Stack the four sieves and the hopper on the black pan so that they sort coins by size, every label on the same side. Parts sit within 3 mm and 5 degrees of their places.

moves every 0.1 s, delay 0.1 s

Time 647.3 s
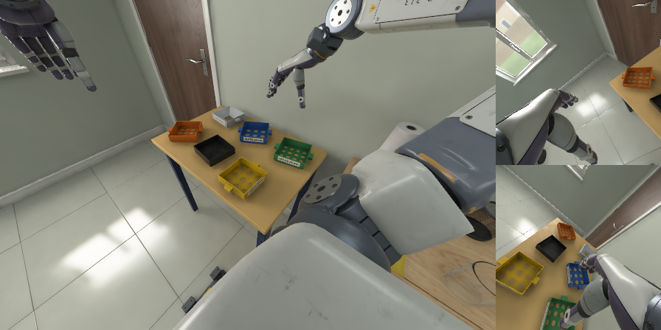C546 R533555377500600500424500566096t515488623i521606624m504606625r487607622l472604602e598496295 L415529344500600500575500434096t515512623i521394624m504394625r487393622l472396602e417517254

hold
R500498500 L500498500
R500493500e500493500 L500493500e500493500
R500486500e500486500 L500486500e500486500
R500480500e500479500 L500479500e500479500
R500475500e500477500 L500474499e502476500
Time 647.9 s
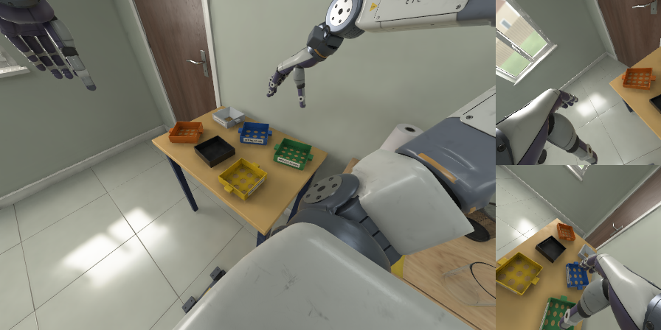C546 R533555377500600500424500566096t515488623i521606624m504606625r487607622l472604602e598495295 L415529344500600500575500434096t515512623i521394624m504394625r487393622l472396602e417517254

R500472500e500476499 L500472500e503474500
R500472500e500476499 L500473500e502475500
R500475500e500476499 L500476500e501476500
R500478500e500478500 L500478500e500478500
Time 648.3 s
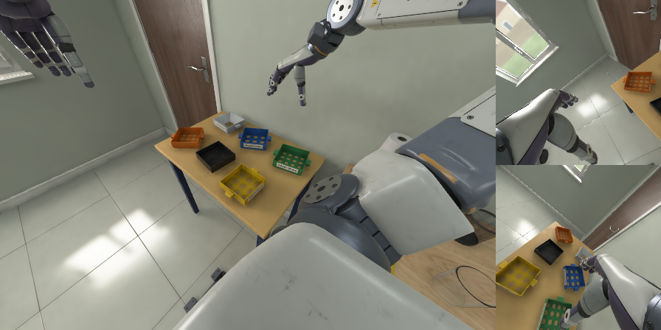C546 R533553377500600500424500566096t515488623i521606624m504606625r487607622l472604602e597495295 L415527344500600500575500434096t515512623i521394624m504394625r487393622l472396602e418516255

R500480500e500478500 L500480500e499479500
R500479500e500478500 L500479500e499479500
R500479500e500478500 L500479500e499479500
R500477500e500478500 L500477500e500478500
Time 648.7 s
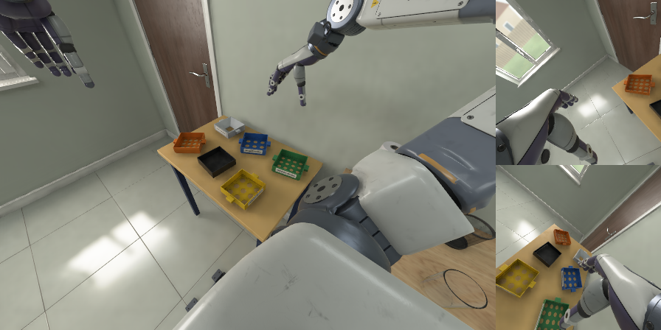C546 R533554377500600500424500566096t515488623i521606624m504606625r487607622l472604602e597495295 L415528344500600500575500434096t515512623i521394624m504394625r487393622l472396602e418516255

R500477500e500478500 L500477500e500477500
R500478500e500478500 L500478500e500478500
R500479500e500478500 L500479500e500478500
R500480500e500479500 L500480500e499479500
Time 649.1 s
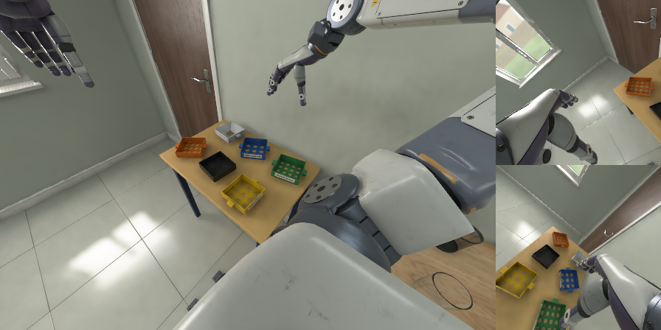C546 R533553377500600500424500566096t515488623i521606624m504606625r487607622l472604602e597495295 L415527344500600500575500434096t515512623i521394624m504394625r487393622l472396602e418516255

R500484500e501479501 L499484500e497481499
R500491500e501485502 L500490500e496488499
L500497500
hold
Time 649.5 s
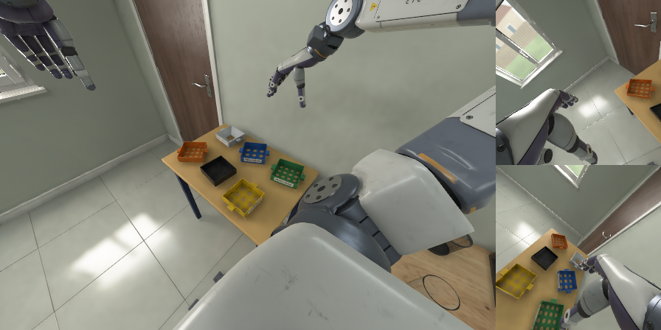C546 R533555377500600500424500566096t515488623i521606624m504606625r487607622l472604602e597496295 L415529344500600500576500434096t515512623i521394624m504394625r487393622l472396602e417517255

hold
hold
hold
B501500500
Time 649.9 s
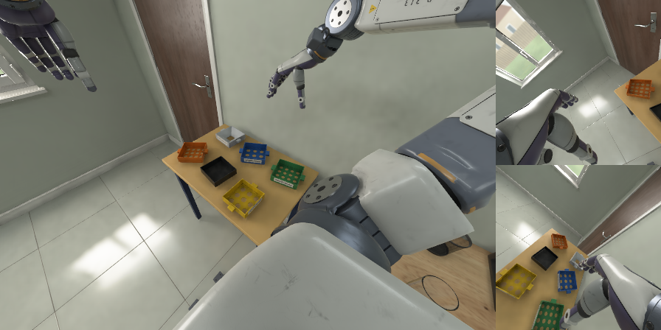C546 R533556377500600500424500566096t515488623i521606624m504606625r487607622l472604602e598496295 L415529344500600500575500434096t515512623i521394624m504394625r487393622l472396602e417518254

B508500500
B521500500
B537500500
B549500500
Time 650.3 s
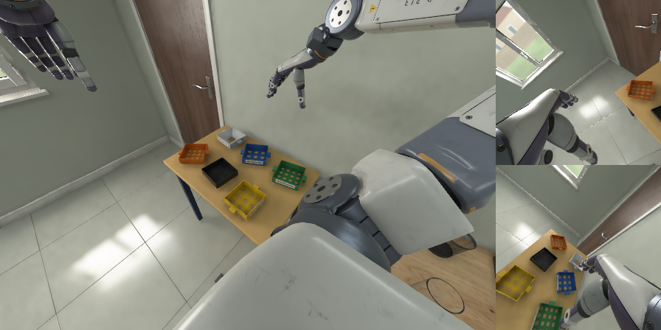C546 R533555377499600500424499566096t515488623i521606624m504606625r487607622l472604602e597496296 L415528344499600501575501434096t515512623i521394624m504394625r487393622l472396602e417518255

B558500500
R496501503 B560500500
B557500499
B550500499
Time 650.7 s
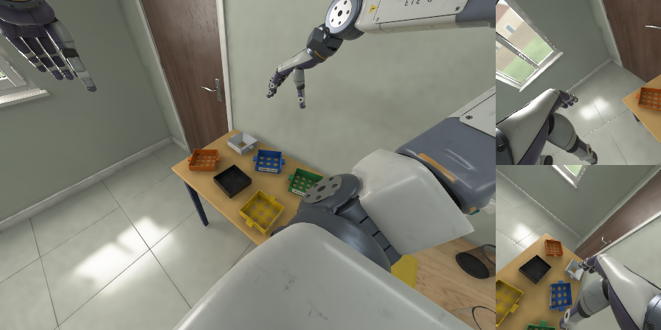C546 R533556377500600500424500566096t515488623i521606624m504606625r487607622l472604602e601496292 L415530344500600500576500434096t515512623i521394624m504394625r487393622l472396602e420518252

B538500500
B523500500
hold
hold
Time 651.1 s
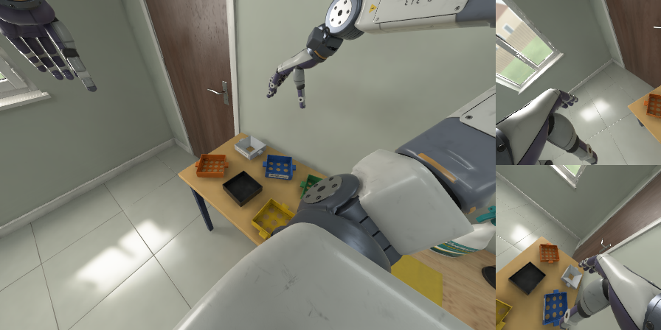C546 R533556376500600500424501566096t515488623i521606624m504606625r487607622l472604602e599495294 L415530344500600500575499434096t515512623i521394624m504394625r487393622l472396602e419517253

hold
hold
hold
hold
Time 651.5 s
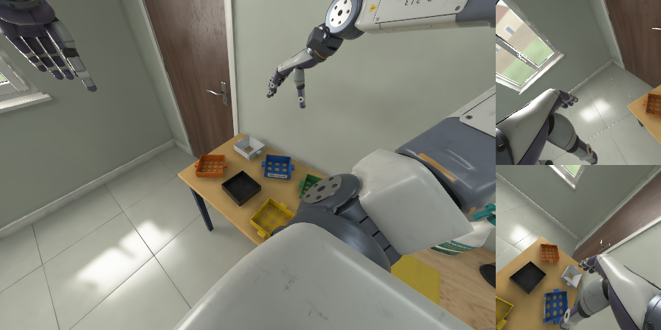C546 R533555377500600500424500566096t515488623i521606624m504606625r487607622l472604602e597496296 L415529344500600500575500434096t515512623i521394624m504394625r487393622l472396602e416518255

hold
hold
hold
hold
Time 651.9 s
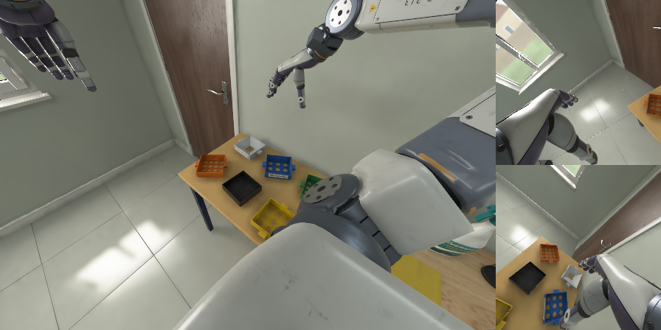C546 R533555377500600500424500566096t515488623i521606624m504606625r487607622l472604602e598496295 L415529344500600500575500434096t515512623i521394624m504394625r487393622l472396602e417518254

Rr500497501
Ri501500500m501500500r500476499l501488505
Ri502500500m502500500r501442481l504457504
Rr502440455l507437481
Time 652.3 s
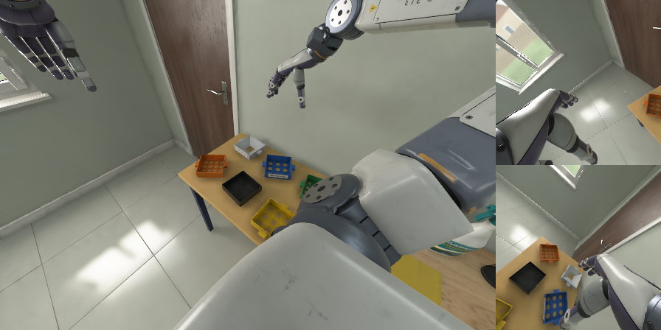C546 R533555377500600500424500566096t515488623i522605624m504606625r487591622l473597606e598496295 L415529344500600500575500434096t515512623i521394624m504394625r487393622l472396602e417518254

Ri502500500r503461449l506450456
Rr502488467l503477458
Rr501499489l500498475
Rr500500498l500500494
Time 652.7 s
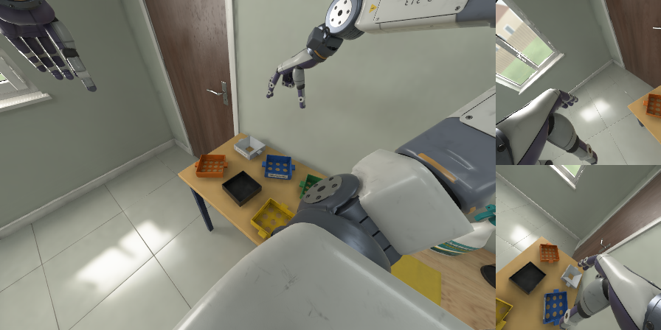C546 R533555377500600500424500566096t515488623i524605624m506606625r490539571l479538566e597496295 L415529344500600500575500434096t515512623i521394624m504394625r487393622l472396602e417518255

Rr500501496l500501496
Rr500501496
R499501500500499501500r500500498l501500498
R498503499500497503500r500500499l501500499e502502501
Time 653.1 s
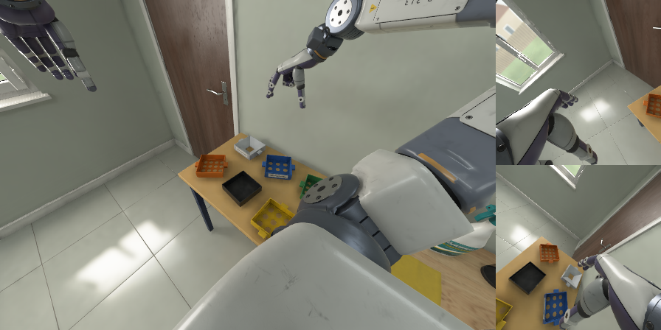C546 R533555377500600500424500566096t515488623i524605624m506606625r490540567l478539560e598496295 L415529344500600500575500434096t515512623i521394624m504394625r487393622l472396602e417518255

R497505500501496504500r500500499
R497505500501496505500e503503500
R496506500502495506500e503505500
R496507500502494507500e504505500
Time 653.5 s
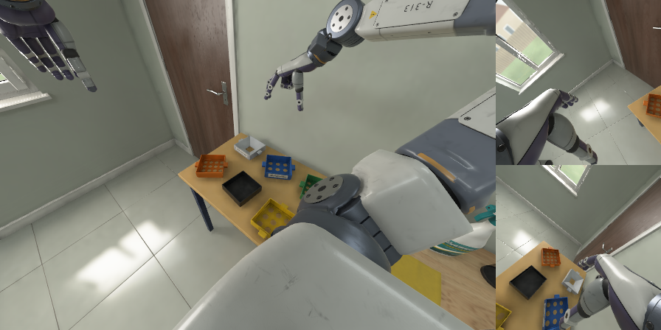C546 R531557377494600501421495561096t515488623i524605624m506606625r490540566l479539560e599497296 L415529344500600500575500434096t515512623i521394624m504394625r487393622l472396602e417518254

R496508501503494508500e506508501
R496508502504494509500e507508502
R496509504506495510500e507509502
R497509506507495511500e507510502
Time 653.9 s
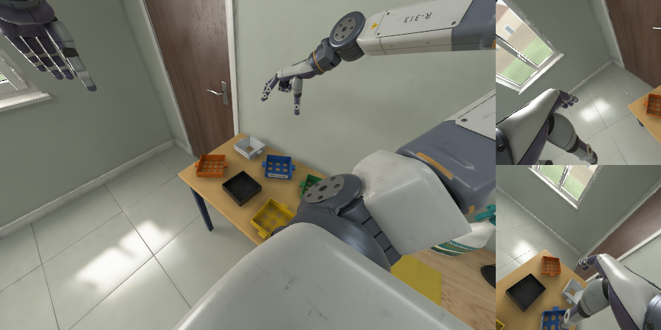C546 R529560377483598505418483554096t515488623i524605624m506606625r490540566l479539559e601500296 L415529344500600500575500434096t515512623i521394624m504394625r487393622l472396602e417518255

R498510508508497511500e507511503
R500512509508499510500e508512503
R502514511509501509500e508513503 L500500500
R505517513510502507500e508514504
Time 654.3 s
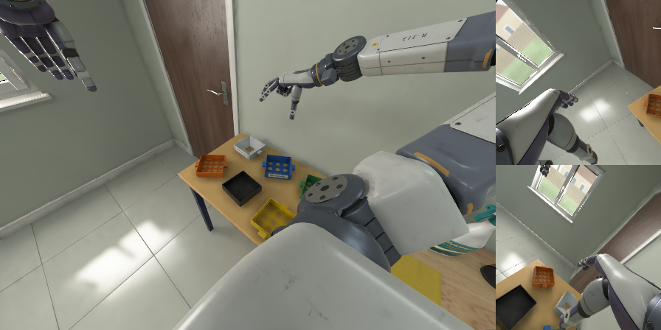C546 R528564381469594514420466549096t515488623i524605624m506606625r490540566l479539559e604504297 L415529344500600500575500434096t515512623i521394624m504394625r487393622l472396602e417518255

R508520514510504506500e508515504
R511523514509506504500e508514504
R514528514508508501500e507515504
R517532513507509498500e507515505
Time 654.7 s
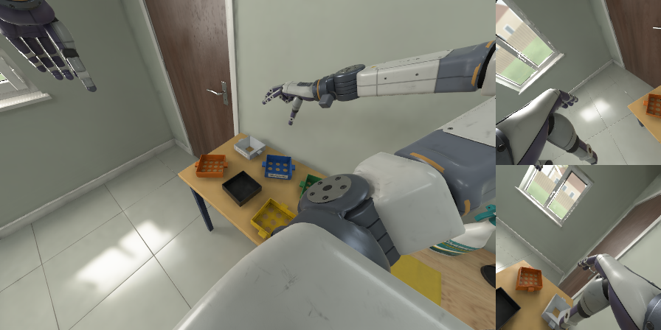C546 R531572387463589528426454548096t515488623i524605624m506606625r490540566l479539559e607510299 L415529344500600500575500434096t515512623i521394624m504394625r487393622l472396602e417518254

R519538510505510496500e507516504
R521542506503510493500e507516504
R523546501501508490500e506515504
R525548498500507486500e506515504
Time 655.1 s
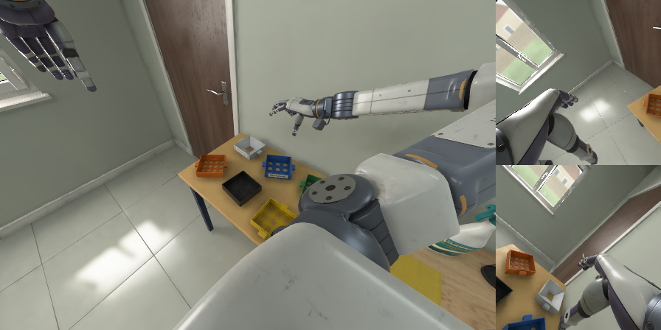C546 R539587391473589538430455555096t515488623i524605624m506606625r490540566l479539559e610516301 L415529344500600500575500434096t515512623i521394624m504394625r487393622l472396602e417518254

R527548494500504482500
R529548490499501478500
R528544489497499479500e505514501
R526541490494500483500e504515503
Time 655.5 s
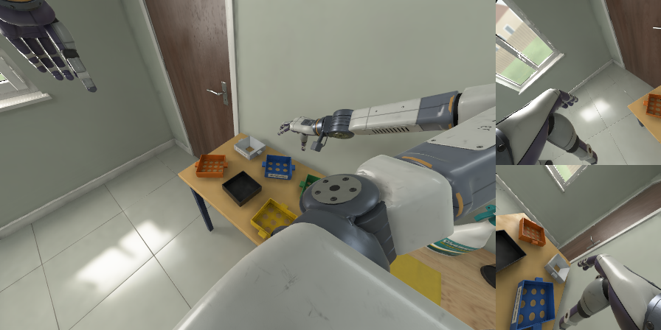C546 R551607388497593537424474559096t515488623i524605624m506606625r490540566l479539559e612523302 L415530344500600500575500434096t515512623i521394624m504394625r487393622l472396602e417518254

R521536492492501488500e504517504
R516532493490501492500e503517506
R512529492489500495500e502517507
R507526490489498497500e502515506
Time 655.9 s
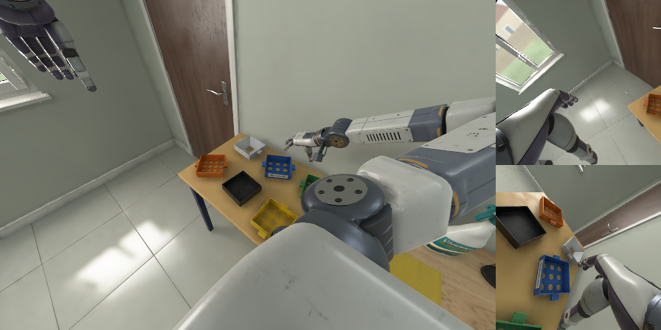C546 R560621384512596526422493562096t515488623i524605624m506606625r490540566l479539559e614529303 L415529344500600500575500434096t515512623i521394624m504394625r487393622l472396602e417518254

R504524489490496498500e502516505
R500521488490496500500
R498519488490495501500
R496516488491495502500
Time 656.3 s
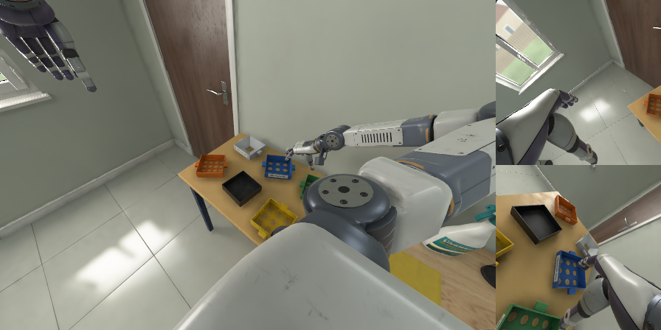C546 R561631379512598513419502558096t515488623i524605624m506606625r490540566l479539559e614535306 L415529344500600500575500434096t515512623i521394624m504394625r487393622l472396602e417518254

R495514490492494502500e500509505
R493511490493494503500e499507506
R493508492495495503500e499506505
R493506493496496503500e499506504
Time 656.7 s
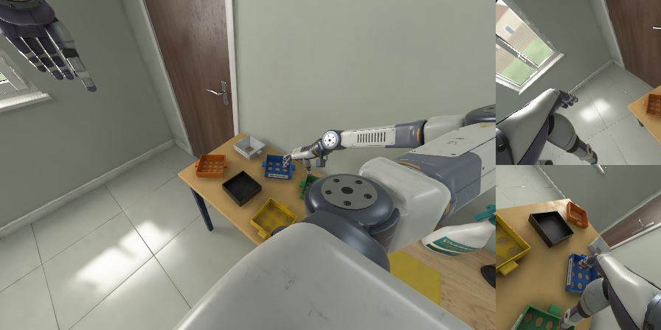C546 R558636375508600503414505551096t515488623i524605624m506606625r490540566l479539559e614539308 L415529344500600500575500434096t515512623i521394624m504394625r487393622l472396602e417518254

R494505494496496503500e499506504
R495504496497496503500e500505502
R496503497498497502500e499503503
hold
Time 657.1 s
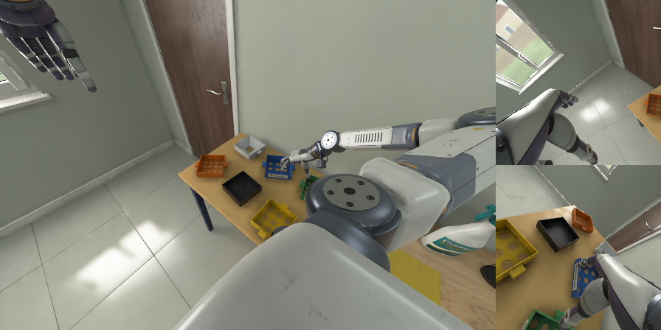C546 R556638373504600499411504546096t515488623i524605624m506606625r490540566l479539559e614541309 L415530344500600500575500434096t515512623i521394624m504394625r487393622l472396602e417518254

R499500499499500501500
hold
hold
R501501500500499500500t500501500i500499500m500499500
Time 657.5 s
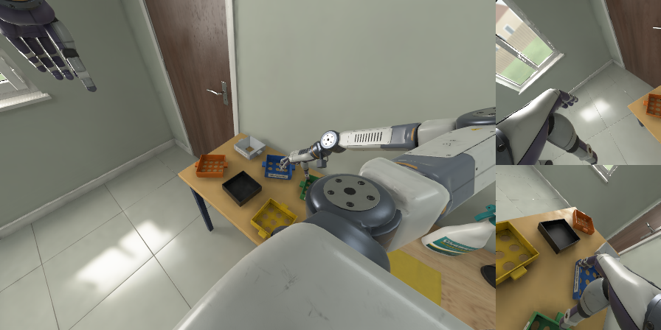C546 R556638372503600498411504545096t515488623i524605624m506606625r490540566l479539559e614542309 L415529344500600500575500434096t515512623i521394624m504394625r487393622l472396602e417518254

R502501498500496499500t500512501i500485501m500488500
R504502496500492498500
R508504492499484497500t500514501i500487500m500488500
R513507489498477496500t500511500i500489500m500488500
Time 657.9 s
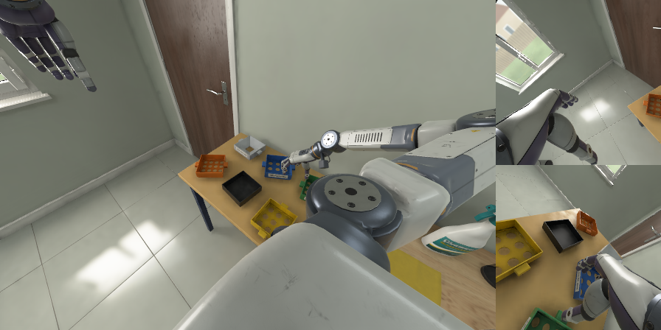C546 R557638371505600498408505539080t515499624i524591625m506596625r490540566l479539559e614543309 L415529344500600500575500434096t515512623i521394624m504394625r487393622l472396602e417518254

R517509486498469494500t500512500i500488500m500488500
R519511483499464493500t500513500i500488500m500488500
R520511481500462492500t500512500i500488500m500488500
R520511480501462492500t500510500i500488500m500488500
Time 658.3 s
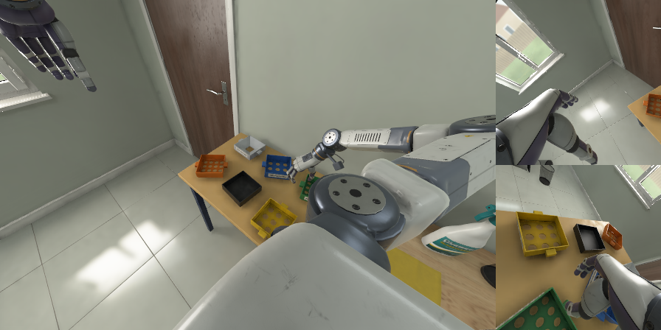C546 R564642365513599501401513496051t515513624i524578625m506581625r490540566l479539559e614546309 L415529344500600500575500434096t515512623i521394624m504394625r487393622l472396602e417518254

R521511480502461492500t500509500i500495500m500488500
R521511481503462492500t500508500i500495500m500495500
R521511481504462493500t500503500i500498500m500496500
R522510480504463494500t500503500
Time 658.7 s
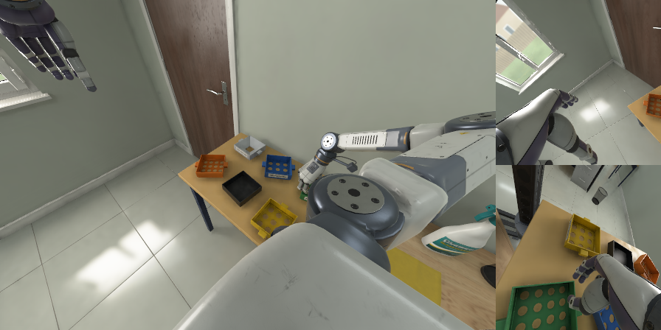C546 R572646358520597514418525448030t515524625i524569625m506569625r490540566l479539559e613546311 L415529344500600500575500434096t515512623i521394624m504394625r487393622l472396602e417518254

R520509482504466495500t500504499i499497499m500496499r500500499
R517508484504471496500t500501500i500499500m501499500r499500500
R511506490503479497500t500501500i500501500
R507504493502487498500i500501500m500501500
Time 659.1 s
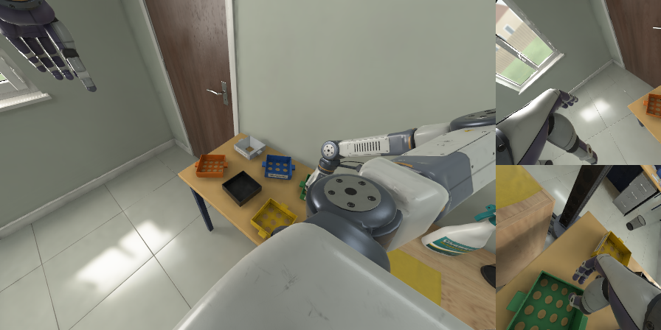C546 R580650351517594528450533420025t515526624i524566625m506567625r490540566l479539559e614543310 L415529344500600500575500434096t515512623i521394624m504394625r487393622l472396602e417518255

R504502497501494499500i500501500
Rr501500500
hold
R500500500500500500500
hold
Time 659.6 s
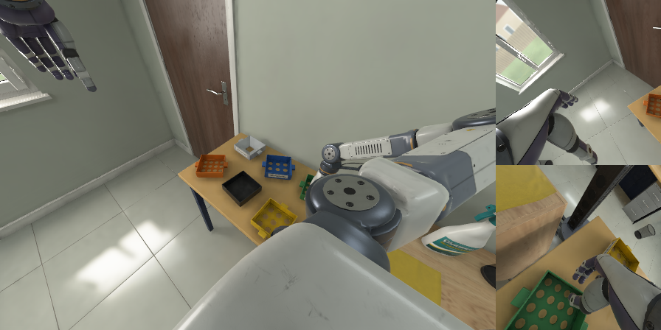C546 R581651350516594531457535416026t515526624i524567625m506567625r491540566l479539559e614542309 L415529344500600500575500434096t515512623i521394624m504394625r487393622l472396602e417518254

hold
R499508500t500505500i500496500m500496500
R499517500e496509510
R499525501t500505500i500495500m500496500e495511513
R500526501t500504500i500495500m500496500
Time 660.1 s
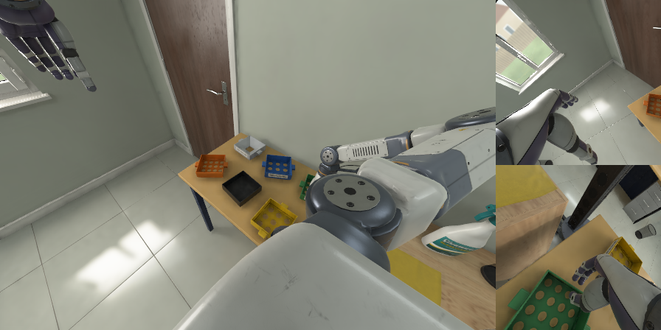C546 R581655350516594531458534416018t515531624i524564625m506564625r491540566l479539559e613543311 L415529344500600500575500434096t515512623i521394624m504394625r487393622l472396602e417517255

R500521500t500504500i500495500m500496500
R500513500t500504500i500495500m500496500
R500506500t500504500i500495500m500495500
Rt500504500i500495500m500495500
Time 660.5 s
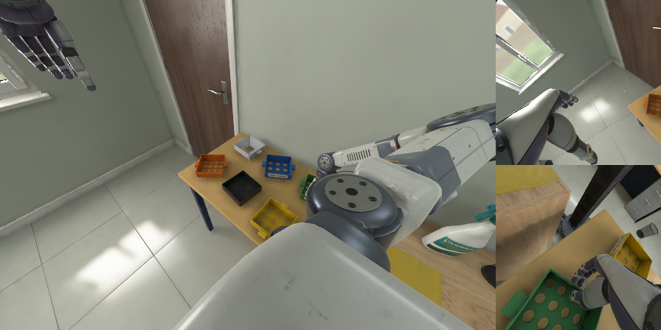C546 R581662350516594531457535416009t515535624i524558625m506559625r491540566l479539559e611546316 L415529344500600500575500434096t515512623i521394624m504394625r487393622l472396602e417517254

Rt500505500i500495500m500495500
Rt500505500i500500499m500495500
Rt499500500i500501500m500495500
Rt500505498i499496499m500498499
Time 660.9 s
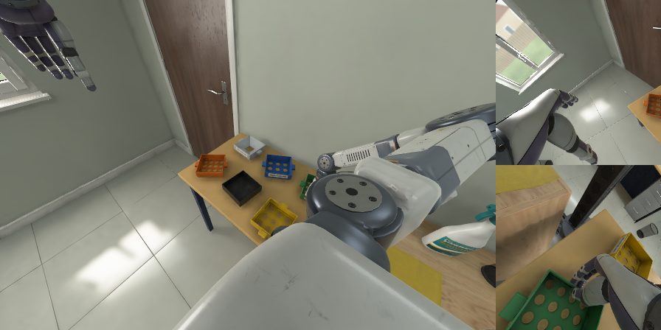C546 R581662350516594531457535416002t515538625i524555625m506555626r491540566l479539559e611547317 L415529344500600500575500434096t515512623i521394624m504394625r487393622l472396602e417517255

Rt501511496i499493499m500496497r500500497l500500498
Rt502517494i498491497m500495496l500500497
Rt501515494l501500497
Rt501515494m499494497r500500497l501501497
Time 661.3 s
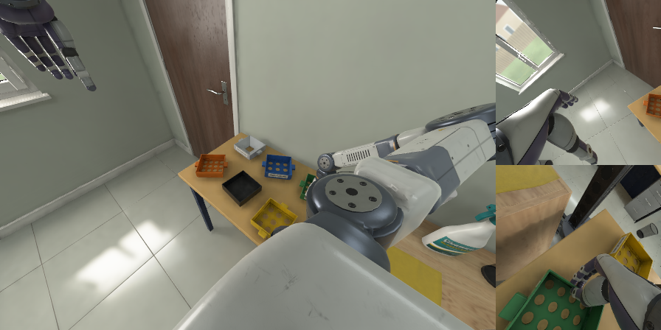C546 R581662350516594531457534416000t515539624i524553626m507554625r491540564l479539557e611547317 L415529344500600500575500434096t515512623i521394624m504394625r487393622l472396602e417517254

hold
Rt502514495r499500497l500500498
Rr499500497l500500498
R498497500
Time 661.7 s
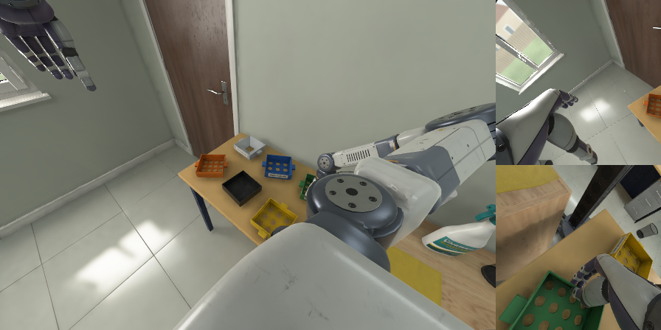C546 R581662350516594531457534416000t515539624i523553625m506554625r490540561l479540555e611547317 L415529344500600500575500434096t515512623i521394624m504394625r487393622l472396602e417517254

R496492500500501500500r500501497l500501498
R485482500500505501500
R468470501500512501500
R450465504500519500500r500501499l500501499
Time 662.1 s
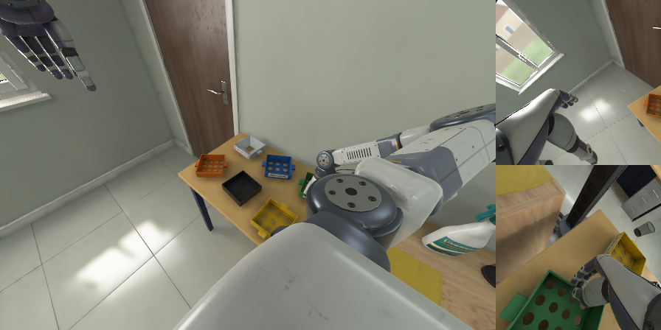C546 R577658351516594530453534418000t515539624i523554625m506554625r490540558l479541552e611546315 L415529344500600500575500434096t515512623i521394624m504394625r487393622l472396602e417517254

R437468507500525500500
R429477511500528501500e488510522
R426485515500531501500r500501499
R426491519500533501500
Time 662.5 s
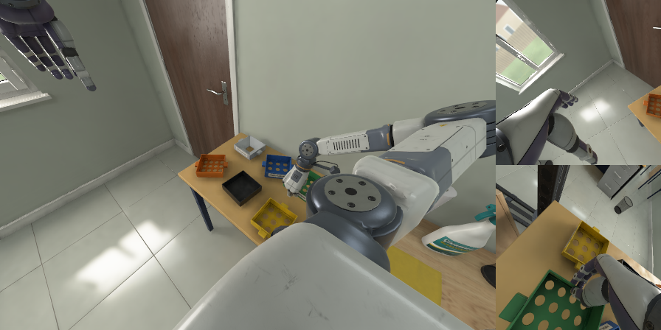C546 R552647354525594522429533438000t515539624i523554625m506554625r490541557l478541552e609546319 L415529344500600500575500434096t515512623i521394624m504394625r487393622l472396602e417517255

R428496522500535501500
R430499526500536502500r499501499l500500499
R431500530500539502500
R436500532501540501500
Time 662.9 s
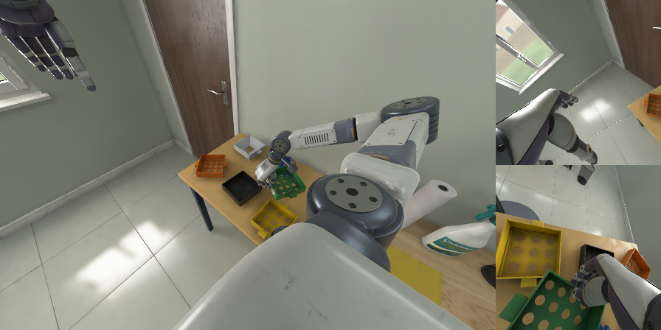C546 R524645362531595508408532478000t515539624i523554625m506554625r490542556l478542551e597551335 L415529344500600500575500434096t515512623i521394624m504394625r487393622l472396602e417517254

R443500534501541501500
R451500534501542501500
R459499533501542501500e466506521
R468499529502539501500e470501517
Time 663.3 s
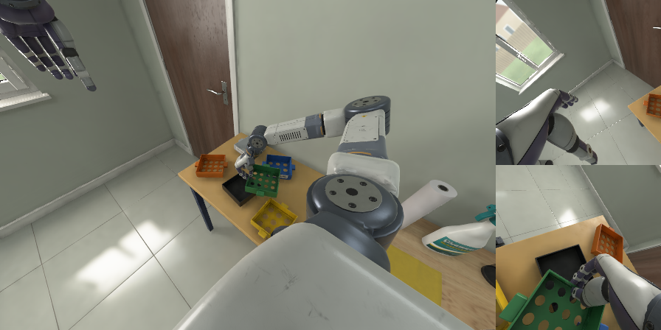C546 R502645375529595491410531530000t515539624i523553625m506554625r490543556l478542551e582556347 L415529344500600500575500434096t515512623i521394624m504394625r487393622l472396602e417517254

R477499524502536501500e476502512
R486500517502528500500e483503508
R493500510501520500500
R497500505501511500500
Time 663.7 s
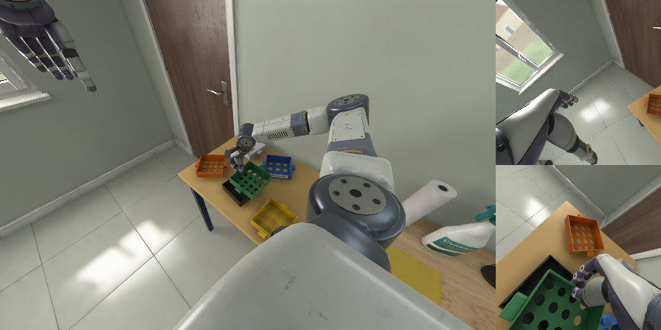C546 R493645383522596481431529567000t515539624i523554625m506554625r490543556l478542551e572557353 L415529344500600500575500434096t515512623i521394624m504394625r487393622l472396602e417518254

R499500502500505500500
hold
R500500500500501499500
R500500500
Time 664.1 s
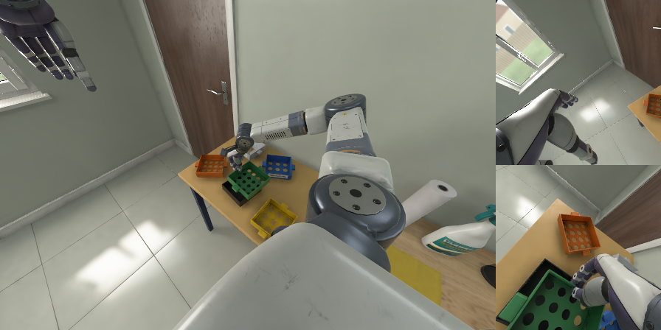C546 R492645384520596480436529571000t515539624i523554625m506554625r490543556l478542551e571557353 L415529344500600500575500434096t515512623i521394624m504394625r487393622l472396602e417518254

hold
hold
R491502502500500501500
R482505504501500501500
R477508505502499500500
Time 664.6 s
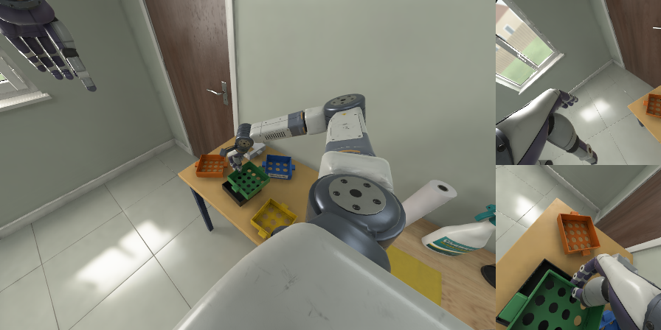C546 R491645384520596480437528572000t515539624i523553625m506554625r490543556l478542551e570558354 L415529344500600500575500434096t515512623i521394624m504394625r487393622l472396602e417518255

R480510505503498499500
R488510503
R496509500
R500506497500503500500
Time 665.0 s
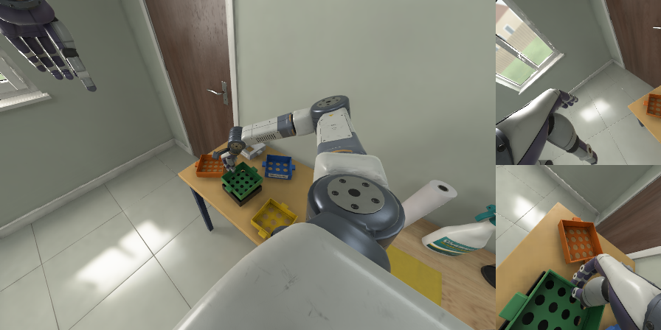C546 R484649386521596483435527572000t515539624i523554625m506554625r490543556l478542551e562560356 L415529344500600500575500434096t515512623i521394624m504394625r487393622l472396602e417517254

R500503496500505500500
R500502496499504501500
R501503497497502502500
R502504498496500502500
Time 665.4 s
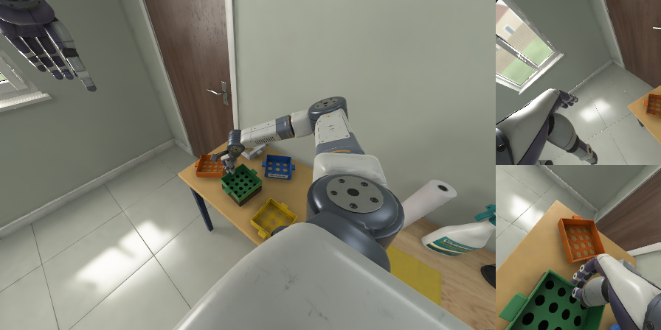C546 R484651385520596482439526574000t515539624i523553625m506554625r490543556l478542551e562561357 L415529344500600500575500434096t515512623i521394624m504394625r487393622l472396602e417518254

R502505499496499501500
R501506500496498501500
R500506500496499500500
R500505501
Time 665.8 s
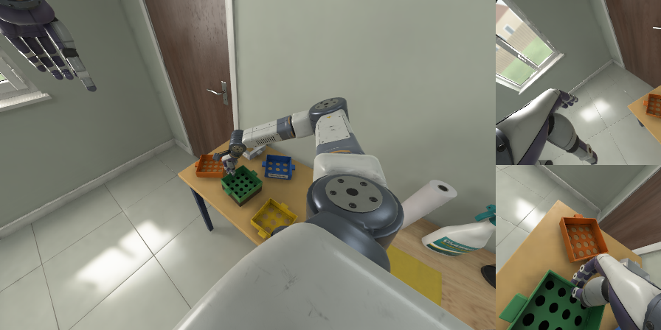C546 R484653384518596478437528572000t515540624i523554625m506554625r490543556l478542551e562561356 L415529344500600500575500434096t515512623i521394624m504394625r487393622l472396602e417518254

R499504502498500499500
hold
hold
hold
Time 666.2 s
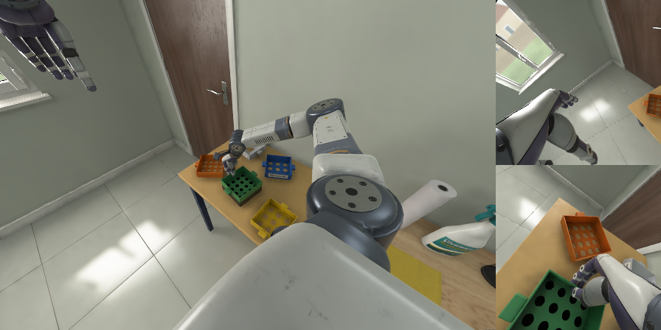C546 R484655385518595475437531571000t515539624i523553625m506554625r490543556l478542551e560562357 L415529344500600500575500434096t515512623i521394624m504394625r487393622l472396602e417518255

R500501501t501510497i499494498m500496498
Rt500504499i500498499m500499499
R500502500t500499500i500501500m500501500
Rt500497500i500504500m500504500
Rt500495499i500506500m500505500
Rt500488499i501514500m500513500r500500503l501499504
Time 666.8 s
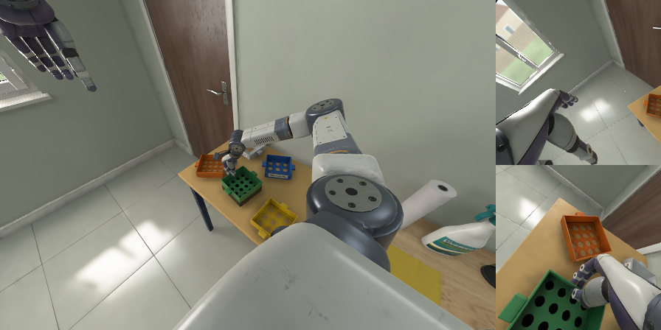C546 R484655385518595475437531571004t515537624i524556625m506556624r490543556l478542551e560562357 L415529344500600500575500434096t515512623i521394624m504394625r487393622l472396602e417518255

Rt500490500i500511500m500510501r500499504l500499503
R500499500r500498507l501498506
Rr500499504l500499503
R500496500500499500500r500500504
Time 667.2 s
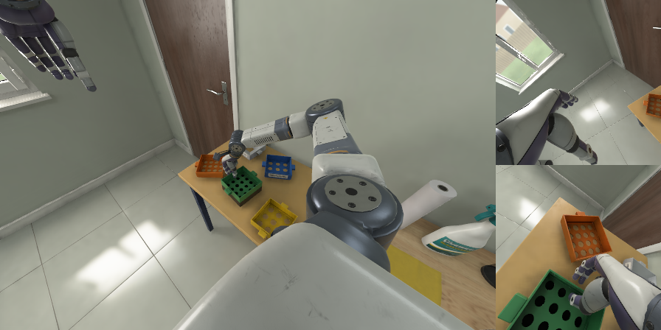C546 R484655385518595475437531571026t515526624i524567625m506567625r490541561l478540555e560562357 L415529344500600500575500434096t515512623i521394624m504394625r487393622l472396602e417518255

R499491500500497500500r500500502l500500502
R496484501500492500500r500500502
R492479501500484499500r500500502
R488481501500475499500l501500502e492493503
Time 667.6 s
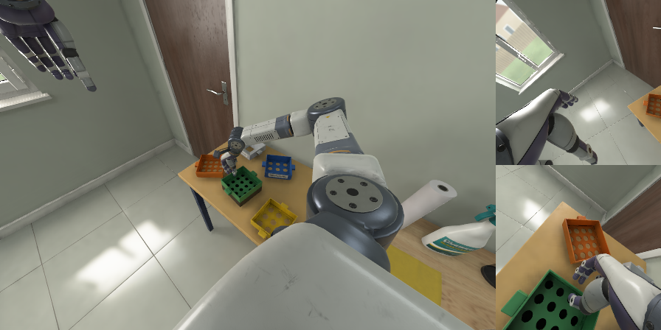C546 R483651385520595476432531567026t515526624i524567625m506567625r490541564l478539558e561561357 L415529344500600500575500434096t515512623i521394624m504394625r487393622l472396602e417518254

R484488502500467499500r500499501
R482496502500463499500r500499501
R481499502500461500500
R481500502500459500500
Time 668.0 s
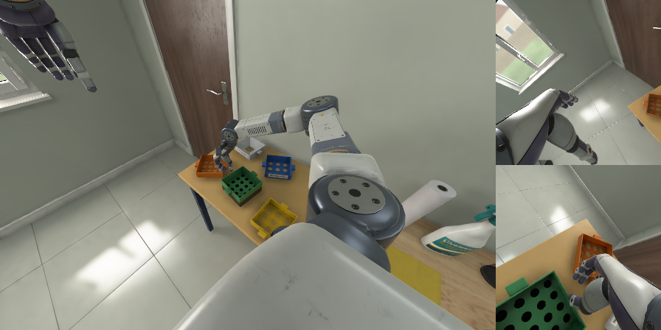C546 R477647386530595488411532531026t515526624i524567625m506567625r490540566l479539559e556560358 L415530344500600500575500434096t515512623i521394624m504394625r487393622l472396602e417518255

R481500502500459500500
R482501501501459499500e471506503
R482500502501459500500e468505503
R482500503501459500500
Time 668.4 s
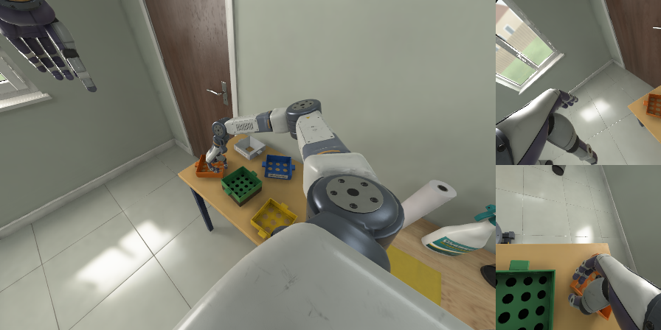C546 R470647388532594506408533479026t515526624i524567625m506567625r490540566l479539560e546563360 L415529344500600500575500434096t515512623i521394624m504394625r487393622l472396602e417518254

R483501502501459500500
R483503502501459499500
R483504502501459500500
R484505502501460500500
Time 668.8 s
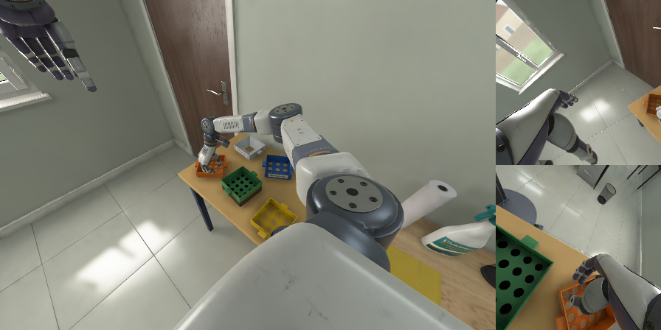C546 R463647389524594523433533433026t515526624i524568625m506567625r490540566l479539560e533567359 L415529344500600500575500434096t515512623i521394624m504394625r487393622l472396602e417518254

R484506503501460500500e463505494
R485506503501462500500
R486505503501465500500
R490504502500473500500
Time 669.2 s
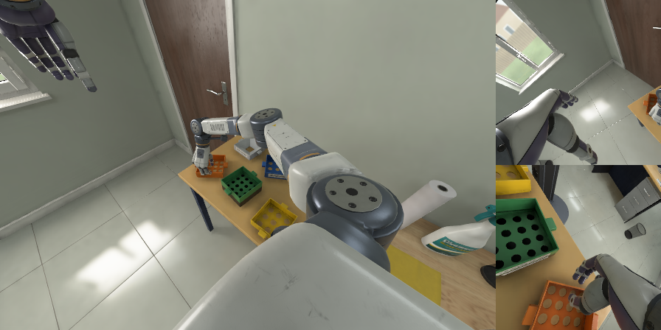C546 R456650391508594533476534409026t515526624i524568625m506567625r490540566l479539560e519569357 L415530344500600500575500434096t515512623i521394624m504394625r487393622l472396602e417518254

R493502502500483500500
R497501501500491500500
R499500501501496500500
hold
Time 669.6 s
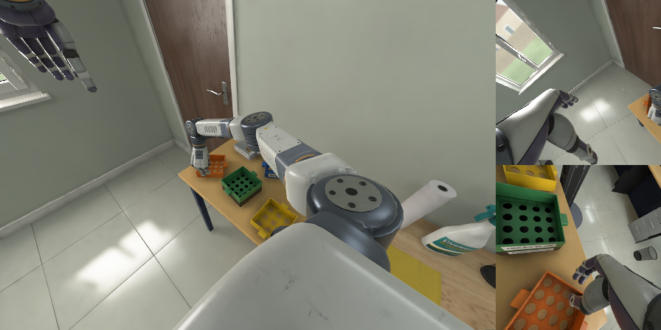C546 R453651391501594534497534406026t515526624i524568625m506567625r490540566l479539560e512571355 L415530344500600500575500434096t515512623i521394624m504394625r487393622l472396602e417518254

R499500500500499500500
hold
hold
hold
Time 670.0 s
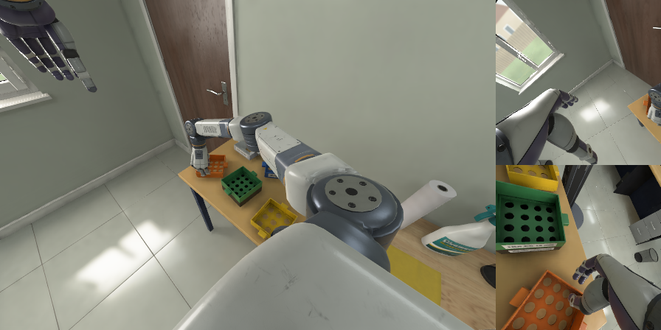C546 R453651391500594534498534406026t515526624i524568625m506567625r490540566l479539560e511571355 L415530344500600500575500434096t515512623i521394624m504394625r487393622l472396602e417518254

R501509500500501499500t500505500i500496500m500495500
R501518500
R500526499i500496500m500495500
R500527500t500504500i500496500m500495500
R500522500t500504500i500496500m500495500
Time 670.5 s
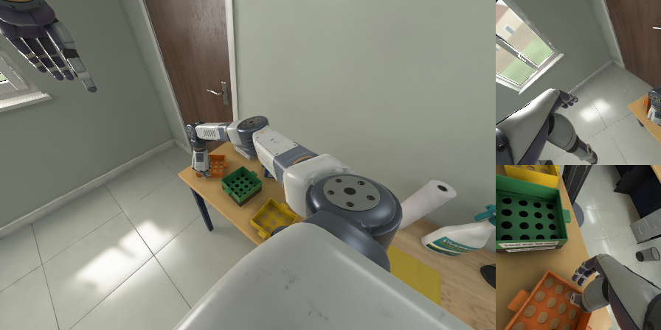C546 R453656391502594534498534406018t515530624i524564625m506562625r490540566l479539560e509574353 L415530344500600500575500434096t515512623i521394624m504394625r487393622l472396602e417518255

R500514500t500504500i500496500m500495500
R500507500t500504500i500495500m500495500
Rt500504500i500495500m500495500
Rt500504500i500495500m500495500
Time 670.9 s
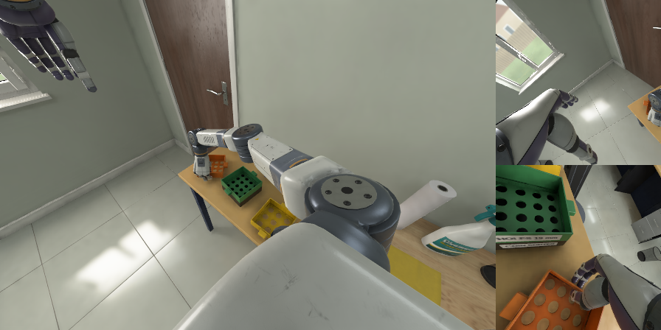C546 R453663391502594534498534406008t515535624i524559625m506556626r490540566l479539560e505578350 L415530344500600500575500434096t515512623i521394624m504394625r487393622l472396602e417518254

Rt500504500i500495500m500500499
Rt500499500i500495500
Rt500504498i500499499m500496498
Rt501510497i499497498m500493498r500501498l500500498
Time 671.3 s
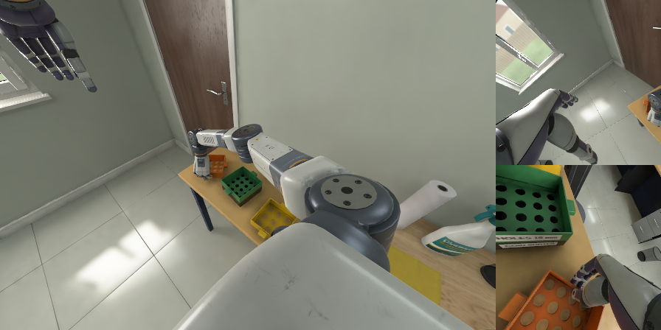C546 R453663391501594534498534406003t515537625i524554626m506555625r490540566l479539560e505579350 L415530344500600500575500434096t515512623i521394624m504394625r487393622l472396602e417518254

Rt501516494i498496497m500492497r500500497
Rt501515495i498495498l501500497
Rm499493497r500500497
Rr500500497l501501498
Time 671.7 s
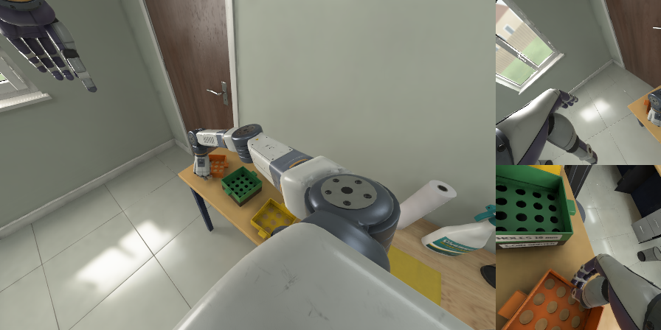C546 R453663391501594534498534406000t516538624i523553625m507553625r490540564l479539557e505579350 L415530344500600500575500434096t515512623i521394624m504394625r487393622l472396602e417518254

Rl501500498
Rr500500497l500500498
R500497500
R500491500m500493496r500501497l500500498
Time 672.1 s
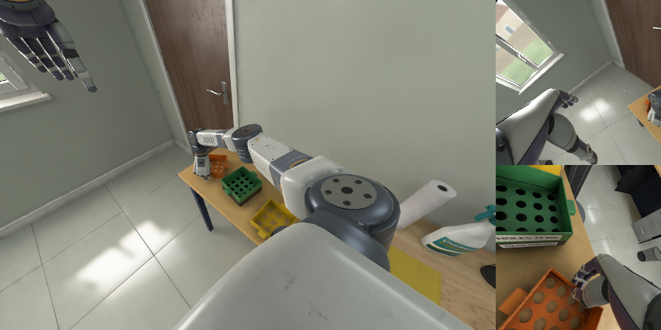C546 R453663391501594534498534406000t515538624i523553625m506552625r490540561l479540555e505579350 L415530344500600500575500434096t515512623i521394624m504394625r487393622l472396602e417518254

R502480499e515484511
R504468496501498500500r500501498l500501498
R513458490500494500500
R525452480499489501500e554476519
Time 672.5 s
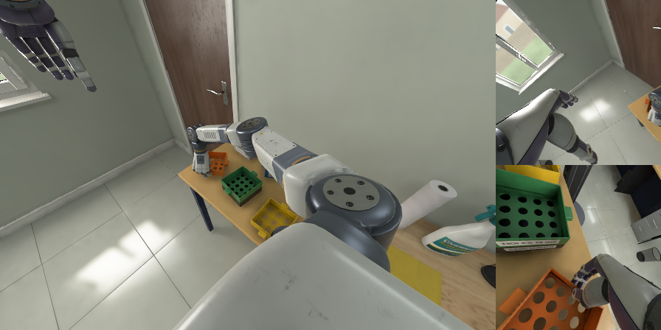C546 R454656390501594534498534406000t516538624i523553625m506552625r490541558l479540553e511573354 L415529344500600500575500434096t515512623i521394624m504394625r487393622l472396602e417518254

R537454472499485501500t500513495r500501499l500501499
R548461465499480500500
R556470461498476500500
R562480459497473500500i500495498r500501499
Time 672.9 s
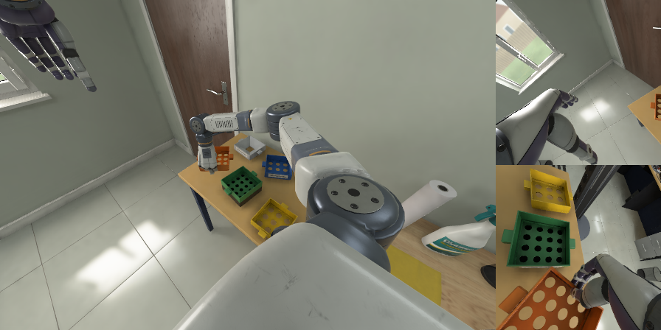C546 R466639381494594533516534407000t516538624i523553625m506552625r490542557l478541551e534564360 L415529344500600500575500434096t515512623i521394624m504394625r487393622l472396602e417518254

R562490462497472500500
R559498466497472499500e552489490
R549505473498476499500
R533509483498484499500
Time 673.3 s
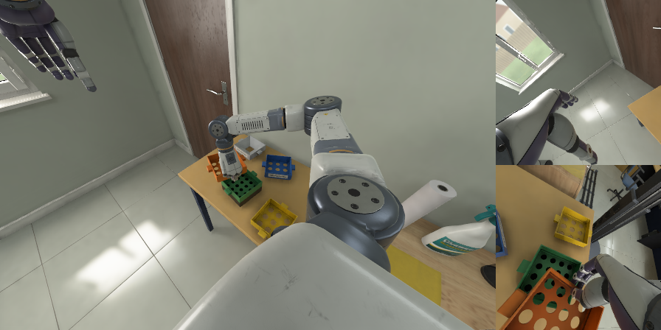C546 R490633365482595526549532419000t515538624i524553625m507552625r490543556l478541551e559559357 L415529344500600500575500434096t515512623i521394624m504394625r487393622l472396602e417518254

R520510490498490499500
R509507496499495499500
R503503498
hold
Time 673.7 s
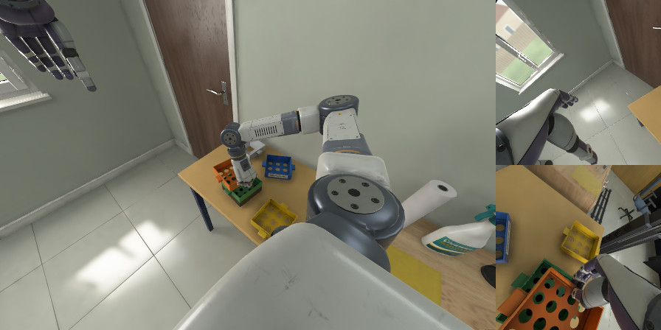C546 R499636360479595521563530428000t515538624i524553625m507552625r490543556l478541551e566558355 L415529344500600500575500434096t515512623i521394624m504394625r487393622l472396602e417518254

R501500500i499497499m499492496
hold
hold
R500500500
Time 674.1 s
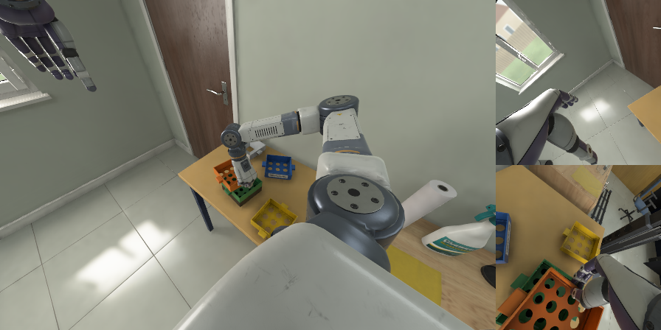C546 R500637360479596521563529428000t515538624i524553625m506552625r490543556l478541551e566558355 L415529344500600500575500434096t515512623i521394624m504394625r487393622l472396602e417518254

hold
hold
R507501498500495501500
R516503497499489502500
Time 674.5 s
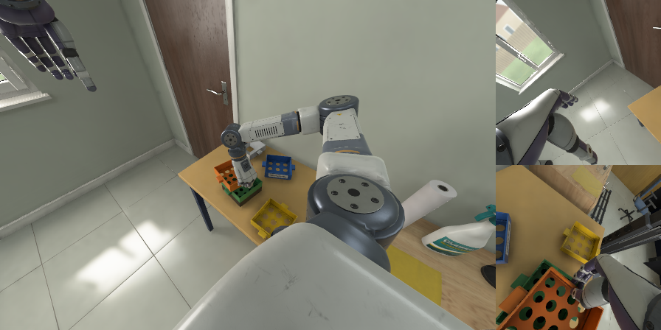C546 R500637360479596521563529428000t515538624i524553625m506552625r490543556l478541551e567559355 L415529344500600500575500434096t515512623i521394624m504394625r487393622l472396602e417518254

R522506496498489502500
R521508495497494502500
R514510497498498501500
R507510499
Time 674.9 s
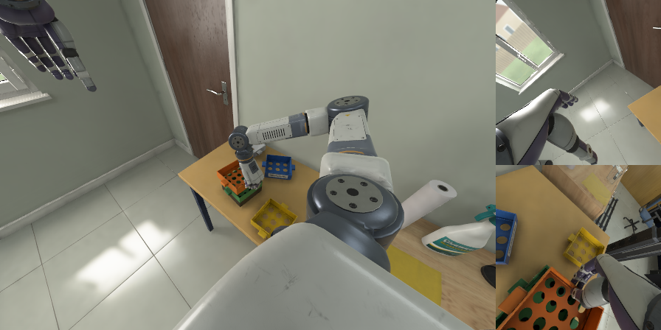C546 R506639358475595516570529435000t515538624i524553625m506552625r490543556l478541551e572558353 L415529344500600500575500434096t515512623i521394624m504394625r487393622l472396602e417518255

R501507502500502500500
R499504503500504500500
R499502504501504499500
R499502504502502499500
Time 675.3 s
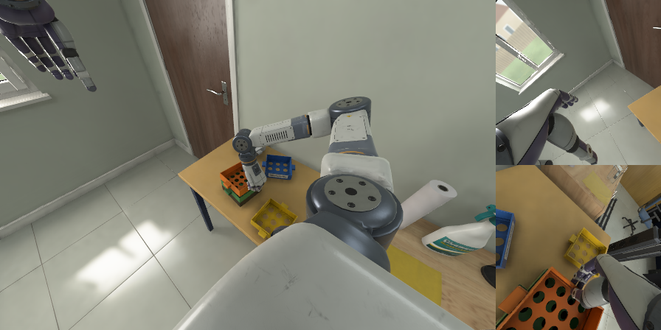C546 R508642358475596515569528433000t515538624i524553625m506552625r490543556l478541551e573558352 L415529344500600500575500434096t515512623i521394624m504394625r487393622l472396602e417518254

R499503502503500499500
R499505500504499499500
R499506500505499499500
R499506500504499499500
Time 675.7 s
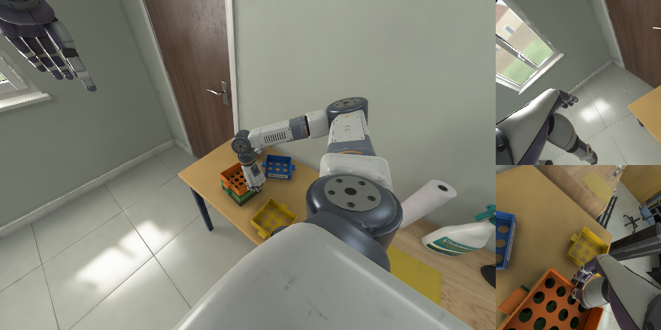C546 R508644359477596519569530433000t515538624i524553625m506552625r490543556l478541551e572559353 L415529344500600500575500434096t515512623i521394624m504394625r487393622l472396602e417518255

R500505498503499500500
R500504497502499501500
R500502497501500502500
R500501499
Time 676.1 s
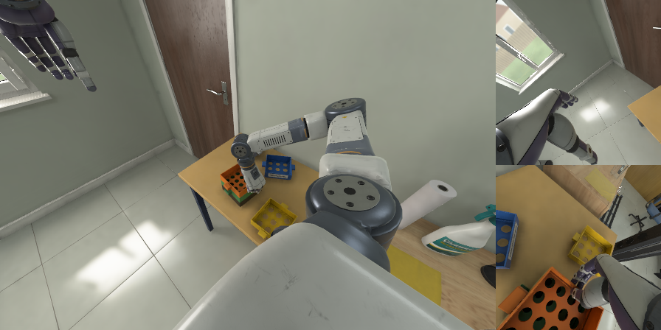C546 R508646359477595523570532436000t515538624i524554625m506552625r490543556l478541551e572560353 L415529344500600500575500434096t515512623i521394624m504394625r487393622l472396602e417518254

hold
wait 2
R500501500t500508497i499498499m499495497
Rt500501500i500499500m500499500
R500502500t500498500i500502500m500502500
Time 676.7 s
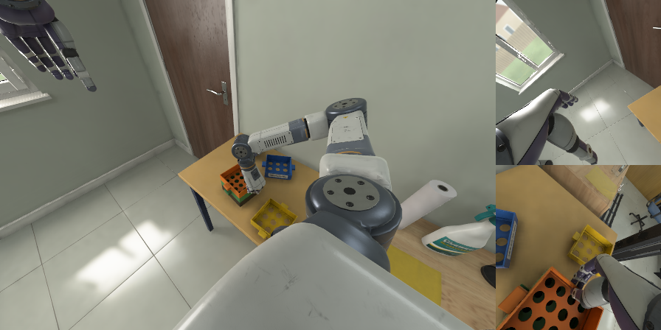C546 R508646359476594523569533436000t515538624i523553625m506552624r490543556l478541551e572560353 L415529344500600500575500434096t515512623i521394624m504394625r487393622l472396602e417518254

Rt500497500i500504500m500504500
R500501500t500493500i501509500m500511500r500499501l500499501
Rt500488500i500513501m500514501r500497503l500499504
Rt500492500i500510500r500498506l500499503
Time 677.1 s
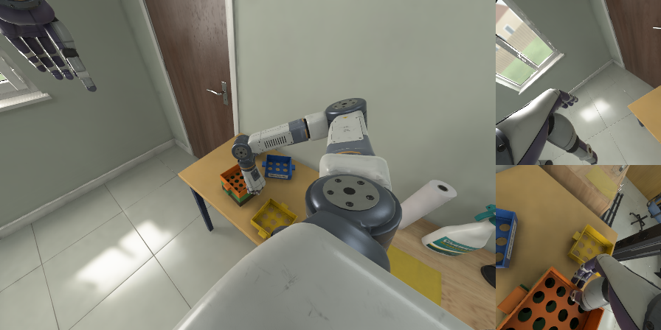C546 R508646358476594523569533436012t515532624i524560625m506559625r490542556l478541552e572560353 L415529344500600500575500434096t515512623i521394624m504394625r487393622l472396602e417518254

Ri500505500l501499506
Rr500500503l501499504
R502498501500501499500r500500502l501499504
R505493503500504499500r500500502l500500502
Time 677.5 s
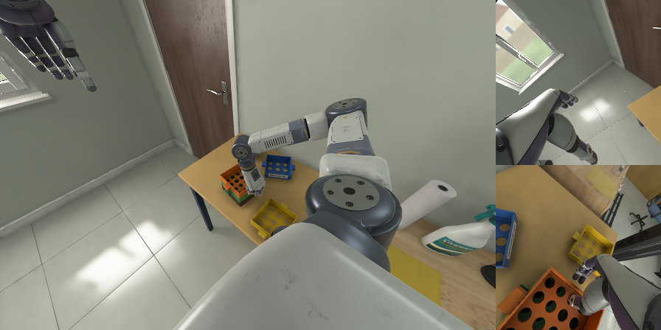C546 R508646358476594523569533436026t515526624i524567625m506567626r490540562l479539558e572560353 L415529344500600500575500434096t515512623i521394624m504394625r487393622l472396602e417518255

R511486508500508500500r500500502
R518477513500514501500r500500502l500500501
R526474518500520501500r500500502
R531479523500525500500
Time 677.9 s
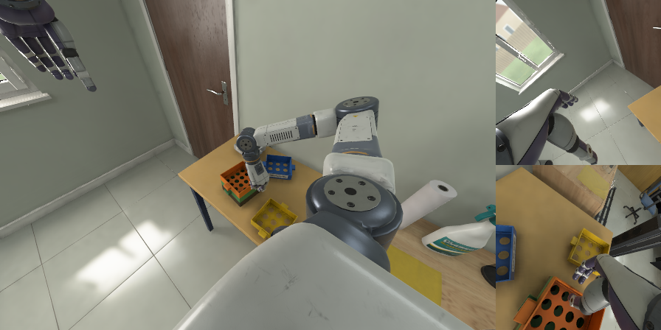C546 R513640362479594526559533427026t515526624i524567625m506567626r490540565l478539559e577557350 L415529344500600500575500434096t515512623i521394624m504394625r487393622l472396602e417518254

R534487527500528500500
R534496530501528500500
R534505531501528500500
R534515533501529500500
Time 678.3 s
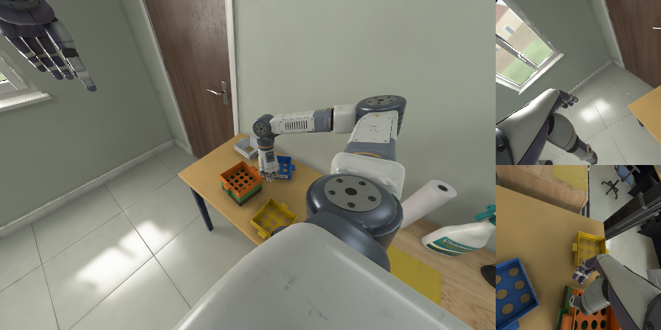C546 R527635373490594532528534410026t515526624i524567625m506567626r490540566l478539560e586554345 L415529344500600500575500434096t515512623i521394624m504394625r487393622l472396602e417518254

R532524532500528500500
R528531530500524500500
R522531525501519500500
R515523517501512500500
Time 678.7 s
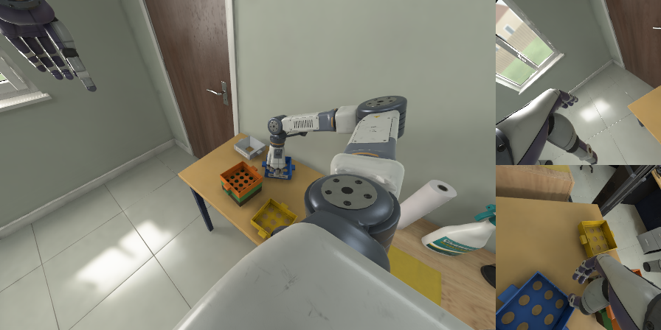C546 R540645386502594533495533406026t515526624i524567625m506567626r490540566l478539560e587554344 L415529344500600500575500434096t515512623i521394624m504394625r487393622l472396602e417518255

R508513509501507500500
R504505504
R501502501500501500500
hold
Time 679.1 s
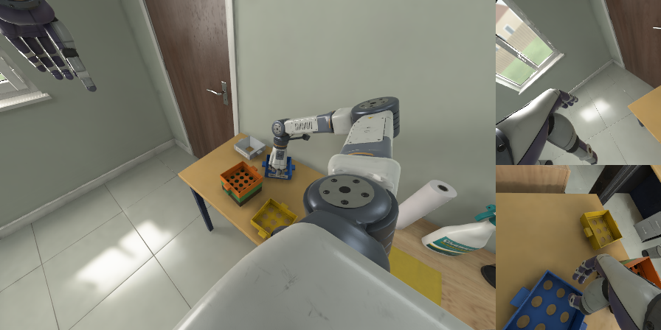C546 R543650389506594534486534407026t515526624i524567625m506567626r490540566l478539560e586556345 L415529344500600500575500434096t515512623i521394624m504394625r487393622l472396602e417518254

hold
hold
R501509500t500504500i500496500m500494499
R501518501501501500500
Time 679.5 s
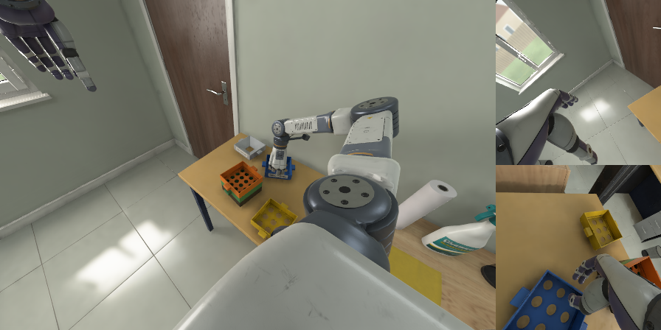C546 R543650389505594533486534407026t515526624i524567625m506567626r490540566l478539560e585556345 L415529344500600500575500434096t515512623i521394624m504394625r487393622l472396602e417518254

R500526500t500504500i500496500m500495500
R499527501t500504500i500496500m500496500
R500521500i500496500m500496500
R500514500t499503500i500496500m500495500
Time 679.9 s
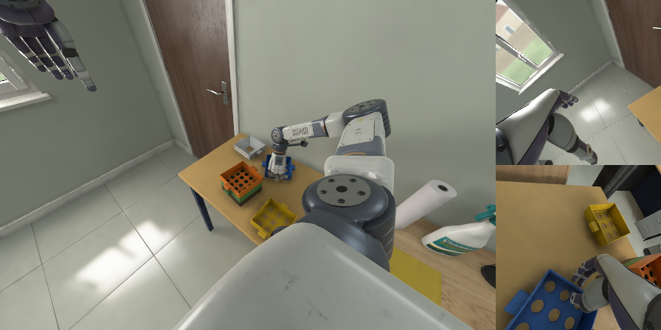C546 R543660390506594534485535407015t516531624i524562625m506560625r490540566l478539560e582558347 L415529344500600500575500434096t515512623i521394624m504394625r487393622l472396602e417518254

R500506500t499504500i500495500m500496500
Ri500495500m500496500
Rt500504500i500495500m500501500
Rt500504500i500495500
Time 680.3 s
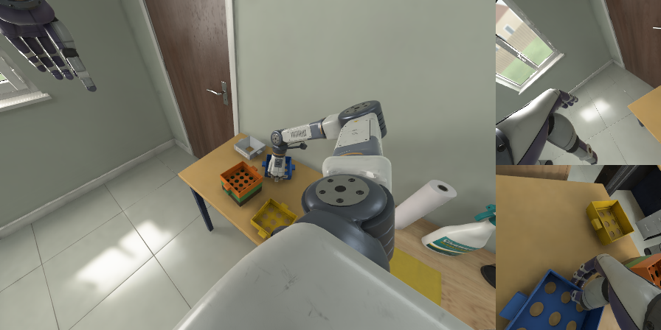C546 R543663390506594534485535407006t515535624i524556625m506556625r490540566l478539560e581560348 L415529344500600500575500434096t515512623i521394624m504394625r487393622l472396602e417518255

Rt500504500i499495500
Rt500501500i499499500m501500500
Rt501505498i499497498m500497499l500500499
R500501500t501511496i498495497m500494498r500500497l501500497
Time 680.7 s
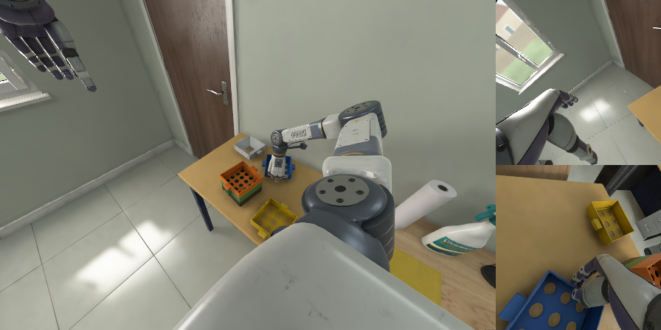C546 R543663390506594534485535407004t515536625i524554626m507557625r490540566l478539560e581560348 L415529344500600500575500434096t515512623i521394624m504394625r487393622l472396602e417518255

Rt502514495i498493497m499493497
Rr500500497
Ri499492497r500500497l501500498
Rl501500498
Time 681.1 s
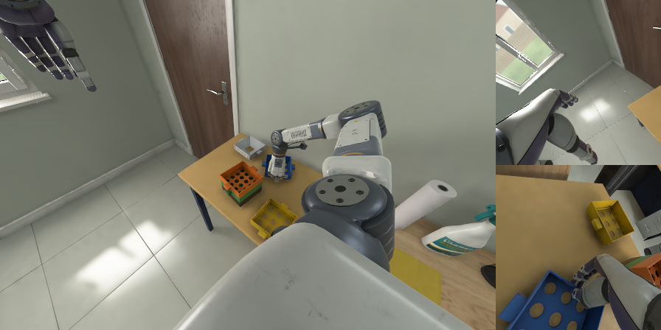C546 R543663390506594534485535407000t515539624i523553625m506554624r490540563l479539557e581560348 L415529344500600500575500434096t515512623i521394624m504394625r487393622l472396602e417518254

Rt501512496r500500497l500500498
R500497500r500500497l500500498
R500492500
R496481499500503500500r500501498l500501498
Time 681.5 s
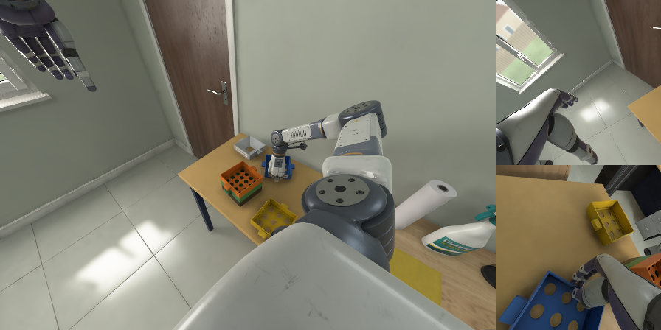C546 R543662389506594534485534407000t515539624i524553625m506554624r491540559l479539554e581560348 L415529344500600500575500434096t515512623i521394624m504394625r487393622l472396602e417518254

R489469497500508500500
R479457494500517501500
R469450491500525501500r499501499l500501499
R460447491500533501500
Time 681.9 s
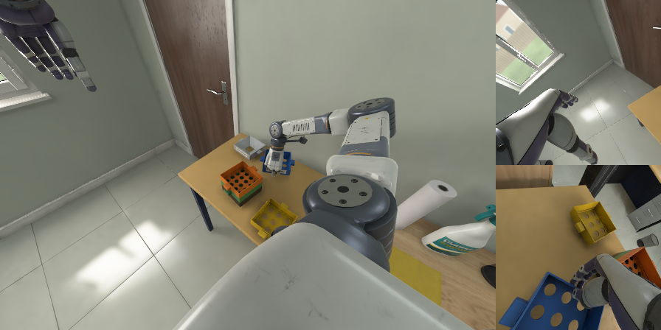C546 R538649388510594532471534411000t514539624i524553625m506554624r491541558l479540552e584556346 L415529344500600500575500434096t515512623i521394624m504394625r487393622l472396602e417518254

R455449492499537501500
R455457494499540501500i498494498r500501499l500501499
R457469496499540501500
R460482498500540501500
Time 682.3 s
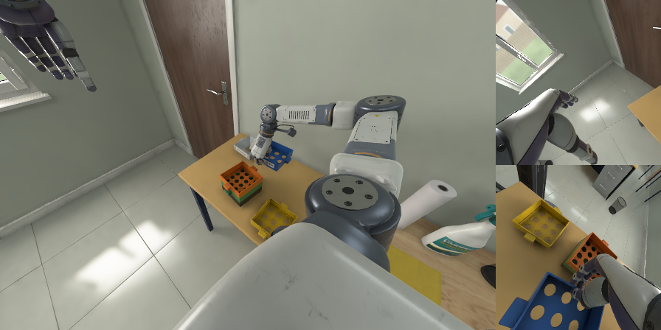C546 R521631385523595523431533436000t514539624i524553625m506554624r490542557l478542551e586554345 L415529344500600500575500434096t515512623i521394624m504394625r487393622l472396602e417518255

R462491500500541501500e490499508
R465497501500540501500e489500508
R468499502500540501500e489500508
R472501502501540501500e490501507
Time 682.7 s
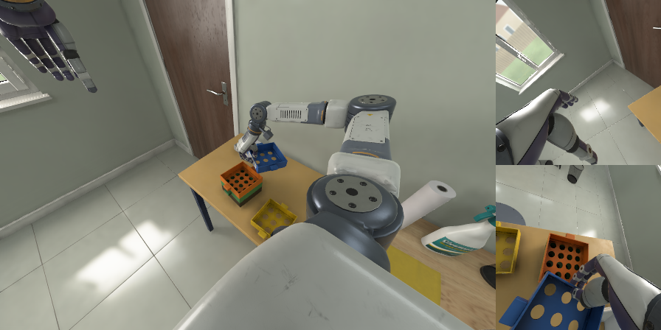C546 R507628384531595507407532481000t514539624i524553625m506554624r490542556l478542551e582554348 L415530344500600500575500434096t515512623i521394624m504394625r487393622l472396602e417518254

R476500503501540501500
R479499502501540501500
R482499502501541501500
R485499501501539501500
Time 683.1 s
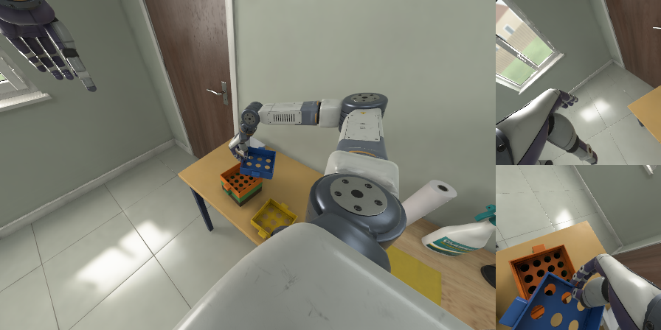C546 R497627384529595491411530533000t514539624i524553625m506554624r490542556l478542551e578554350 L415529344500600500575500434096t515512623i521394624m504394625r487393622l472396602e417518254

R489500500501535500500
R493500499500526500500
R496500499500518500500
R498499499500510500500
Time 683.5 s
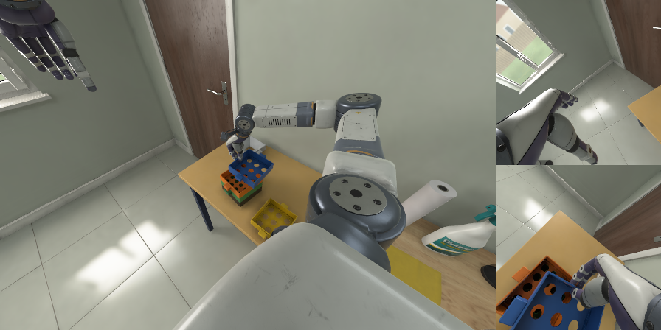C546 R493627384522596481432529567000t514539624i524553625m506554624r490542556l478542551e576555351 L415529344500600500575500434096t515512623i521394624m504394625r487393622l472396602e417518254

hold
R500500499500502500500
hold
hold
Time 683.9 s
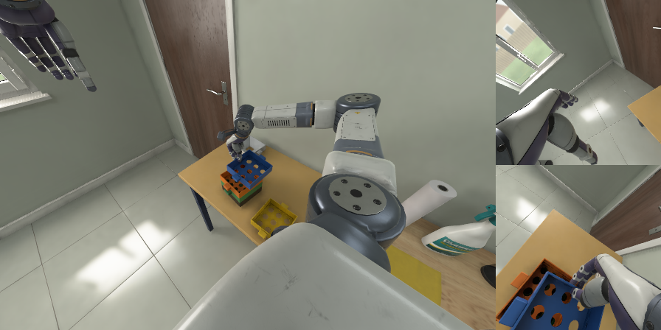C546 R492627384521596479437529572000t514539624i524553625m506554624r490542556l478542551e575555351 L415529344500600500575500434096t515512623i521394624m504394625r487393622l472396602e417518254

hold
R490502502500503498500
R480505504501506497500
R475508505502504497500
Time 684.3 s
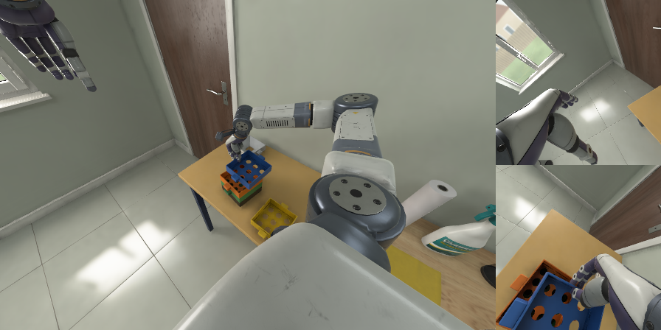C546 R490628384521595479439530574000t514539624i524553625m506554624r490542556l478542551e574555352 L415529344500600500575500434096t515512623i521394624m504394625r487393622l472396602e417518255

R479510504503501498500
R487511502
R496510500
R500506498500502500500
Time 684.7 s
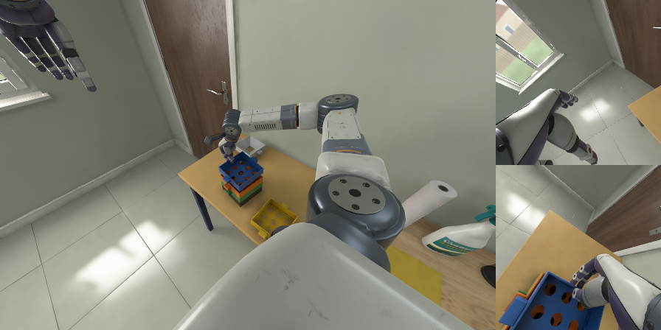C546 R484632386523596481442529576000t514539624i524553625m506554624r490542556l478542551e566558355 L415529344500600500575500434096t515512623i521394624m504394625r487393622l472396602e417518254

R500503496500504500500e498497501
R500502495499504501500
R501502496498502502500
R502504498496500502500
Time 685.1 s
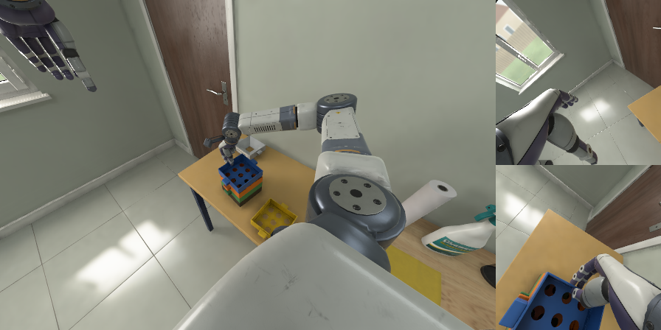C546 R483634384521596480445529578000t514539624i524553625m506554624r490542556l478542551e565557356 L415529344500600500575500434096t515512623i521394624m504394625r487393622l472396602e417518254

R501505500496499501500
R500506501496499501500
R500506501497499500500
R500504502497499499500t502512496i498493497r500501499
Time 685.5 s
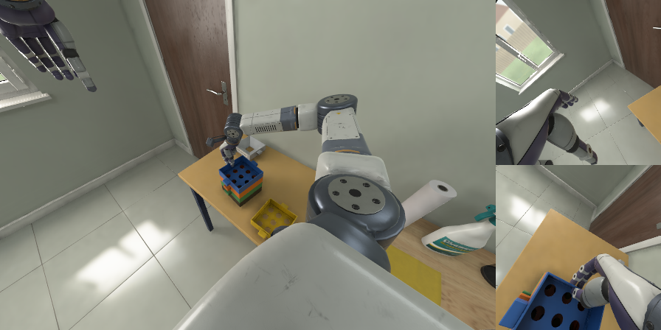C546 R484636384520595475443531576000t514539624i524553625m506555624r490542556l478542551e565558355 L415529344500600500575500434096t515512623i521394624m504394625r487393622l472396602e417518254

R500503503
hold
hold
hold
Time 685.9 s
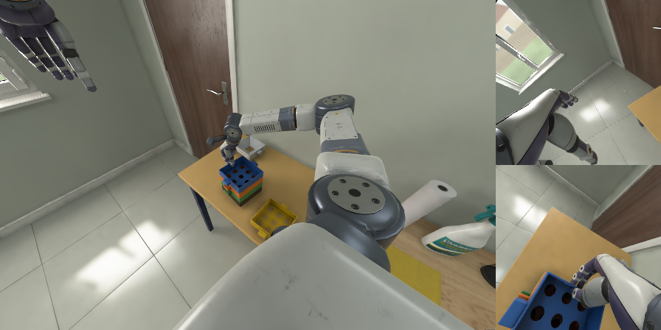C546 R484637385521594474443533575000t514539624i524553625m506554624r490543556l478542551e564558356 L415529344500600500575500434096t515512623i521394624m504394625r487393622l472396602e417518255

hold
R501502501t501506498i499497499m500498499
Rt500501500i500501500m500500501
Rt500498500i500502500m500502500
Rt500496500i500504500m500505500
R500502500t500490500i500512500m500512500r500499502l500499501
Rt500489500i500513500m500512501r500498506l501497503
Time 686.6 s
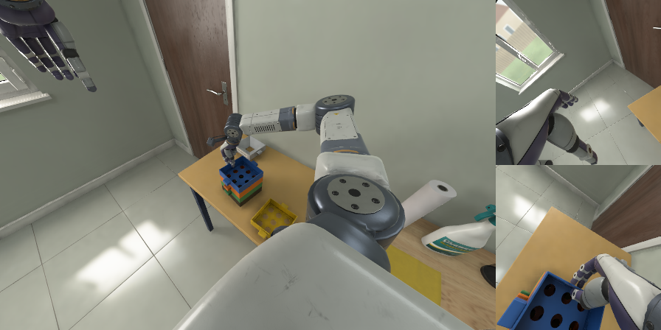C546 R484637385521594474443534575006t514535624i524556625m506557624r490543556l478542551e564559356 L415529344500600500575500434096t515512623i521394624m504394625r487393622l472396602e417518254

Rt501492500m500508501r500499504l500499504
Rt501497500i500504500r500497504l500499503
R500499500t500495500i500505500m500504500r500499505l500501504
R500494500t500489500i500511500m500511500l501499504
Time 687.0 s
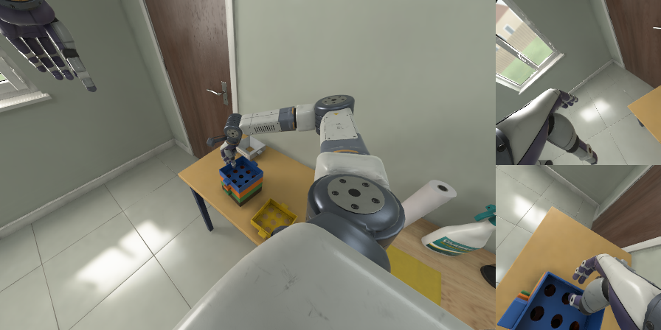C546 R484637385521594474443534575026t515526624i524567625m506567625r490540561l478540555e564559356 L415529344500600500575500434096t515512623i521394624m504394625r487393622l472396602e417518255

R500487500l501499504
R500475497500498500500r500500502
R502465492500494500500r500500501
R503458482502486502500
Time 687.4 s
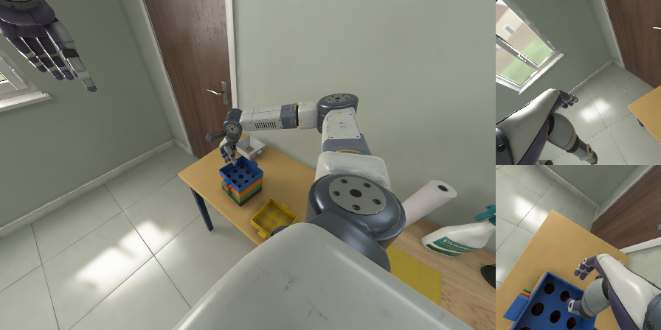C546 R484631384521594474442533574047t515516624i524578625m506578625r490540566l479539559e565557355 L415529344500600500575500434096t515512623i521394624m504394625r487393622l472396602e417518254

R506458471503478503500
R509467459503469504500
R513479450503464505500
R517492445502461506500
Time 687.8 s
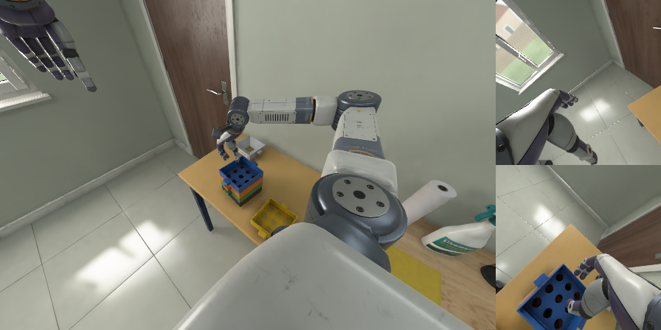C546 R487616372524596486419528552048t515515624i524578625m506578625r490540566l479539559e574554352 L415529344500600500575500434096t515512623i521394624m504394625r487393622l472396602e417518255

R520501442501460506500
R523513441500460506500
R526523441499461507500
R529535442498462507500
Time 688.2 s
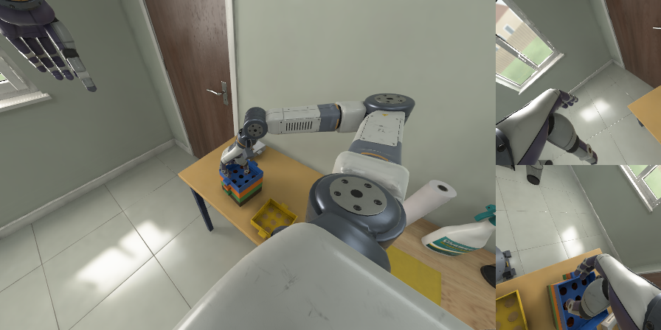C546 R495618350519598500402519503048t515515624i524578625m506578625r490540566l479539559e588552344 L415529344500600500575500434096t515512623i521394624m504394625r487393622l472396602e417518254

R530541446498464506500
R532547449497465506500e514499488
R533548452496466505500e507500494
R533546457496468505500e502501499
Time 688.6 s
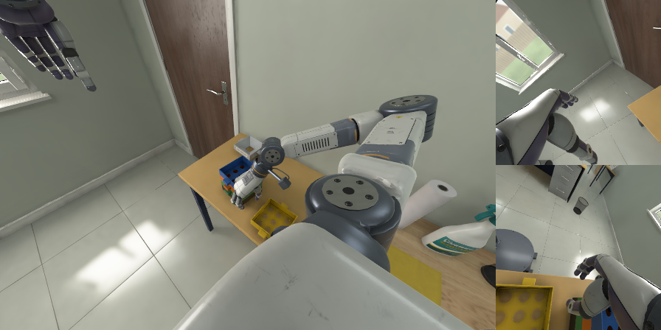C546 R506633329509599505411511455048t515515624i524578625m506578625r490540566l479539559e596550337 L415529344500600500575500434096t515512623i521394624m504394625r487393622l472396602e417517255

R532541461496471504500e497501504
R524530472497479503500e496503505
R515519482498487501500e495503504
R507510492499493501500e497502502
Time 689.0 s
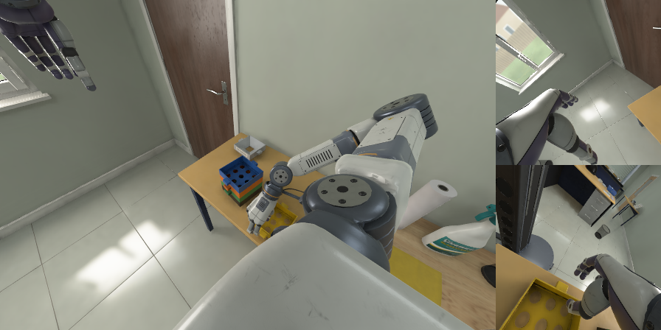C546 R517648315503600503431504427048t515515624i524578625m506578625r490540566l479539559e596551337 L415529344500600500575500434096t515512623i521394624m504394625r487393622l472396602e417517255

R503504496e498501501
R501501499500499500500e499500500
Re499500500
hold
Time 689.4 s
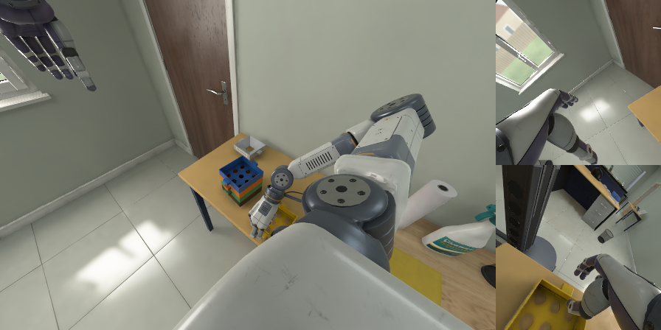C546 R518650314502600503435503424048t515515624i524578625m506578625r490540566l479539559e595551337 L415529344500600500575500434096t515512623i521394624m504394625r487393622l472396602e417517254

hold
R500510500500499500500t500505500i500495500m500495500
R501519501
R501523501t500505500
R500521501t500504500i500496500m500495500
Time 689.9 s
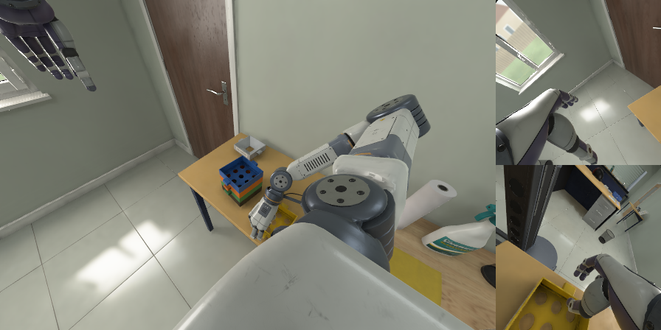C546 R518653314502600503435503424041t515519624i524575625m506575625r490540566l479539559e593553339 L415529344500600500575500434096t515512623i521394624m504394625r487393622l472396602e417517255

R500517500t500503500i500496500
R500512500t500503500i500496500m500495500
Rt500503500i500496500m500495500
R500502500t500504500i500496500m500495500
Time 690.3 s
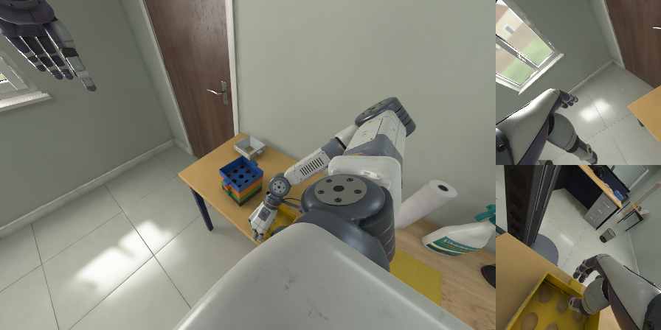C546 R518660314502600502435503424032t515522624i524570625m506570625r490540566l479539559e589556342 L415529344500600500575500434096t515512623i521394624m504394625r487393622l472396602e417517254

Rt500504500i500496500m500495500
Rt500504500i500496500m500495500
Rt500504500i500496500m500501500
Rt500504500i500496500
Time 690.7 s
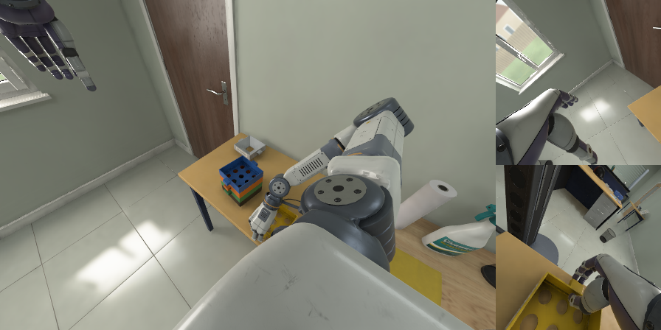C546 R518661314502600503435503424023t515527624i524565625m506564625r490540566l479539559e589556342 L415529344500600500575500434096t515512623i521394624m504394625r487393622l472396602e417517255

Rt500499500i500495500
Rt500504499i499498499m500496499
Rt501511497i499495498m500492498r500501498l500501498
Rt502519494i499493497m500490496r500500497l500500497
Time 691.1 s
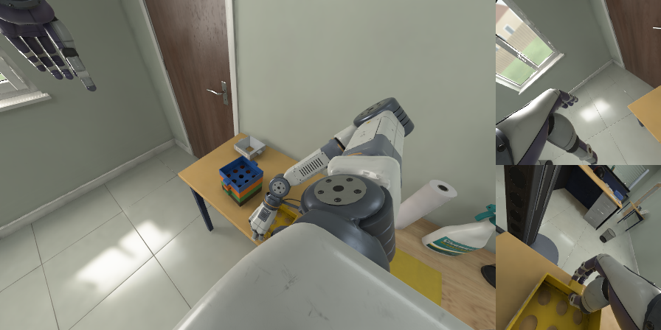C546 R518661314502600503435503424022t515527624i524562626m506565625r490540566l479539559e589556342 L415529344500600500575500434096t515512623i521394624m504394625r487393622l472396602e417517255

Rt502519494m500492497l501500497
Ri499492497r500500497l501500498
Rr500500497l501501498
Rl500500498
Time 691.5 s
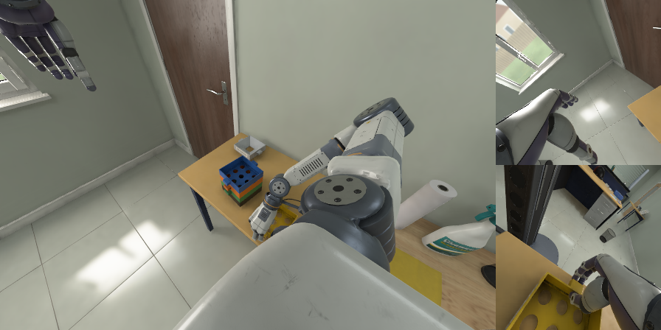C546 R518661314502600503435503424018t515529624i524562625m506562624r491540562l479539556e589556342 L415529344500600500575500434096t515512623i521394624m504394625r487393622l472396602e417517254

Ri498492498r500500497l500500498
hold
Rr500501497l500501498
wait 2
R500495500r499501499l500501499
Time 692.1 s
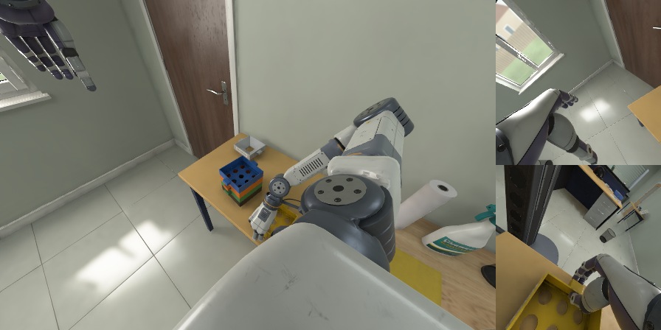C546 R518661314502600503435503424018t515530624i523563625m506563625r491541558l479540552e589556342 L415529344500600500575500434096t515512623i521394624m504394625r487393622l472396602e417517254

R500488501500501500500
R498475505500504500500
R495465510500509500500r500501499l500501499
R491454520501518500500e528484475
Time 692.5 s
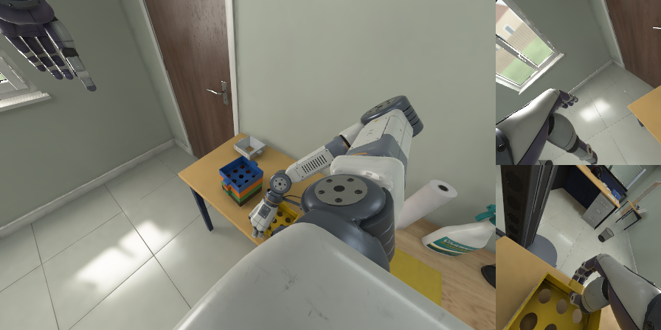C546 R518654315502600502433503426018t516529624i523563625m506562624r490541557l478541552e592554340 L415529344500600500575500434096t515512623i521394624m504394625r487393622l472396602e417517254

R488448530501527500500e530486469
R487445538500533500500
R488446544500537500500
R489450547500539499500
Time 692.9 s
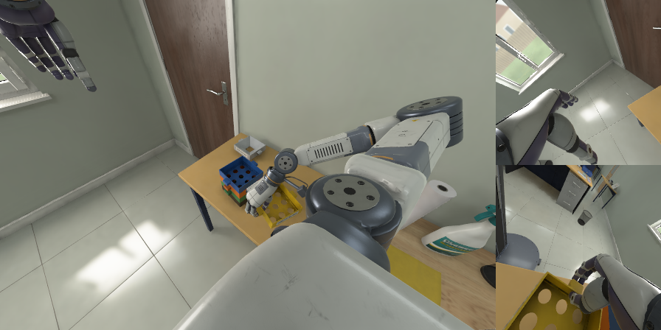C546 R513634328503600502410503456018t516529624i523563625m506562624r490542556l478542551e602548329 L415529344500600500575500434096t515512623i521394624m504394625r487393622l472396602e417518255

R490456548501539499500
R493467548501540500500
R495478546501540500500e503502497
R497489544500540500500
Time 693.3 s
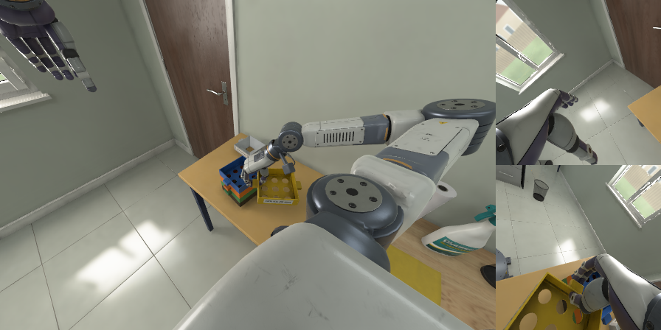C546 R510619346504600500400504508018t516529624i523563625m506562624r490542556l478542551e607546323 L415529344500600500575500434096t515512623i521394624m504394625r487393622l472396602e417518254

R498496543501540500500
R500500540501540499500
R501501538501540499500
R502501534501540499500
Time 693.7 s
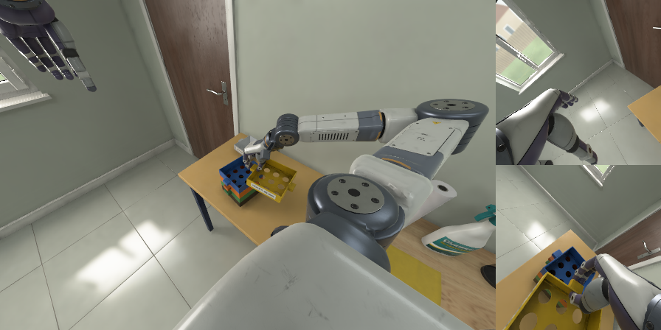C546 R510616363504600499419504559018t516529624i523563625m506562624r490542556l478542551e605547325 L415529344500600500575500434096t515512623i521394624m504394625r487393622l472396602e417518254

R503501530501540499500t500517495r500501499
R503500526500540499500
R503500522500540499500
R503501517500540499500
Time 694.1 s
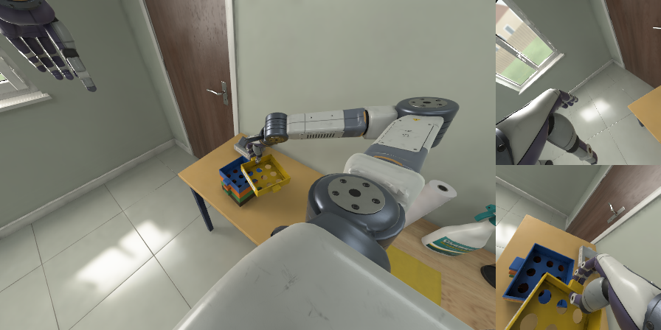C546 R511616375503600497462504592018t515529624i523562625m506562624r490543556l478542551e600549332 L415529344500600500575500434096t515512623i521394624m504394625r487393622l472396602e417518254

R502502513500539499500
R501501508500539499500
R500501504500540498500
R499501499499540498500
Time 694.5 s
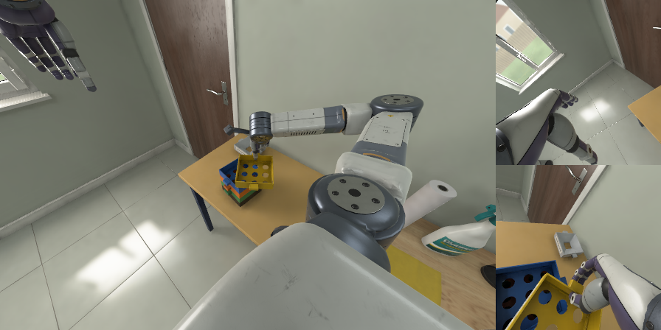C546 R512616379500600497515503599018t515529624i523562625m506562624r490543556l478542551e591552341 L415529344500600500575500434096t515512623i521394624m504394625r487393622l472396602e417518254

R497502496499539498500e465506524
R495502494499535499500e467504520
R495501493499530499500e471502516
R496501493499522499500
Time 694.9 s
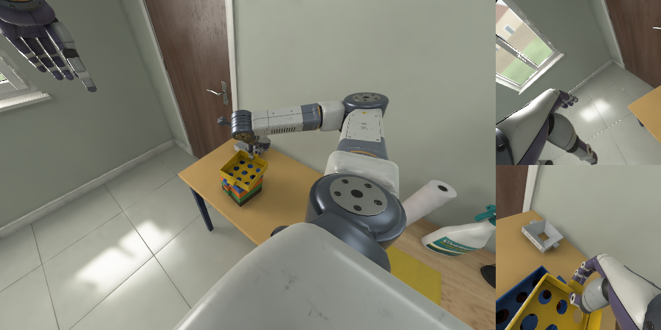C546 R511617378499600496561503579018t515529624i523562625m506562624r490543556l478542551e578554350 L415530344500600500575500434096t515512623i521394624m504394625r487393622l472396602e417518254

R497500495499513499500
R499500497499506499500
R500500499499503500500
hold
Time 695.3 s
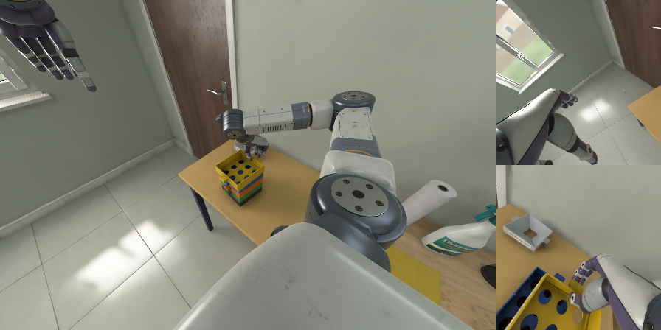C546 R510617377500600496574503567018t515529624i523562625m506562624r490543556l478542551e572555353 L415529344500600500575500434096t515512623i521394624m504394625r487393622l472396602e417518254

hold
hold
R501502509499500499500t502518495i500493498
R502505519499499498500
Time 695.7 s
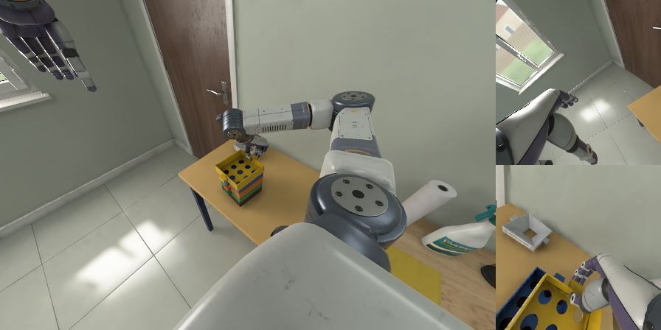C546 R510617377499600495575503567018t515529624i523562625m506562624r490543556l478542551e572555353 L415529344500600500575500434096t515512623i521394624m504394625r487393622l472396602e417518254

R503508524498499498500
R504510521498498498500
R503510512499499498500
R501510504
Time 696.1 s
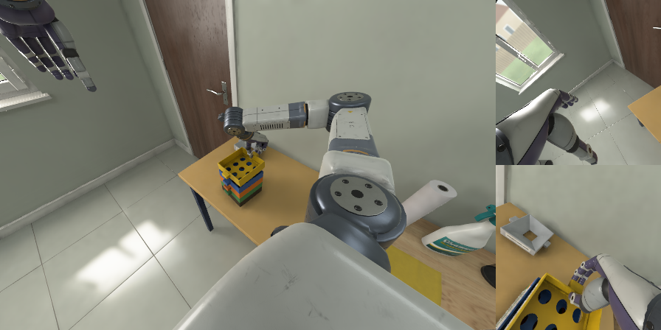C546 R511620385503600493573503568018t515529624i524562625m506562624r490543556l478542551e571555353 L415529344500600500575500434096t515512623i521394624m504394625r487393622l472396602e417518254

R498506500500502500500
R496503500500504501500
R495501499501504502500
R496503498502503503500
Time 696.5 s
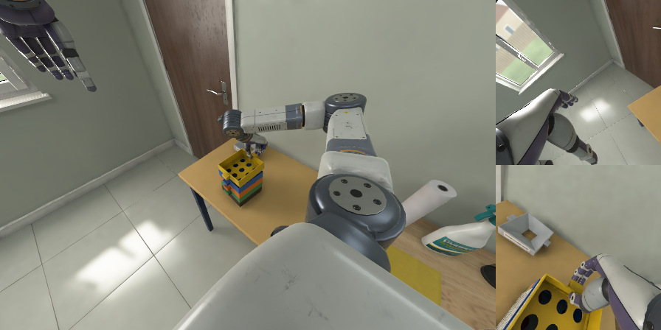C546 R510623386503600493576502565018t515529624i524562625m506562624r490543556l478542551e569556354 L415529344500600500575500434096t515512623i521394624m504394625r487393622l472396602e417518255

R497504498502500504500
R498506498501499504500
R499508499501498504500
R500508500500499503500
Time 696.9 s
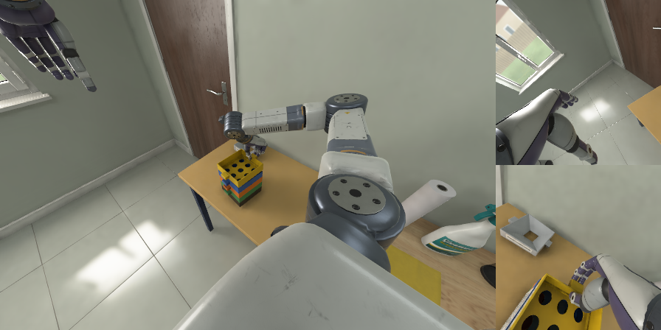C546 R509624385498600496576504565018t515530624i524563625m506563625r490543556l478542551e569557354 L415529344500600500575500434096t515512623i521394624m504394625r487393622l472396602e417518255

R503505500499499503500
R504503500
hold
hold
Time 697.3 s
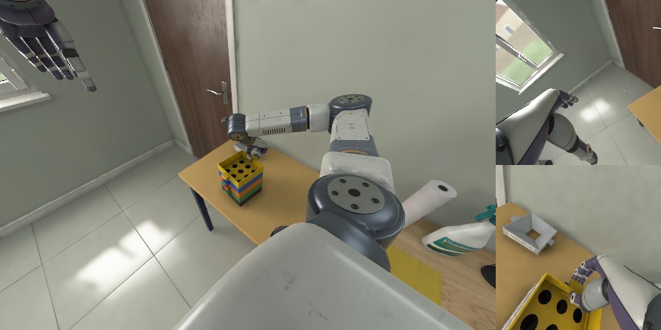C546 R510626385495600495575507566018t515530624i524563625m506563625r490543556l478542551e572557353 L415529344500600500575500434096t515512623i521394624m504394625r487393622l472396602e417518254

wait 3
R501502500t501509498i499496499m499495499
Rt499500500i500499500m500499500
Rt500498500i500502500m500502500
Rt500496500i500505500m500505500
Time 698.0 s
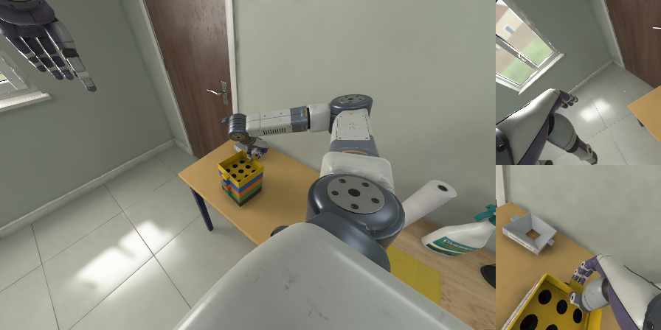C546 R511626385495600495575507566019t515529625i524563625m506563625r490543556l478542551e572557353 L415529344500600500575500434096t515512623i521394624m504394625r487393622l472396602e417518255

R500502500t500490500i500511500m500511500r500499502l500499501
Rt500486499i500514500m500514500r500498506l501498505
Rt500490500i500510500m500510500r500499504l500498503
Rr500497504l501498506
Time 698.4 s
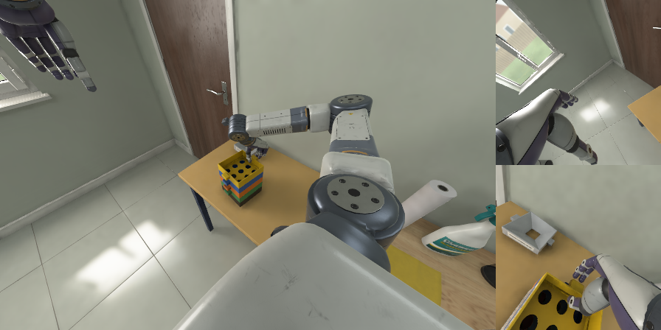C546 R511627385495600495575507566039t515520625i524573625m506573625r490542558l478541552e572557353 L415529344500600500575500434096t515512623i521394624m504394625r487393622l472396602e417518254

Rr500499505l500499504
R500497501t500496500i499505500m500505500
R501493502500501501500t500496500l500500502
R502485506499505502500r500500502
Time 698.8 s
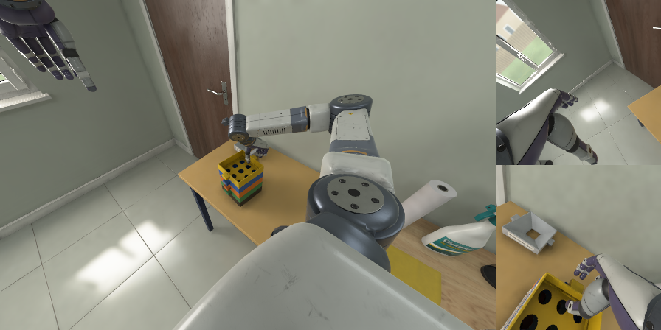C546 R511626385495600495575507566050t515514625i524579625m506579625r490540564l478539558e572557353 L415529344500600500575500434096t515512623i521394624m504394625r487393622l472396602e417518254

R503477512497511504500i500502500
R505474520495518506500
R508480528494525509500
R510488534494531512500
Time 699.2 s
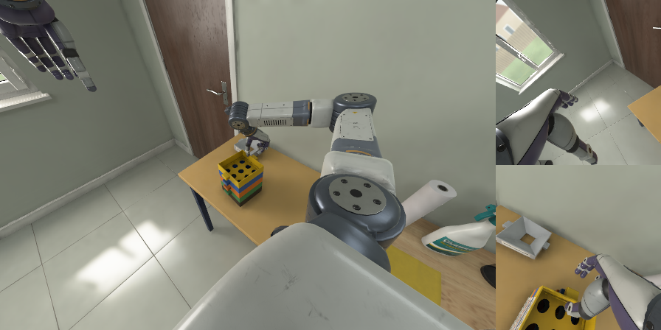C546 R512619390489599493583513555057t515511625i523583625m506583625r490540566l479539559e573555353 L415529344500600500575500434096t515512623i521394624m504394625r487393622l472396602e417518255

R510496537495534514500
R511503537497534515500e497498502
R511511536499534515500
R511521536501535515500
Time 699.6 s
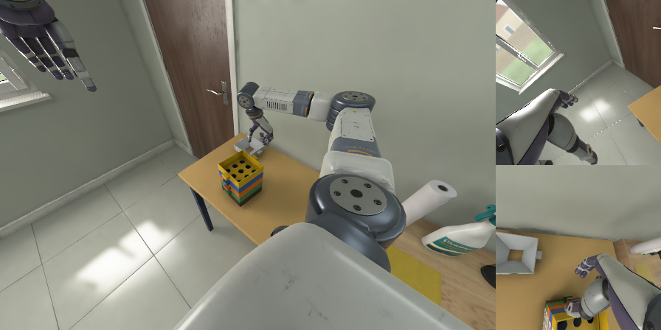C546 R515616403469595495594532513058t515511625i524583625m506583625r490540566l479539559e572555353 L415529344500600500575500434096t515512623i521394624m504394625r487393622l472396602e417518254

R510533535502534514500
R510543535504535514500
R509549534506534514500
R509549532507532512500
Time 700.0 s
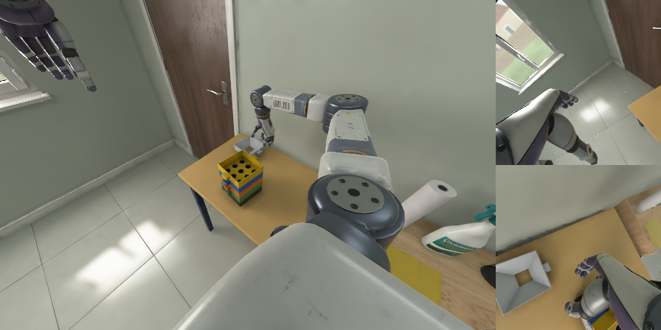C546 R518627419452586516581550471058t515511625i524583625m506583625r490540566l479539559e569558354 L415529344500600500575500434096t515512623i521394624m504394625r487393622l472396602e417518255

R507545528508528510500
R505534521507522508500
R503523513505514505500
R502512507503508502500
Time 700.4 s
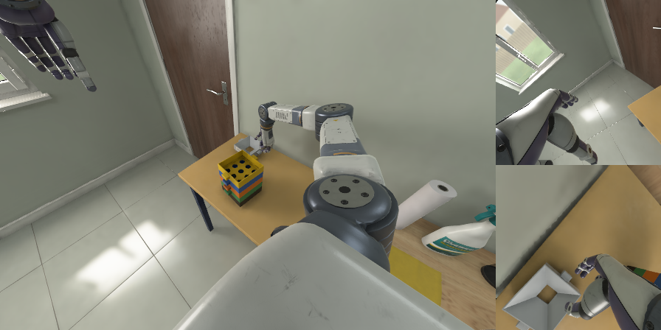C546 R521644431452577543557564449058t515511625i524583625m506583625r490540566l479539559e565564355 L415529344500600500575500434096t515512623i521394624m504394625r487393622l472396602e417518254

R500506503
hold
R500501500500500500500
hold
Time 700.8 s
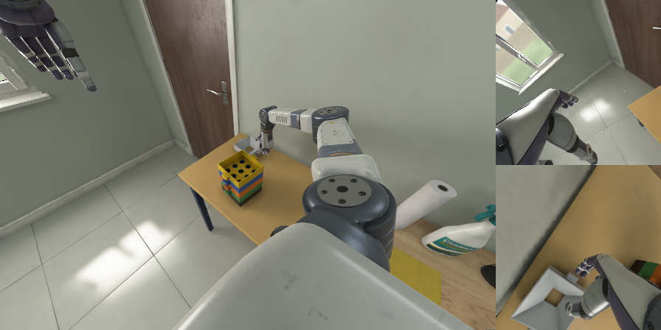C546 R521648433454574548552567446058t515511625i524583625m506583625r490540566l479539559e564566355 L415529344500600500575500434096t515512623i521394624m504394625r487393622l472396602e417518255

hold
hold
R500508500t500505500i500495500m500495500
R501518500e493505501
R501526499i500495500m500495500e490508501
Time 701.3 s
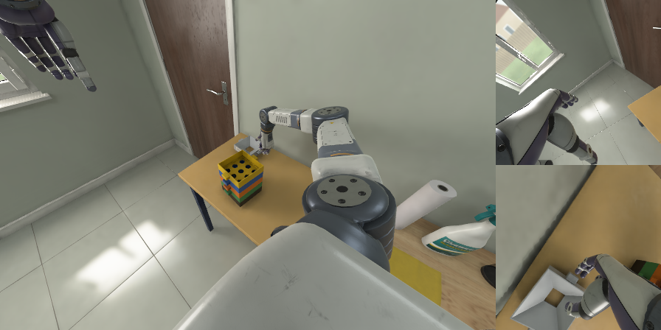C546 R522648433454574548552567446056t515511625i524583625m506582625r490540566l479539559e563567355 L415529344500600500575500434096t515512623i521394624m504394625r487393622l472396602e417518255

R500528500t500504500i500495500m500495500
R499525500t500504500i500495500m500495500
R498518501t500504500i500495500m500496500
R496510504t500504500i500495500m500496500
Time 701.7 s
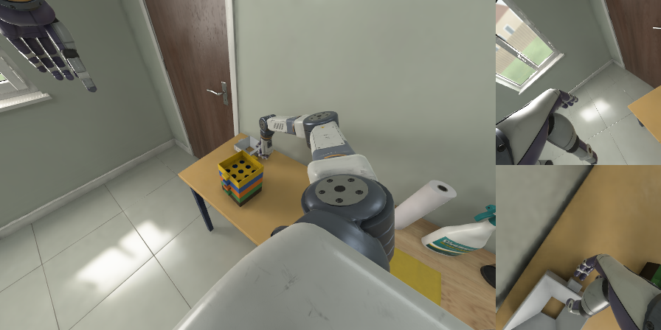C546 R522659433454575548552567446043t515517625i524576625m506575625r490540566l479539559e559571355 L415530344500600500575500434096t515512623i521394624m504394625r487393622l472396602e417518254

R495506506t500505500i500495500m500496500
R494503506t500505500i500495500m500496500
R495501505t500505500i500495500m500496500
R496499503t500505500i500495500m500496500
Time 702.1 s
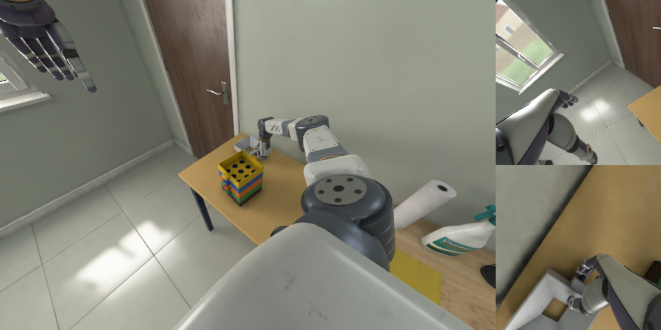C546 R520662435454574548552567446033t515522625i524570625m506570625r490540566l479539559e553574356 L415530344500600500575500434096t515512623i521394624m504394625r487393622l472396602e417518254

Rt500505500i500495500m500496500
Rt500505500i500500499m500496501
Rt500506500i500501500m500496501
Rt500500499m500495500
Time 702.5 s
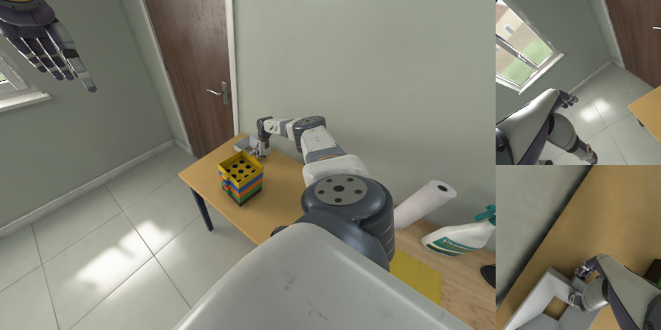C546 R519662436454574548552567446023t515527625i524566626m506565625r490540566l479539559e552575356 L415530344500600500575500434096t515512623i521394624m504394625r487393622l472396602e417518254

Rm500494499
Rt500507498i500496499m500497498
Rt501518495i499493498m500494497r500501498l500500498
Rt502527492i499489497m499491496r500500497l501500497
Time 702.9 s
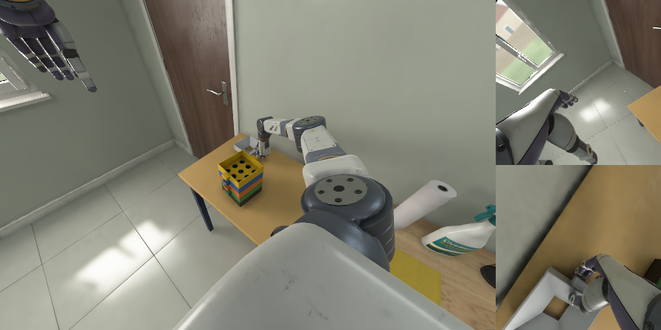C546 R519662436454574548552567446021t515528624i524566626m506561626r490540566l479539559e552575356 L415530344500600500575500434096t515512623i521394624m504394625r487393622l472396602e417518254

Rt502525491m499489495
Rt502524492r500500497l501501497
Ri498489497r500500497
Rl500500498
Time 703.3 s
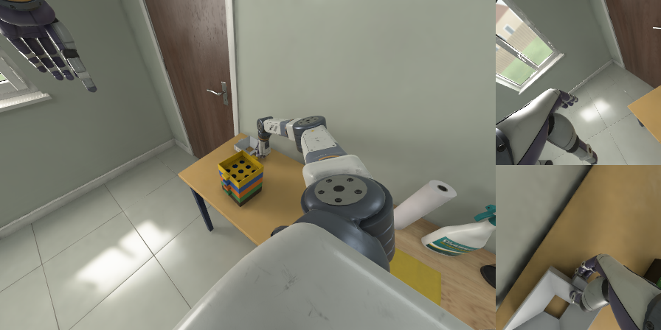C546 R519662436454574548551567446017t515532624i524565625m506562625r491540563l479539556e552575356 L415530344500600500575500434096t515512623i521394624m504394625r487393622l472396602e417518254

R500498500r500500497l500500498
R500493500
R500482500500499500500i499490497r500501497l500501498
R500470498500496500500
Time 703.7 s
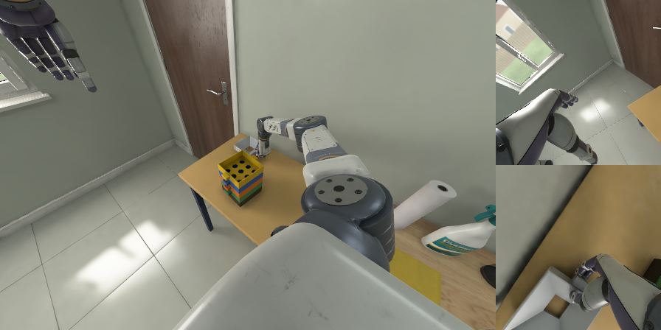C546 R519661436453574548551567447017t515531624i523565625m506562625r491540559l479540553e553574356 L415530344500600500575500434096t515512623i521394624m504394625r487393622l472396602e417518254

R498458495500489500500
R496449492500480500500t503524491i499494498m500488495r499501499l500501499
R494444489500472501500
R493443486500465501500
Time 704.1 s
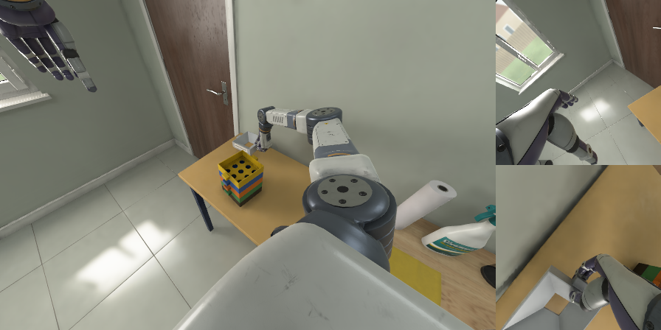C546 R518646434447574541559567454016t515531624i523563624m506562625r490541557l479541552e561566356 L415530344500600500575500434096t515512623i521394624m504394625r487393622l472396602e417518254

R492443484500461501500r500501499
R491444484500460501500
R490446485500459501500e507483499
R489450485499459501500
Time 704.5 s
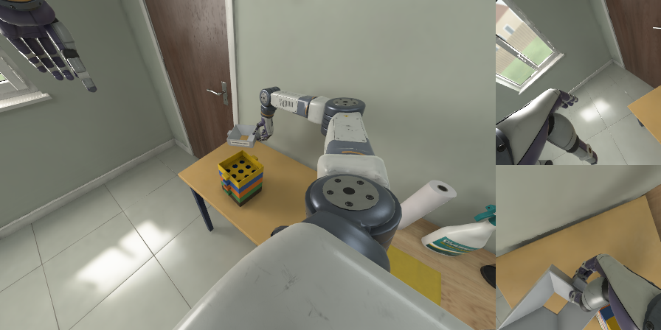C546 R515624427434574511573567488016t516531624i523563624m507562625r490542556l478542551e569559354 L415530344500600500575500434096t515512623i521394624m504394625r487393622l472396602e417518254

R488459484499459501500
R487470484499460501500
R487483484500460501500
R487492484500459501500
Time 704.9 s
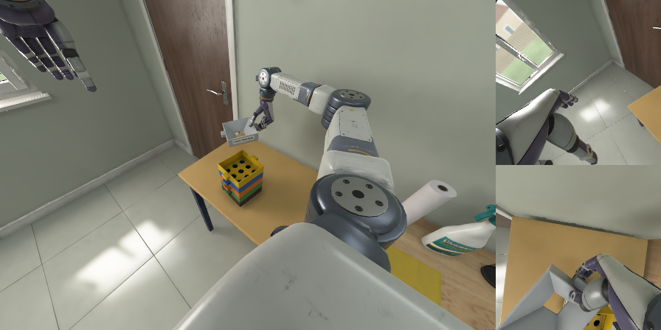C546 R510607419438574473568568528016t516531624i523563624m507562625r490542556l478542551e569554355 L415529344500600500575500434096t515512623i521394624m504394625r487393622l472396602e417518255

R487498483499459500500
R486500483499460500500
R486500482499460500500
R485500481499459501500e488497504
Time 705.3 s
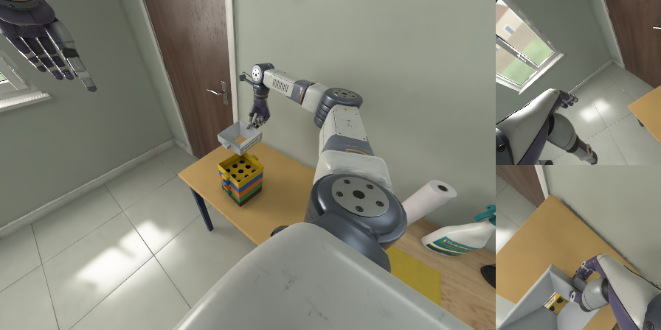C546 R506605412461573444543568559016t516531624i523563624m507562625r490542556l478542551e564554356 L415529344500600500575500434096t515512623i521394624m504394625r487393622l472396602e417518254

R486499481499460501500
R485499481500460501500
R485500480500460500500
R485500479499460500500t501524491i500494499r500501499
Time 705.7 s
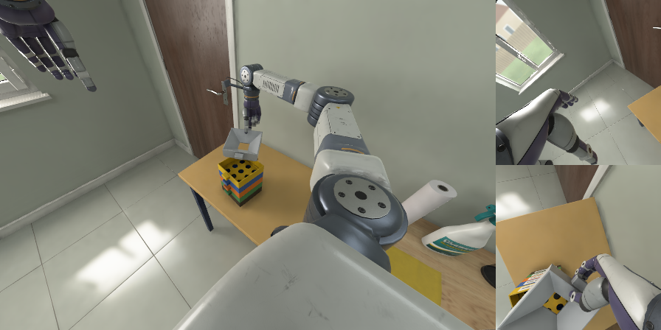C546 R502605404496573431506569573016t516531624i523563624m507562625r490542556l478542551e559554358 L415529344500600500575500434096t515512623i521394624m504394625r487393622l472396602e417518254

R486500479499460500500
R486500478499460500500
R486500477500460499500
R486500477500460499500e491499502
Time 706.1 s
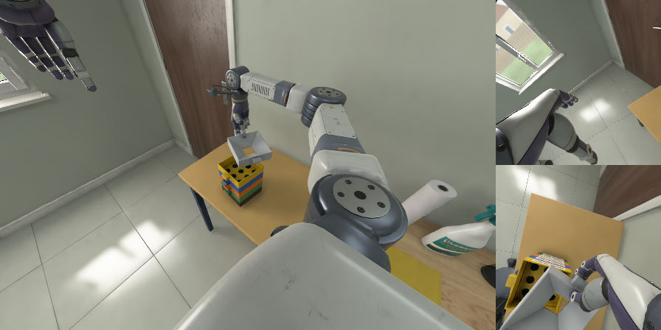C546 R497605395533572440467569564017t515531624i523563625m507563625r490543556l478542551e555554359 L415529344500600500575500434096t515512623i521394624m504394625r487393622l472396602e417518254

R486501477499460500500e494497501
R487502477499461500500
R488503476499460500500
R488503476500460499500
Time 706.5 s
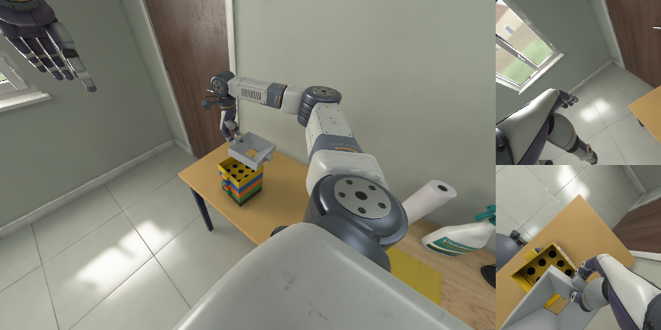C546 R493606387560572466438569537017t515531624i523563625m507563625r490543556l478542551e552554359 L415529344500600500575500434096t515512623i521394624m504394625r487393622l472396602e417518254

R489503476500460499500
R489503475500460500500
R490503475500460500500e500500500
R491503475500461500500e500499500
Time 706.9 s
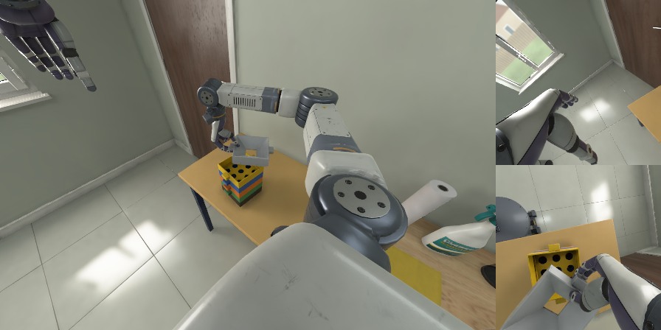C546 R489607379570572504428570500017t515531624i523563625m507563625r490543556l478542551e551555360 L415529344500600500575500434096t515512623i521394624m504394625r487393622l472396602e417518254

R492502477500463499500e500499500
R494503480500466499500e501500500
R495502484500473500500e500499500
R497501490500483500500
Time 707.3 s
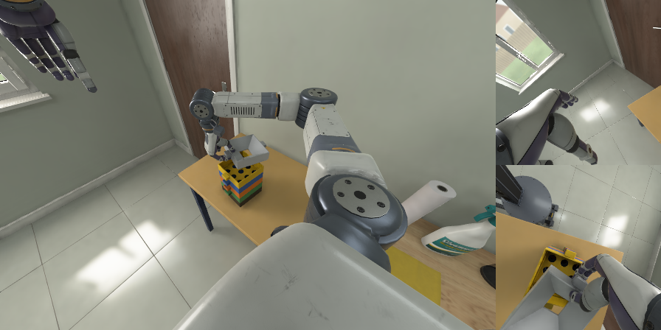C546 R485609371559571538438570464017t515531624i523563625m507563625r490543556l478542551e551555360 L415530344500600500575500434096t515512623i521394624m504394625r487393622l472396602e417518254

R498500495500491500500
hold
R500500499500499499500
hold
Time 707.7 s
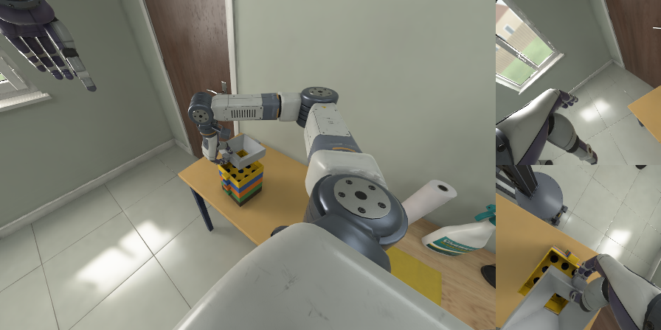C546 R484609369551572548445570454017t515531624i523563625m507563625r490543556l478542551e551555359 L415529344500600500575500434096t515512623i521394624m504394625r487393622l472396602e417518254

hold
hold
R498502488502497503500
R497506478504495506500
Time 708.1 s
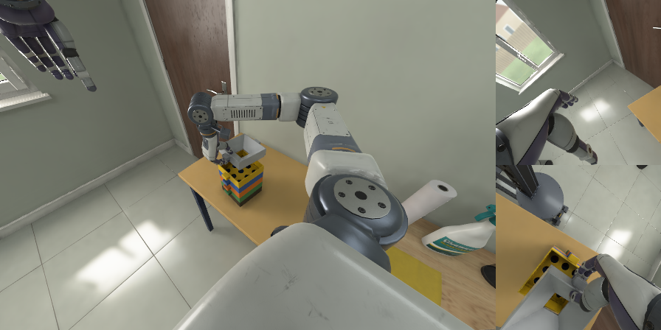C546 R484609369551571548445570454017t515531624i523563625m507563625r490543556l478542551e551555360 L415529344500600500575500434096t515512623i521394624m504394625r487393622l472396602e417518254

R496509474505495506500
R497509479503497504500
R498510487
R500510495
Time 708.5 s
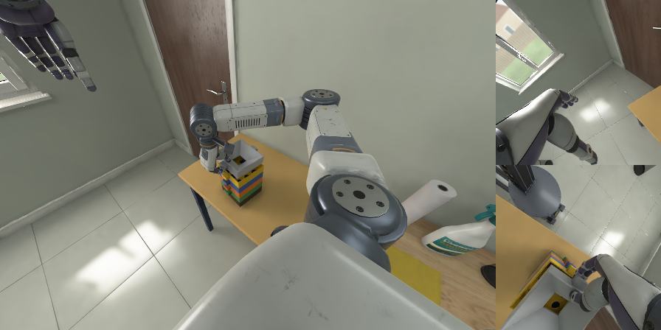C546 R482612360543572554443568454017t515531624i523563625m507563625r490543556l478542551e553556359 L415529344500600500575500434096t515512623i521394624m504394625r487393622l472396602e417518255

R502507499500502500500
R503503501500504500500
R504501501499504499500
R504503501499502497500
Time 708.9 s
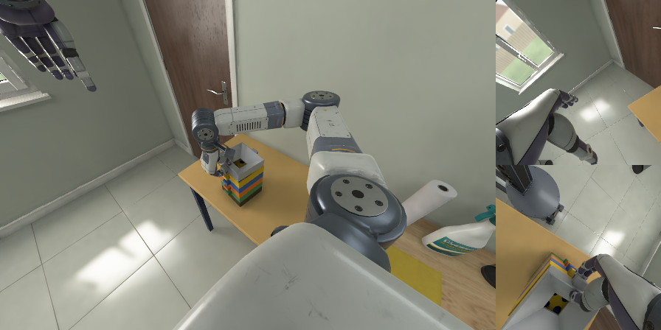C546 R483615359544573552441568456017t515531624i523563625m507563625r490543556l478542551e553557359 L415529344500600500575500434096t515512623i521394624m504394625r487393622l472396602e417518254

R502504501499500496500
R501506501499499495500
R501507501499499496500
R499507500499499497500
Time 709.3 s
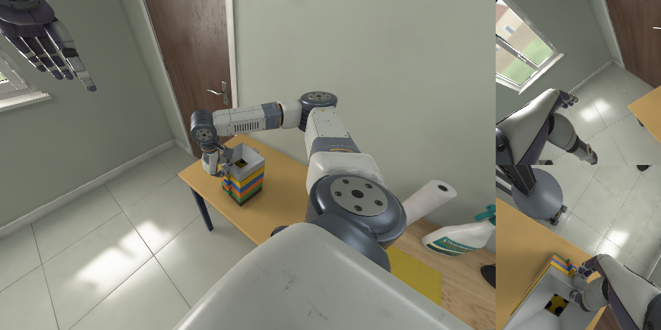C546 R484616360548571551445570455017t515531624i524564625m506563625r490543556l478542551e552558359 L415529344500600500575500434096t515512623i521394624m504394625r487393622l472396602e417518255

R497505500500499497500
R496504499
R497504499
R498502500500500500500
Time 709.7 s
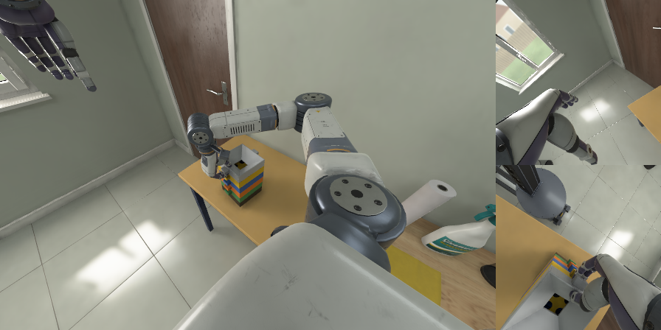C546 R483618360550569552448572454017t515532624i523564625m507563625r490543556l478542551e549558360 L415529344500600500575500434096t515512623i521394624m504394625r487393622l472396602e417518255

Rt503524491
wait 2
R499501500t501513496i500497499m499494498
Rt499500500i500499500m500499500
R499502500t500498500i500502500m500502500
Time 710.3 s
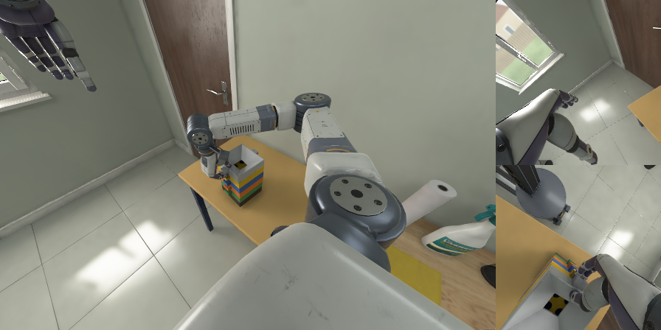C546 R483618360550569552448572454017t515531624i524564625m507562625r490543556l478542551e549559360 L415529344500600500575500434096t515512623i521394624m504394625r487393622l472396602e417518255

Rt500496500i500504500m500505500
Rt500490499i500512500m500512499r500499502l500499501
R499500499t500479499i500520501m500519500r500497503l500499504
R498500498t500482499i500515500r500498506l500499503
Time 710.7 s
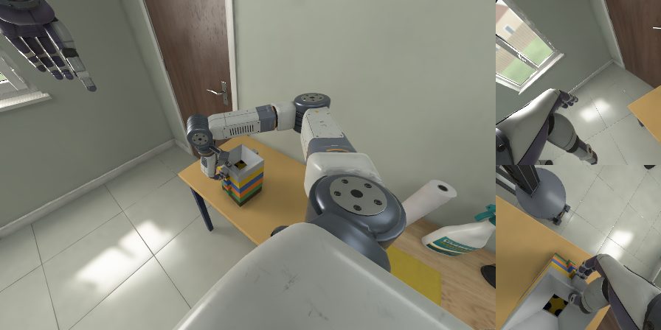C546 R482619360550569552448572454028t515525624i524568625m507568625r490543556l478541551e548559360 L415529344500600500575500434096t515512623i521394624m504394625r487393622l472396602e417518255

R496500496t500490500i500511500m500511500r500499504l501499505
R494500495i501510500m500508501l500500503
R493498494t500501501i501511501m500507501r500500502l500500503
R494493495i501507500m500501500r500500502l500500502
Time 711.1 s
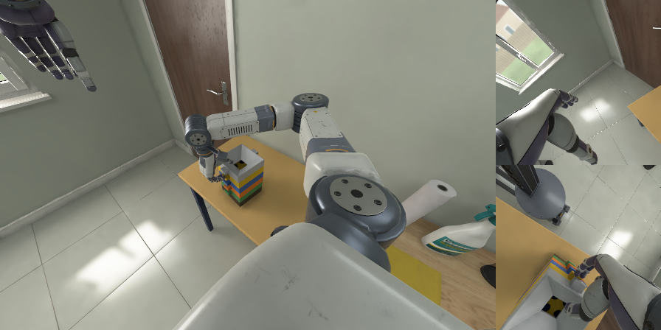C546 R481618358550570552448572454057t515509624i523580625m507583625r490540561l478540557e547559360 L415529344500600500575500434096t515512623i521394624m504394625r487393622l472396602e417518255

R497486497t500501500i500499500
R499479499m500498500r500500502
R500472499r500500502l501499501
R500464499r500500502e500484501
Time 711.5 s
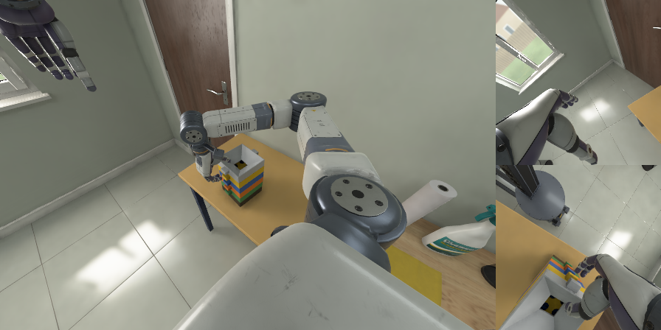C546 R480613357550570552448572454059t515510624i524585625m507584625r490540564l478540558e545558360 L415529344500600500575500434096t515512623i521394624m504394625r487393622l472396602e417518254

R501459497i500499500r500500502
R502458491
R504460484
R505465476
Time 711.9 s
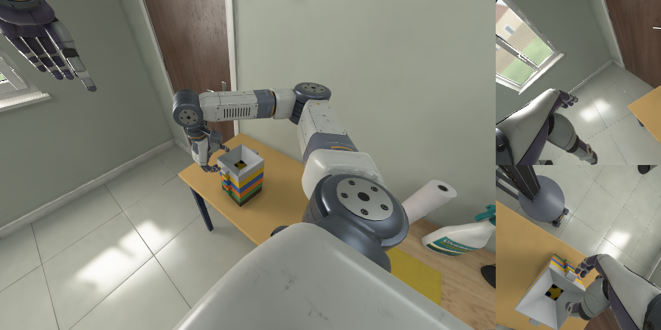C546 R480598355550570552447572454058t515510624i524584625m507584625r490540566l479539559e545552360 L415529344500600500575500434096t515512623i521394624m504394625r487393622l472396602e417518254

R506472471
R506482473e497487500
R505489479e497484499
R502495488e498487499
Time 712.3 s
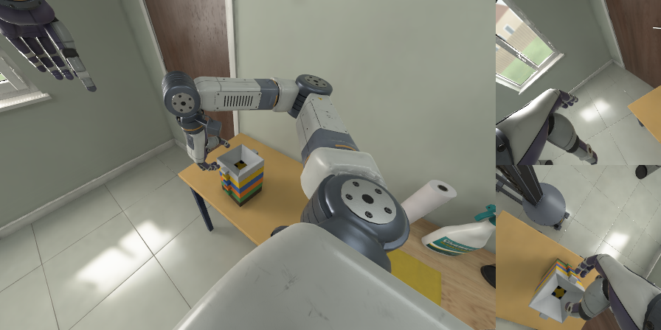C546 R482587345549569552448572454058t515510624i524584625m507584625r490540566l479539559e544547361 L415529344500600500575500434096t515512623i521394624m504394625r487393622l472396602e417518255

hold
hold
R500500501
hold
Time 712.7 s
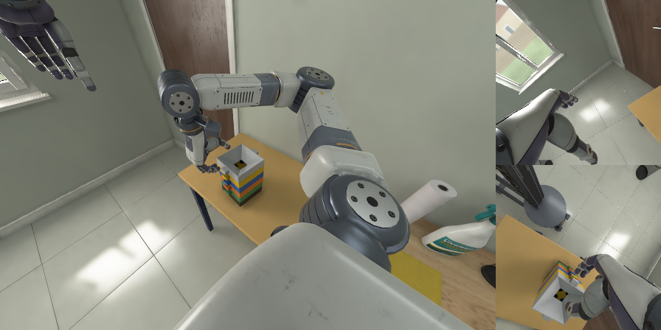C546 R483585342550569552448572454058t515510624i524584625m507584625r490540566l479539559e544543360 L415529344500600500575500434096t515512623i521394624m504394625r487393622l472396602e417517255

hold
hold
hold
hold
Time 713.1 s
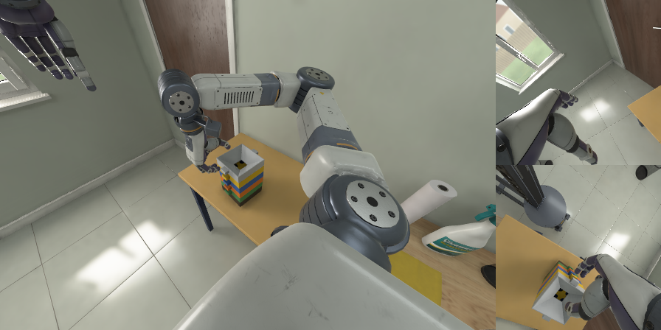C546 R483585342550569552448572454058t515510624i524584625m507584625r490540566l479539559e544543360 L415529344500600500575500434096t515512623i521394624m504394625r487393622l472396602e417517255

hold
hold
hold
hold
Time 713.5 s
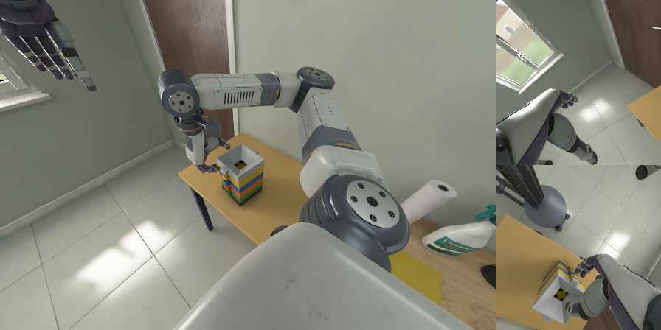C546 R483585342550569552448572454058t515510624i524584625m507584625r490540566l479539559e544543360 L415529344500600500575500434096t515512623i521394624m504394625r487393622l472396602e417517254

done
